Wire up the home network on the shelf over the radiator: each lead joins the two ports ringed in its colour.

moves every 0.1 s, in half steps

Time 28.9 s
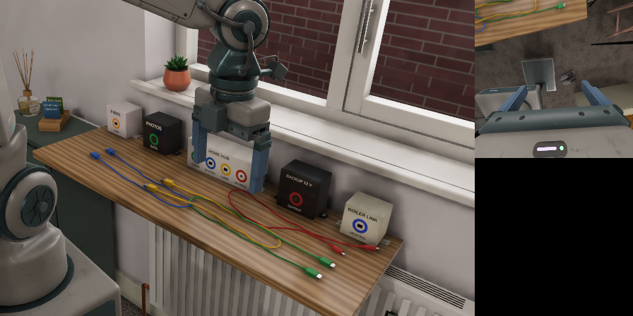C527 R499586403500600501572501431110e417505380

hold
R500504500
R500516500e500516500
R500530500e500532500
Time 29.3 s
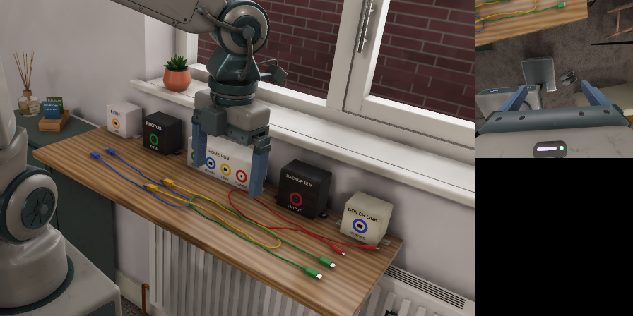C527 R499588403500600501572501431110e417506380

R500542500e500542500
R500550500e502542504
R500552500e502542504
R500544500e500542500
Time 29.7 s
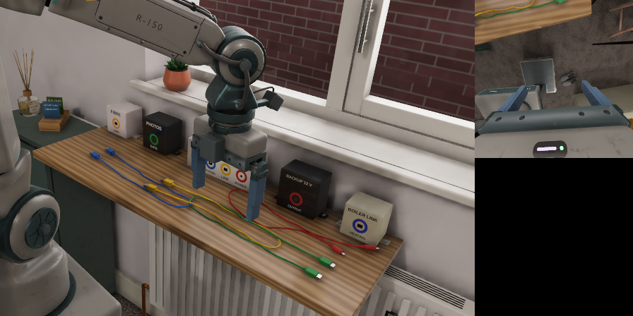C527 R499599403500600501572501431110e417515381

R500542500e500542500
R500540500e500542500
R500542500e500542500
R500540500e500542498
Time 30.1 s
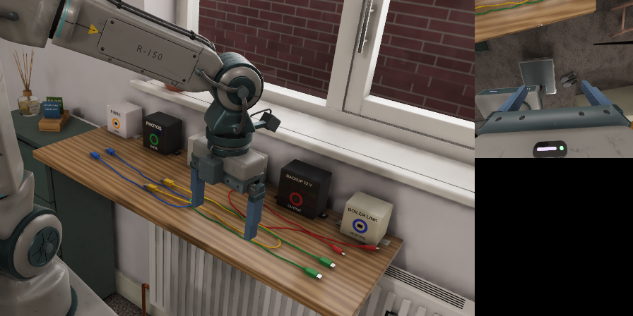C527 R499608403500600501572501431110e417524381

R500540500e500542498
R500538500e500542498
R500532500e498542496
R500520500e498534496
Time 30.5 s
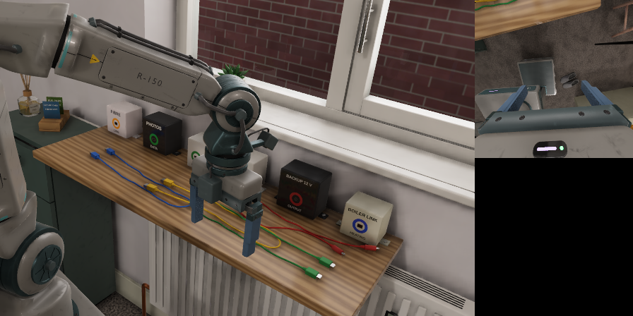C527 R499615403500600501572501431110e417533380

hold
hold
hold
hold
hold
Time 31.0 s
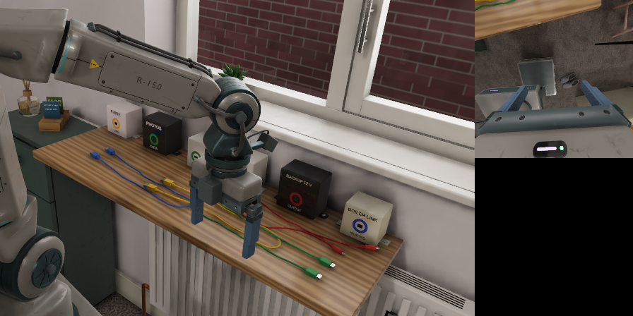C527 R499616403500600501572501431110e417535380

R497502508500496500460
R492506521502490498460
R485510537504484496460
R480514554506476496462
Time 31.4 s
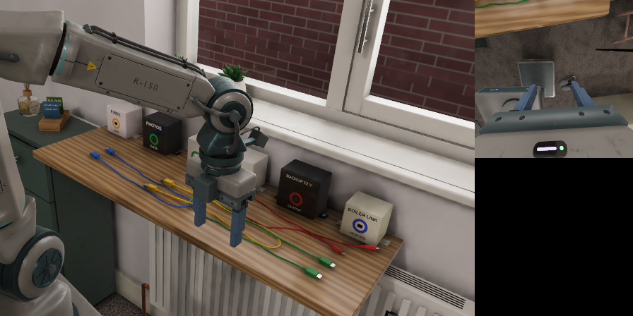C527 R497617408502600503578500437055e416535378

R475516568508470495500
R470520579510466495500
R468522583510464495500
R469522585510462495500
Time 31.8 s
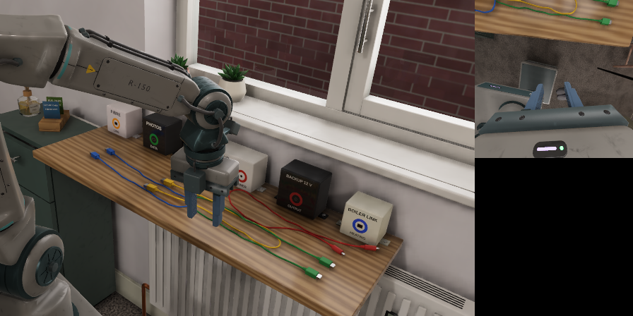C527 R490621425504599510591500459042e417536376

R469520585510462497500
R468520581512464497500
R468522581512464497500e521498512
R468522583512464499500e524496522
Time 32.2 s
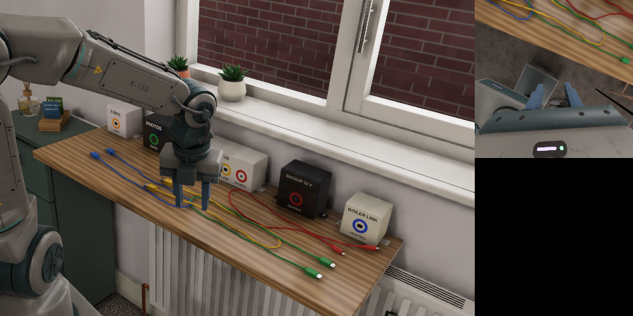C527 R483626443502598518599500486042e420535378

R468522583512464499500e523494534
R468522583510464499500e520494545
R468522581510464501500
R470522581512462501500
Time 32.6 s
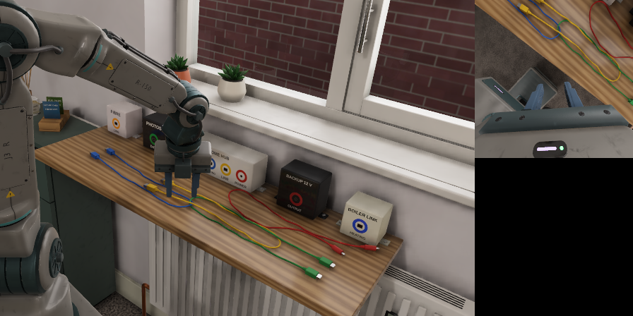C527 R476631461496597525599501513042e424534388

R470522581512462501500
R468524581510464503500
R468524583510464503500
R470524581510464505500
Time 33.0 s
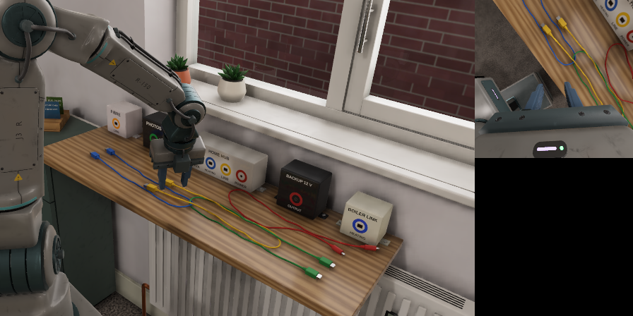C527 R470636478486594530592500540042e422534408

R470524581510464505500
R470528581510462505500
R468528581511462507500
R470528579511464507500
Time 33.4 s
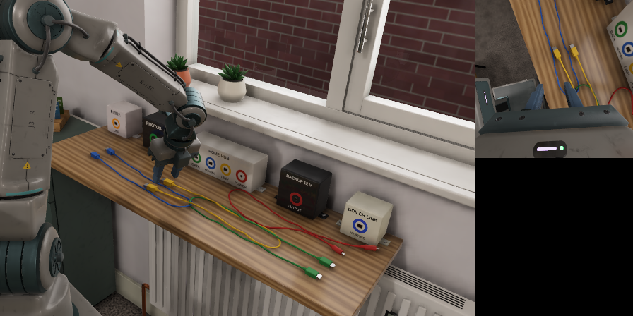C527 R463642496473591531577501563042e421539430

R470532579509464507500e507538586
R472534574509464507500e509542586
R475534566507468508500
R480530554505474508500
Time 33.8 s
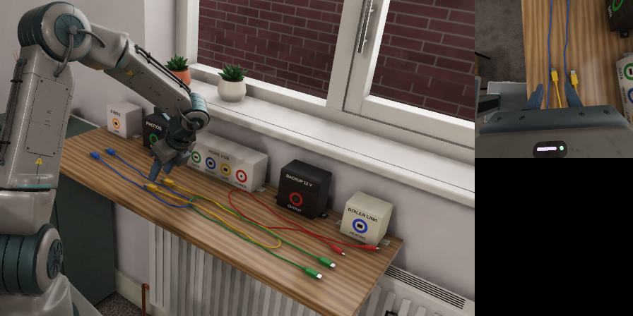C527 R457649511461588528559501581042e423547448

R485522537504480506500
R490514523504488504500
R497506508
R500502502500498500500
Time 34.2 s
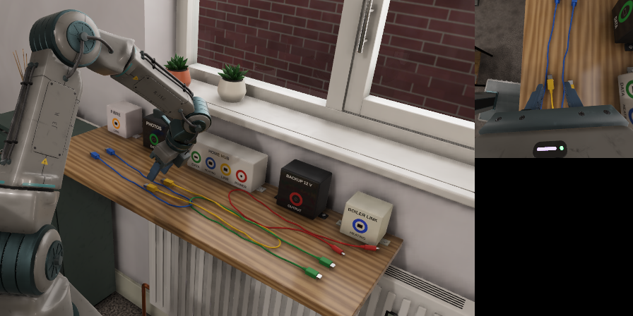C527 R455652515457586526553500585042e425551454

hold
hold
R500506500
R498514500
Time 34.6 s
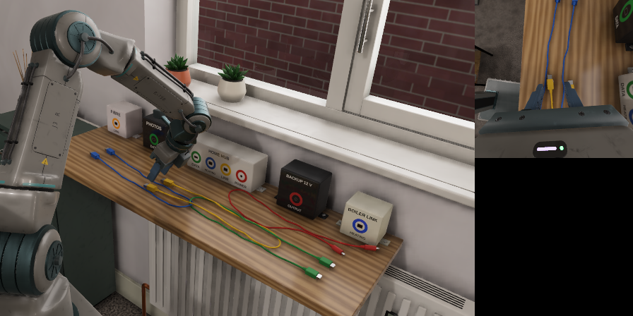C527 R455652516457587526552500585042e425552454

R496524502
R496528502
R496528502
R498524502502500498500
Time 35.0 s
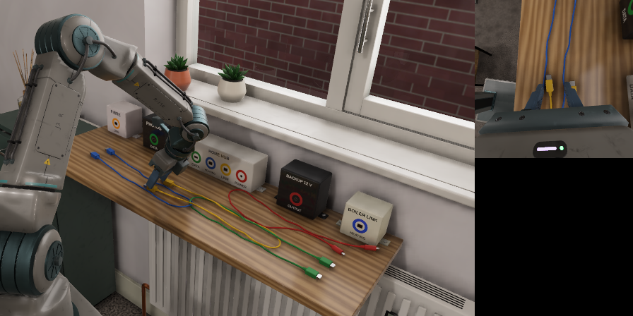C527 R455658516457587526552500585042e426554457

R500518500
R500510500500500500500
hold
R500500500
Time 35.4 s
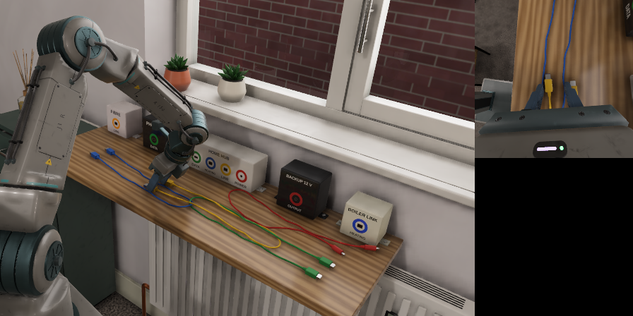C527 R455660516458587526552500585042e426555458

R500498498500500500481
hold
R500500500
hold
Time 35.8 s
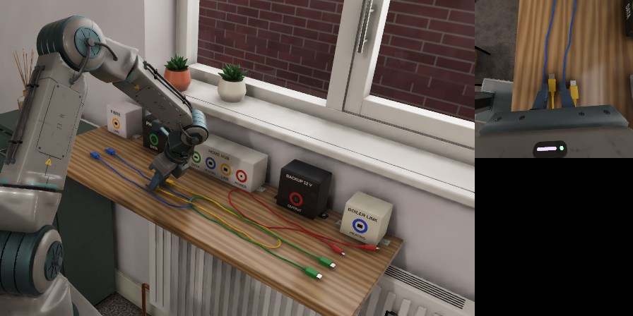C527 R455660516458587526552500585023e426554458

hold
R500506500e494506506
R500510500
R500508500
hold
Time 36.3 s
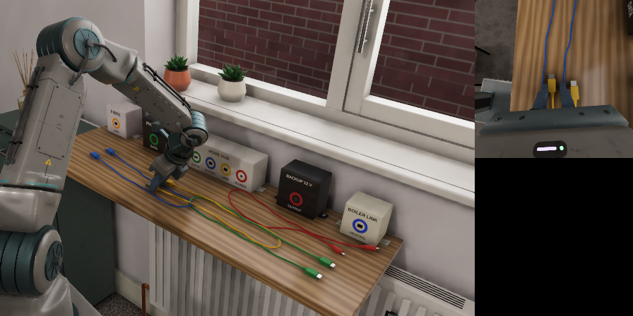C527 R455661516458587526552500585023e426555459

R500502500500500500477
hold
hold
hold
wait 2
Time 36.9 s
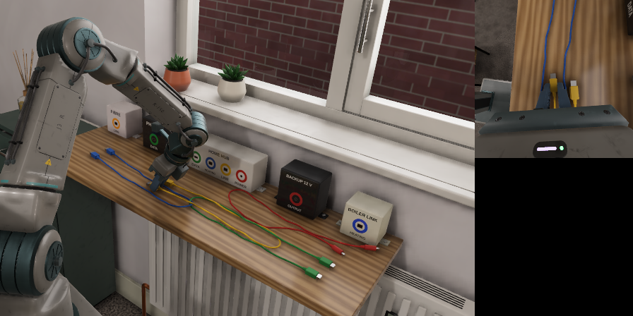C527 R455661516458587526552500585014e426555459

R500494500
R500488500
R502476500500504500500
R504468500500508500500
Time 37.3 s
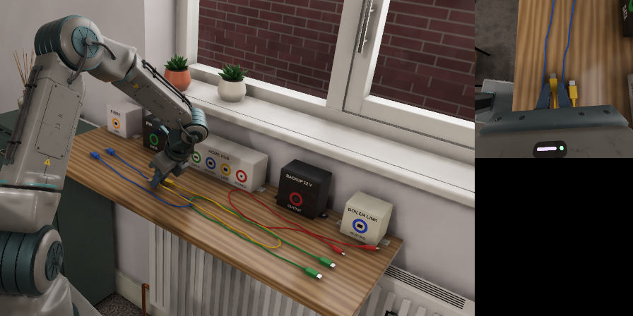C527 R455658516458587527554500584014e425554457

R508466499500516500500
R514468499500524500500
R522474500500530500500
R528480500500534500500
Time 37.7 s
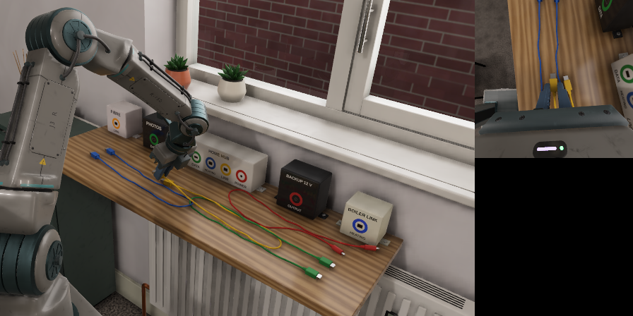C527 R458652516464587534569500573014e424550452

R532486499500536500500
R534490497500538498500e491490489
R534492499502538498500e489492491
R532494499502538500500
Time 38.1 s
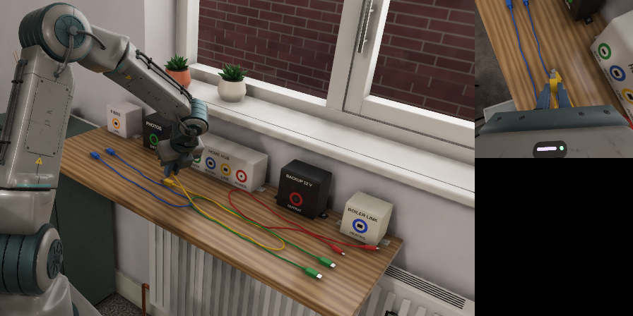C527 R466650516475587543586499551014e423548449

R536496499500538500500
R534496499500538500500
R534498501500538498500
R534498501500538498500
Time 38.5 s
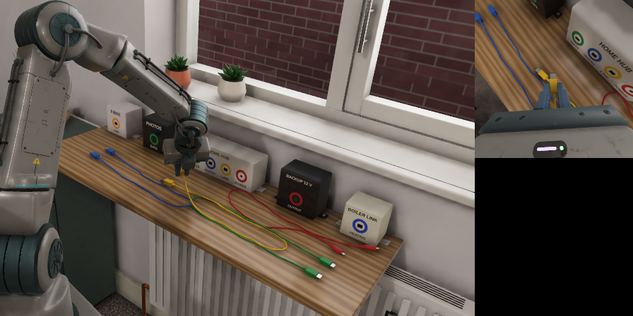C527 R473649516488587548597499524014e422547448

R534498501500536500500
R534498501500536500500e487504507
R536500501500538498500
R534502501500538498500
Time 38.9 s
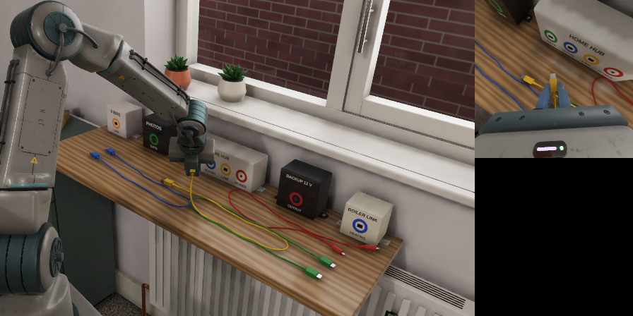C527 R480649517502587550600499497014e419548449

R534502501500538500500
R534502503500538500500
R533504507500536498500
R535504505502536498500
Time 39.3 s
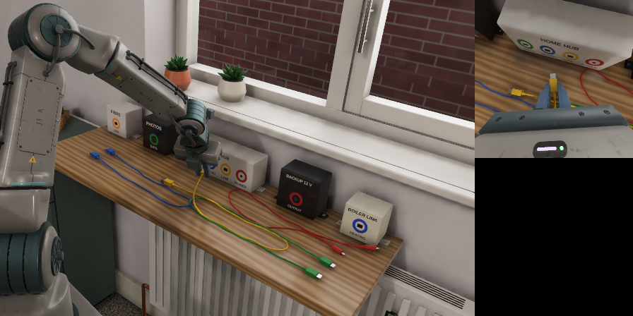C527 R488650517516587547595499469014e417549452

R533506507502538500500e478522532
R531506510500538500500
R525508512500532498500
R523508508500528498500
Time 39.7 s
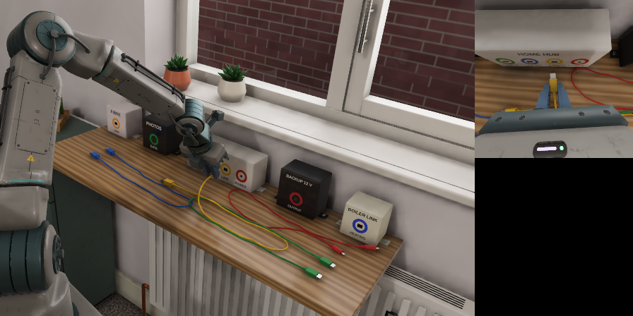C527 R494652519527587542584499446014e412555459

R517506507500520500500
R508504505500512500500
hold
hold
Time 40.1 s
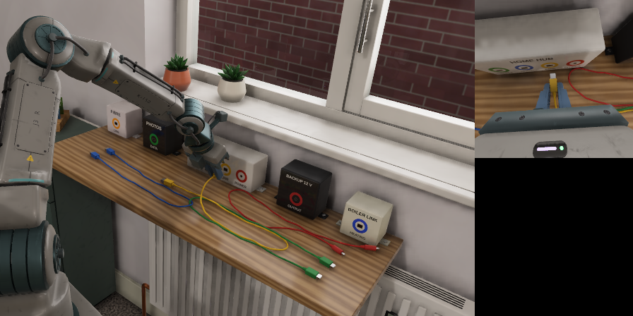C527 R496652520531587539580499439014e410558462

hold
R500502502
R500502504
R501502508
R501502510
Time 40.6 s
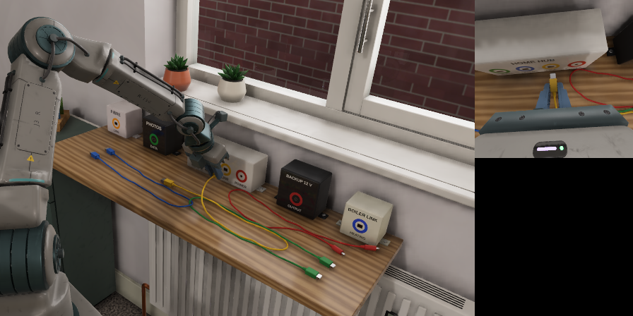C527 R496653522530587539580499440014e410558463

R501502508
R500502506
hold
hold
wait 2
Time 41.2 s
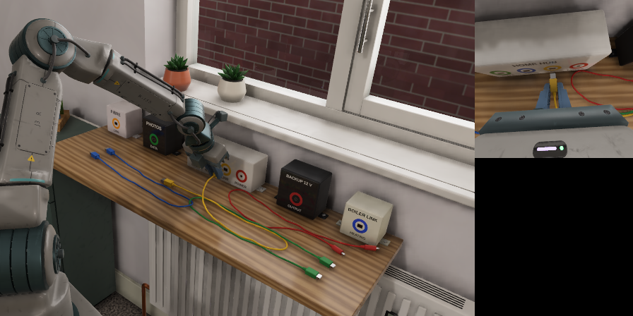C527 R496653523530587539580499440014e410559464

R500498500500502502500
R502498502
R504500506498500502500
R507500508
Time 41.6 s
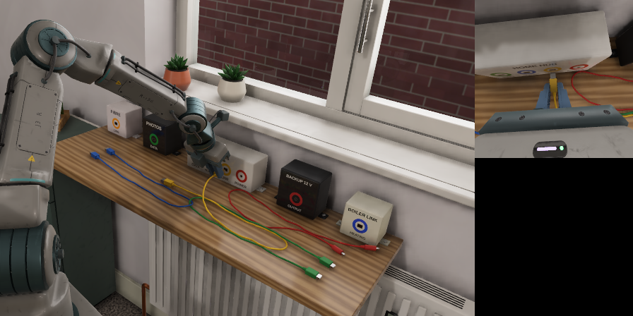C527 R497653523529587539579500439014e411560465

R509500509
R509498511
R509500513502500500500
R511500515504500498500
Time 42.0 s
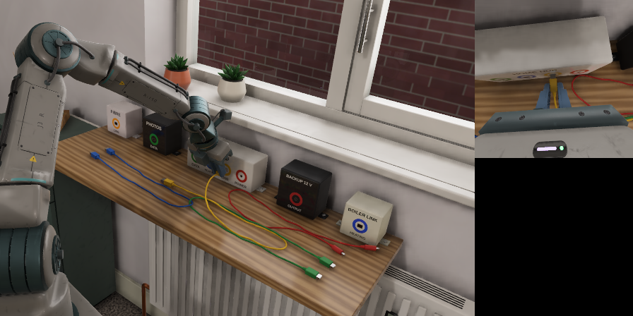C527 R498653525529587539579501439014e412561466

R516500519504500496500
R518500523506500496500
R520500525508500493500e507510509
R520500526e505510508
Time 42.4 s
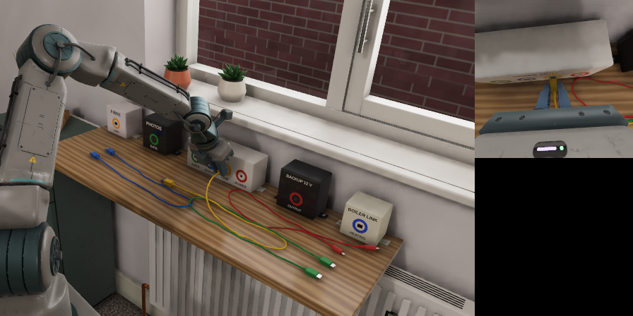C527 R499653526530587540580500439014e413562467

hold
R513498517504500498500
R507498509502500498500
R502500504500500498500
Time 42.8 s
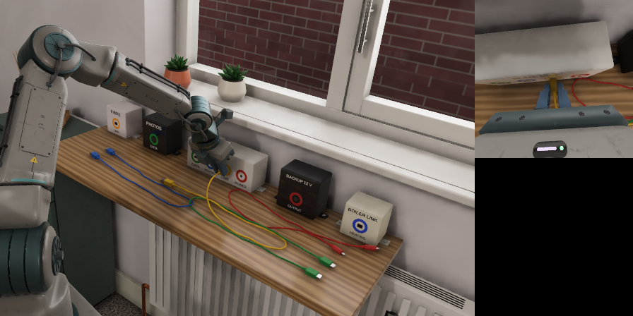C527 R499653527530587539579500439014e412563467

R500500500500500500500
R500500498
hold
hold
R500500498500500500518
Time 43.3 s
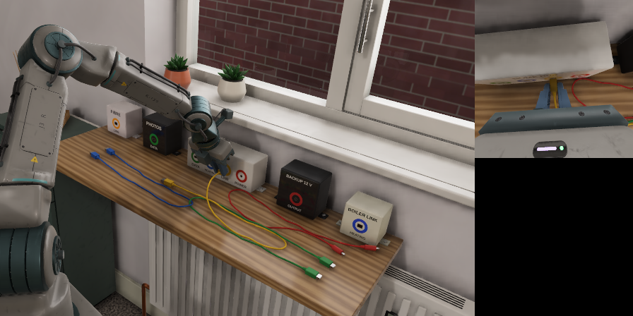C527 R499653527530587539580500439014e412562467

hold
R500498500
hold
R500496500
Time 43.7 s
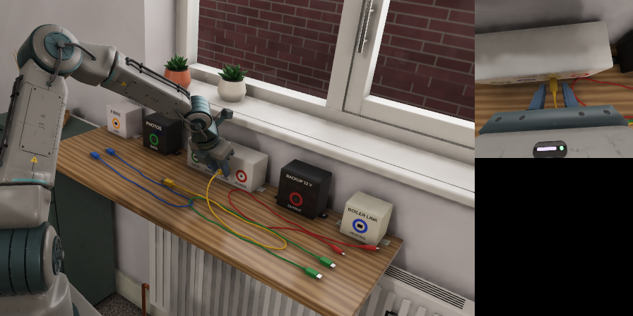C527 R499653527530587539580500439032e412562467

R498492498
R498482496
R496474494500496500500
R492470495500488500500
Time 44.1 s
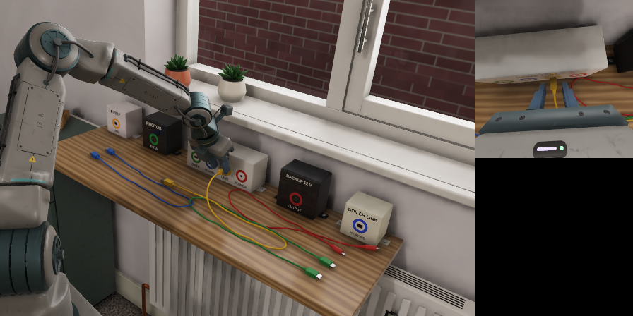C527 R498649526529587539580500440032e412561465

R485470493500482500500
R481474493500474500500
R476482496500468502500e514476473
R474488498500464502500
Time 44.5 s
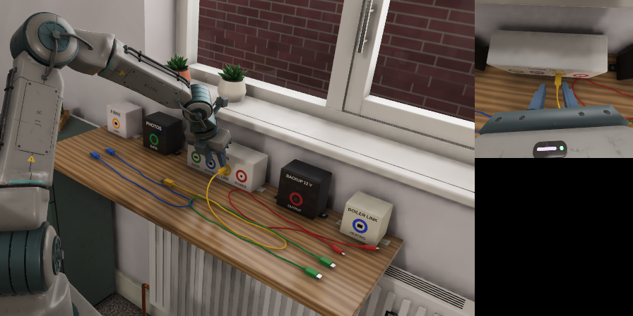C527 R494644525521587544590500456032e414555459

R472494498500464500500
R472498498500464500510
R472500498500462500500
R470500498500462500500
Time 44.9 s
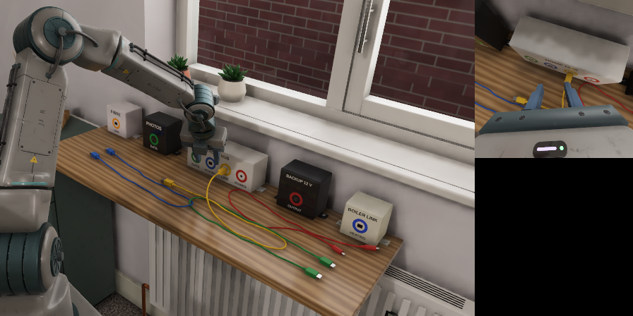C527 R488643524509587549598500482042e418551454

R470500496500464502500
R470504498498464502500e512498497
R470504500500462500500e510500501
R470506498500462500500
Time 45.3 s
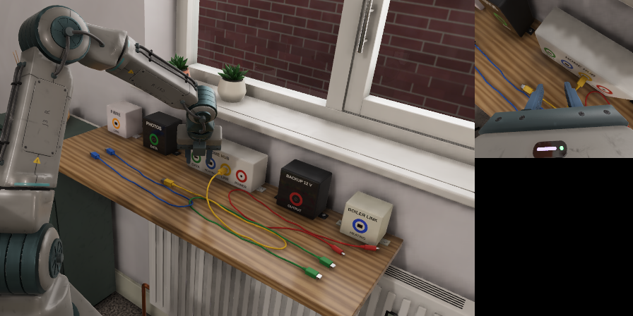C527 R482643524495587549599500510042e421550452

R470506498500464502500
R472506500500464502500
R470508500500462500500
R472510498500462500500
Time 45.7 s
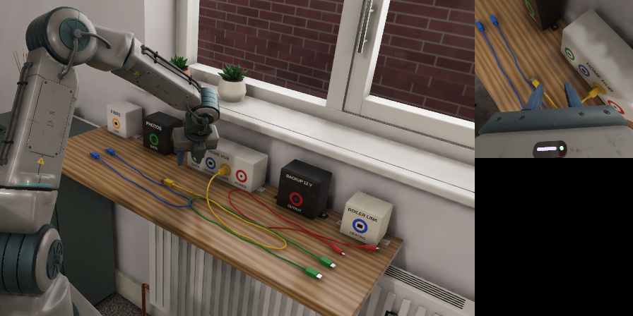C527 R475645524482587546593500537042e424550453

R472510498500464500500
R472512498500464502500
R472514498500462502500e507514517
R476516500500464500500
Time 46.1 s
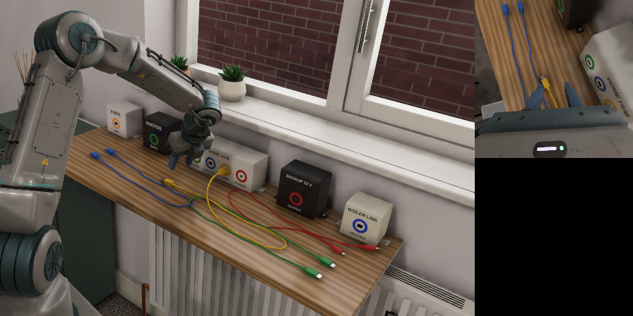C527 R469647523469587539579500561042e427552455

R476518500500464500500
R480518500498466502500
R488518499498470500500
R490516501500476500500
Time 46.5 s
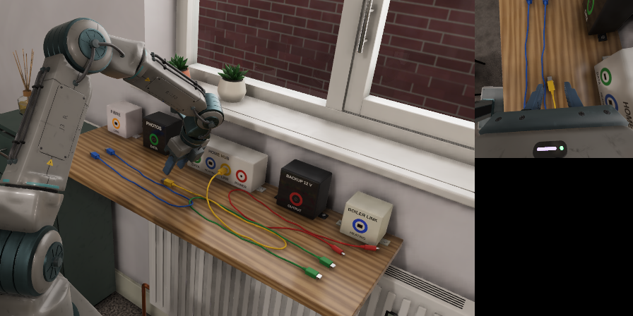C527 R465651524461587530561501579042e429556459

R494510498500484500500
R498506500500492500500
hold
hold
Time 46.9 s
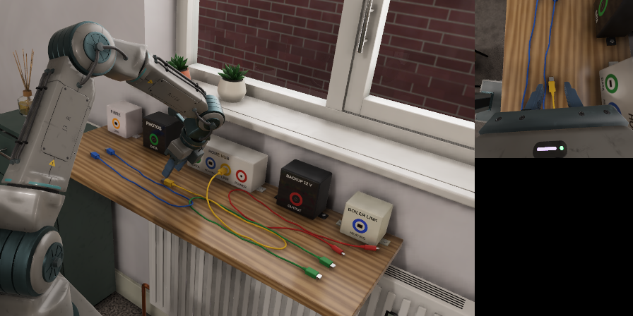C527 R464653524458587527555500584042e430557460

hold
R500504500
R502510500
R502520502502498500500
R504524502
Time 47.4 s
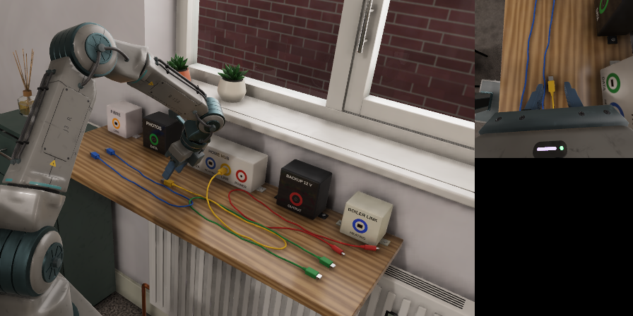C527 R464655524458587527555500584042e431558461

R502524502e503514516
R502520502e501514514
R500516502
R500508500
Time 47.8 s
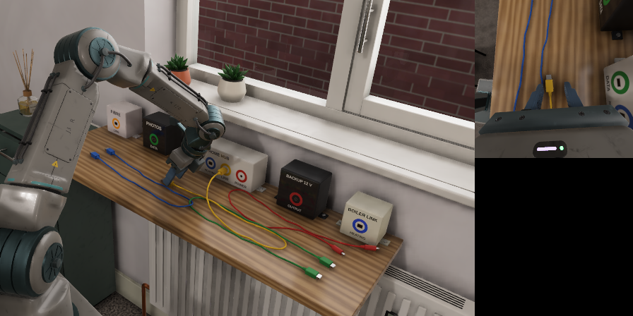C527 R465660524458587527554500584042e431561464

hold
hold
R500500500500500500481
hold
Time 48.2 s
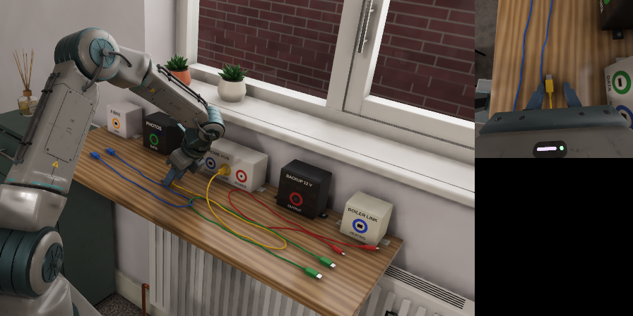C527 R465660524458587527554500584024e431561464

hold
hold
hold
R500506500
R500510500
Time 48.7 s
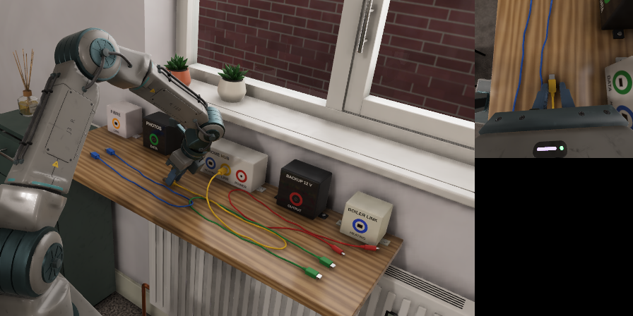C527 R465661524458587527554500584023e432561464

R500508500
hold
hold
R500500498500500500477
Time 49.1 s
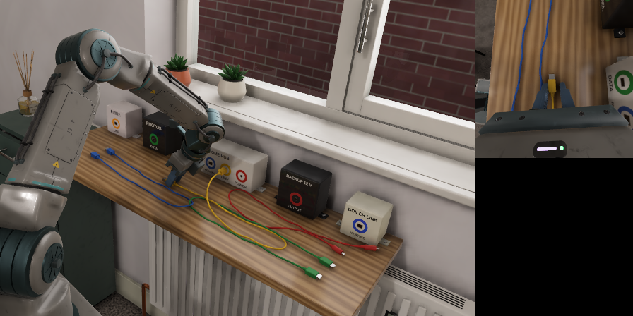C527 R465661524458587528554500584020e432561464

hold
hold
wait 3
R500494500
R500488502
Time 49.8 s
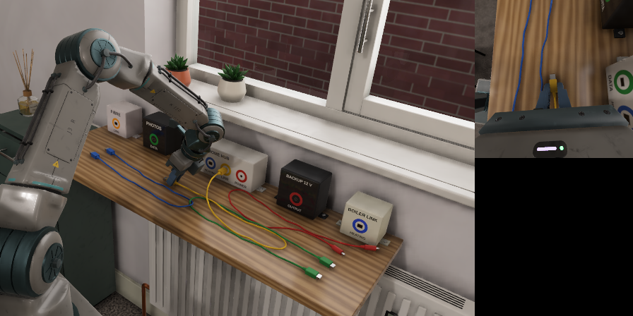C527 R465661524458587528555500584014e432561464

R496476504500504500500
R491468509500508500500
R481464518500514500500
R472468528500522500500
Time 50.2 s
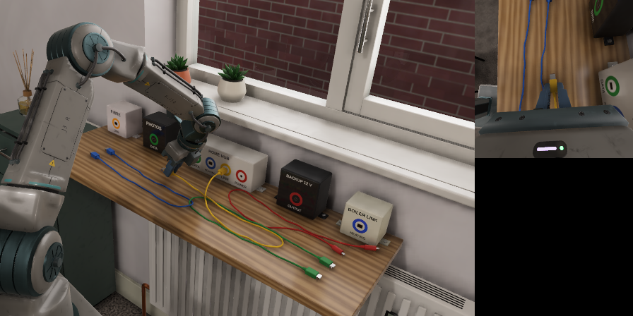C527 R462654527461587531561500579014e429558461

R461474537500530500500e459482487
R453482544500534500500e451486490
R450488548502536500500e451488492
R450492548502538500500
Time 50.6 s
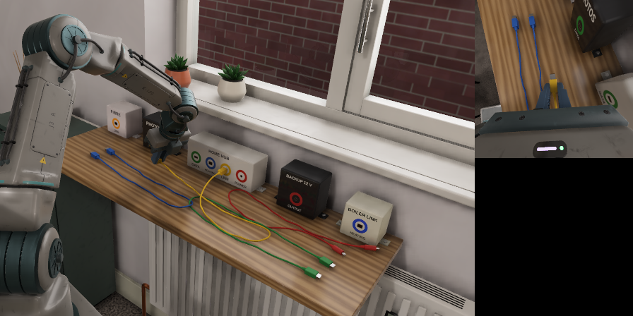C527 R452651536469587540579500561014e420555459

R450492550502538500500
R448494552500538500500
R450496550500536500500
R450496550502536498500
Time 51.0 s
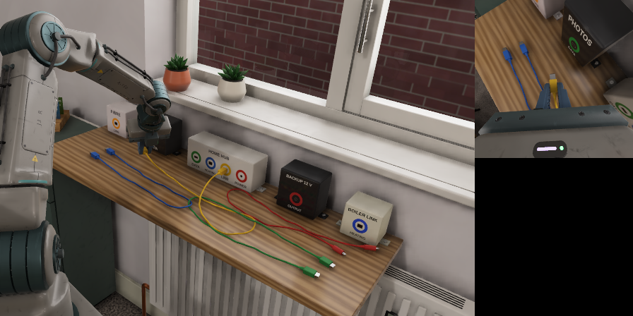C527 R441650547481587546593500537014e410554458

R450496550502538498500e438516507
R448498550500538500500e433522511
R448500552500536500500e433528513
R452498552502536500500e431534515
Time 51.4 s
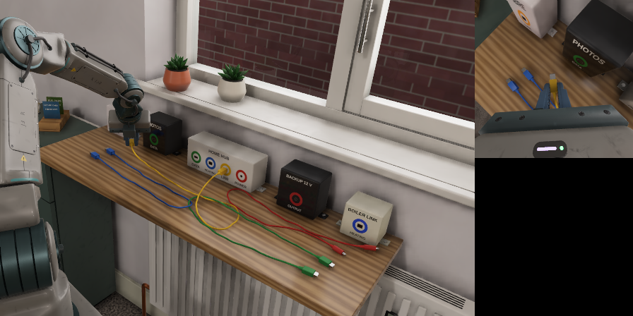C527 R430649558495587550599500510014e396559460

R452498552502538500500e429542518
R450500552502538500500
R452502552500538500500
R452502554500538500500
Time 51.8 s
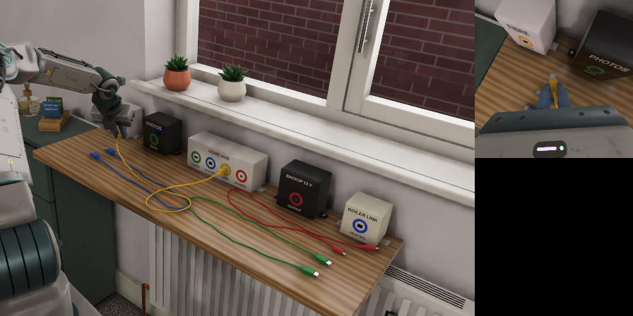C527 R419650569509587549598500482014e381569464

R452502554502538500500
R452504554502538500500
R456506556502536500500
R462508557502536500500
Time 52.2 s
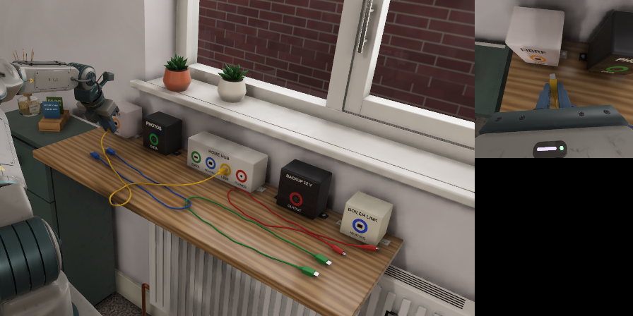C527 R409651581522587545590499456014e371586471

R470510551502534500500e497584540
R477510542502528500500
R482510531502518502500
R491506519500512502500
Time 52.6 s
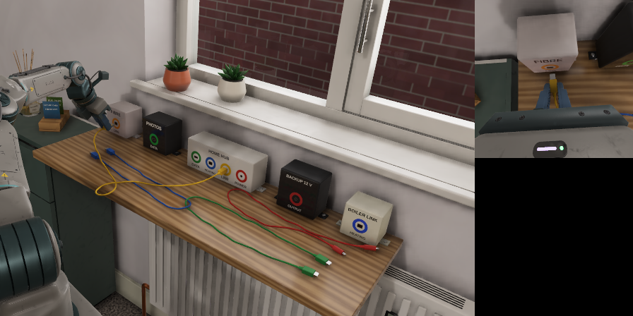C527 R405653589530587540581500441014e372601479

R497502508500506500500
hold
hold
hold
R502498502
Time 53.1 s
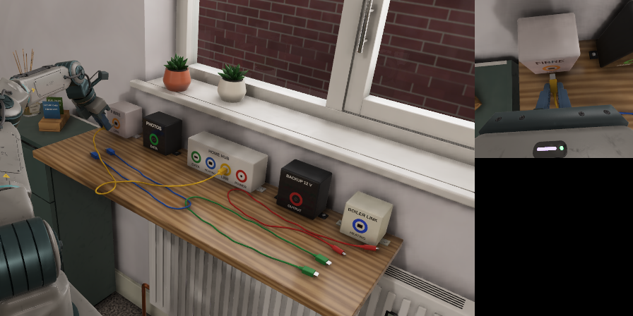C527 R405653590531587540579499439014e374603480

R502498504
R504500506500498502500
R507502508
R507500509
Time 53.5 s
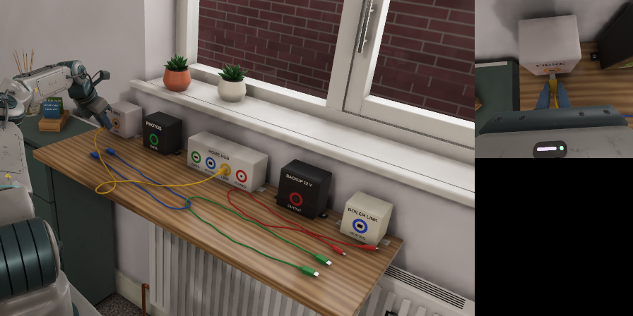C527 R405653591530587540580500440014e375603481

R509500511
R509500513
R511500513
R513500515502500498500
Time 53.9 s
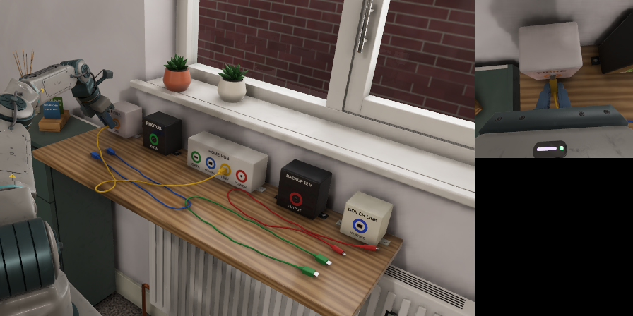C527 R407653594530587540580500440014e379604483

R514500519504500498500
R516500521506500496500
R516500523508498495500
R516500523
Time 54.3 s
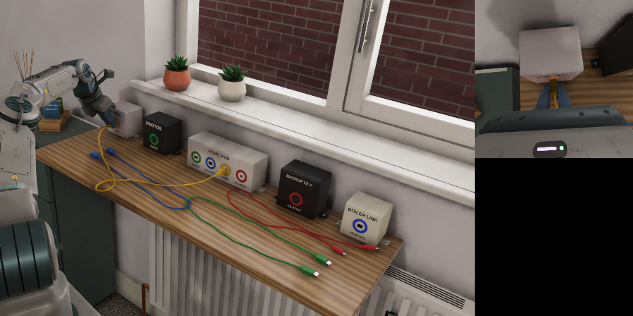C527 R408653595531586540580499440014e382606485

R518500521
R513500515506498498500
R509500509504498500500
R504500504502500500500
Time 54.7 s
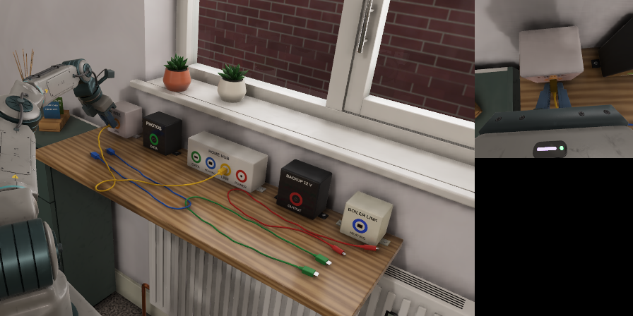C527 R408653595530587540580500440014e382605485

R502500500500500500500
R504500500
R504500500
R504500500
hold
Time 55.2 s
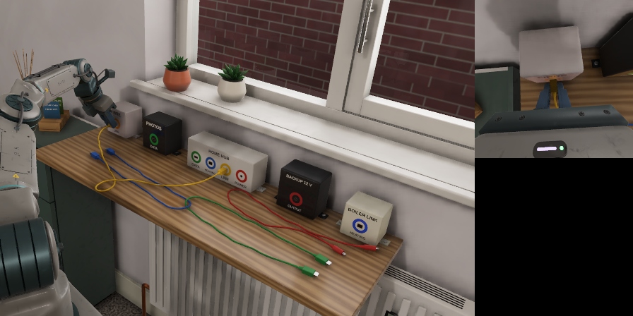C527 R408653595529587540580500440014e382605484

R504500500500500498518
R502500500
R500500500500500500500
R498500498
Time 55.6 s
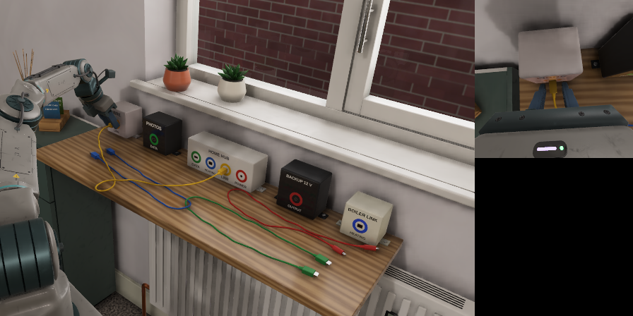C527 R408653595530587540580500440032e382605484

hold
R498492498
R498486498
R498476494500496500500
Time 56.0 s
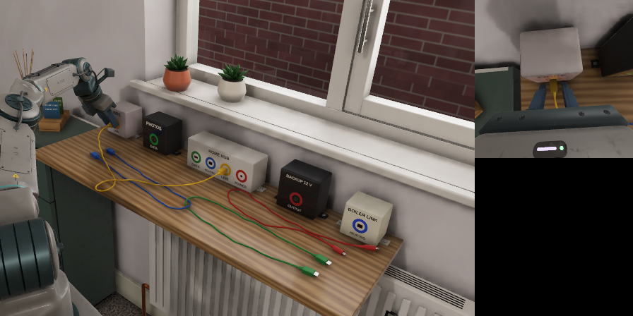C527 R408652595530587540580500440032e382604484

R497470488500492500500
R497466482500484500500
R496468476500478500500e472456470
R495476468500470500500e469446462
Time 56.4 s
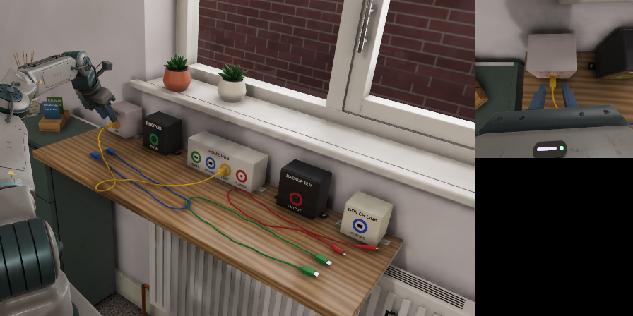C527 R407645591525587543586500449032e377596479

R497484462500464500510e475440460
R497492458500462500500
R497496458498462500500
R495500458498462500500
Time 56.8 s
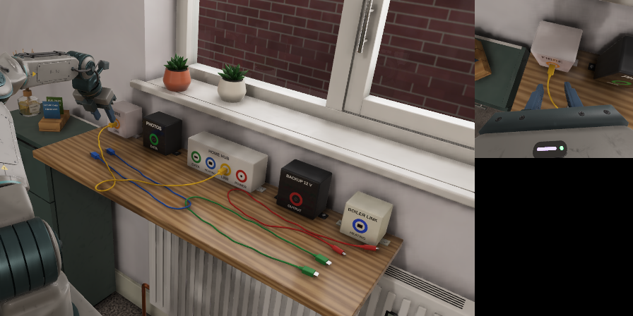C527 R405643583512587548597500475042e374583471

R497502458500462500500
R497502458500462500500
R497504458498462500500
R499506460498462500500
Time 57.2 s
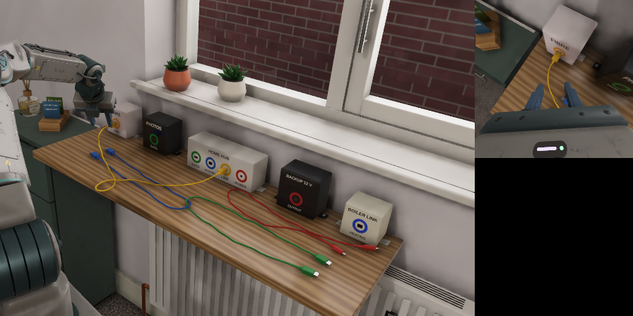C527 R405644574498587550600500503042e379570464

R499508460498462500500e531462482
R497508458498462500500
R497510460498462500500
R499512460500462500500
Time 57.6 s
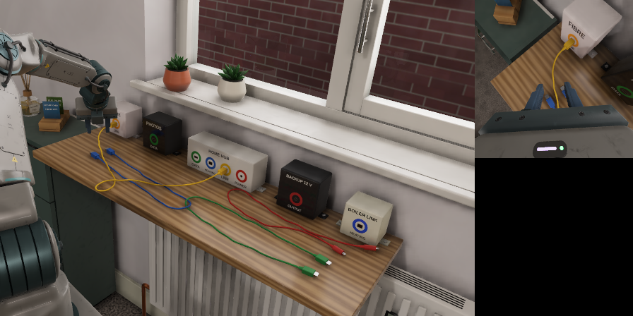C527 R404645565484587547595500531042e386563461

R499514462500462500500
R497516464500462500500
R497520466498462500500e526494502
R498522472498466500500e519500507
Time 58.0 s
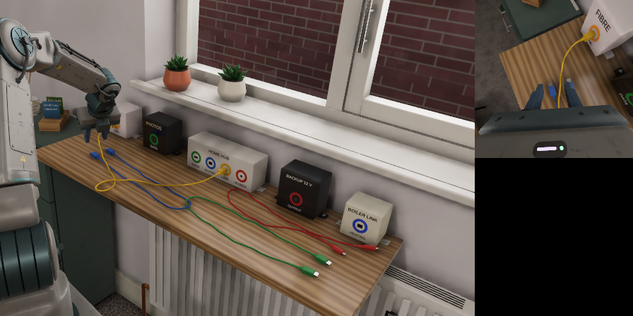C527 R403649558472587541583500556042e394559459

R498522478498472500500
R501516486500480500500
R501510492500488500500
R500506498
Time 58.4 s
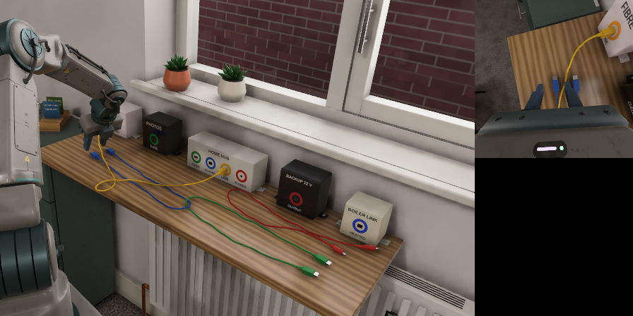C527 R403652554466587536573500569042e397559461

R500502500500498500500
hold
hold
R498500500500500500506
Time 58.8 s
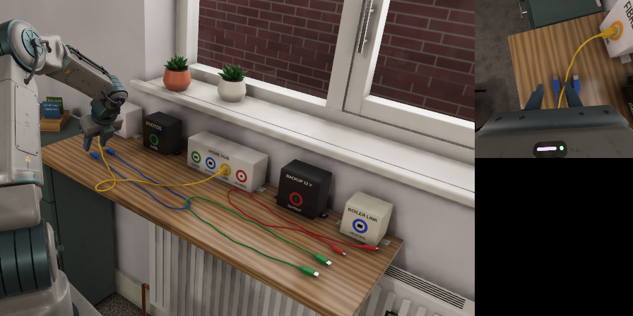C527 R403653554465587536572500569042e397559461

R498502498
R496506496
R494508496
R494516496
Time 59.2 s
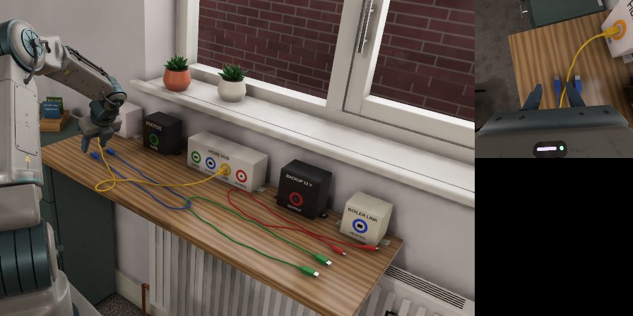C527 R402654554465587536572500569048e397559461

R496522496
R498526496
R498524498
R500516500
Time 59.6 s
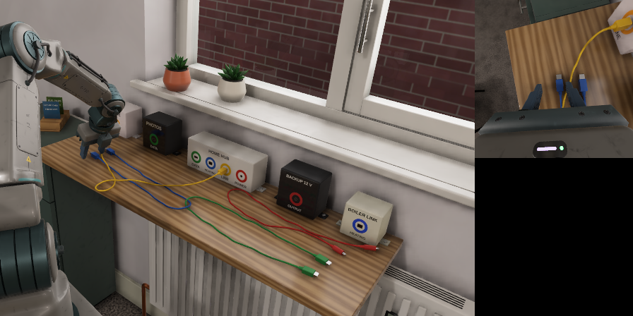C527 R402659553465587536572500569048e397561463

R502510500
hold
hold
R500500500500502500488
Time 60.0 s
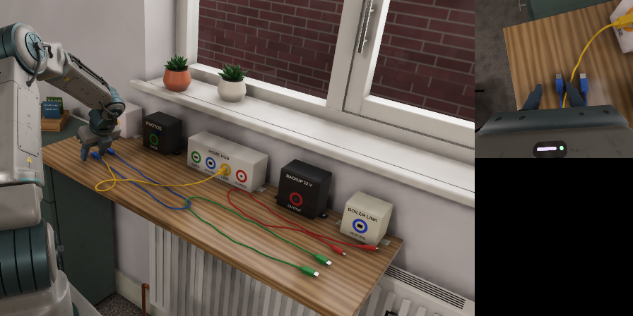C527 R402660553465587536572500569048e397561463

hold
hold
hold
R500498500500500500487
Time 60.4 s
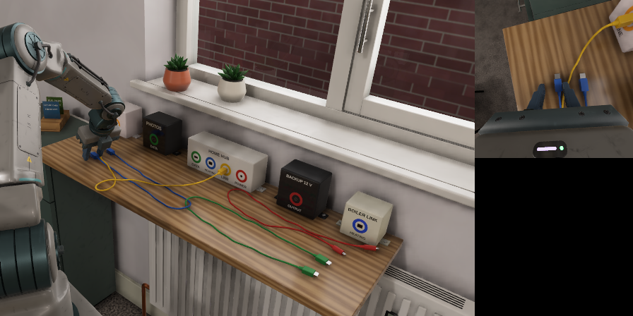C527 R402660553466587536573500569023e397561463

hold
R500500500
R500506500
R500510498
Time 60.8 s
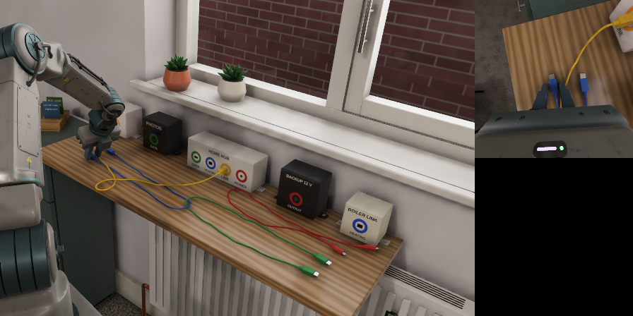C527 R402661554466587537573500569023e397561463

R500508498
hold
hold
R500506498498498500477
hold
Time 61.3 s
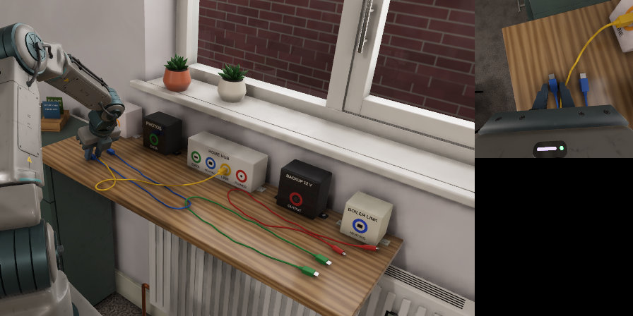C527 R402661554466586537572499569021e397561464

hold
hold
hold
hold
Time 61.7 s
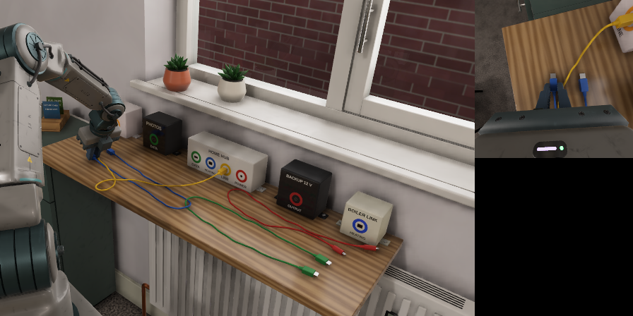C527 R402661554466586537572499569014e397562464

R500500498e492504501
R500492498498502500500
R506480496498504500500
R515466493500508500500
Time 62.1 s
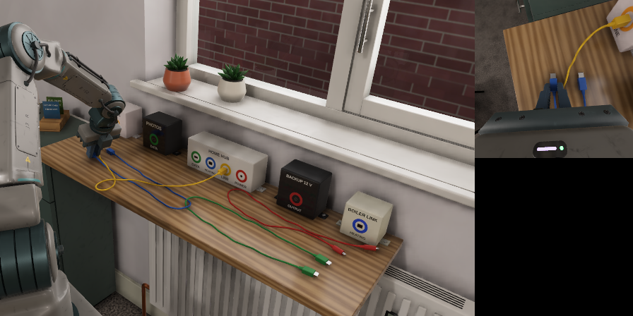C527 R403658553466587537574500568014e396561463

R529462488500516500500
R543464483500524500500
R560472477500530500500
R572480474500536500500
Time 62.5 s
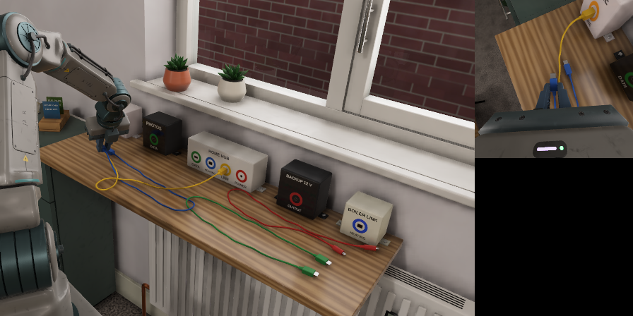C527 R413651549474587542585500552014e398555457

R576486472500538500500e504480478
R576490472500538500500e500484480
R576494472500538498500e503488484
R578496472500538498500e505490486
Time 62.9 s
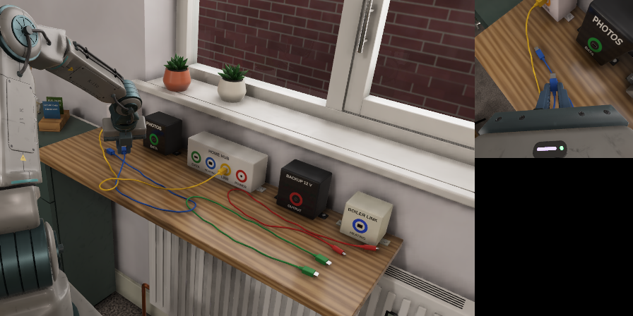C527 R430649543487587548597500526014e399552452

R578496472500536500500e505492490
R578496472500538500500
R578498474500538498500
R578498474500538498500
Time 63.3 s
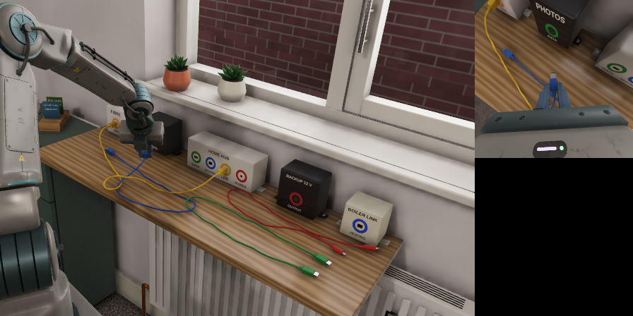C527 R446649537501587550600500498014e400550450

R580500474498538500500
R580500476498538500500e497510514
R578502478500538500500e496514520
R576504478500538498500e498516522
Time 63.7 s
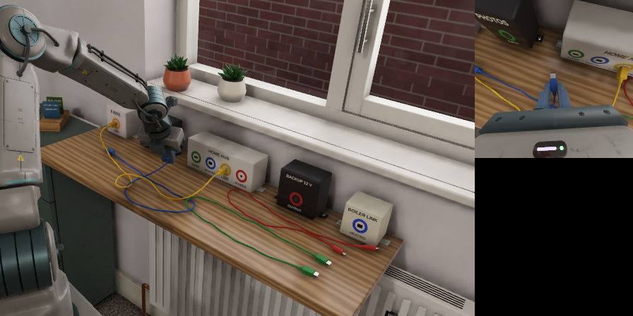C527 R464649532514587547595500470014e400552453

R579506480500538498500e500522528
R577506484500536500500e501528534
R569508489500532500500e501530536
R560510493500528498500
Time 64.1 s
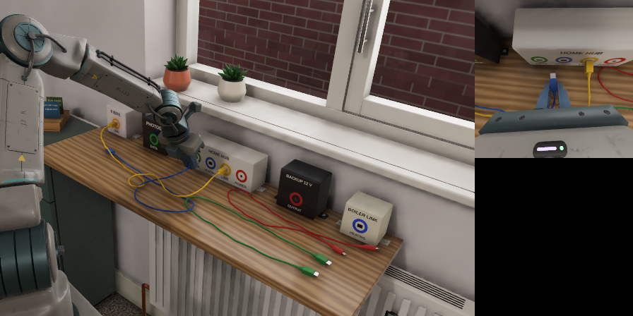C527 R479651529526587541585500447014e401557460

R542508499500520498500
R526506500500512500500
R512502501500506500500
hold
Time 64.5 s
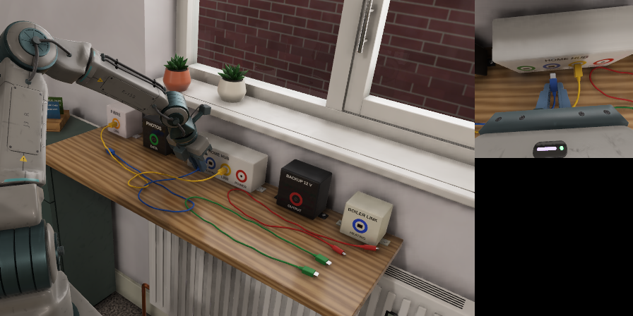C527 R484652529529587539580500440014e401561464

hold
hold
R500500500
R502502504
R505502508
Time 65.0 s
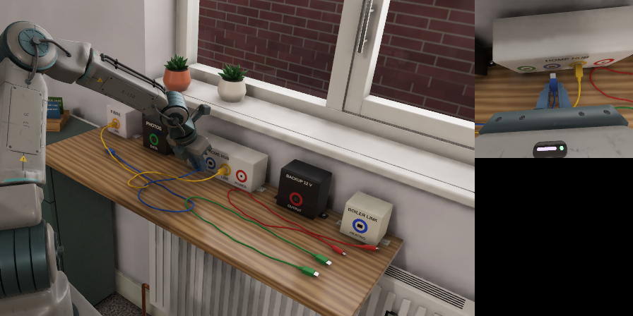C527 R484652530530587539580500440014e401562465

R507502511
R509500511502500500500
R509500511
R509498511
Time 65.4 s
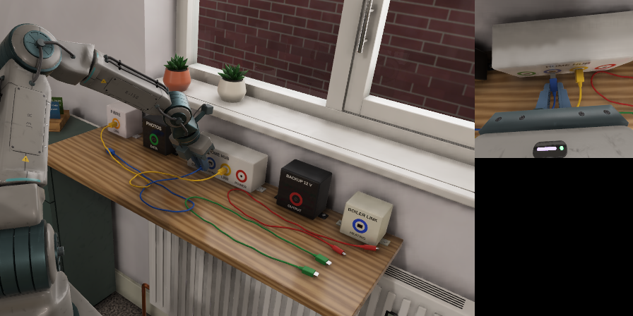C527 R486653532530587539580500440014e403563466

R509498513
R511500515502500498500
R516500521506500496500
R518500523
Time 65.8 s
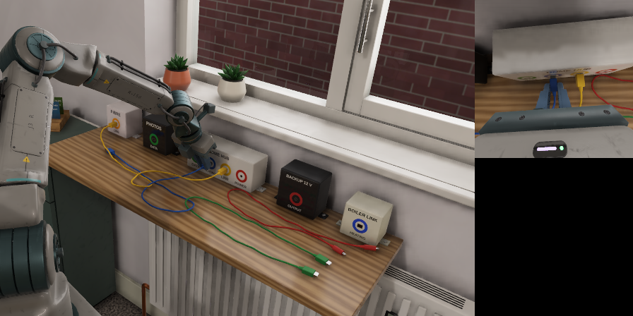C527 R487653534530587540580500440014e404564468

R520500526508500495500
R520500526
hold
R511500517504498496500e500506506
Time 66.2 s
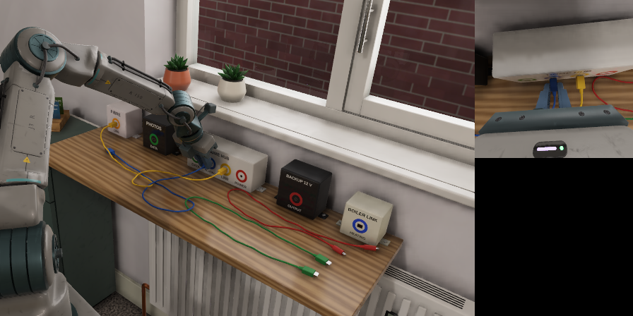C527 R488653535530587540580501440014e405565468

R507498509502500498500
R502500504500500500500
R500500498500500500500
R500500498
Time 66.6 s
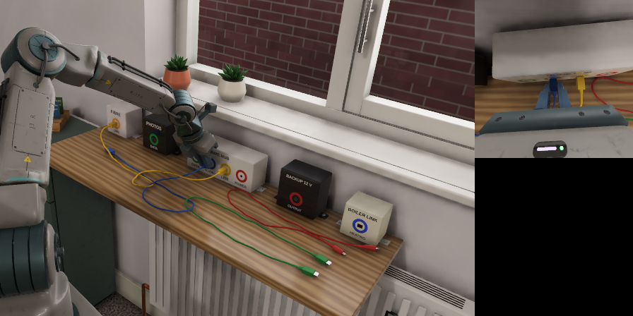C527 R488653535529587539580500440014e404565468

hold
hold
R500500498500500500518
hold
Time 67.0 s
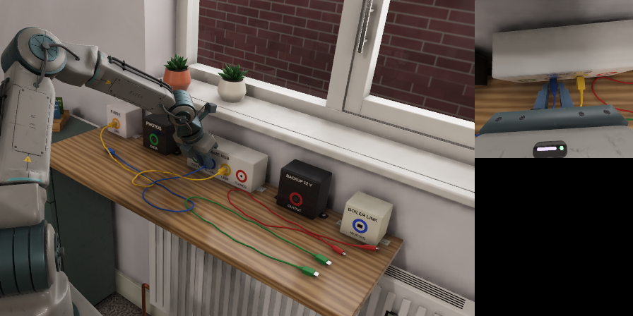C527 R488653535529587540580500440032e404565468

hold
hold
R500496500
R500490498
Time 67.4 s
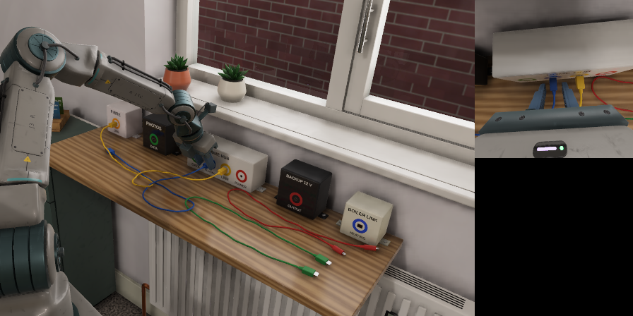C527 R488652534529587540580500440032e404565468

R500478494500502500500
R499464490500504500500
R504452480500510500493
R513440467500518500500
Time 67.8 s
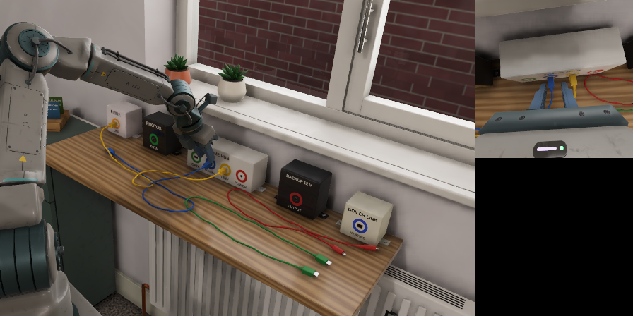C527 R489644531532587538577500436025e402562465

R524438450500526500500e475490484
R535442435500532500500e475494488
R546454422500536500500e483496491
R553466414500536500500e494498496
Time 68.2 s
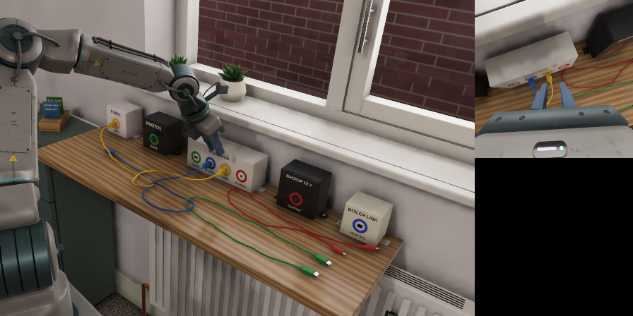C527 R497632516539587530559501419025e397560462

R555476409500536498500
R557484407500536498500
R559490407500536500500
R559494405500538500500e520514519
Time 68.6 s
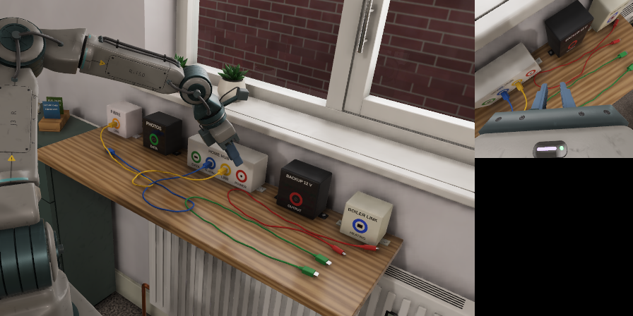C527 R509629497546587518536501407025e399560462

R557498407500538500500e522518524
R557504409498536498500e530518524
R559508407498536498500e538516523
R559512407500536500500e544520525
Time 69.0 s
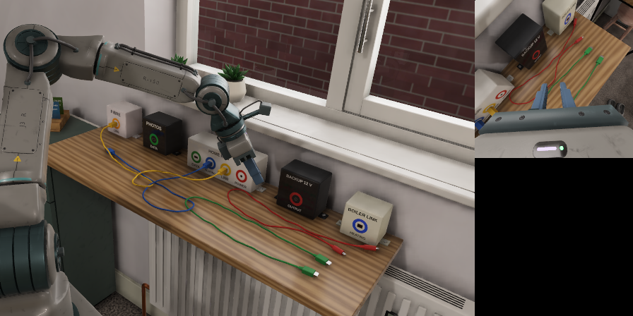C527 R522630477550587504509500400025e405563467

R557514409500536500500
R557520409500536500500
R555526411500536498500
R555530413500536498500e566534527
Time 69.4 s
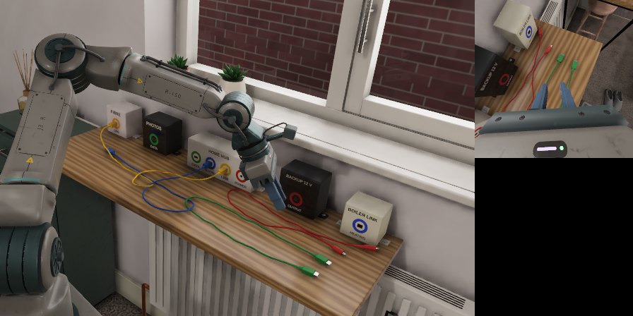C527 R534635457549587491482500402025e418567472

R552540418500536500500
R548550424500536500500
R541554435500534498500
R532556449498528498500
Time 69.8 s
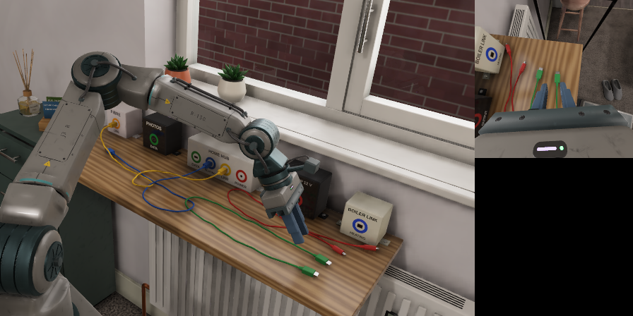C527 R544646442545587479457500410025e433576477

R521548466500522500500
R512534479500514500500e527534514
R505520490500508500500
hold
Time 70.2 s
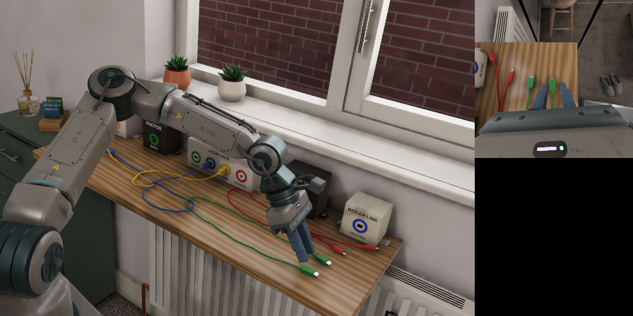C527 R546653438543587474449500414025e439584479

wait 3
R500500500
hold
R502502500
R502504500
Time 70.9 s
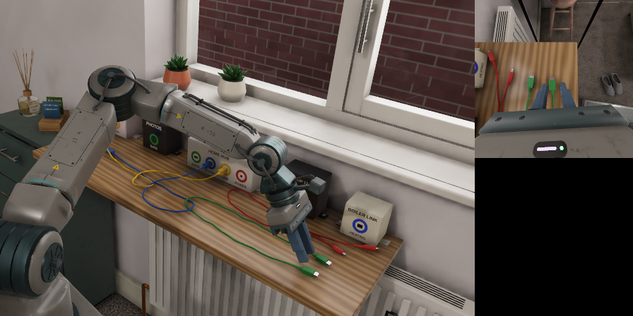C527 R546653438543587474449500414025e439584479

R504508502
R506514502
R506522502
R504526502
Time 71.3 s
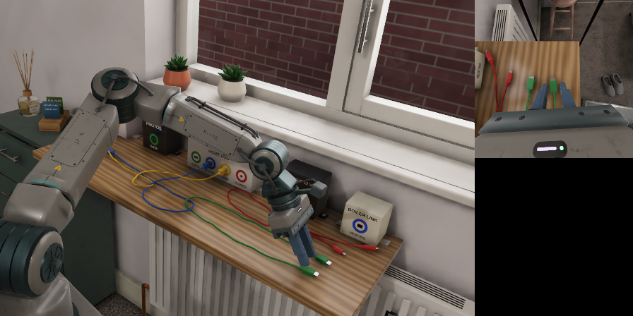C527 R548656438543587474449500414025e441585480

R502528502
R502526500
R500518500
R500510500
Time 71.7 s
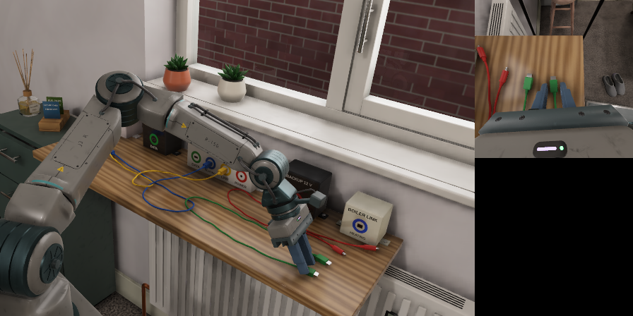C527 R548661439543587474449500414025e442587480

hold
hold
R500500500500500500475
hold
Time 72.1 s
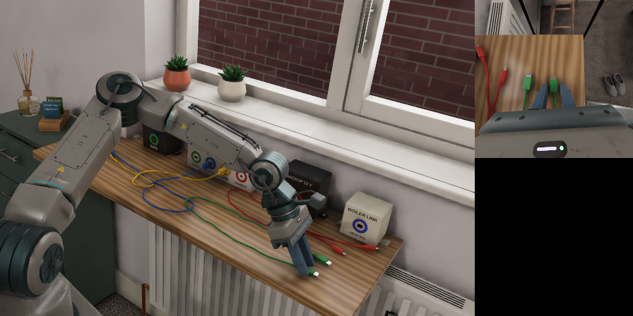C527 R548662439543587474449500414025e442587480

hold
hold
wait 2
R500492500
R498484500
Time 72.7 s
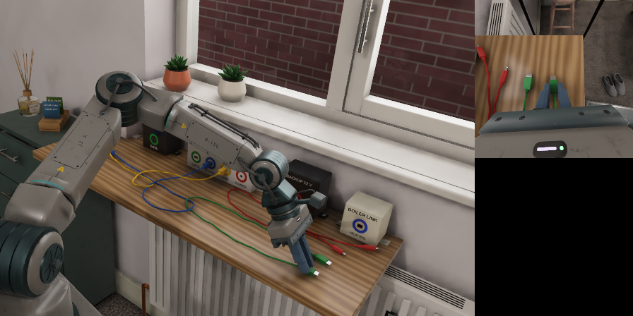C527 R548661439543587474449500414015e442587480

R492474507500498500500
R485464517500494500500
R468458533500488500500e452478500
R454458548500482500500e432474499
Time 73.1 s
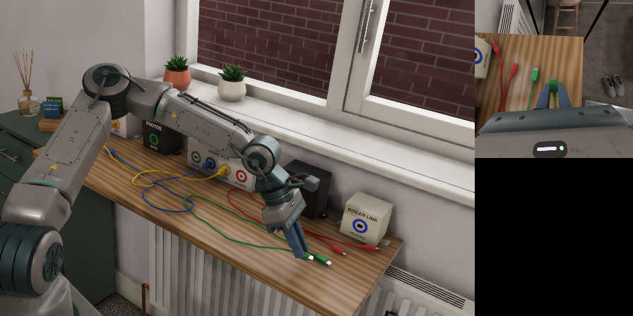C527 R543653444545587477455500411015e436583480

R441466563498476500500e417470496
R434474573498474500500e411470493
R428482578500474500500e407476491
R424486580500472500500e409480487
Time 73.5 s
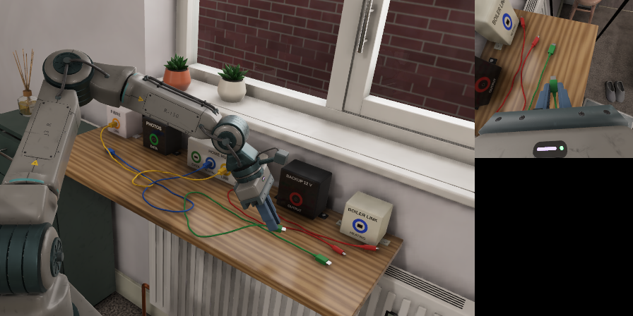C527 R528648460549586486473500404015e417577478

R424490580500472500500e413482485
R426490582500472500500e418486480
R426494582500472500500e424490478
R426494582500472500500e428492478
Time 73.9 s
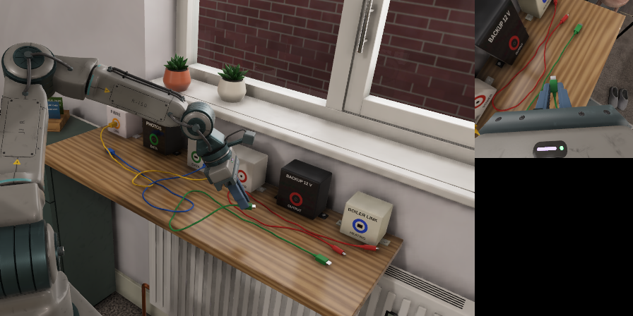C527 R512646477551586496494500400015e399574475

R426494582500472500500e432494477
R424496582500472502500e438496475
R424498582500472502500e444496474
R426498584502472500500e448496474
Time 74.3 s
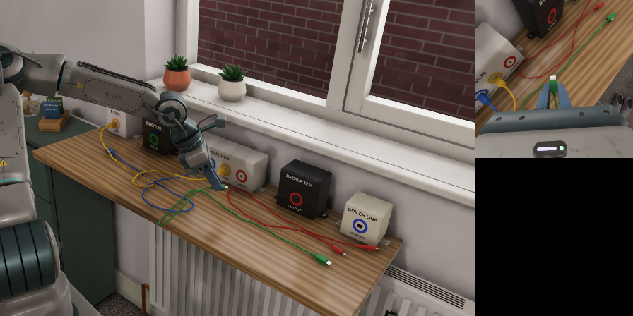C527 R495645495550586507514499401015e385573469

R426498584502472500500e454498478
R426500584500472500500
R426500584500472500500
R426500584500472500500
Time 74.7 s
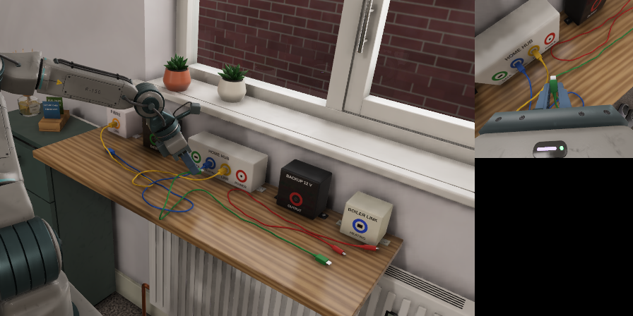C527 R479645513548586517535500406015e376573465

R426502584500472500500e473506486
R426504584500472500500e475510492
R427504586502472500500e481510493
R427504586502472500500e488508497
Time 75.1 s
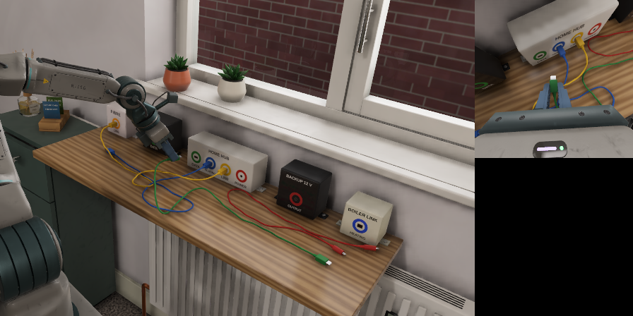C527 R463645531544586527553500415015e371575463

R429506586500472500500e492510503
R429508586500472500500e497512508
R433512588500472502500e501514512
R437514587500472502500e505518518
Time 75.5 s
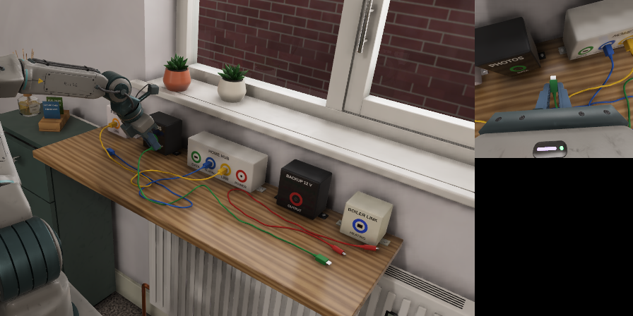C527 R448647550537586535570499428015e369578464

R446518578502474500500e510518519
R455520568502478500500e510518519
R470516549502484500500e511514517
R482512531500490500500e509510511
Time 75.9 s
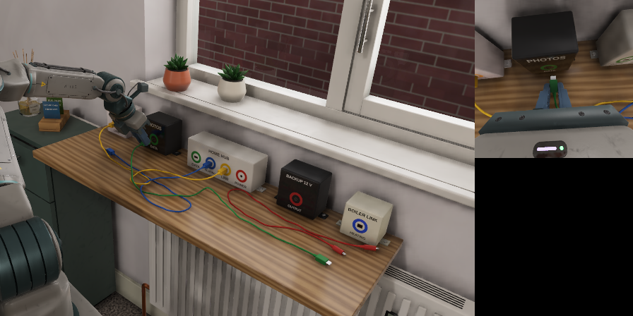C527 R439651563532586541579499439015e371582469

Re506502506
R498500504500498502500
hold
hold
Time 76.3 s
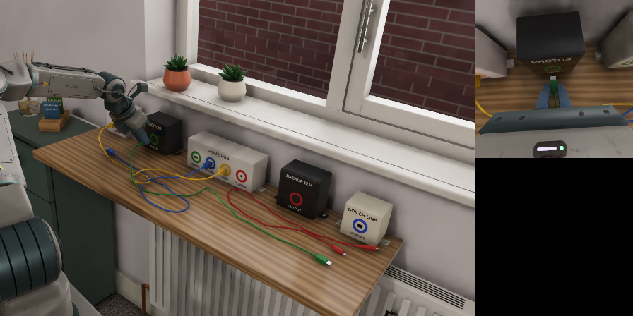C527 R439652564531586541580500440015e372582469

R502500500
R506502504
R509504509
R511504513
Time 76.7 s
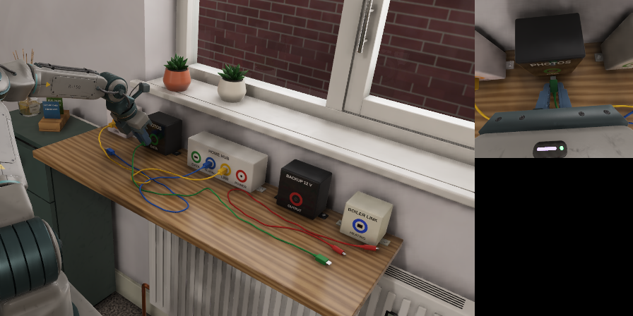C527 R440652565531586541580500440015e373583470

R509502513
R509500511
R509500511502500498500
R509500511
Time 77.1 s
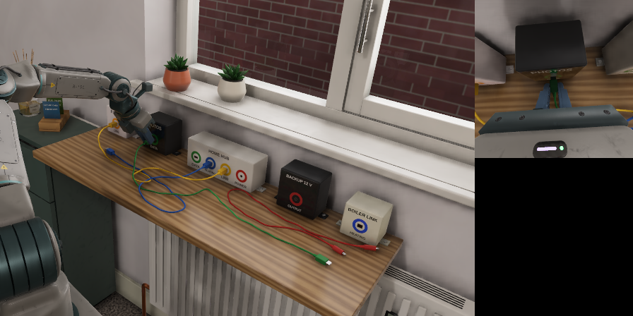C527 R442652568531585542580500440015e375584472

R509500509e501512508
R507500508
R506500506502500498500
hold
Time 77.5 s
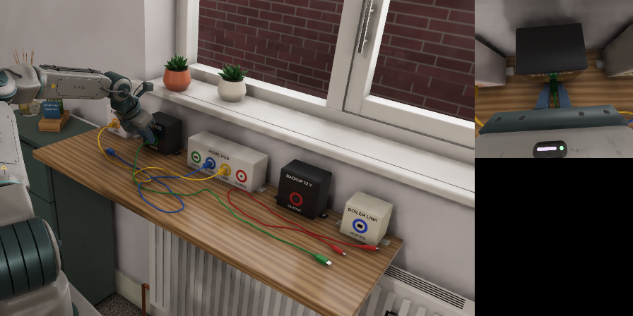C527 R443652569532585542580500440015e375586473

hold
R504500506502500500500
R507500509504500498500
R511500515
R516500519506500496500
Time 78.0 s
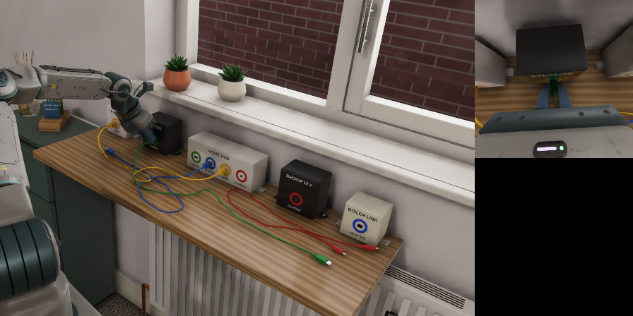C527 R443652569532585542580499440015e376586474

R516500523
hold
R511500515506500498500
R507500509504500500500
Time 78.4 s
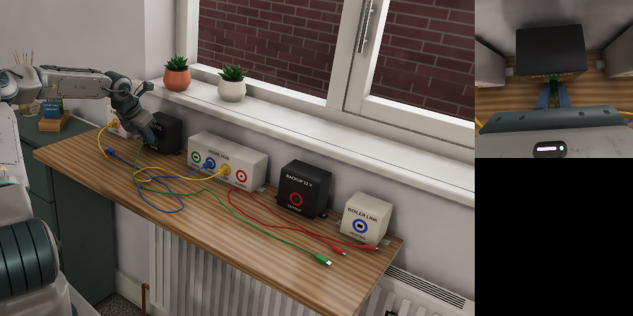C527 R443652569531586541580499440015e376586474

R504500504
R502500500502500500500
R500500500
hold
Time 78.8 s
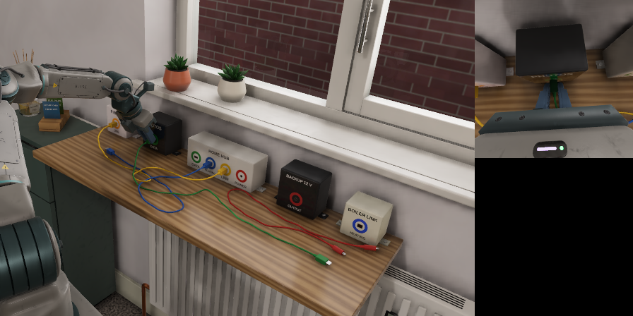C527 R443652569531586541580500440015e376585474

hold
R502500500500500500517
hold
hold
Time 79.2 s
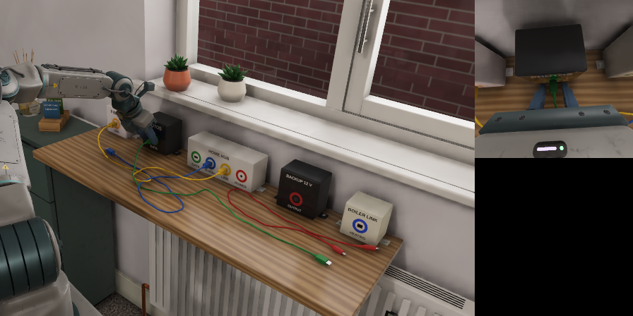C527 R443652569531586541580500440032e376585474

hold
R498498498
R498492498
R497480492500502500500
R499468482500506500500
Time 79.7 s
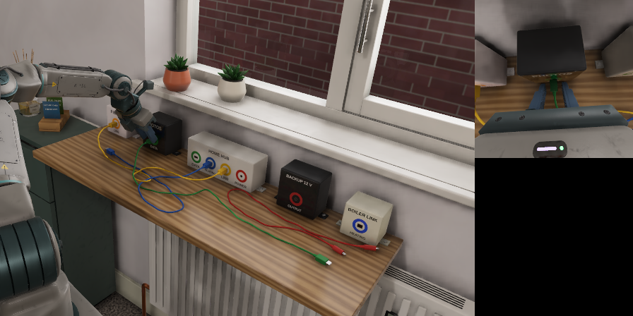C527 R443650568531586541580500440032e376584473

R503458466500510500493
R510452447500516500500e476478470
R520454428500522500500e471478464
R531462415500526500500e473478464
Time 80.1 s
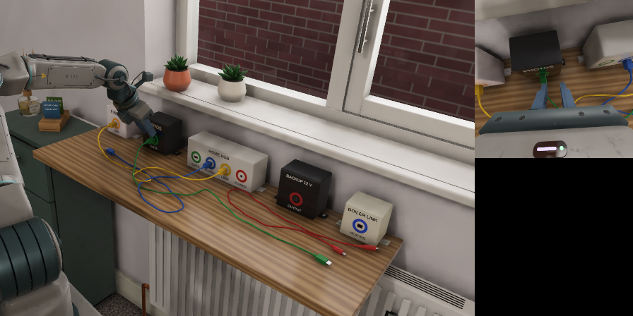C527 R444641558536586538573500431025e371579466

R545470410500530500500e480480470
R555478407498532500500e484484477
R561484409498532500500e491488485
R565488409500530500500e497490490
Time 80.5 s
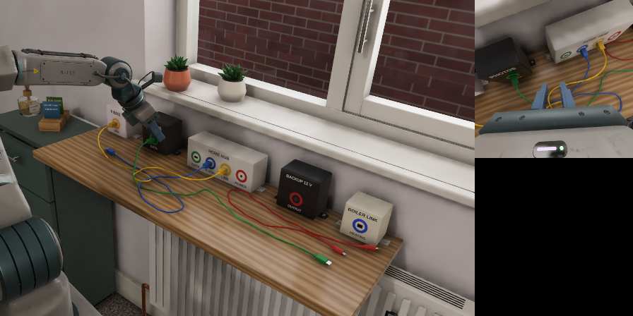C527 R455636538543586529556500417025e368575461

R567492410500530500500e502494496
R569494412498530500500e508498503
R571496414498532500500e515500511
R573498414500532500500e519500515
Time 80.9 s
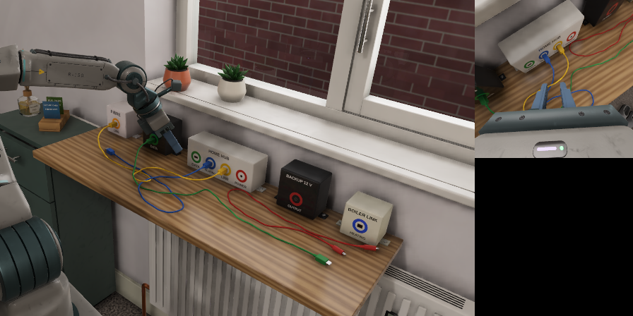C527 R470635519548586518536500407025e369574461

R574498416500530500500e524500518
R574500418500530500500
R576502420500530500500
R576502420498530500500
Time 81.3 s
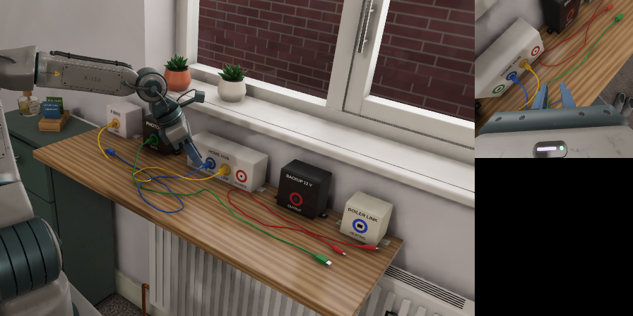C527 R486635502550586507514500401025e376573465

R576504420498530500500e547508532
R576506420500530500500e553512534
R578506422500530498500
R578508424500530500500
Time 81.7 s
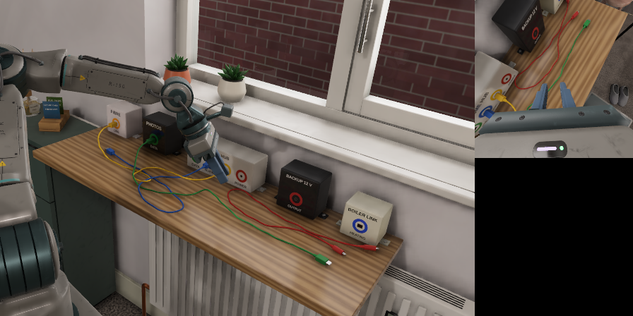C527 R503636485551586496491500400025e388575472

R578510426500530500500
R580510425500530500500
R581512427500530500500e585522531
R581516431500530500500
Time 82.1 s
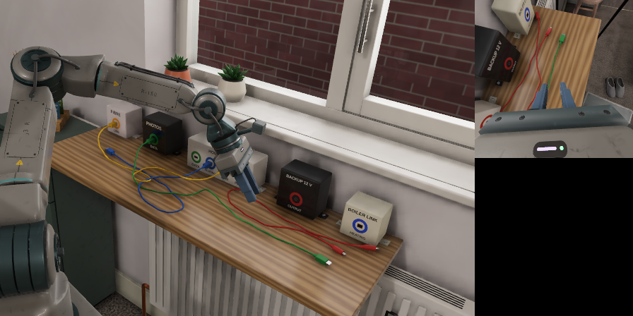C527 R520638469548586484469500405025e405577478

R583520433500530500500
R583520435500528500500
R584526441500528500500e600540516
R582532449500530498500
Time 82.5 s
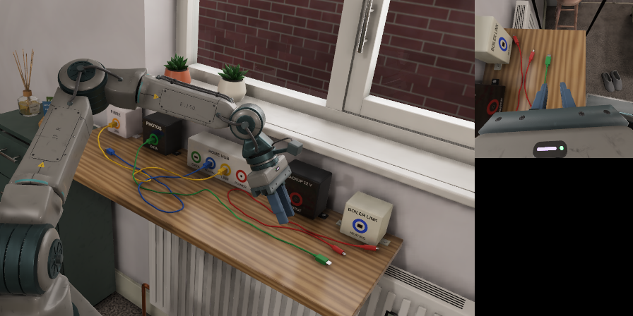C527 R538643455543587474449500414025e427583482

R579538462500528498500
R568538473500524500500
R553534484500518500500
R536526493500512500500
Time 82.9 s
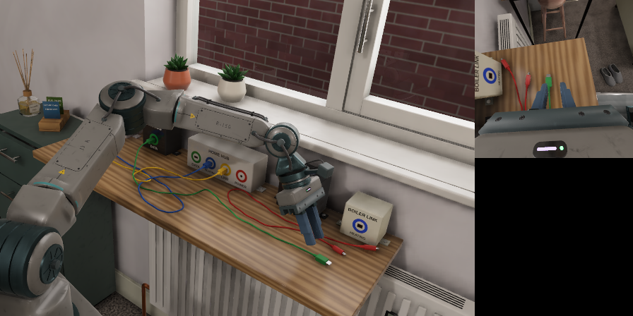C527 R553651449537587466434499425025e445594482

R518514499
R506506502
hold
R500500500
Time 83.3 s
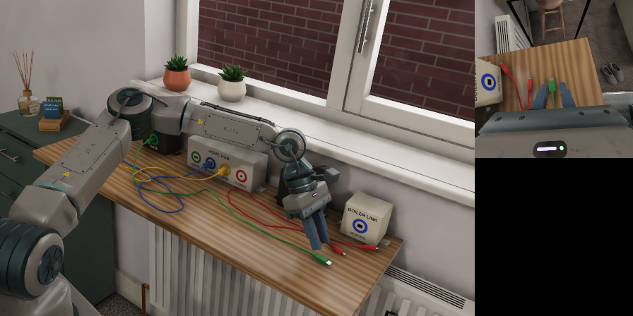C527 R556653448537586466432499426025e448596482

hold
R500502500
R502508502500502500500
R504518502
R506528502
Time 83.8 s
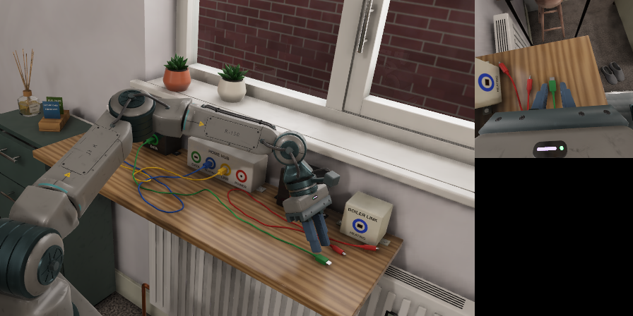C527 R556656449536587465432499427025e448597482

R504530502
R504526502e504516504
R502520502502500500500e502516504
R500514500e500512504
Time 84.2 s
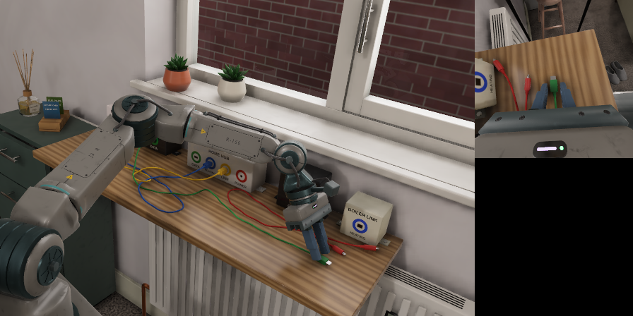C527 R557661449536587466432500427025e450600483

R500506500e498504502
Re500498500
hold
R500500500
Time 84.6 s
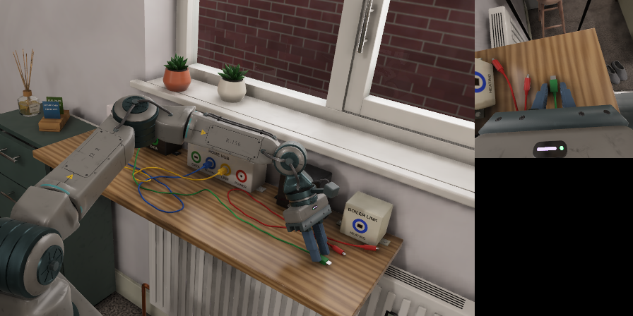C527 R557661449536587466432500427025e450601483

R500500500500500500475
hold
hold
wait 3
R500494500
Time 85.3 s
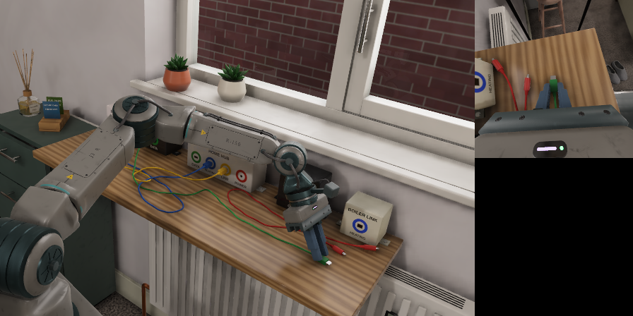C527 R557661449536587466432500427015e450601483

R498486500
R496470502500496500500
R491456507500492500500
R481444518500484500500
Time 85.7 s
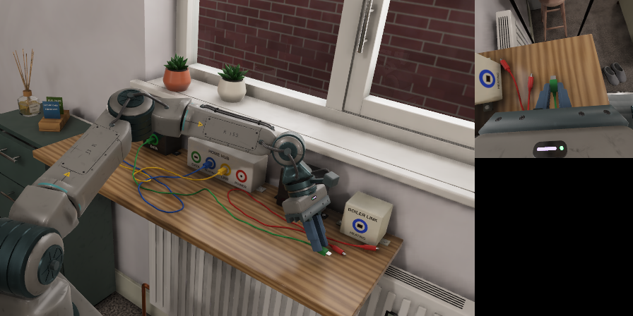C527 R556654450538587468435500424015e448597483

R470436530498476500500
R453438544498470500500e432450497
R442446555500466500500e419448494
R435456563500464500500e413450491
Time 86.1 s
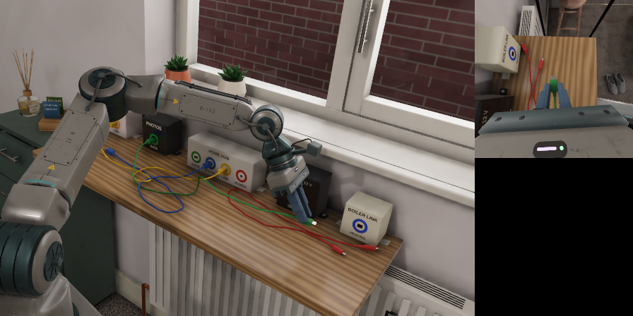C527 R545642461545586477454500411015e434585482

R431466568500462500500e411454487
R429474570500462500500
R427480570500464500500
R425484572500464500500
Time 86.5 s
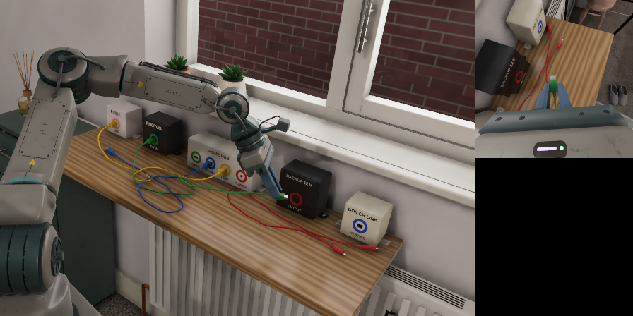C527 R530636476550586490481500402015e415576478

R426488574500462500500e426470474
R426492574500462500500
R428496574500462500500
R428498574500462500500
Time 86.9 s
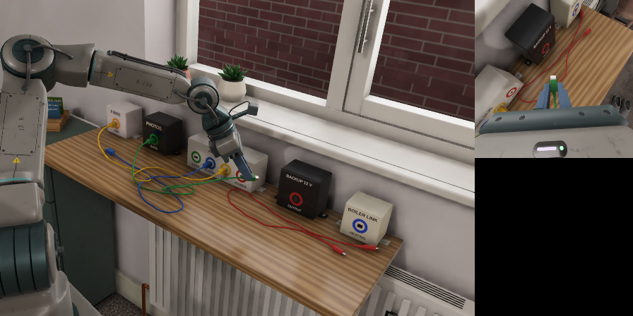C527 R513635492551586505510500400015e400569471

R428500576500462500500e451480470
R428504576500464500500
R428506576500464500500
R428510576500462500500
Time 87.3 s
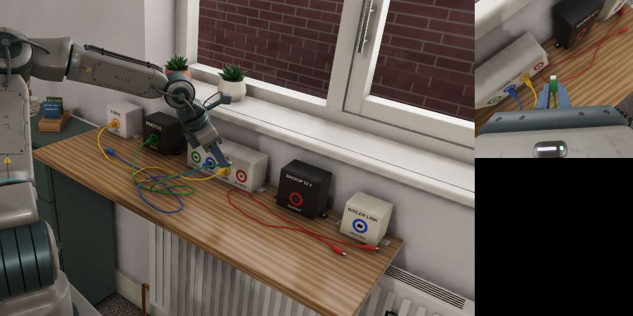C527 R498635508548586519536500407015e391565465

R430514576500462500500e480484477
R432520576500462500500e487488483
R434524575500462502500e497490488
R438532575500462502500e508492493
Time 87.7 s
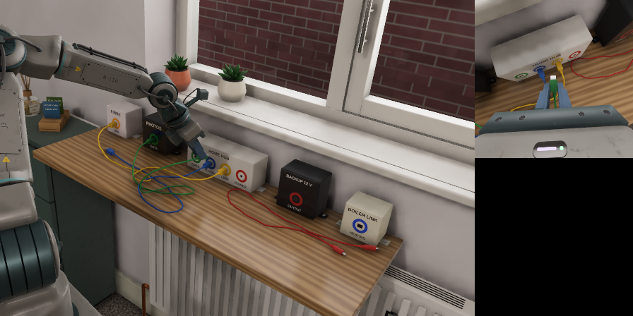C527 R483640524541586531561500421015e388562461

R446540573500462500500e516494501
R459546561502466500500e523496506
R470544549502472500500e527498510
R482534531500480500500
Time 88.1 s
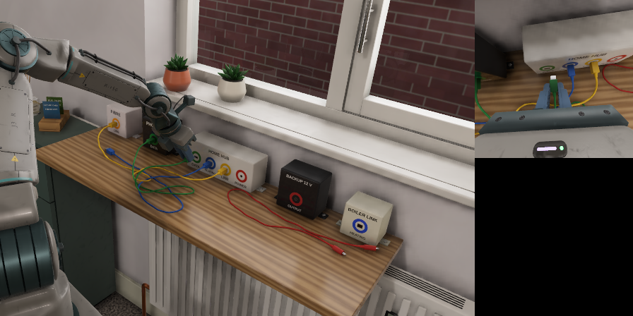C527 R474649537533585540578500437015e392562463

R491522519500488500500
R497512508
hold
R500500498
hold
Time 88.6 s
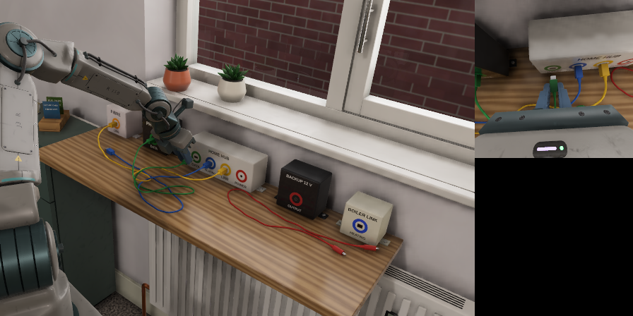C527 R473651538532585541580500440015e395562464

hold
hold
R502500502500498500500
R504500504
R507500508
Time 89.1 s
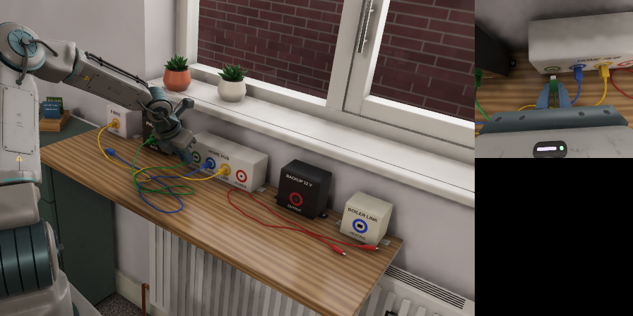C527 R474651539531585542580500440015e395562464

R509500511
R509500513
R507500511
R507500509
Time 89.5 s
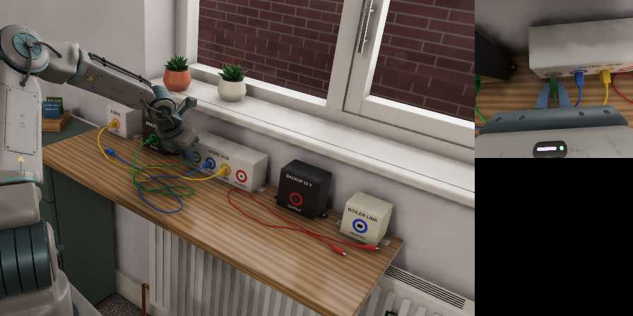C527 R476651541531585542580500440015e396564466

R509500511
R509500509502500500500
R507500508
R507500508
hold
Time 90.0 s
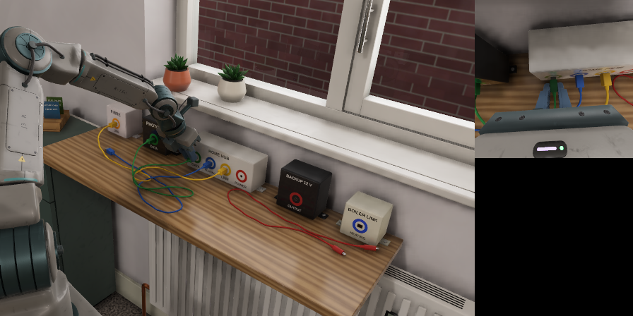C527 R477652542531586542580500440015e398565467

hold
R507500509504500498500
R509500513
R514500519506500496500
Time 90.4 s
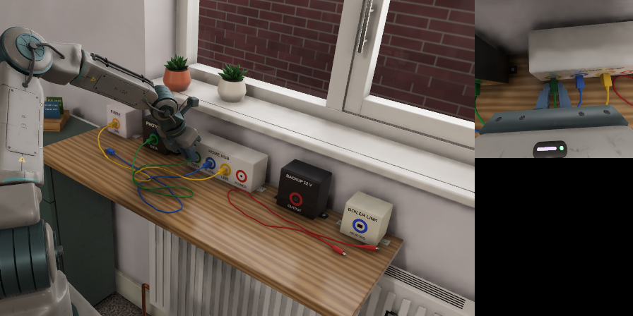C527 R477652542531585542580500440015e398565467

R518500523
R518500525508500495500
hold
R511500513504500496500
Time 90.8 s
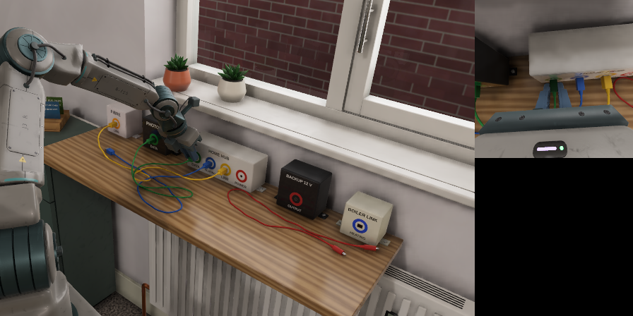C527 R477652543531585543580500440015e399565468

R504500506500500498500
R500500500500500500500
R498500496500500502500
hold
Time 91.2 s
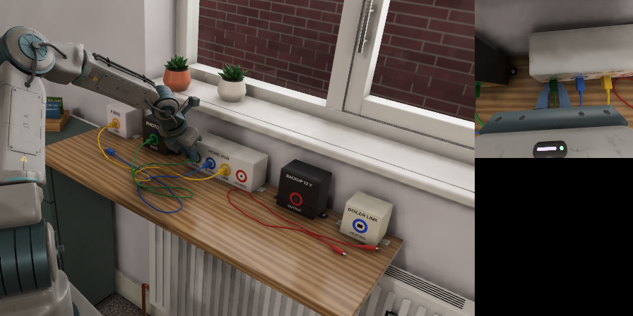C527 R477652543531585542581500441015e399564467

hold
R500500496498502500517
hold
hold
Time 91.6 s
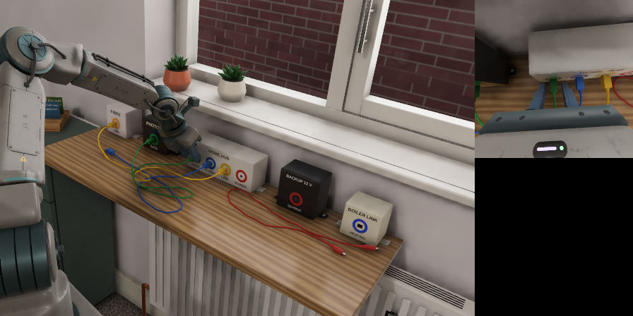C527 R477652543531585542580500440032e398565467

hold
R500498500
R498494498
R498486496
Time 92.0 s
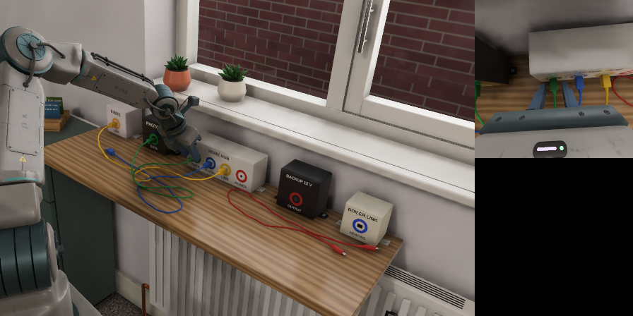C527 R477651543531586541580500440032e398565467

R499474490500502500500e487494491
R503462482500508500492e481494487
R510454469500516500500e476492482
R519452456500522500500e475492482
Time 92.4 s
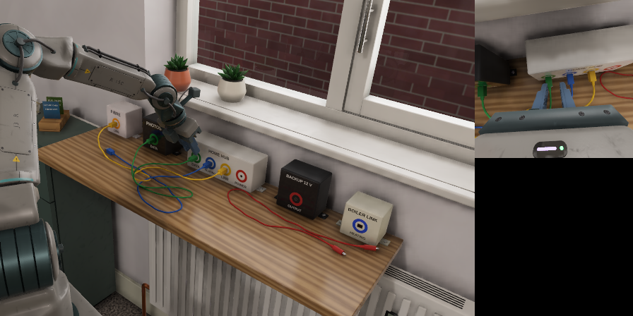C527 R478642538534586539575500434024e394563464

R534456443500530500500e477496488
R547464434500536500500e482502497
R557476429500538500500e490508505
R561484429500538500500e499512512
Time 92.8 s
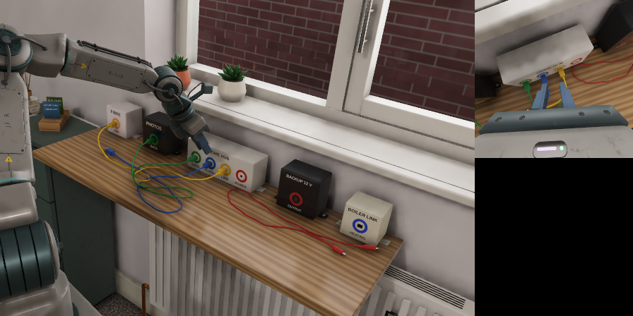C527 R489636523543586529555500417024e391563463

R565488429500536500500e506516520
R567490431500536500500e512520523
R569496430498538500500e520522526
R569498432498538500500e526524530
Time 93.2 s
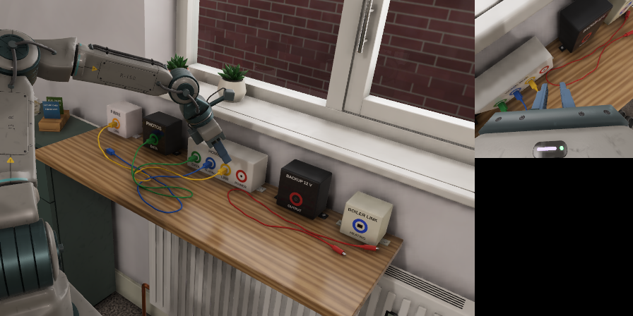C527 R503634509549586515530500405024e393566467

R569498432500538500500e533526532
R569500432500538500500
R571502434500538500500
R571506434500538500500
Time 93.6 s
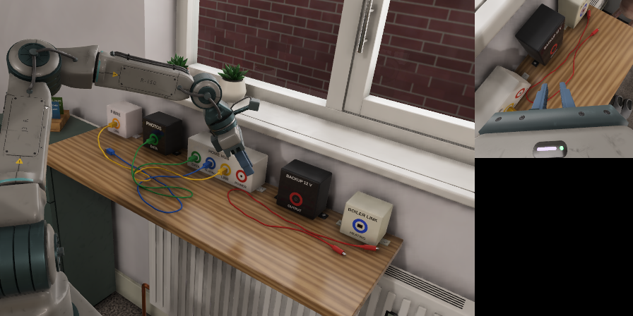C527 R518634494551586501502500400024e402572474

R571508434500538500500e557534534
R571508436500536500500e563536531
R571510436500536500500e568536527
R571512436500538500500
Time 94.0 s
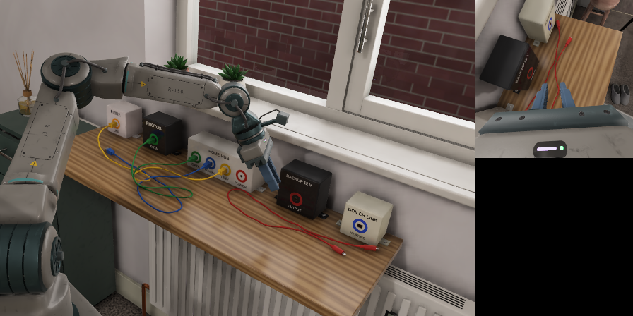C527 R534636480549586487475500403024e416579480

R574514440500538500500
R574518440500536500500
R574522440500536500500
R572524444500538498500e589552505
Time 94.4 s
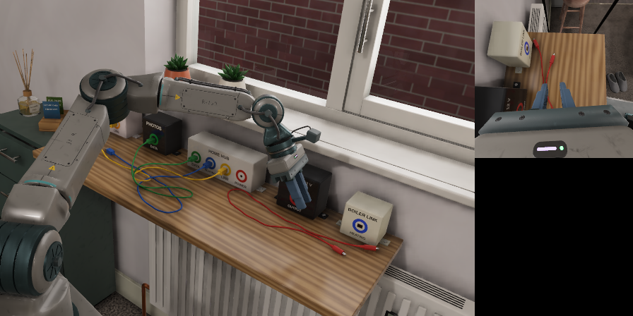C527 R550641467543587474449500414024e434587482

R572532450500538498500e590558501
R569538454500536500500e592556493
R559540463500532500500
R548540474500526500500
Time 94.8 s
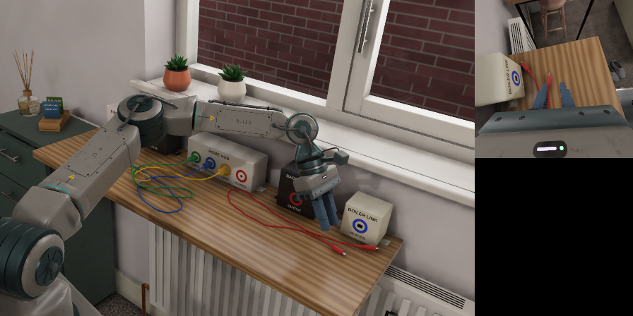C527 R563649459535586464428499430024e453599481

R531532488502518498500
R519522492502512498500
R508510497
hold
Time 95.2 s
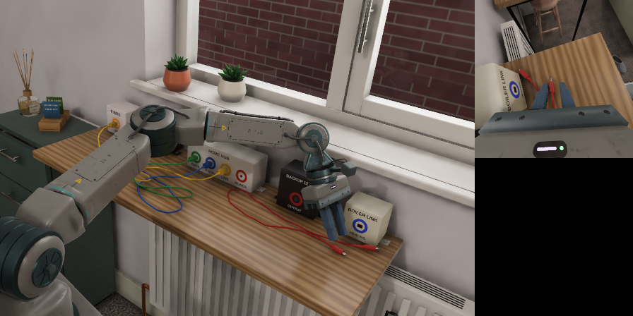C527 R567653457532587462423500436024e460604479

hold
hold
R500502500500500500509
R500504500
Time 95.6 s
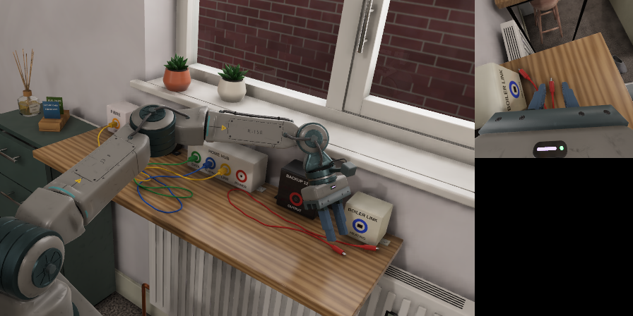C527 R567653457532587462423500436033e460604479

R500512500
R500518500500500502500
R502524500
R502528500
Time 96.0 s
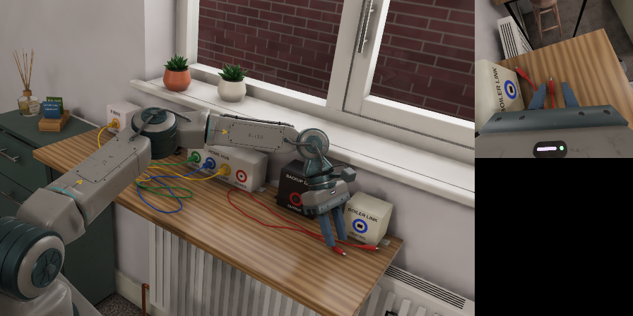C527 R567657457532587462423500436033e461605480

R500530500
R500526500
R500518500
R500510500
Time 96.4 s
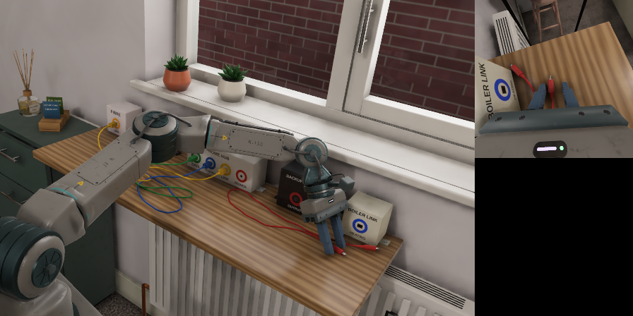C527 R567662457532587462423500436033e461608480

hold
hold
R500502500500500500467
Re498510502
hold
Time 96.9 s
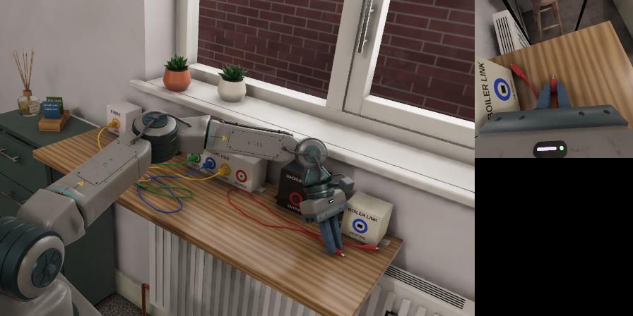C527 R567662457532587462423500436011e461608480

hold
R500500500
R500494500
R500488500
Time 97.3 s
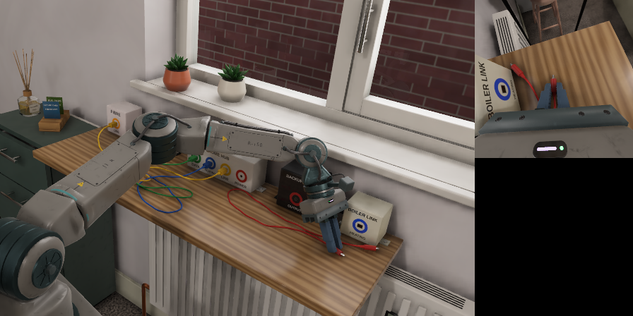C527 R567662457532587462423500436011e461609480

R498476500500496500500
R496470500500492500500
R492466505500484500500
R491468509498478500500
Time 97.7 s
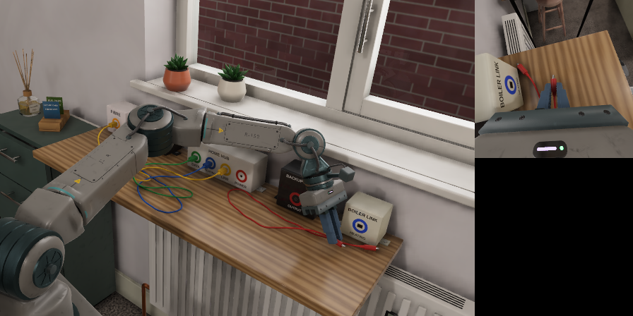C527 R566655458535587465429500429011e458604480

R485474511498470500500
R481482516500466500500
R477486518500464500500e458460503
R477490520500462502500e460462501
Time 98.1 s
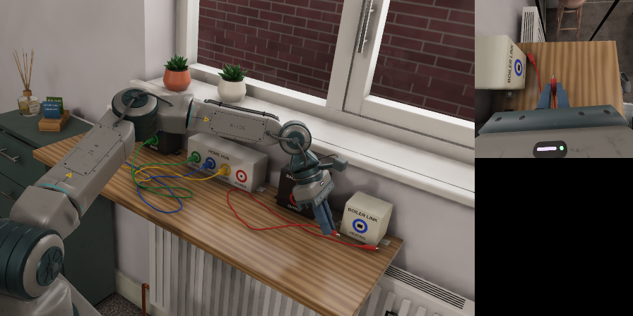C527 R562652462543587474449499414011e450596481

R477492520500462502500e463456495
R477492520500464500500
R475494520500464500500
R476496522500462500500
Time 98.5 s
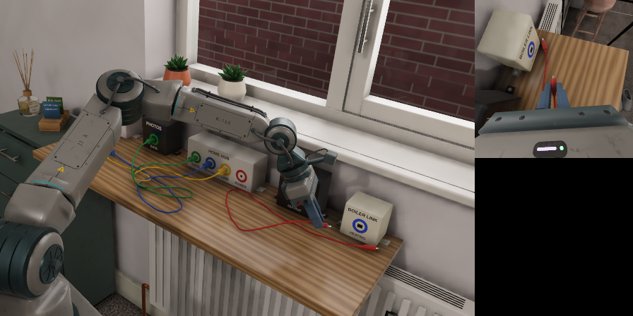C527 R557650466548587487475500403011e443586479

R476496522500462502500
R477498520500464502500
R477498520500464502500e486454473
R478498522500462500500
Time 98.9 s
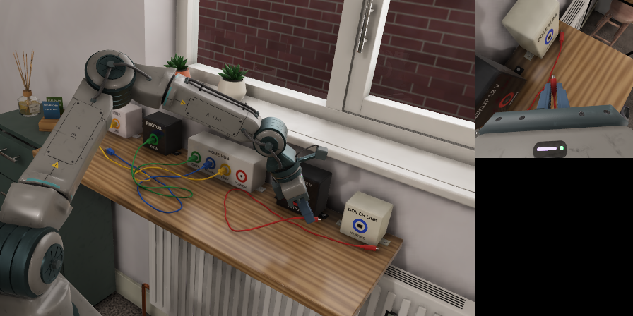C527 R552650471550587501503500400011e439575474

R478498524500462500500
R478500524500462502500
R478502522500462502500
R478502522500464500500
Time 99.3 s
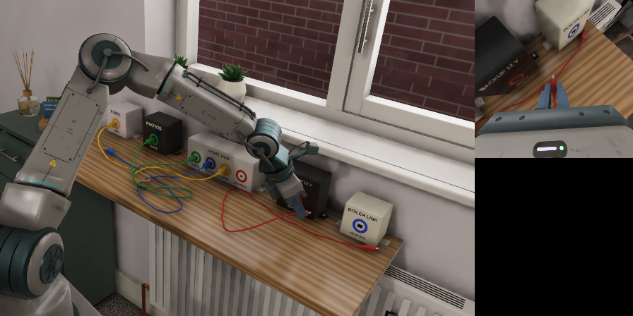C527 R547650476547587515531500405011e439564465

R480502524500464500500e507468465
R480502526500462502500e512474469
R482504524500462502500
R482504524500462500500
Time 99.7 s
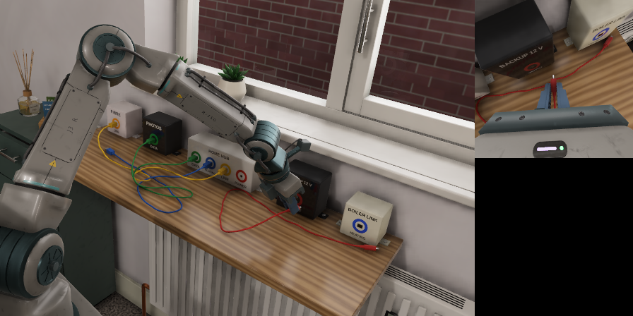C527 R543650481541587527556500417011e441558458

R486506527500464500500
R488508527500464502500
R494510525500466502500
R497510518500472500500
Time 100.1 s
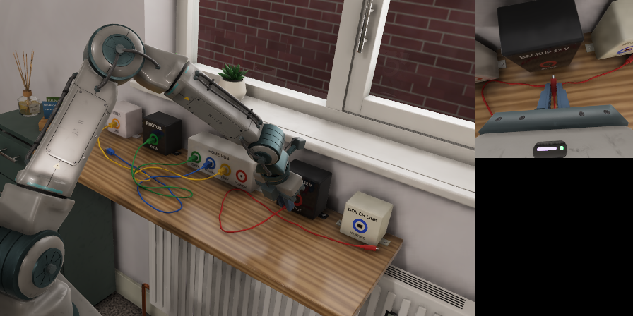C527 R541652486533587537575500434011e446556453

R499508514500480500500
R499504510500488500500e508506503
Re502504504
hold
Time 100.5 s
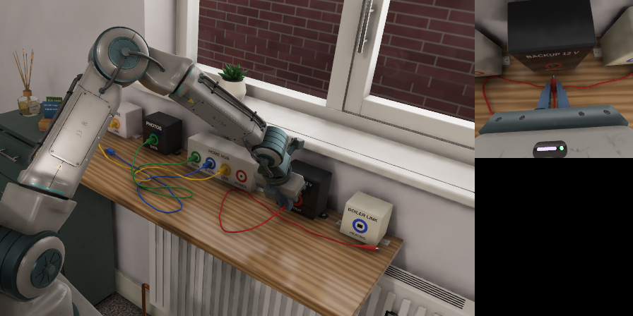C527 R541653488530587539580499440011e448557453

hold
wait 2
R502500502
R504500504
R509498507502498500500
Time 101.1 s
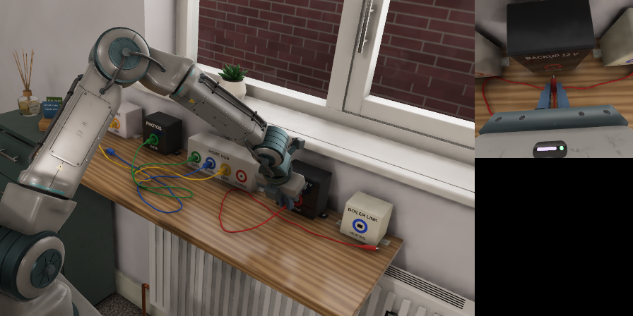C527 R541653489530587539580499440011e449558453

R511498509
R511498511
R509500513
R509500513
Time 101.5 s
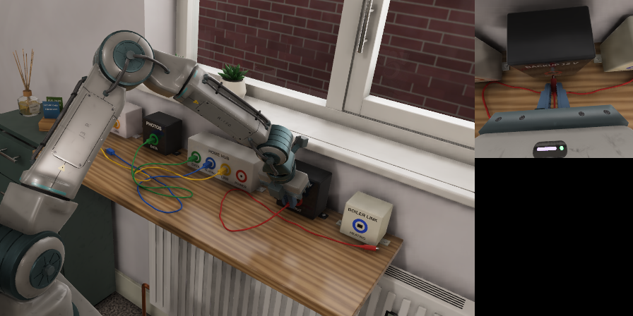C527 R543652491530587540580500440011e450559454

R511500513
R511500513502500498500
R513500517506500496500
R516500519
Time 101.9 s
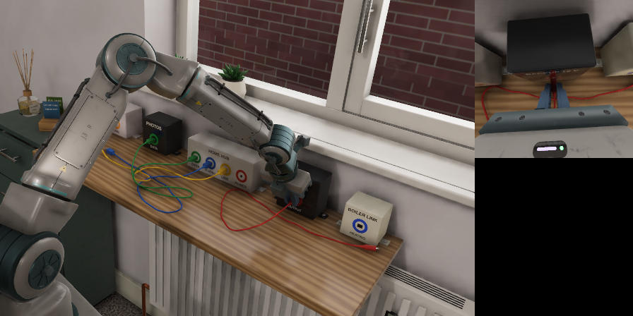C527 R545652493531586542580500441011e451560455

R516500519506500498500
R514500519
R513500517504502496500
R509500511502502496500
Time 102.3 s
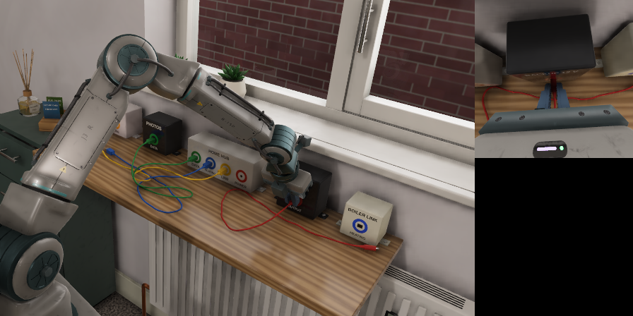C527 R545652493530586542580501441011e452561455

R504498504500500498500
R500498500498500500500e492502507
R498498496
hold
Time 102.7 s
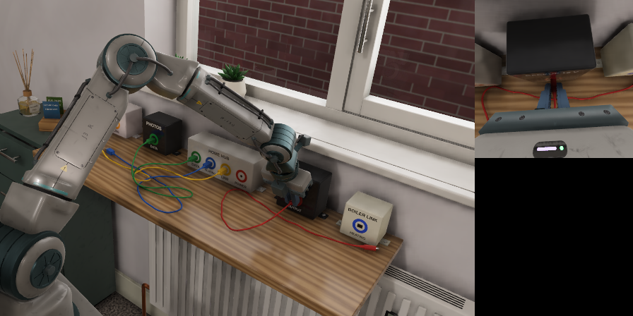C527 R545652493530586541580500441011e451561456

R498500496500500500500
hold
hold
R496500498498500502521
hold
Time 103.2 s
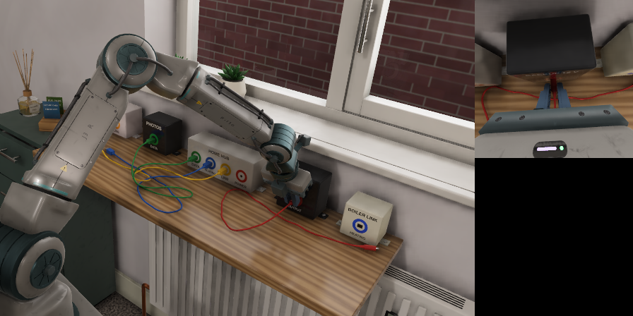C527 R545652493530587540580500441028e451561456

hold
R500498498500500500500
R500496498
R500492498
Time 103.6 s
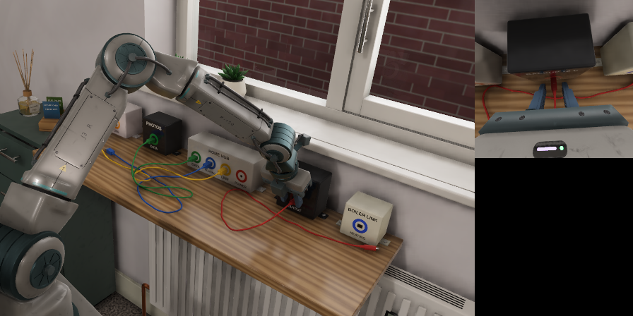C527 R545652493530587540580500440032e451561456

R500484494
R499474486
R504466472
R517464459
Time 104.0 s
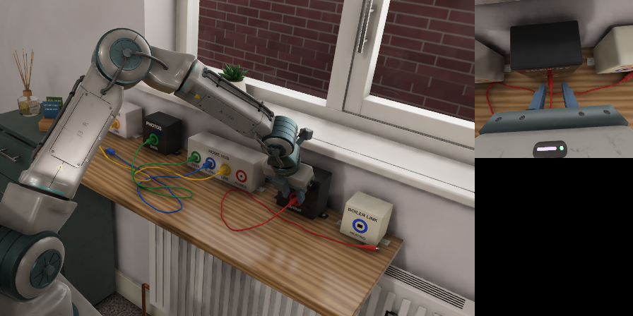C527 R545646488530587540580500441032e450558453

R534474447500500500468
R553484438
R567496437500502500500e553520488
R577506440e564534493
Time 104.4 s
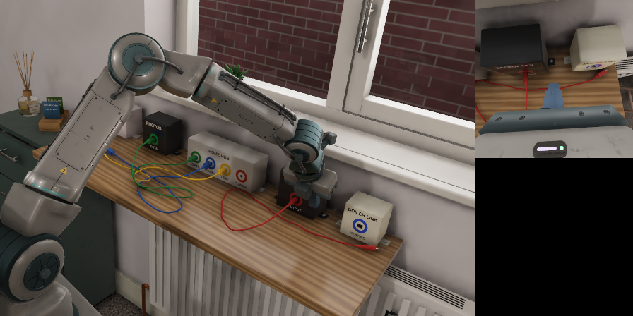C527 R557643476530587540580500440000e457559449

R582518449e572544492
R587524457e577550490
R580530468e571552490
R567532479
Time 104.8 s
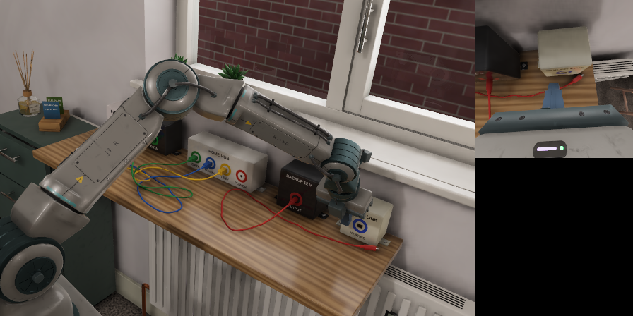C527 R575649467530587540580500440000e473569447

R549526490
R534520497
R518512501
hold
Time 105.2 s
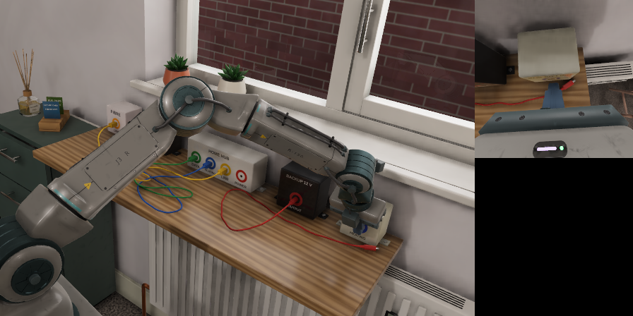C527 R581653466530587540580500440000e480576446

R500500500
hold
hold
R500504500
R502510500
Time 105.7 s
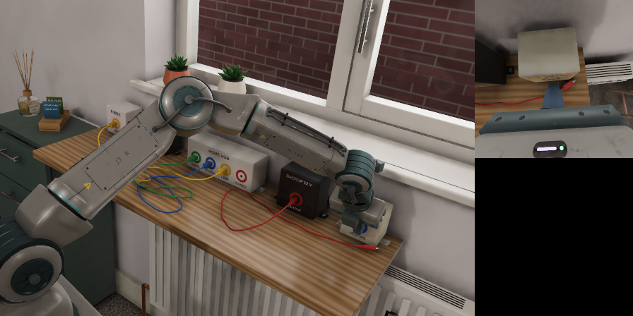C527 R581653467530587540580500440000e480576446

R502520500
R502528500500502500500
R500530500
R500526498
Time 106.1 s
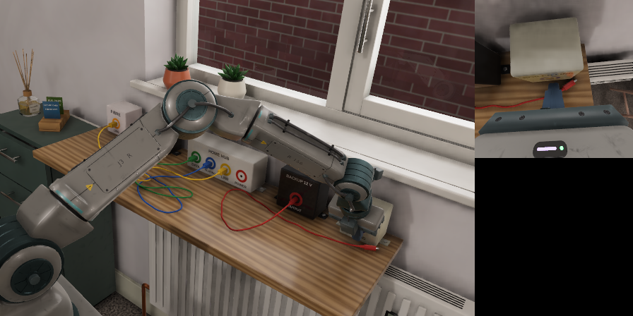C527 R582658467531587540579500439000e481578446

R497518492
R495512486
R490506477
R485502465
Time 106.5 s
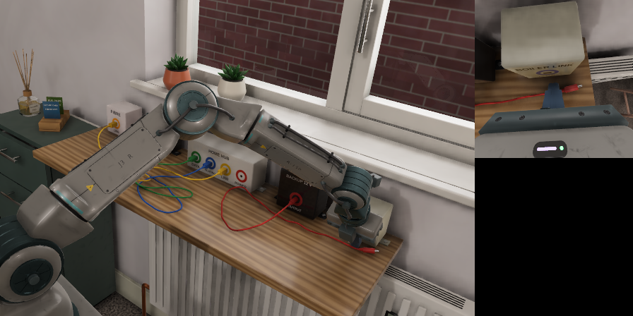C527 R581661464531586540579500439000e481577445

R481502457500500502500e495484490
R481500457
R485492465
R492484475498504500528
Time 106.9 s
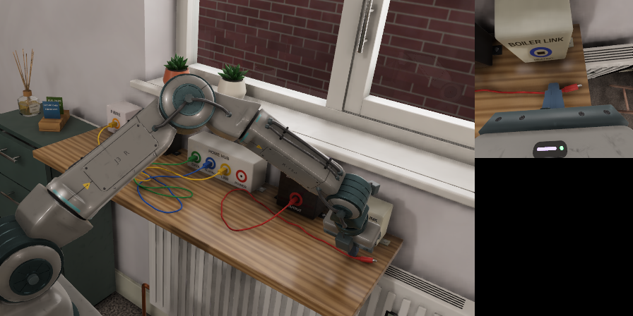C527 R577660455530587540579500439000e480573443

R501480486500512500500
R506480494500522500500
R510486495500530500500
R510490497500536500500
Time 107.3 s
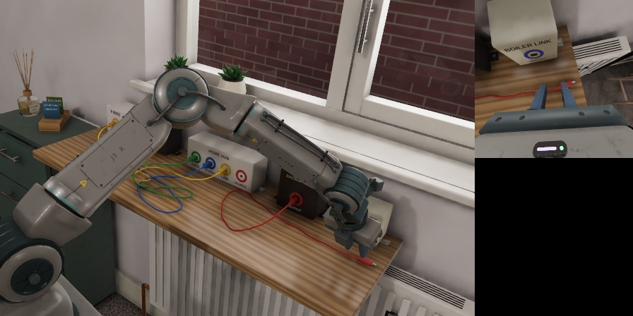C527 R578656453536587535569500428028e477571444

R510492495500538500500
R509492493500538498500
R509494493500538498500e481514538
R510494495498538500500
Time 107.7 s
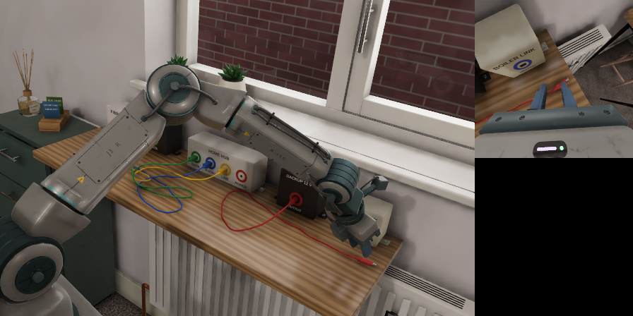C527 R580655452544587524546500411028e473572450

R510494497498538500500
R509494493500538498500
R509494493500538498500
R511494493500538500500
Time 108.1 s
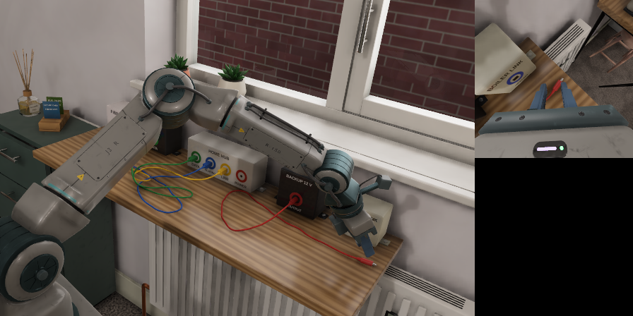C527 R582654450549587510520500402028e470577458

R512492495500538500500
R509494493500540498500
R510494495500540498500
R510494495500538500500
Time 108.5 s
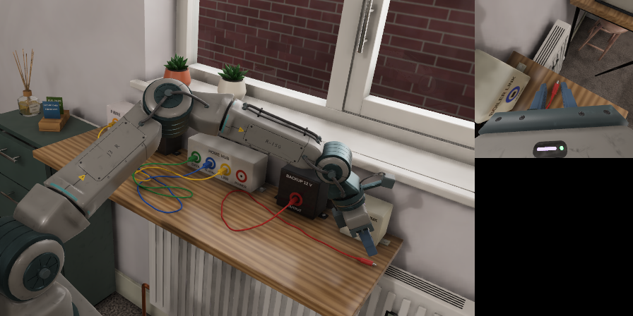C527 R584653449550587495491500400028e470585464

R509494493500536500500
R508494493500534498500e507542517
R506496496500526498500e507534513
R504498498500516500500
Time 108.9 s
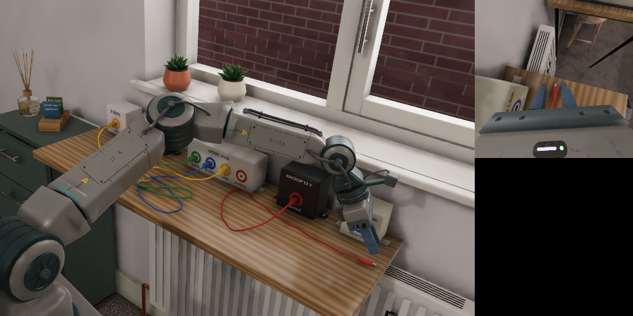C527 R586652448547586483467500406028e471593468

R504498498500508500500
hold
R500500500
hold
R498500500500500500496
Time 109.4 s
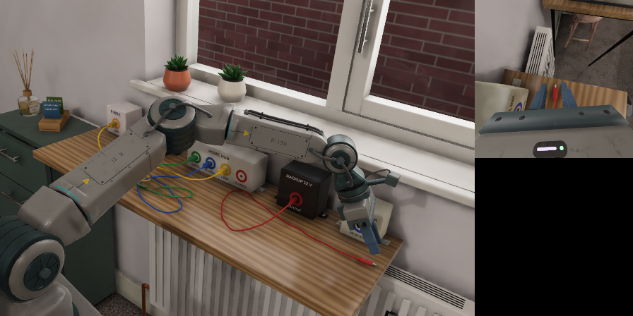C527 R586651448547587482464500407028e472594468

R496504500500502500500
R494508500502504500500
R490514503502510500500
R486520505500512500500
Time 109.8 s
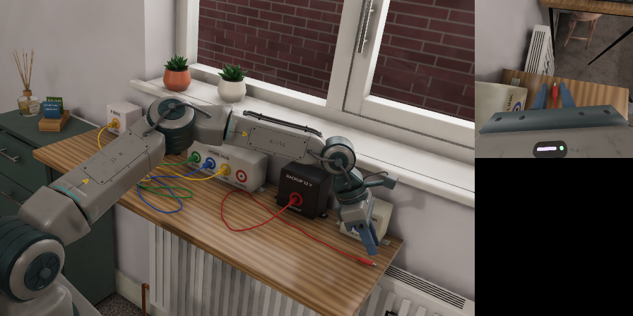C527 R585653448546587481460500408024e471595469

R487528507500512500500
R488530503500510500500
R492530501500506500500
R496526500
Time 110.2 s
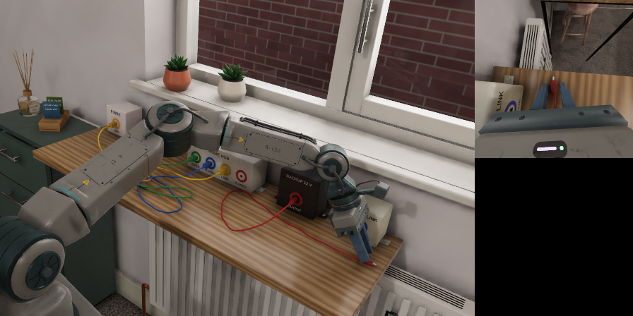C527 R582659449544587477454500411024e470599472

R500520500
R500512500
hold
hold
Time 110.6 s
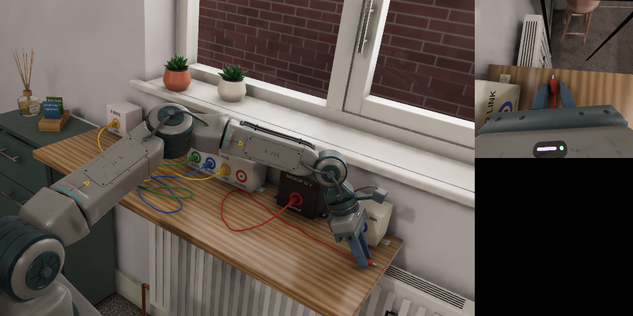C527 R582662449544587477454500411024e470600472

R500500500500500500476
hold
hold
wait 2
R500494500
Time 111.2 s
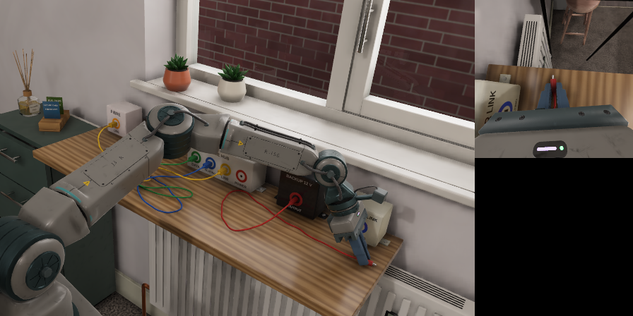C527 R582662449544587477454500411010e470600472

R500486500
R494472504500496500500e492490503
R485462511500492500500
R472456522500484500500
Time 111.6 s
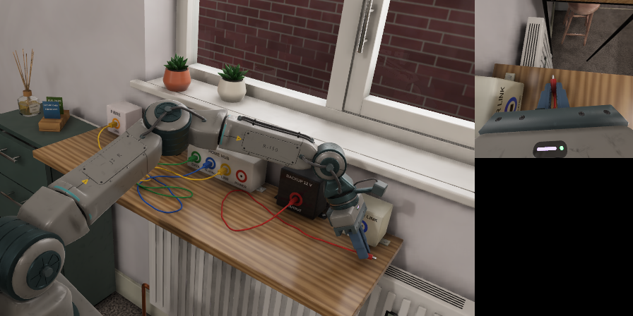C527 R581657450545587479456500410010e468598473

R458456529500476500500
R441462543500470500500
R432470552498466500500
R426480556498462500500e422442504
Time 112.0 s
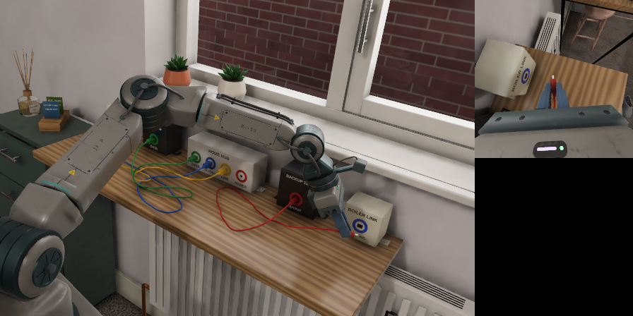C527 R569649459549586488477500403010e454584474

R424486558500462500500e424444498
R422490558500462500500e427444490
R422492558500462502500e434444481
R424496560500462502500e440446477
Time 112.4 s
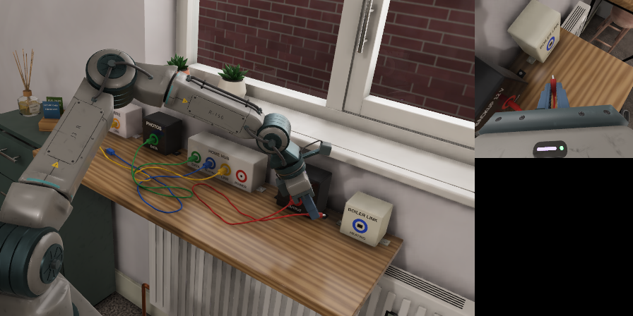C527 R553646471551586503505500400010e438572472

R424496560500462500500e444448472
R424498560500462500500e449452470
R424500560500462500500e455456467
R425502562500464500500e461460467
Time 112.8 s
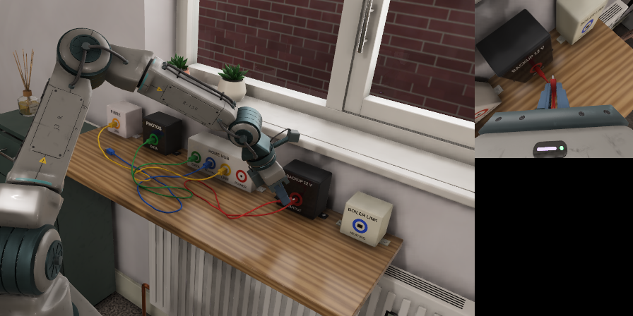C527 R536646484548586517533500406010e427562466

R425504562500464502500e467464466
R427506564500462502500e475470468
R429508564500460500500e482474469
R431512566500462500500e490478475
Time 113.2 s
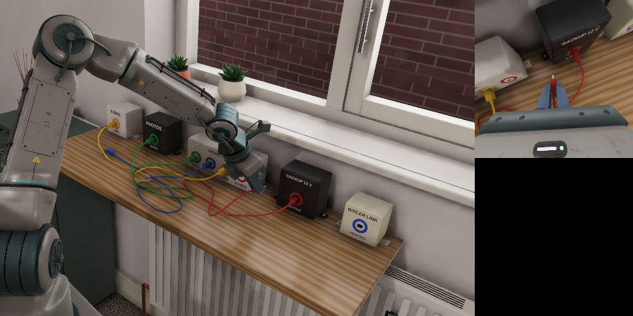C527 R520647498542586530558500419010e421555459

R435516565502464500500e497484482
R446522558502466502500
R458522549500470502500
R475518536500480500500
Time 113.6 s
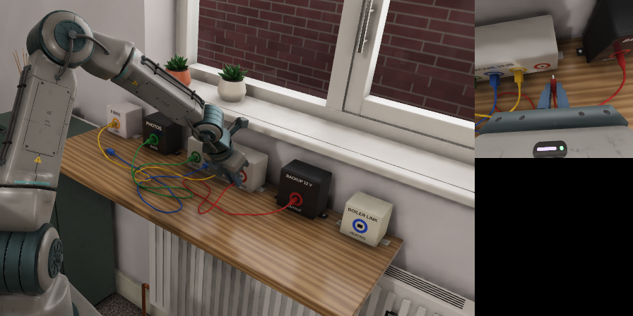C527 R508651511533586540577500436010e422553457

R486512523500488500500
R495506510
hold
hold
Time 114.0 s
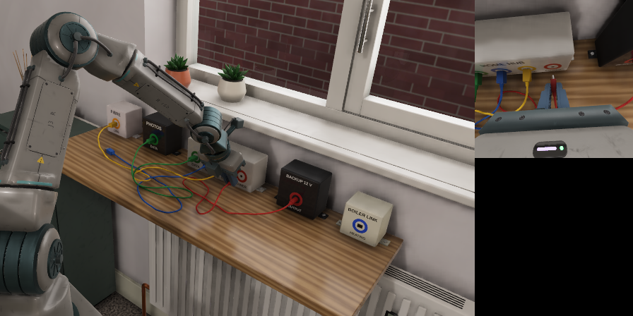C527 R506653514531586541580500440010e423554457

hold
hold
R502500502
R504500506
R509500509
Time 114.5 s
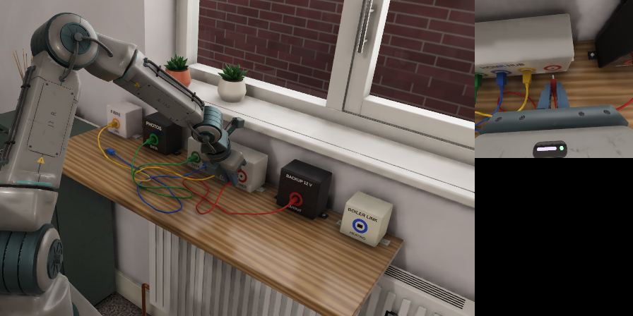C527 R507653515531586541580500440010e423554458

R511500511502498498500
R509500511
R509498509
R509498511
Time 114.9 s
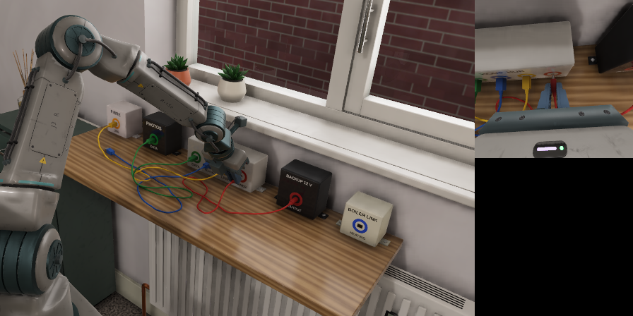C527 R509653517531585542581500441010e425555459

R509500513
R511500515502500498500
R516500521506500496500e505510510
R518500525e507510509
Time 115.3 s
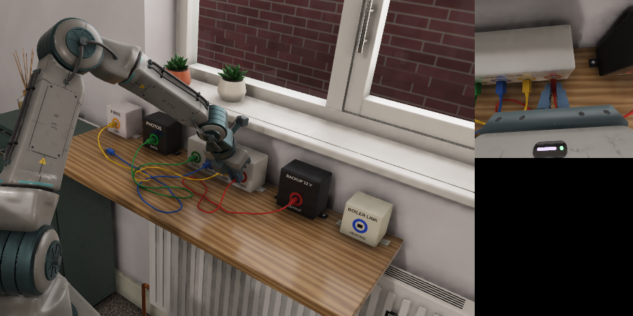C527 R510653518531585543581500441010e425557461

R520500526506502496500e509508507
R518500525e510504503
R516500521506500496500e508502501
R511500513504500496500e502502502
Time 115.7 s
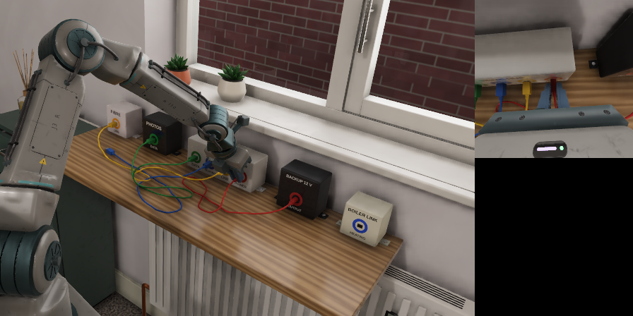C527 R510653519531585543580500441010e425558461

R507500508502500498500
R502500502500500500500
R500500500
R500500500500500500500
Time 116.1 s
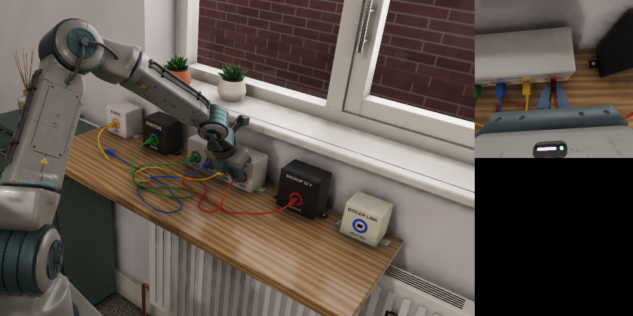C527 R510653519531585542580500441010e425557461

hold
hold
R500500500500500500522
hold
hold
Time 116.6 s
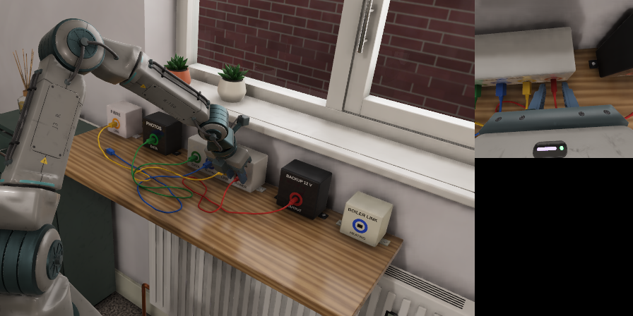C527 R510653519531585542581500441032e425557461

hold
R500498498
R500494498
R498486498
R490472499500496500500
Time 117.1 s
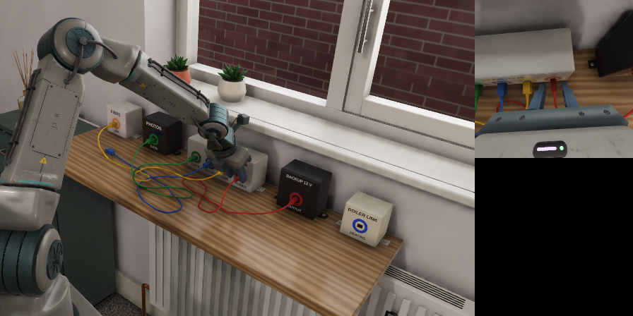C527 R510651519531585542580500441032e424557460

R482460501500492500492
R466450507498484500500
R449448518498476500500
R430454530500470500500
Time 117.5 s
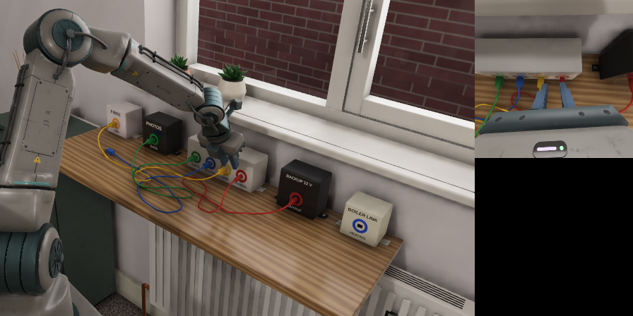C527 R503641520526585545587500450024e420551454

R417464539500466502500e476480472
R407476543498462502500e476486480
R403486548498462500500e481490483
R403492548500462500500e483492487
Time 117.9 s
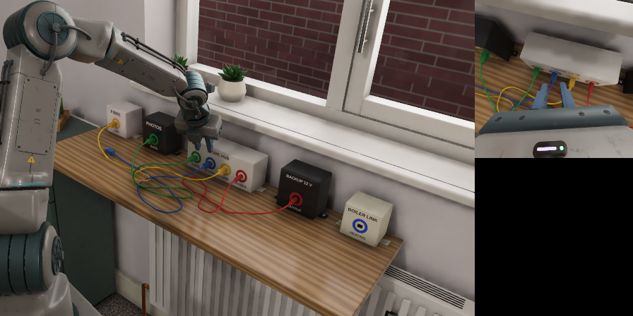C527 R484636529513586549597500475024e415548449

R403494548500462502500e486496495
R403500548500462502500e488500501
R403504548498462500500e489506507
R403506548498462500500e487510513
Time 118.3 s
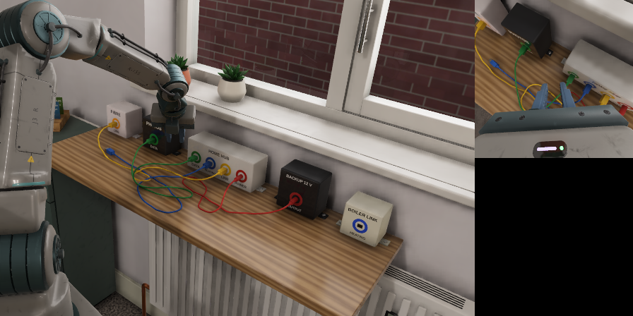C527 R463635539498586551600500503024e412548449

R403510548500462500500e487512517
R405512548500462502500e490516523
R403516548500462502500e488520527
R405520548500462500500
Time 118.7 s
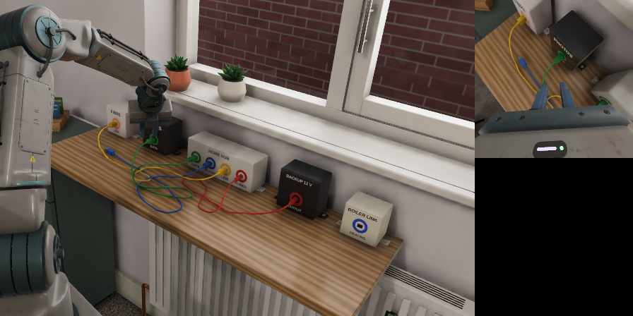C527 R442638550484586548595500531024e409551454

R405526548500462500500
R411534545500462500500
R417542543500462500500
R431544536498466500500e491540545
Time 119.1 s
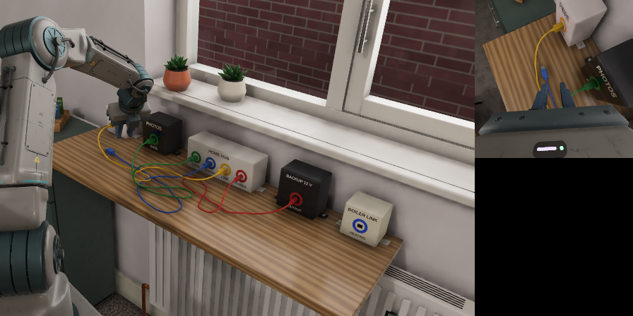C527 R422645559472587541582500557024e408558462

R446544526500472500500e491538539
R463536517500480502500
R481524510500488502500
R494510502500494500500
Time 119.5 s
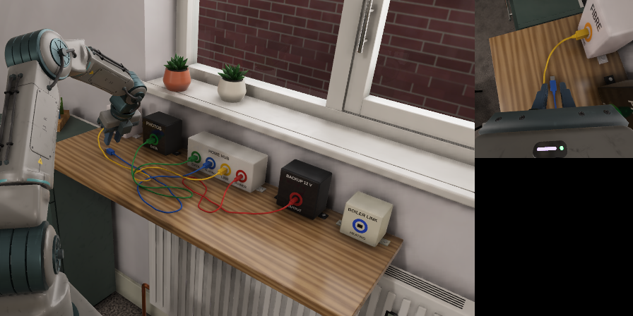C527 R414652564465587536572501569024e407564468

R498504500
hold
hold
R502502498500496500503
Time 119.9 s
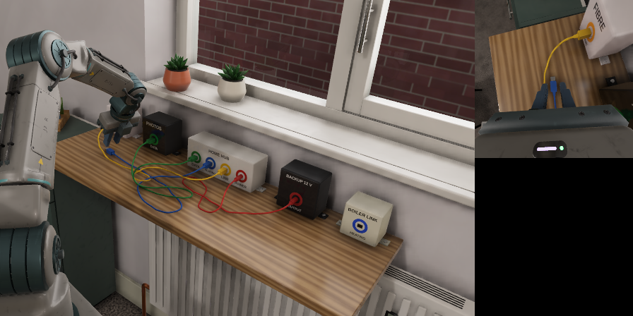C527 R414653564465587535571500570024e407565469

R502504498500492500500
R502508498500486500500
R502512498502480500500
R502520496500480502500
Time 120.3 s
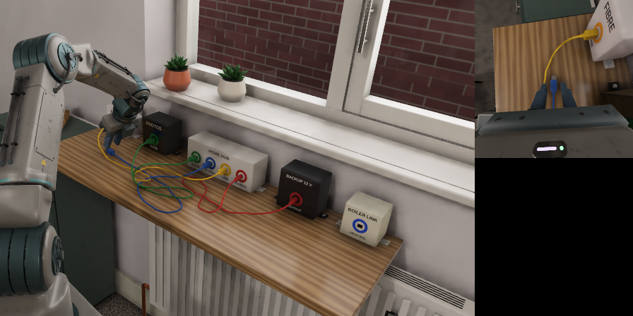C527 R414655563461587532562500578027e409566470

R502526496500486502500
R502526498500492500500
R500524498
R500518500500498500500
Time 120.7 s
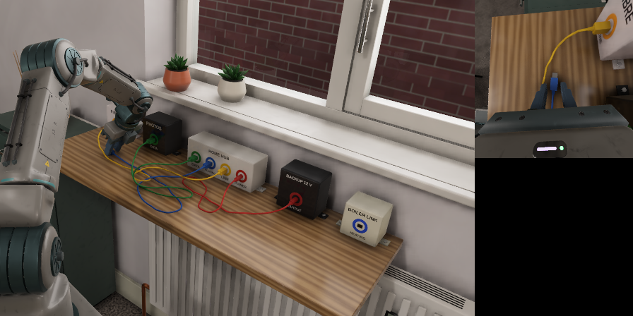C527 R414661563459587529558500581027e411569473

R500512500
hold
hold
R500502500500500500473
hold
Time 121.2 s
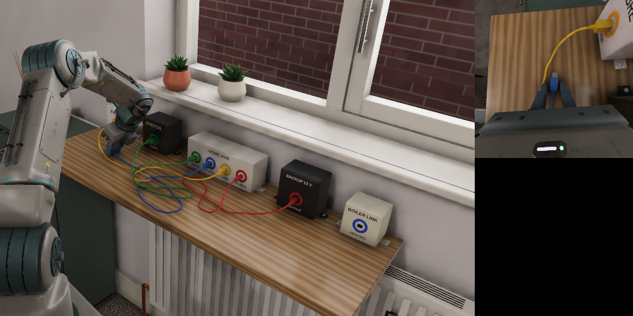C527 R414661563459586529558500582015e412570473

hold
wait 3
R500496500
R502488500
R504470496500504500500
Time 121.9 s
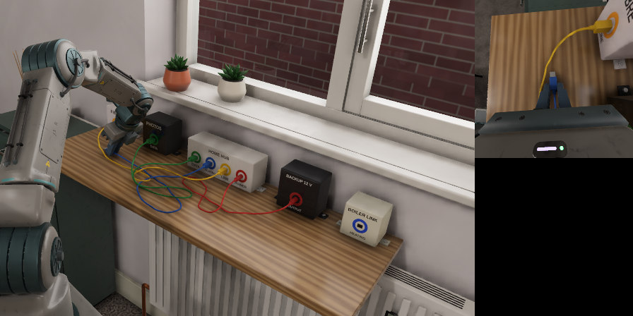C527 R414660563459586529558500582014e412569473

R507456491500506500500e488476479
R518444478500512500500
R530438468500520500500
R545438454500528500500
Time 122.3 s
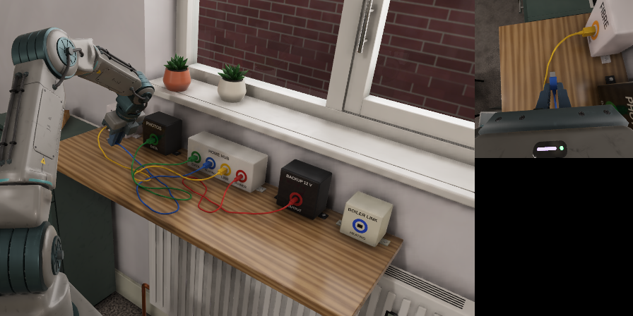C527 R418649559462586533565500576014e410561466

R556446443500530500500
R565456439500532498500
R571466436498534498500e503456442
R575474436498534500500e504464448
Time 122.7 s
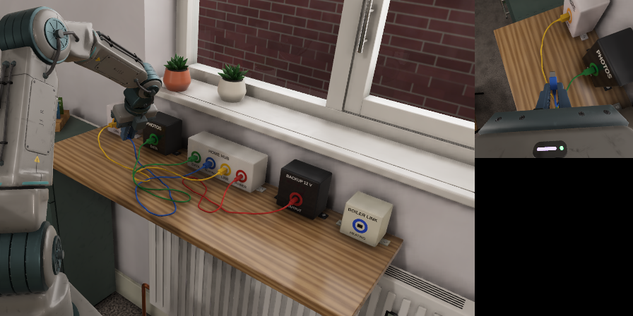C527 R431639546471586541582500558014e412550452

R579480436500534500500e510468449
R581486435500534500500e512472453
R581490435500534500500
R581492437500534498500
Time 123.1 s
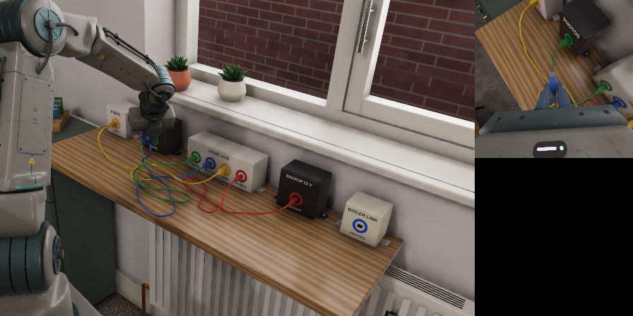C527 R449636532482586547594500535014e414544442

R585494437498534498500
R585496437498534500500
R585500439500534500500e510490477
R585500439500534500500
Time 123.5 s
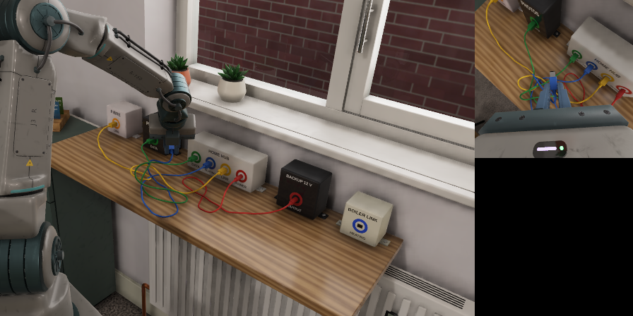C527 R467635519495586550599500510014e418540435

R585502439500534498500
R585504439500534498500
R584504441500534500500
R578506446498532500500e510502505
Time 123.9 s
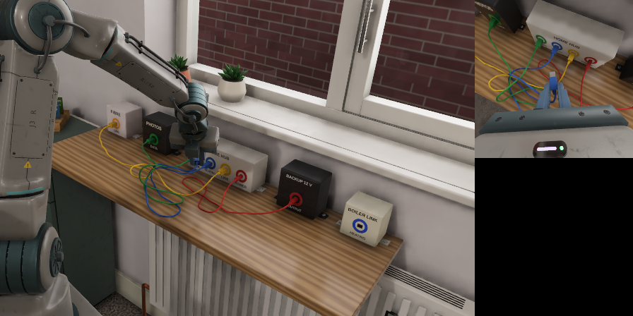C527 R485636506507586550599500485014e421539432

R576506450498530498500e509506511
R573506454500528498500e511506513
R571506454500526498500e515506515
R569506454500524500500e519508517
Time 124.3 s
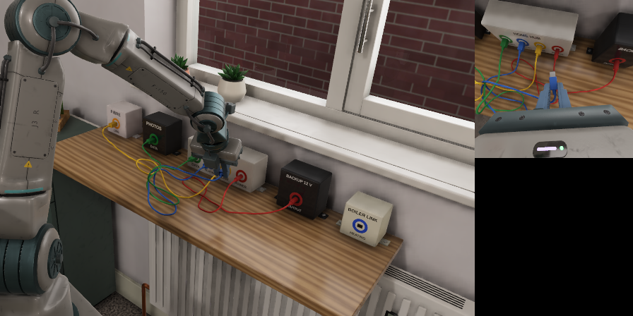C527 R501638496518587547593500464014e424541435

R567506457500522500500e522510518
R569508456500518500500e528512520
R569508456500512498500e534514519
R569508456500508498500e540516519
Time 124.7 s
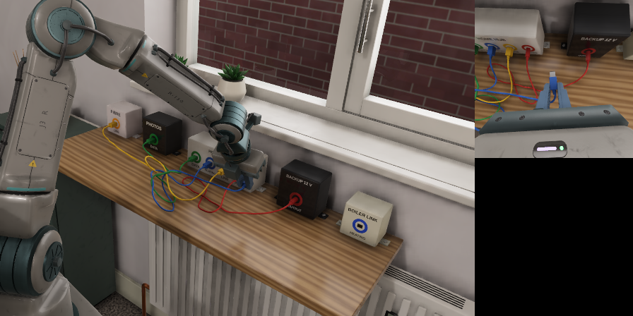C527 R516639487524586544588500452014e430543439

R567508459
R567510459
R565510461
R559508465500500500500
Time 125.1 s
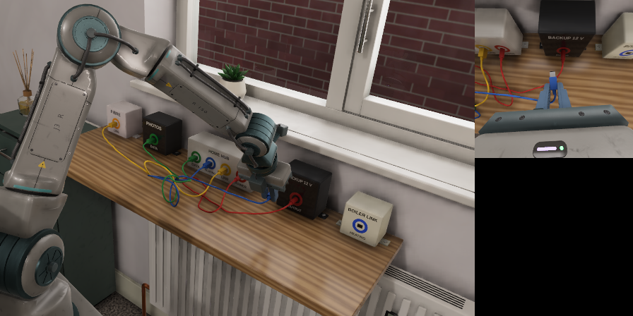C527 R530641478525586544587499451014e440547442

R552506470
R538504477e529518512
R523504486
R510502495
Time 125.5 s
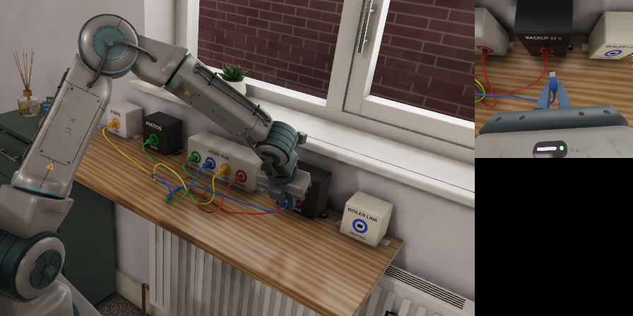C527 R539642473525586544587499451014e447551444

hold
hold
hold
hold
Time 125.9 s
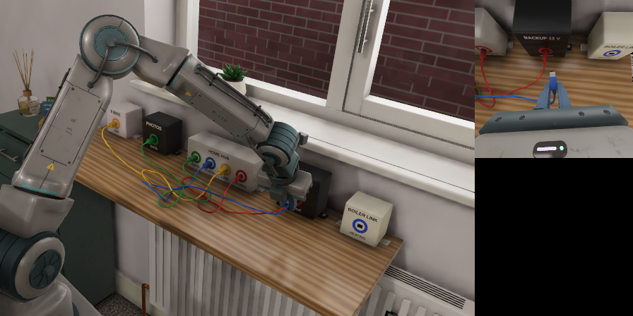C527 R539642473525586544587499451014e447551444

hold
hold
R506500498500500502500
R514502495
R527504490500502500500
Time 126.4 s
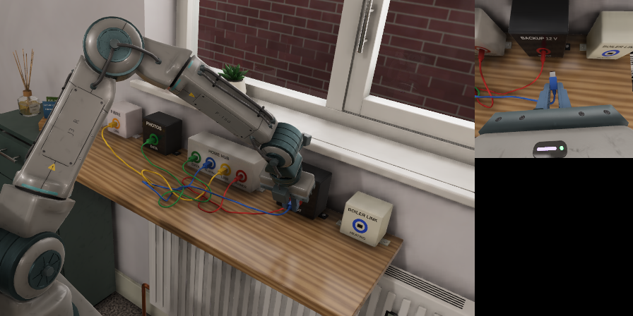C527 R541643472525587544587500451014e448551445

R537506487
R547508482500504500500
R555510480500506500500
R556512477500506500500
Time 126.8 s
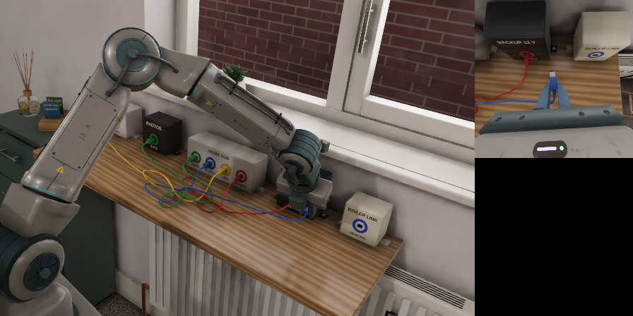C527 R551645468526587543585500448014e456556446

R556514475500504500500
R556516477498504500500e545534509
R554516478498506500500e543536509
R555518482500508498500e542536505
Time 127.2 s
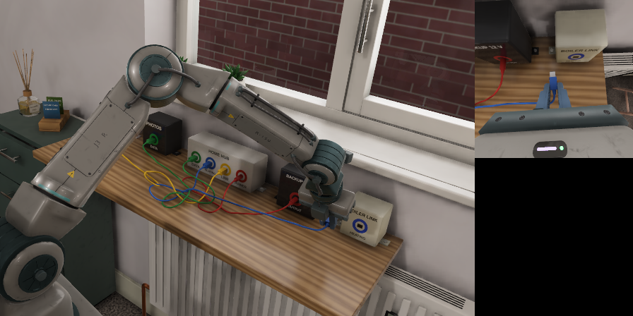C527 R563648464527587541583500445014e466563447

R555520482500508500500
R551518486500506500500
R543516491500504500500
R530510494500504498500
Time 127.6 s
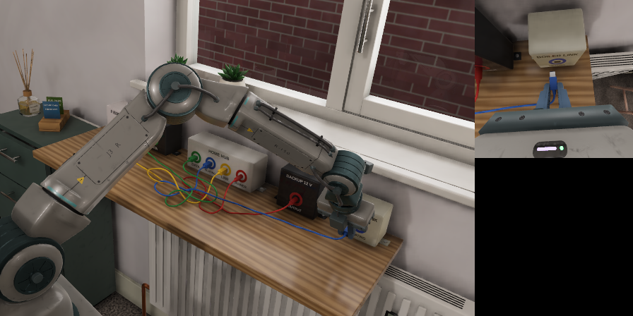C527 R574652461528587540581500441014e474570447

R518508497
R508502497500502500500
hold
hold
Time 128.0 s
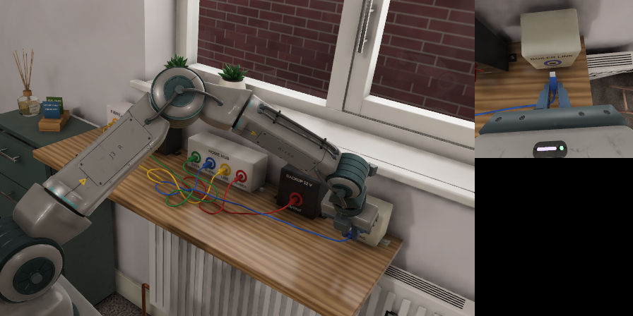C527 R575652461529587539580500440014e476572447

hold
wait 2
R502500502
R506500506
R511500509
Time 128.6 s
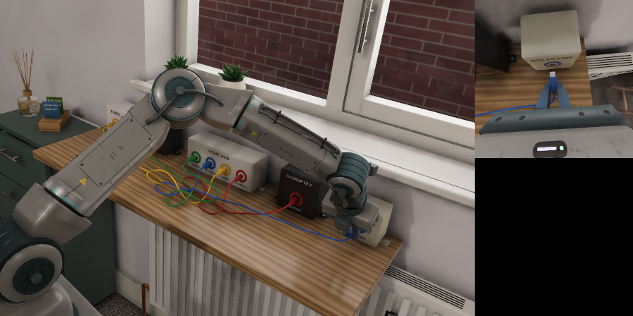C527 R576652462529587539580500440014e476572447

R513498511
R511498511
R511500511500498498500
R509502513
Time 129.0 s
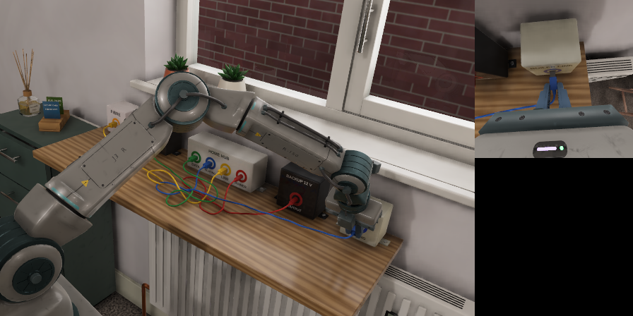C527 R578652464529587539581500441014e478574447

R511500513
R511500517502500498500
R514500519504500498500
R516500521506500496500
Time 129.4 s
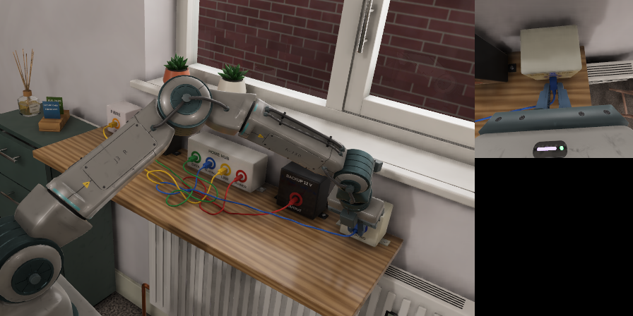C527 R580652466529587540581500441014e479576447

R516500521506500496500
R518500521
R516500521
R511500515
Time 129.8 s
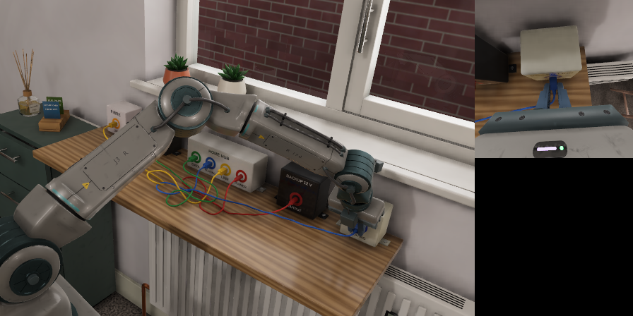C527 R580652466529587541580501441014e480577447

R507498509500500496500e497502508
R502498504498500498500
R500498500498500500500
hold
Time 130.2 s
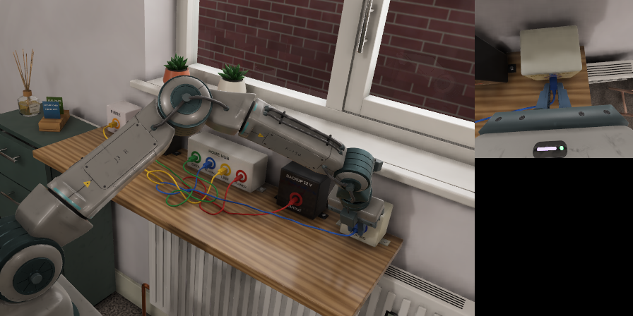C527 R580652466529587539580500440014e479576448

R500500500
hold
hold
R500500502500500500518
R500500500
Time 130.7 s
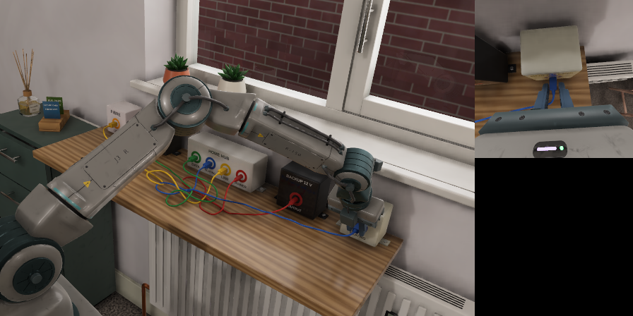C527 R580652466529587539580500440032e479576448

hold
hold
R500496498
R498492500
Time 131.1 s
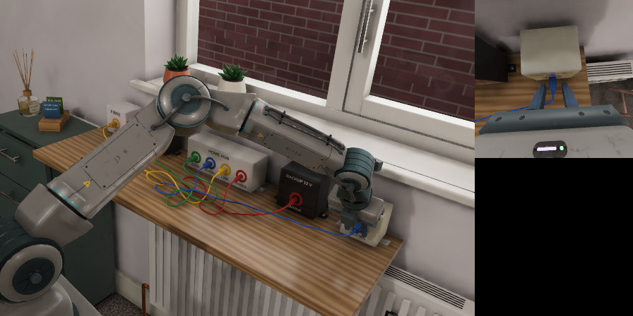C527 R580652466529587539580500440032e479576448

R496482498
R494470494
R489456487500500500528
R484442479
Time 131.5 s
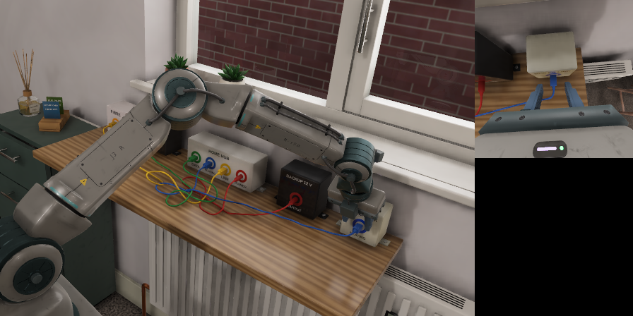C527 R578645464529587539580500440058e477573447

R478432472
R471426464e469456482
R469432460e467458483
R469442464e471464482
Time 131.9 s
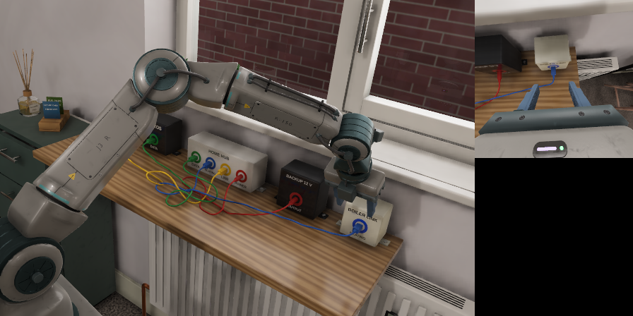C527 R572630456530587539580499440060e470564443

R476458470e477472486
R484472479
R493486489
R498494496
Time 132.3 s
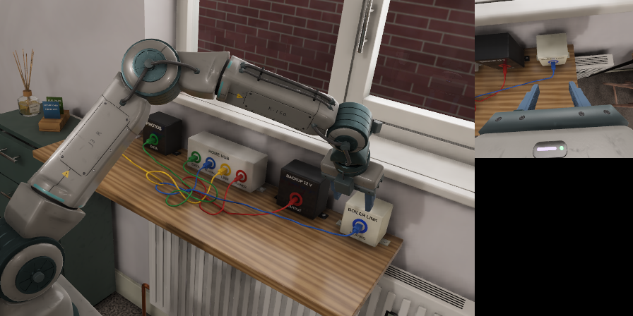C527 R569625452529587539580499440060e466559441

hold
hold
hold
R493502509
R481504520
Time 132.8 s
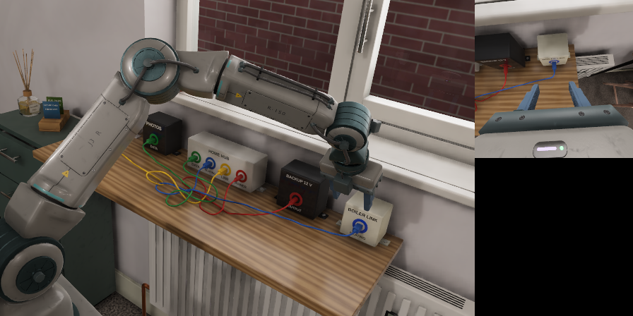C527 R568625454529587539580500440060e466559441

R465506537
R452508550500500500472
R439512565e444480523
R430514574e438482523
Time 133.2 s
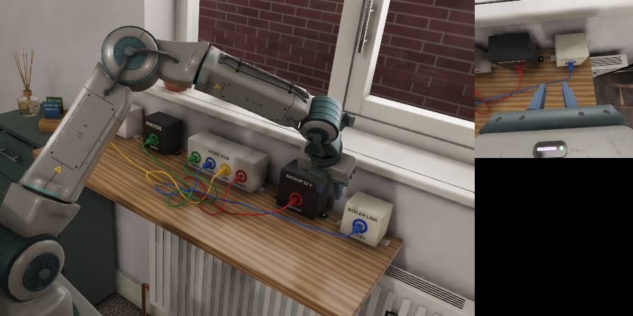C527 R557627465529587539580500440032e456555444

R426514578e435482521
R426514578502500500500e437484517
R428516576e439486515
R426516578e443490515
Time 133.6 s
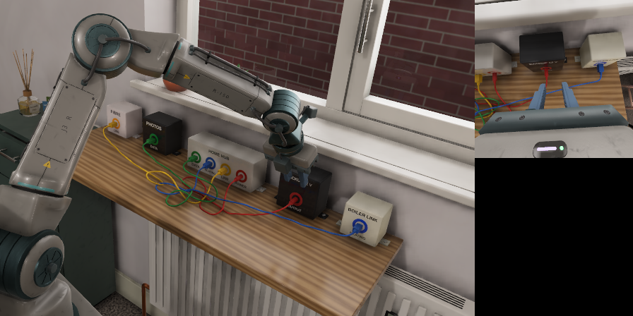C527 R541630482529587540580500440032e443551448

R426516578e445494514
R426518578e447496516
R428518576e449500516
R428518578e449504518
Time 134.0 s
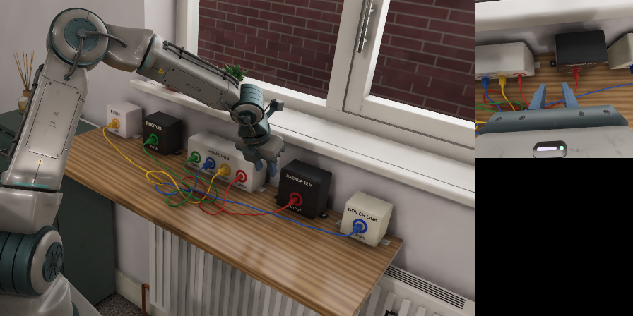C527 R525634499529587540580500440032e431551451

R428522578e451508520
R428522578502498498500e452510522
R428526576
R429528572
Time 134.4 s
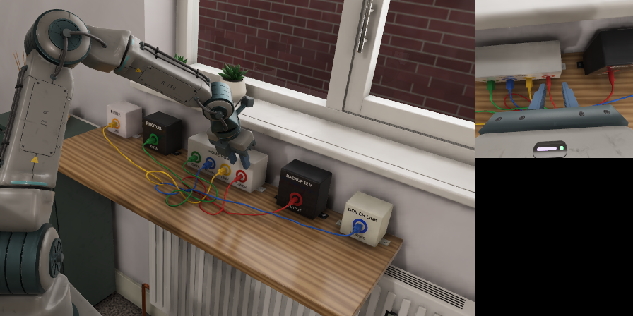C527 R509639515530587540581500441032e421553456

R439530565
R450530552
R465524537e478518522
R478516522
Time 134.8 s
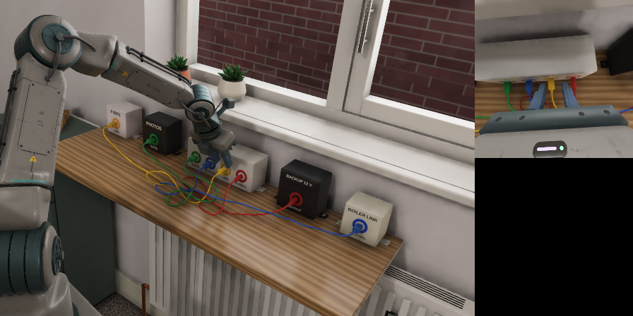C527 R499645525530587540581500441032e414557461

R491508511
hold
hold
hold
R500504500
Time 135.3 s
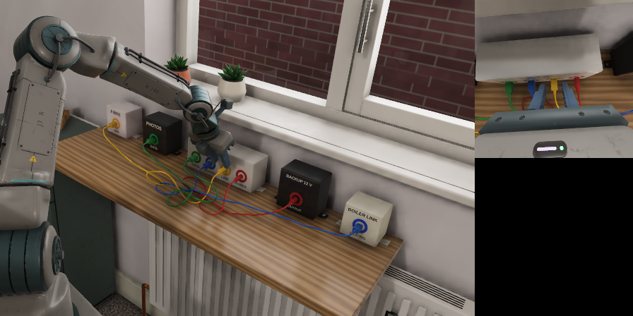C527 R499646526529587540581500441032e413557462

R502510500
R502520500
R502526500500502500500
R500526500
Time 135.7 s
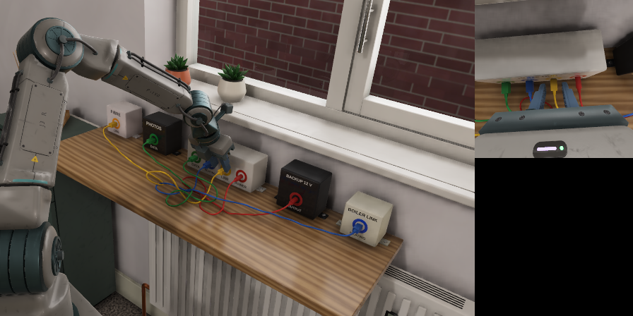C527 R499650527530587540580500441032e415558463

R500522500
R500514498
R500508500
hold
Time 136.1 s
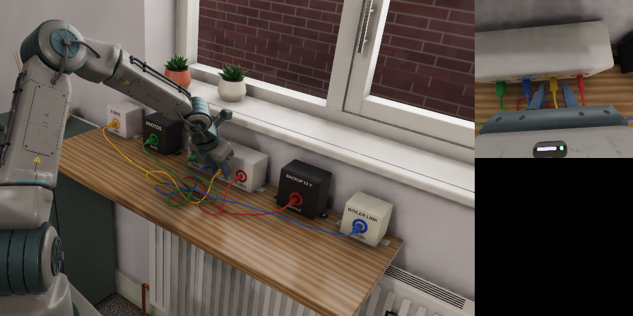C527 R499653526530587540580500440032e416559464

hold
R500500500500500500468
hold
hold
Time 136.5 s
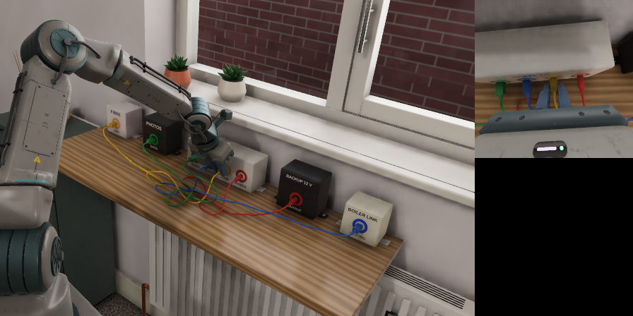C527 R499653527530587540580500440014e416559464

hold
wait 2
R504500502502500500500
R506500506502500498500
R511500513504500496500
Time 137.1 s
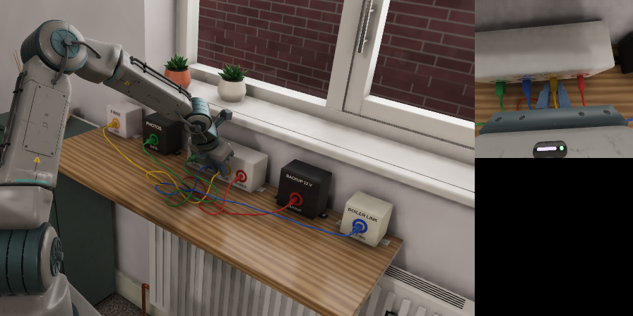C527 R499653527530586540580500440014e416559464

R516500519506500496500
R518500523506500496500
R518500523506500496500
R514500519504500496500
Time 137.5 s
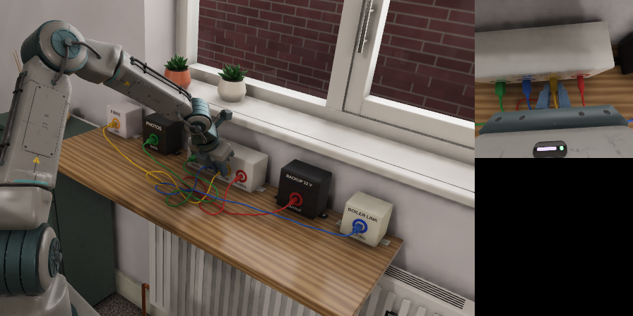C527 R499653527530586541581500441014e417560464

R507500511502500498500
R502500504500500500500
R500500500
R500500500500500500500
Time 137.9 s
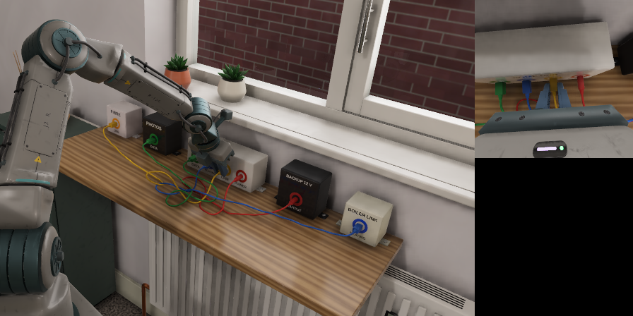C527 R499653527530586540581500441014e416559464

hold
hold
R500500500500502500518
hold
hold
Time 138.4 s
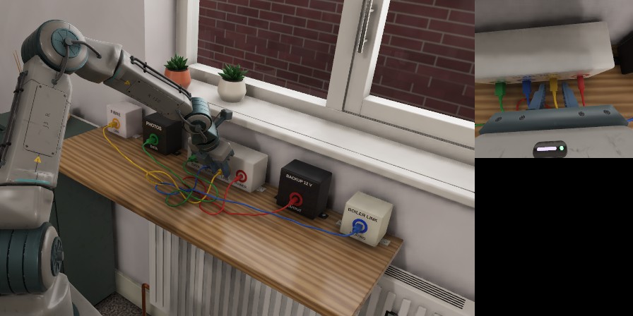C527 R499653527530586540580500440032e416559464

hold
hold
R500496498
R500488498
R496476494e487494493
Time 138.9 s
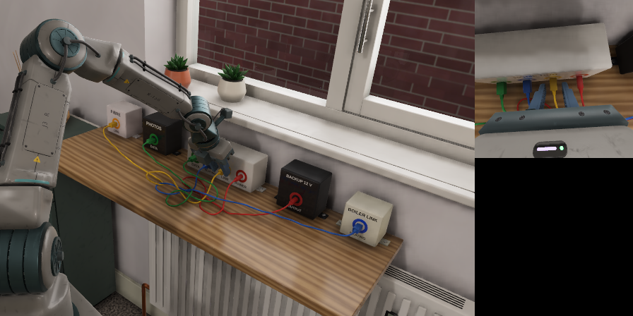C527 R499652526530587540580500440032e416559463

R491462491500500500528e483488485
R485448483e478476472
R482436475e473468462
R475428466e468464450
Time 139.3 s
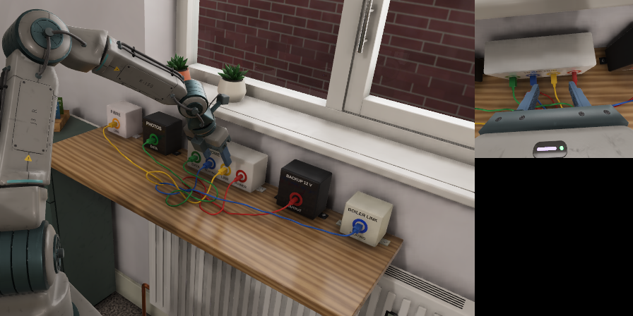C527 R496640522530586540580500440060e411554458

R469428460e465462443
R469436462e469466442
R473450468500500502500e476474450
R482466477e483482465
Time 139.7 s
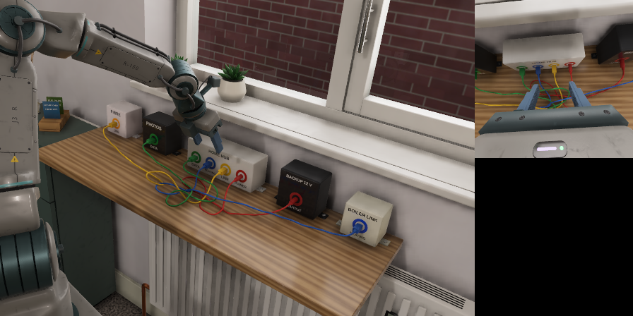C527 R489627515530587541580501440060e404547446

R489480485
R493492492
hold
hold
hold
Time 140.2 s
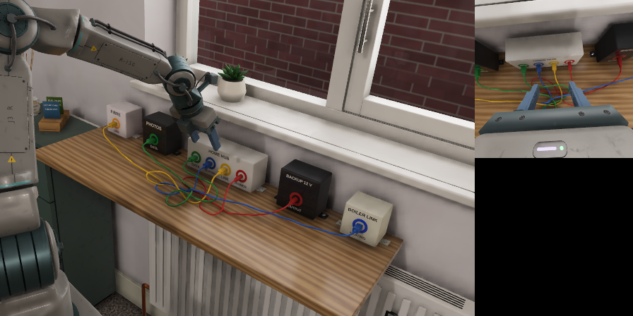C527 R488626513529587540580500440060e403545443

R501504508
R500512520
R501524536
R500534550500500500472
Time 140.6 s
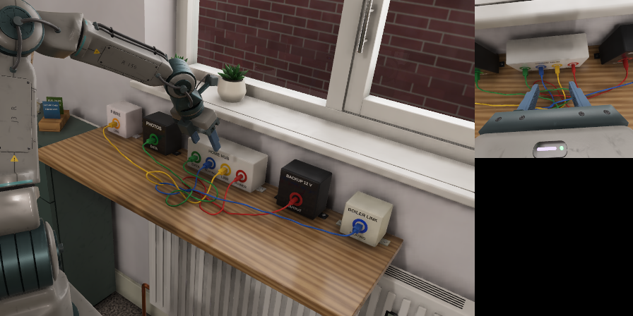C527 R488629519529587540580500440060e403547447

R499548562
R499560566
R501560558500500498500e505544558
R499552544e502538546
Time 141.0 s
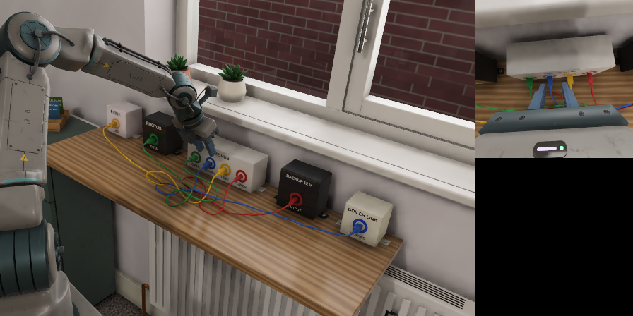C527 R488641532530587540580500440032e405556459

R498538528e504526528
R499524514e505514516
R500510504e502504506
Re502500502
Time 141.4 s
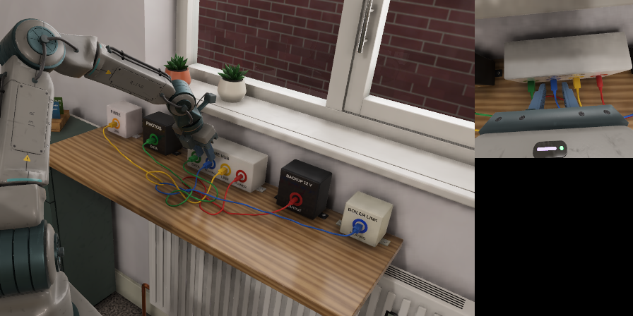C527 R488646534530587540580500440032e405560464

hold
hold
R500504500
R500512500
R502520500
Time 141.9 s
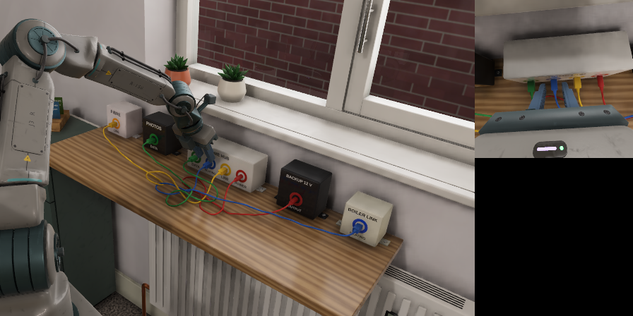C527 R488647535530587540580500440032e406560464

R502524500
R502526500
R500522500
R500514500500498502500
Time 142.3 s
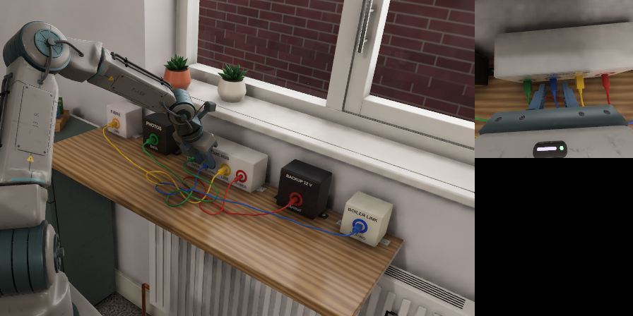C527 R488652535530587540580500440032e407561465

R500508500
R502504500500500500500
hold
hold
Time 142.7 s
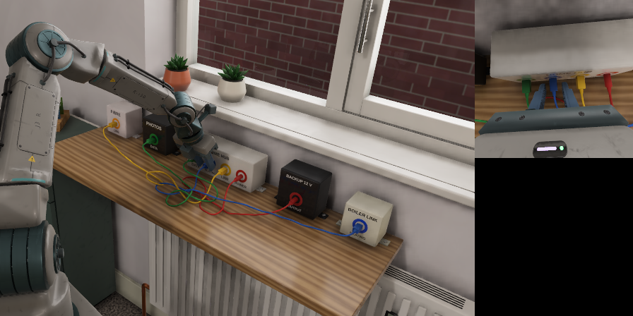C527 R488653535530587540580500441032e408561466

R500498498500500500468
hold
hold
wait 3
R502500504502500500500
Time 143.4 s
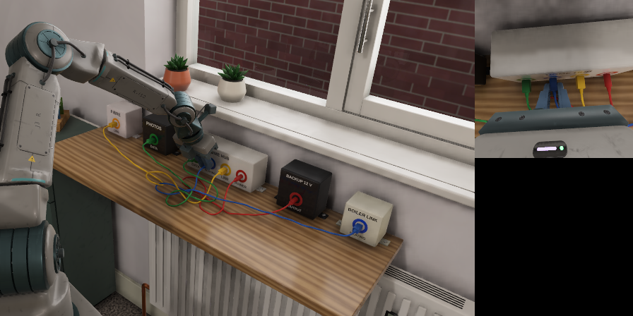C527 R488653535530587540580500441014e408561465

R505500508504500498500
R511500513506500496500e502506506
R516500519506500496500
R516500521506500496500
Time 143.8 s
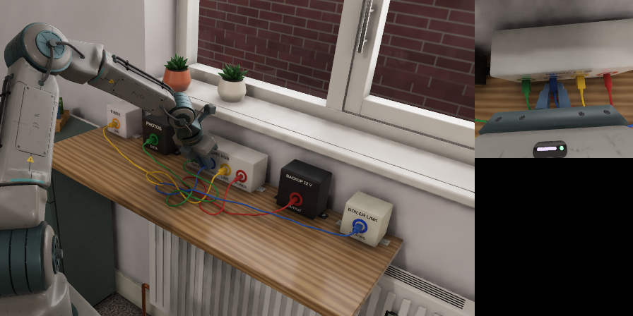C527 R488653535530586541581500441014e408562466

R516500523
R513500517504500498500
R509500511502500498500
R504500506500500498500
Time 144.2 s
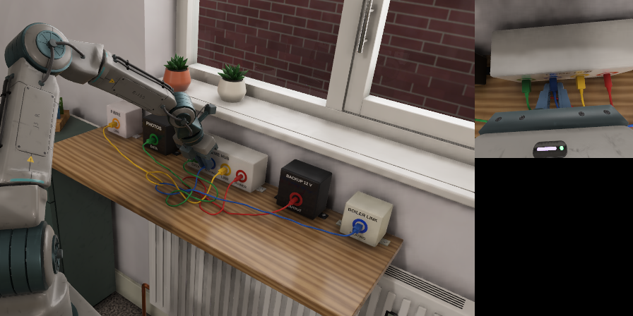C527 R488653535530586541581500441014e408562466

R502500502500500500500
R502500500
hold
hold
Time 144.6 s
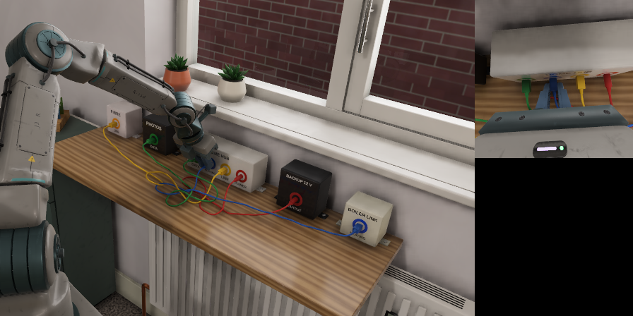C527 R488653535529587540581500441014e408561466

R502500500500502500518
hold
hold
hold
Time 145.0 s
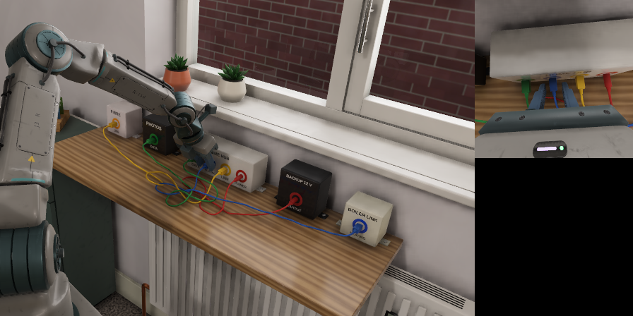C527 R488653535530587540580500440032e408562466

R500498500
R500492498
R498482496
R495470492
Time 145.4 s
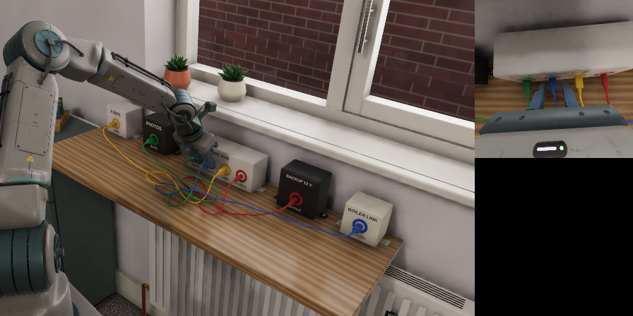C527 R488651534530587540580500440032e407561465

R489456487500500500528
R482442479
R476432472
R471426464e466464447
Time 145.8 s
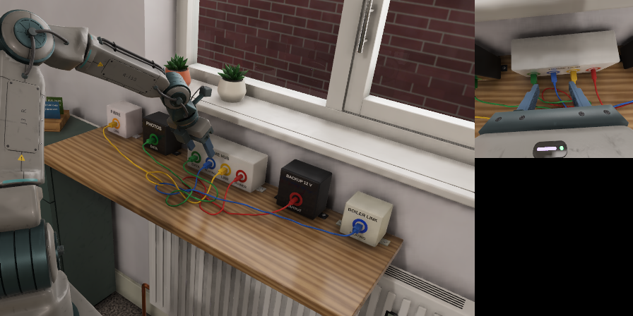C527 R484638529530587540580500440060e403555457

R469430460e466466445
R471442464e470472448
R478458472500500500500e479480458
R484474481e486486471
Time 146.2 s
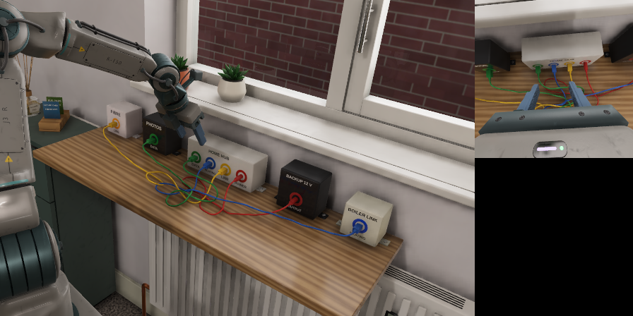C527 R478626522530587540580500441060e397548446

R491486489e493492485
R498494496e496498494
Re498500500
hold
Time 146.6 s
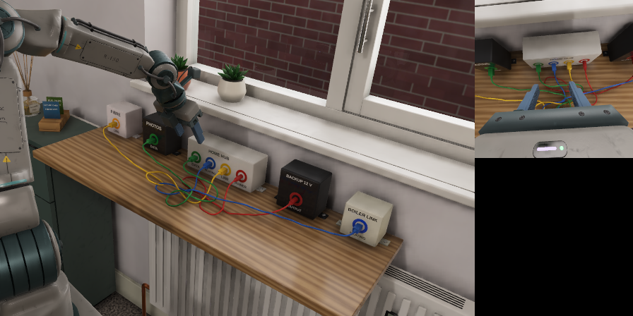C527 R477625521530587540580500441060e396547444

hold
R504506506
R511512513
R520524523
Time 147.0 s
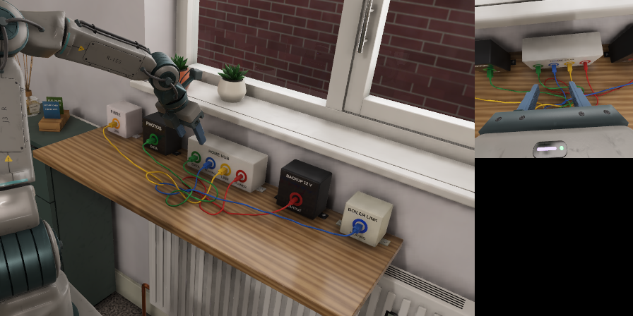C527 R479627523530587540580500440060e396548446

R527536532500500500472
R531552540e526532556
R531560542e529538560
R529558536e528536550
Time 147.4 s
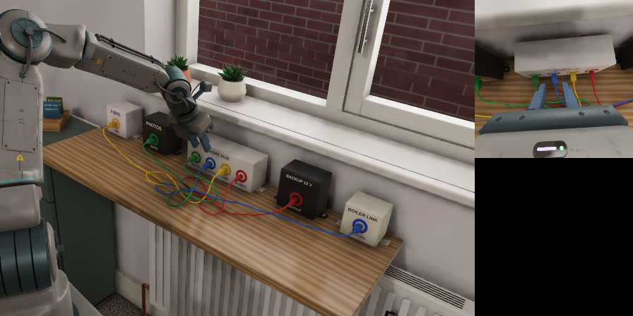C527 R485638531530587540580500440032e402555457

R522550526e525530538
R513536517
R507524508
R502510502
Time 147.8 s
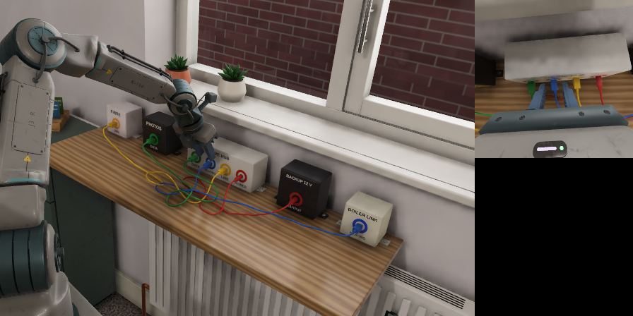C527 R488645535530587540580500440032e406559463

R500504500
hold
hold
R500504500
R500510500
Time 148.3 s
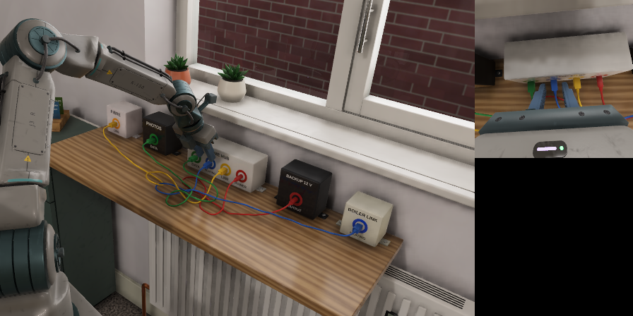C527 R488646535530587540580500440032e406560463

R500520500
R500526500
R500526500
R500522498
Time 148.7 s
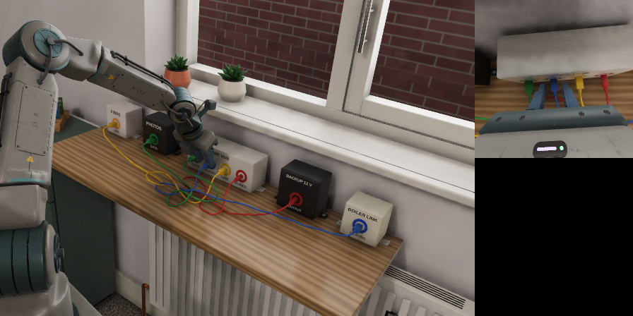C527 R488651535530587540580500440032e407561465

R500514498
R502508500
hold
hold
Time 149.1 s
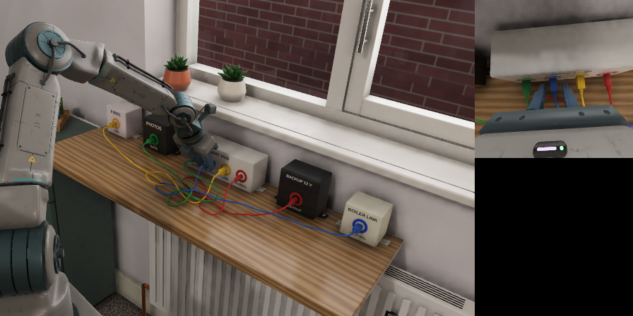C527 R488653535530587540580500440032e408561465

R498498500500500500468
hold
R500500500
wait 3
R502500502
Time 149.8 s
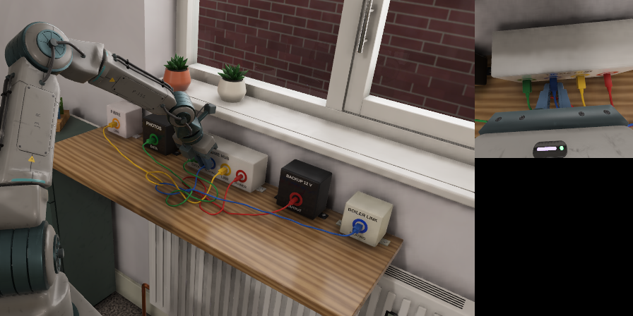C527 R488653535530587540580500440014e408561465

R504500506502500498500
R511500513504500498500
R516500519506500496500
R518500525508500493500
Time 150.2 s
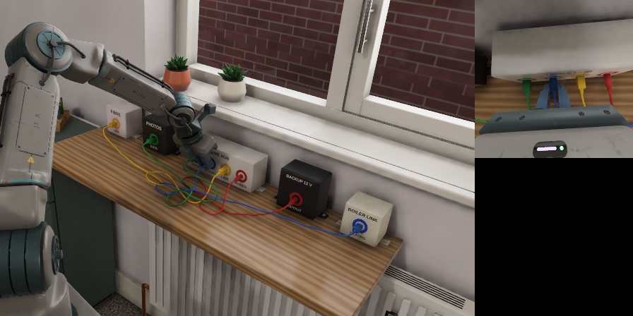C527 R488653535530586541580500441014e409561466

R520500528e507508509
Re507508509
R518500527
R514500519506500496500
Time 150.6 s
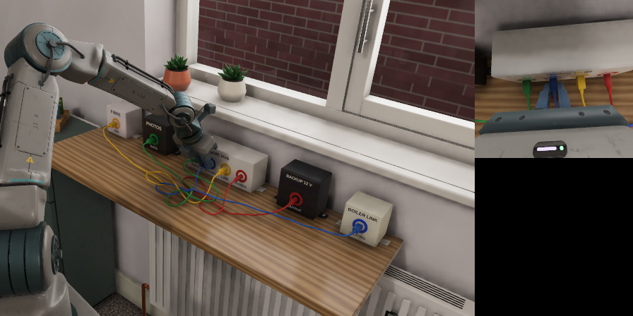C527 R488653535530586540580500441014e408562466

R507498509502500498500
R502498506500500500500
R502500502
R502500502
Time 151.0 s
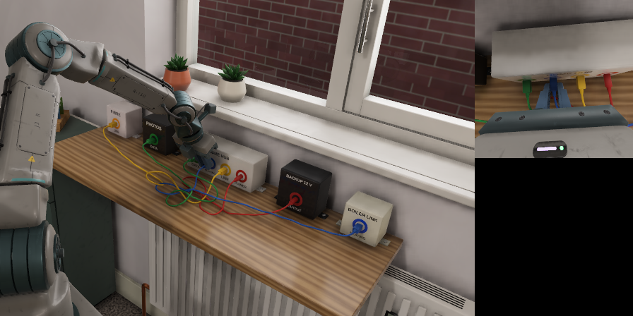C527 R488653535530587540580500441014e408561466

hold
hold
R502500500500500500518
hold
hold
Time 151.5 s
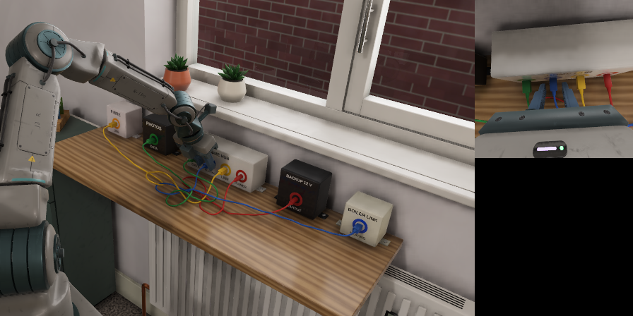C527 R488653535529587540580500441032e408561466

hold
R500496500
R500492500
R498482496
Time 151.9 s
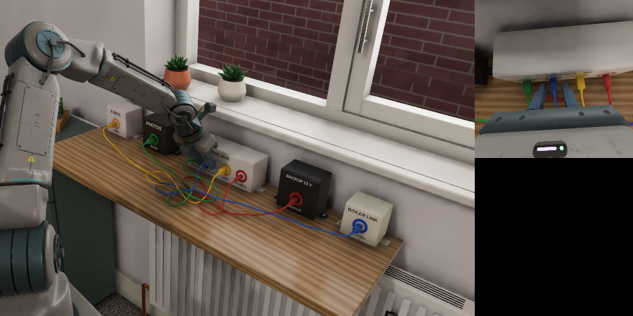C527 R488652535530587540580500441032e408561465

R495470492
R489454487500500500528e480482477
R482442479e471476468
R476432472e468468454
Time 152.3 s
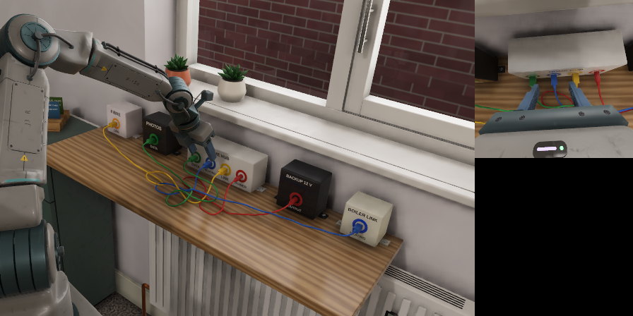C527 R485641531530587540581500441060e404557460

R471426462e468462444
R469432460e467464442
R471442464e472470446
R478458472500500500500e479478458
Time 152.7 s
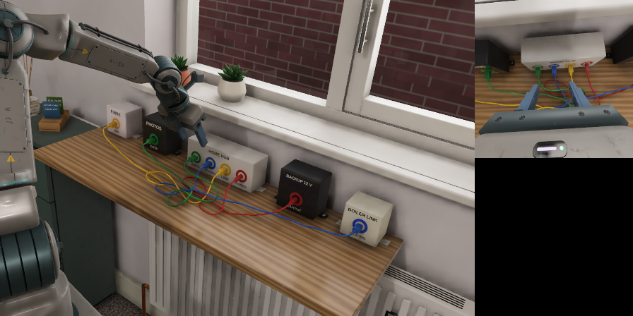C527 R479628523530587540581500441060e397549448

R484472481
R491486491
R498494496
hold
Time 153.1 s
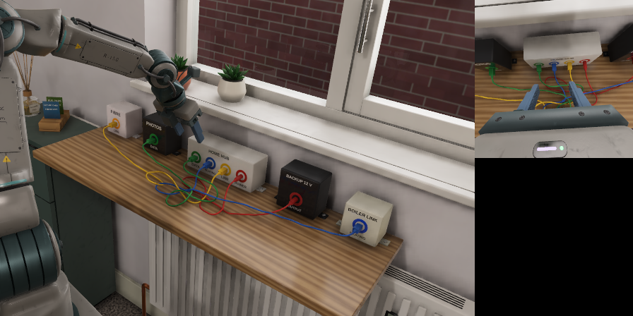C527 R477625521530587540581500441060e395547444

hold
hold
hold
hold
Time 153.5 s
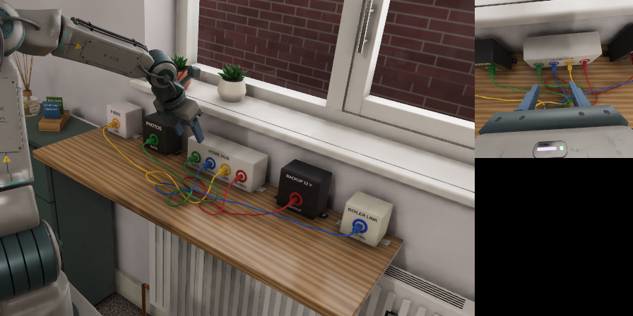C527 R477625521529587540581500441060e395547444

hold
hold
hold
hold
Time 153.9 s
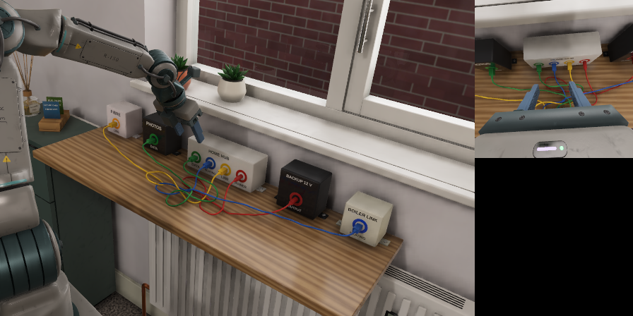C527 R477625521530587540581500441060e395547444

done
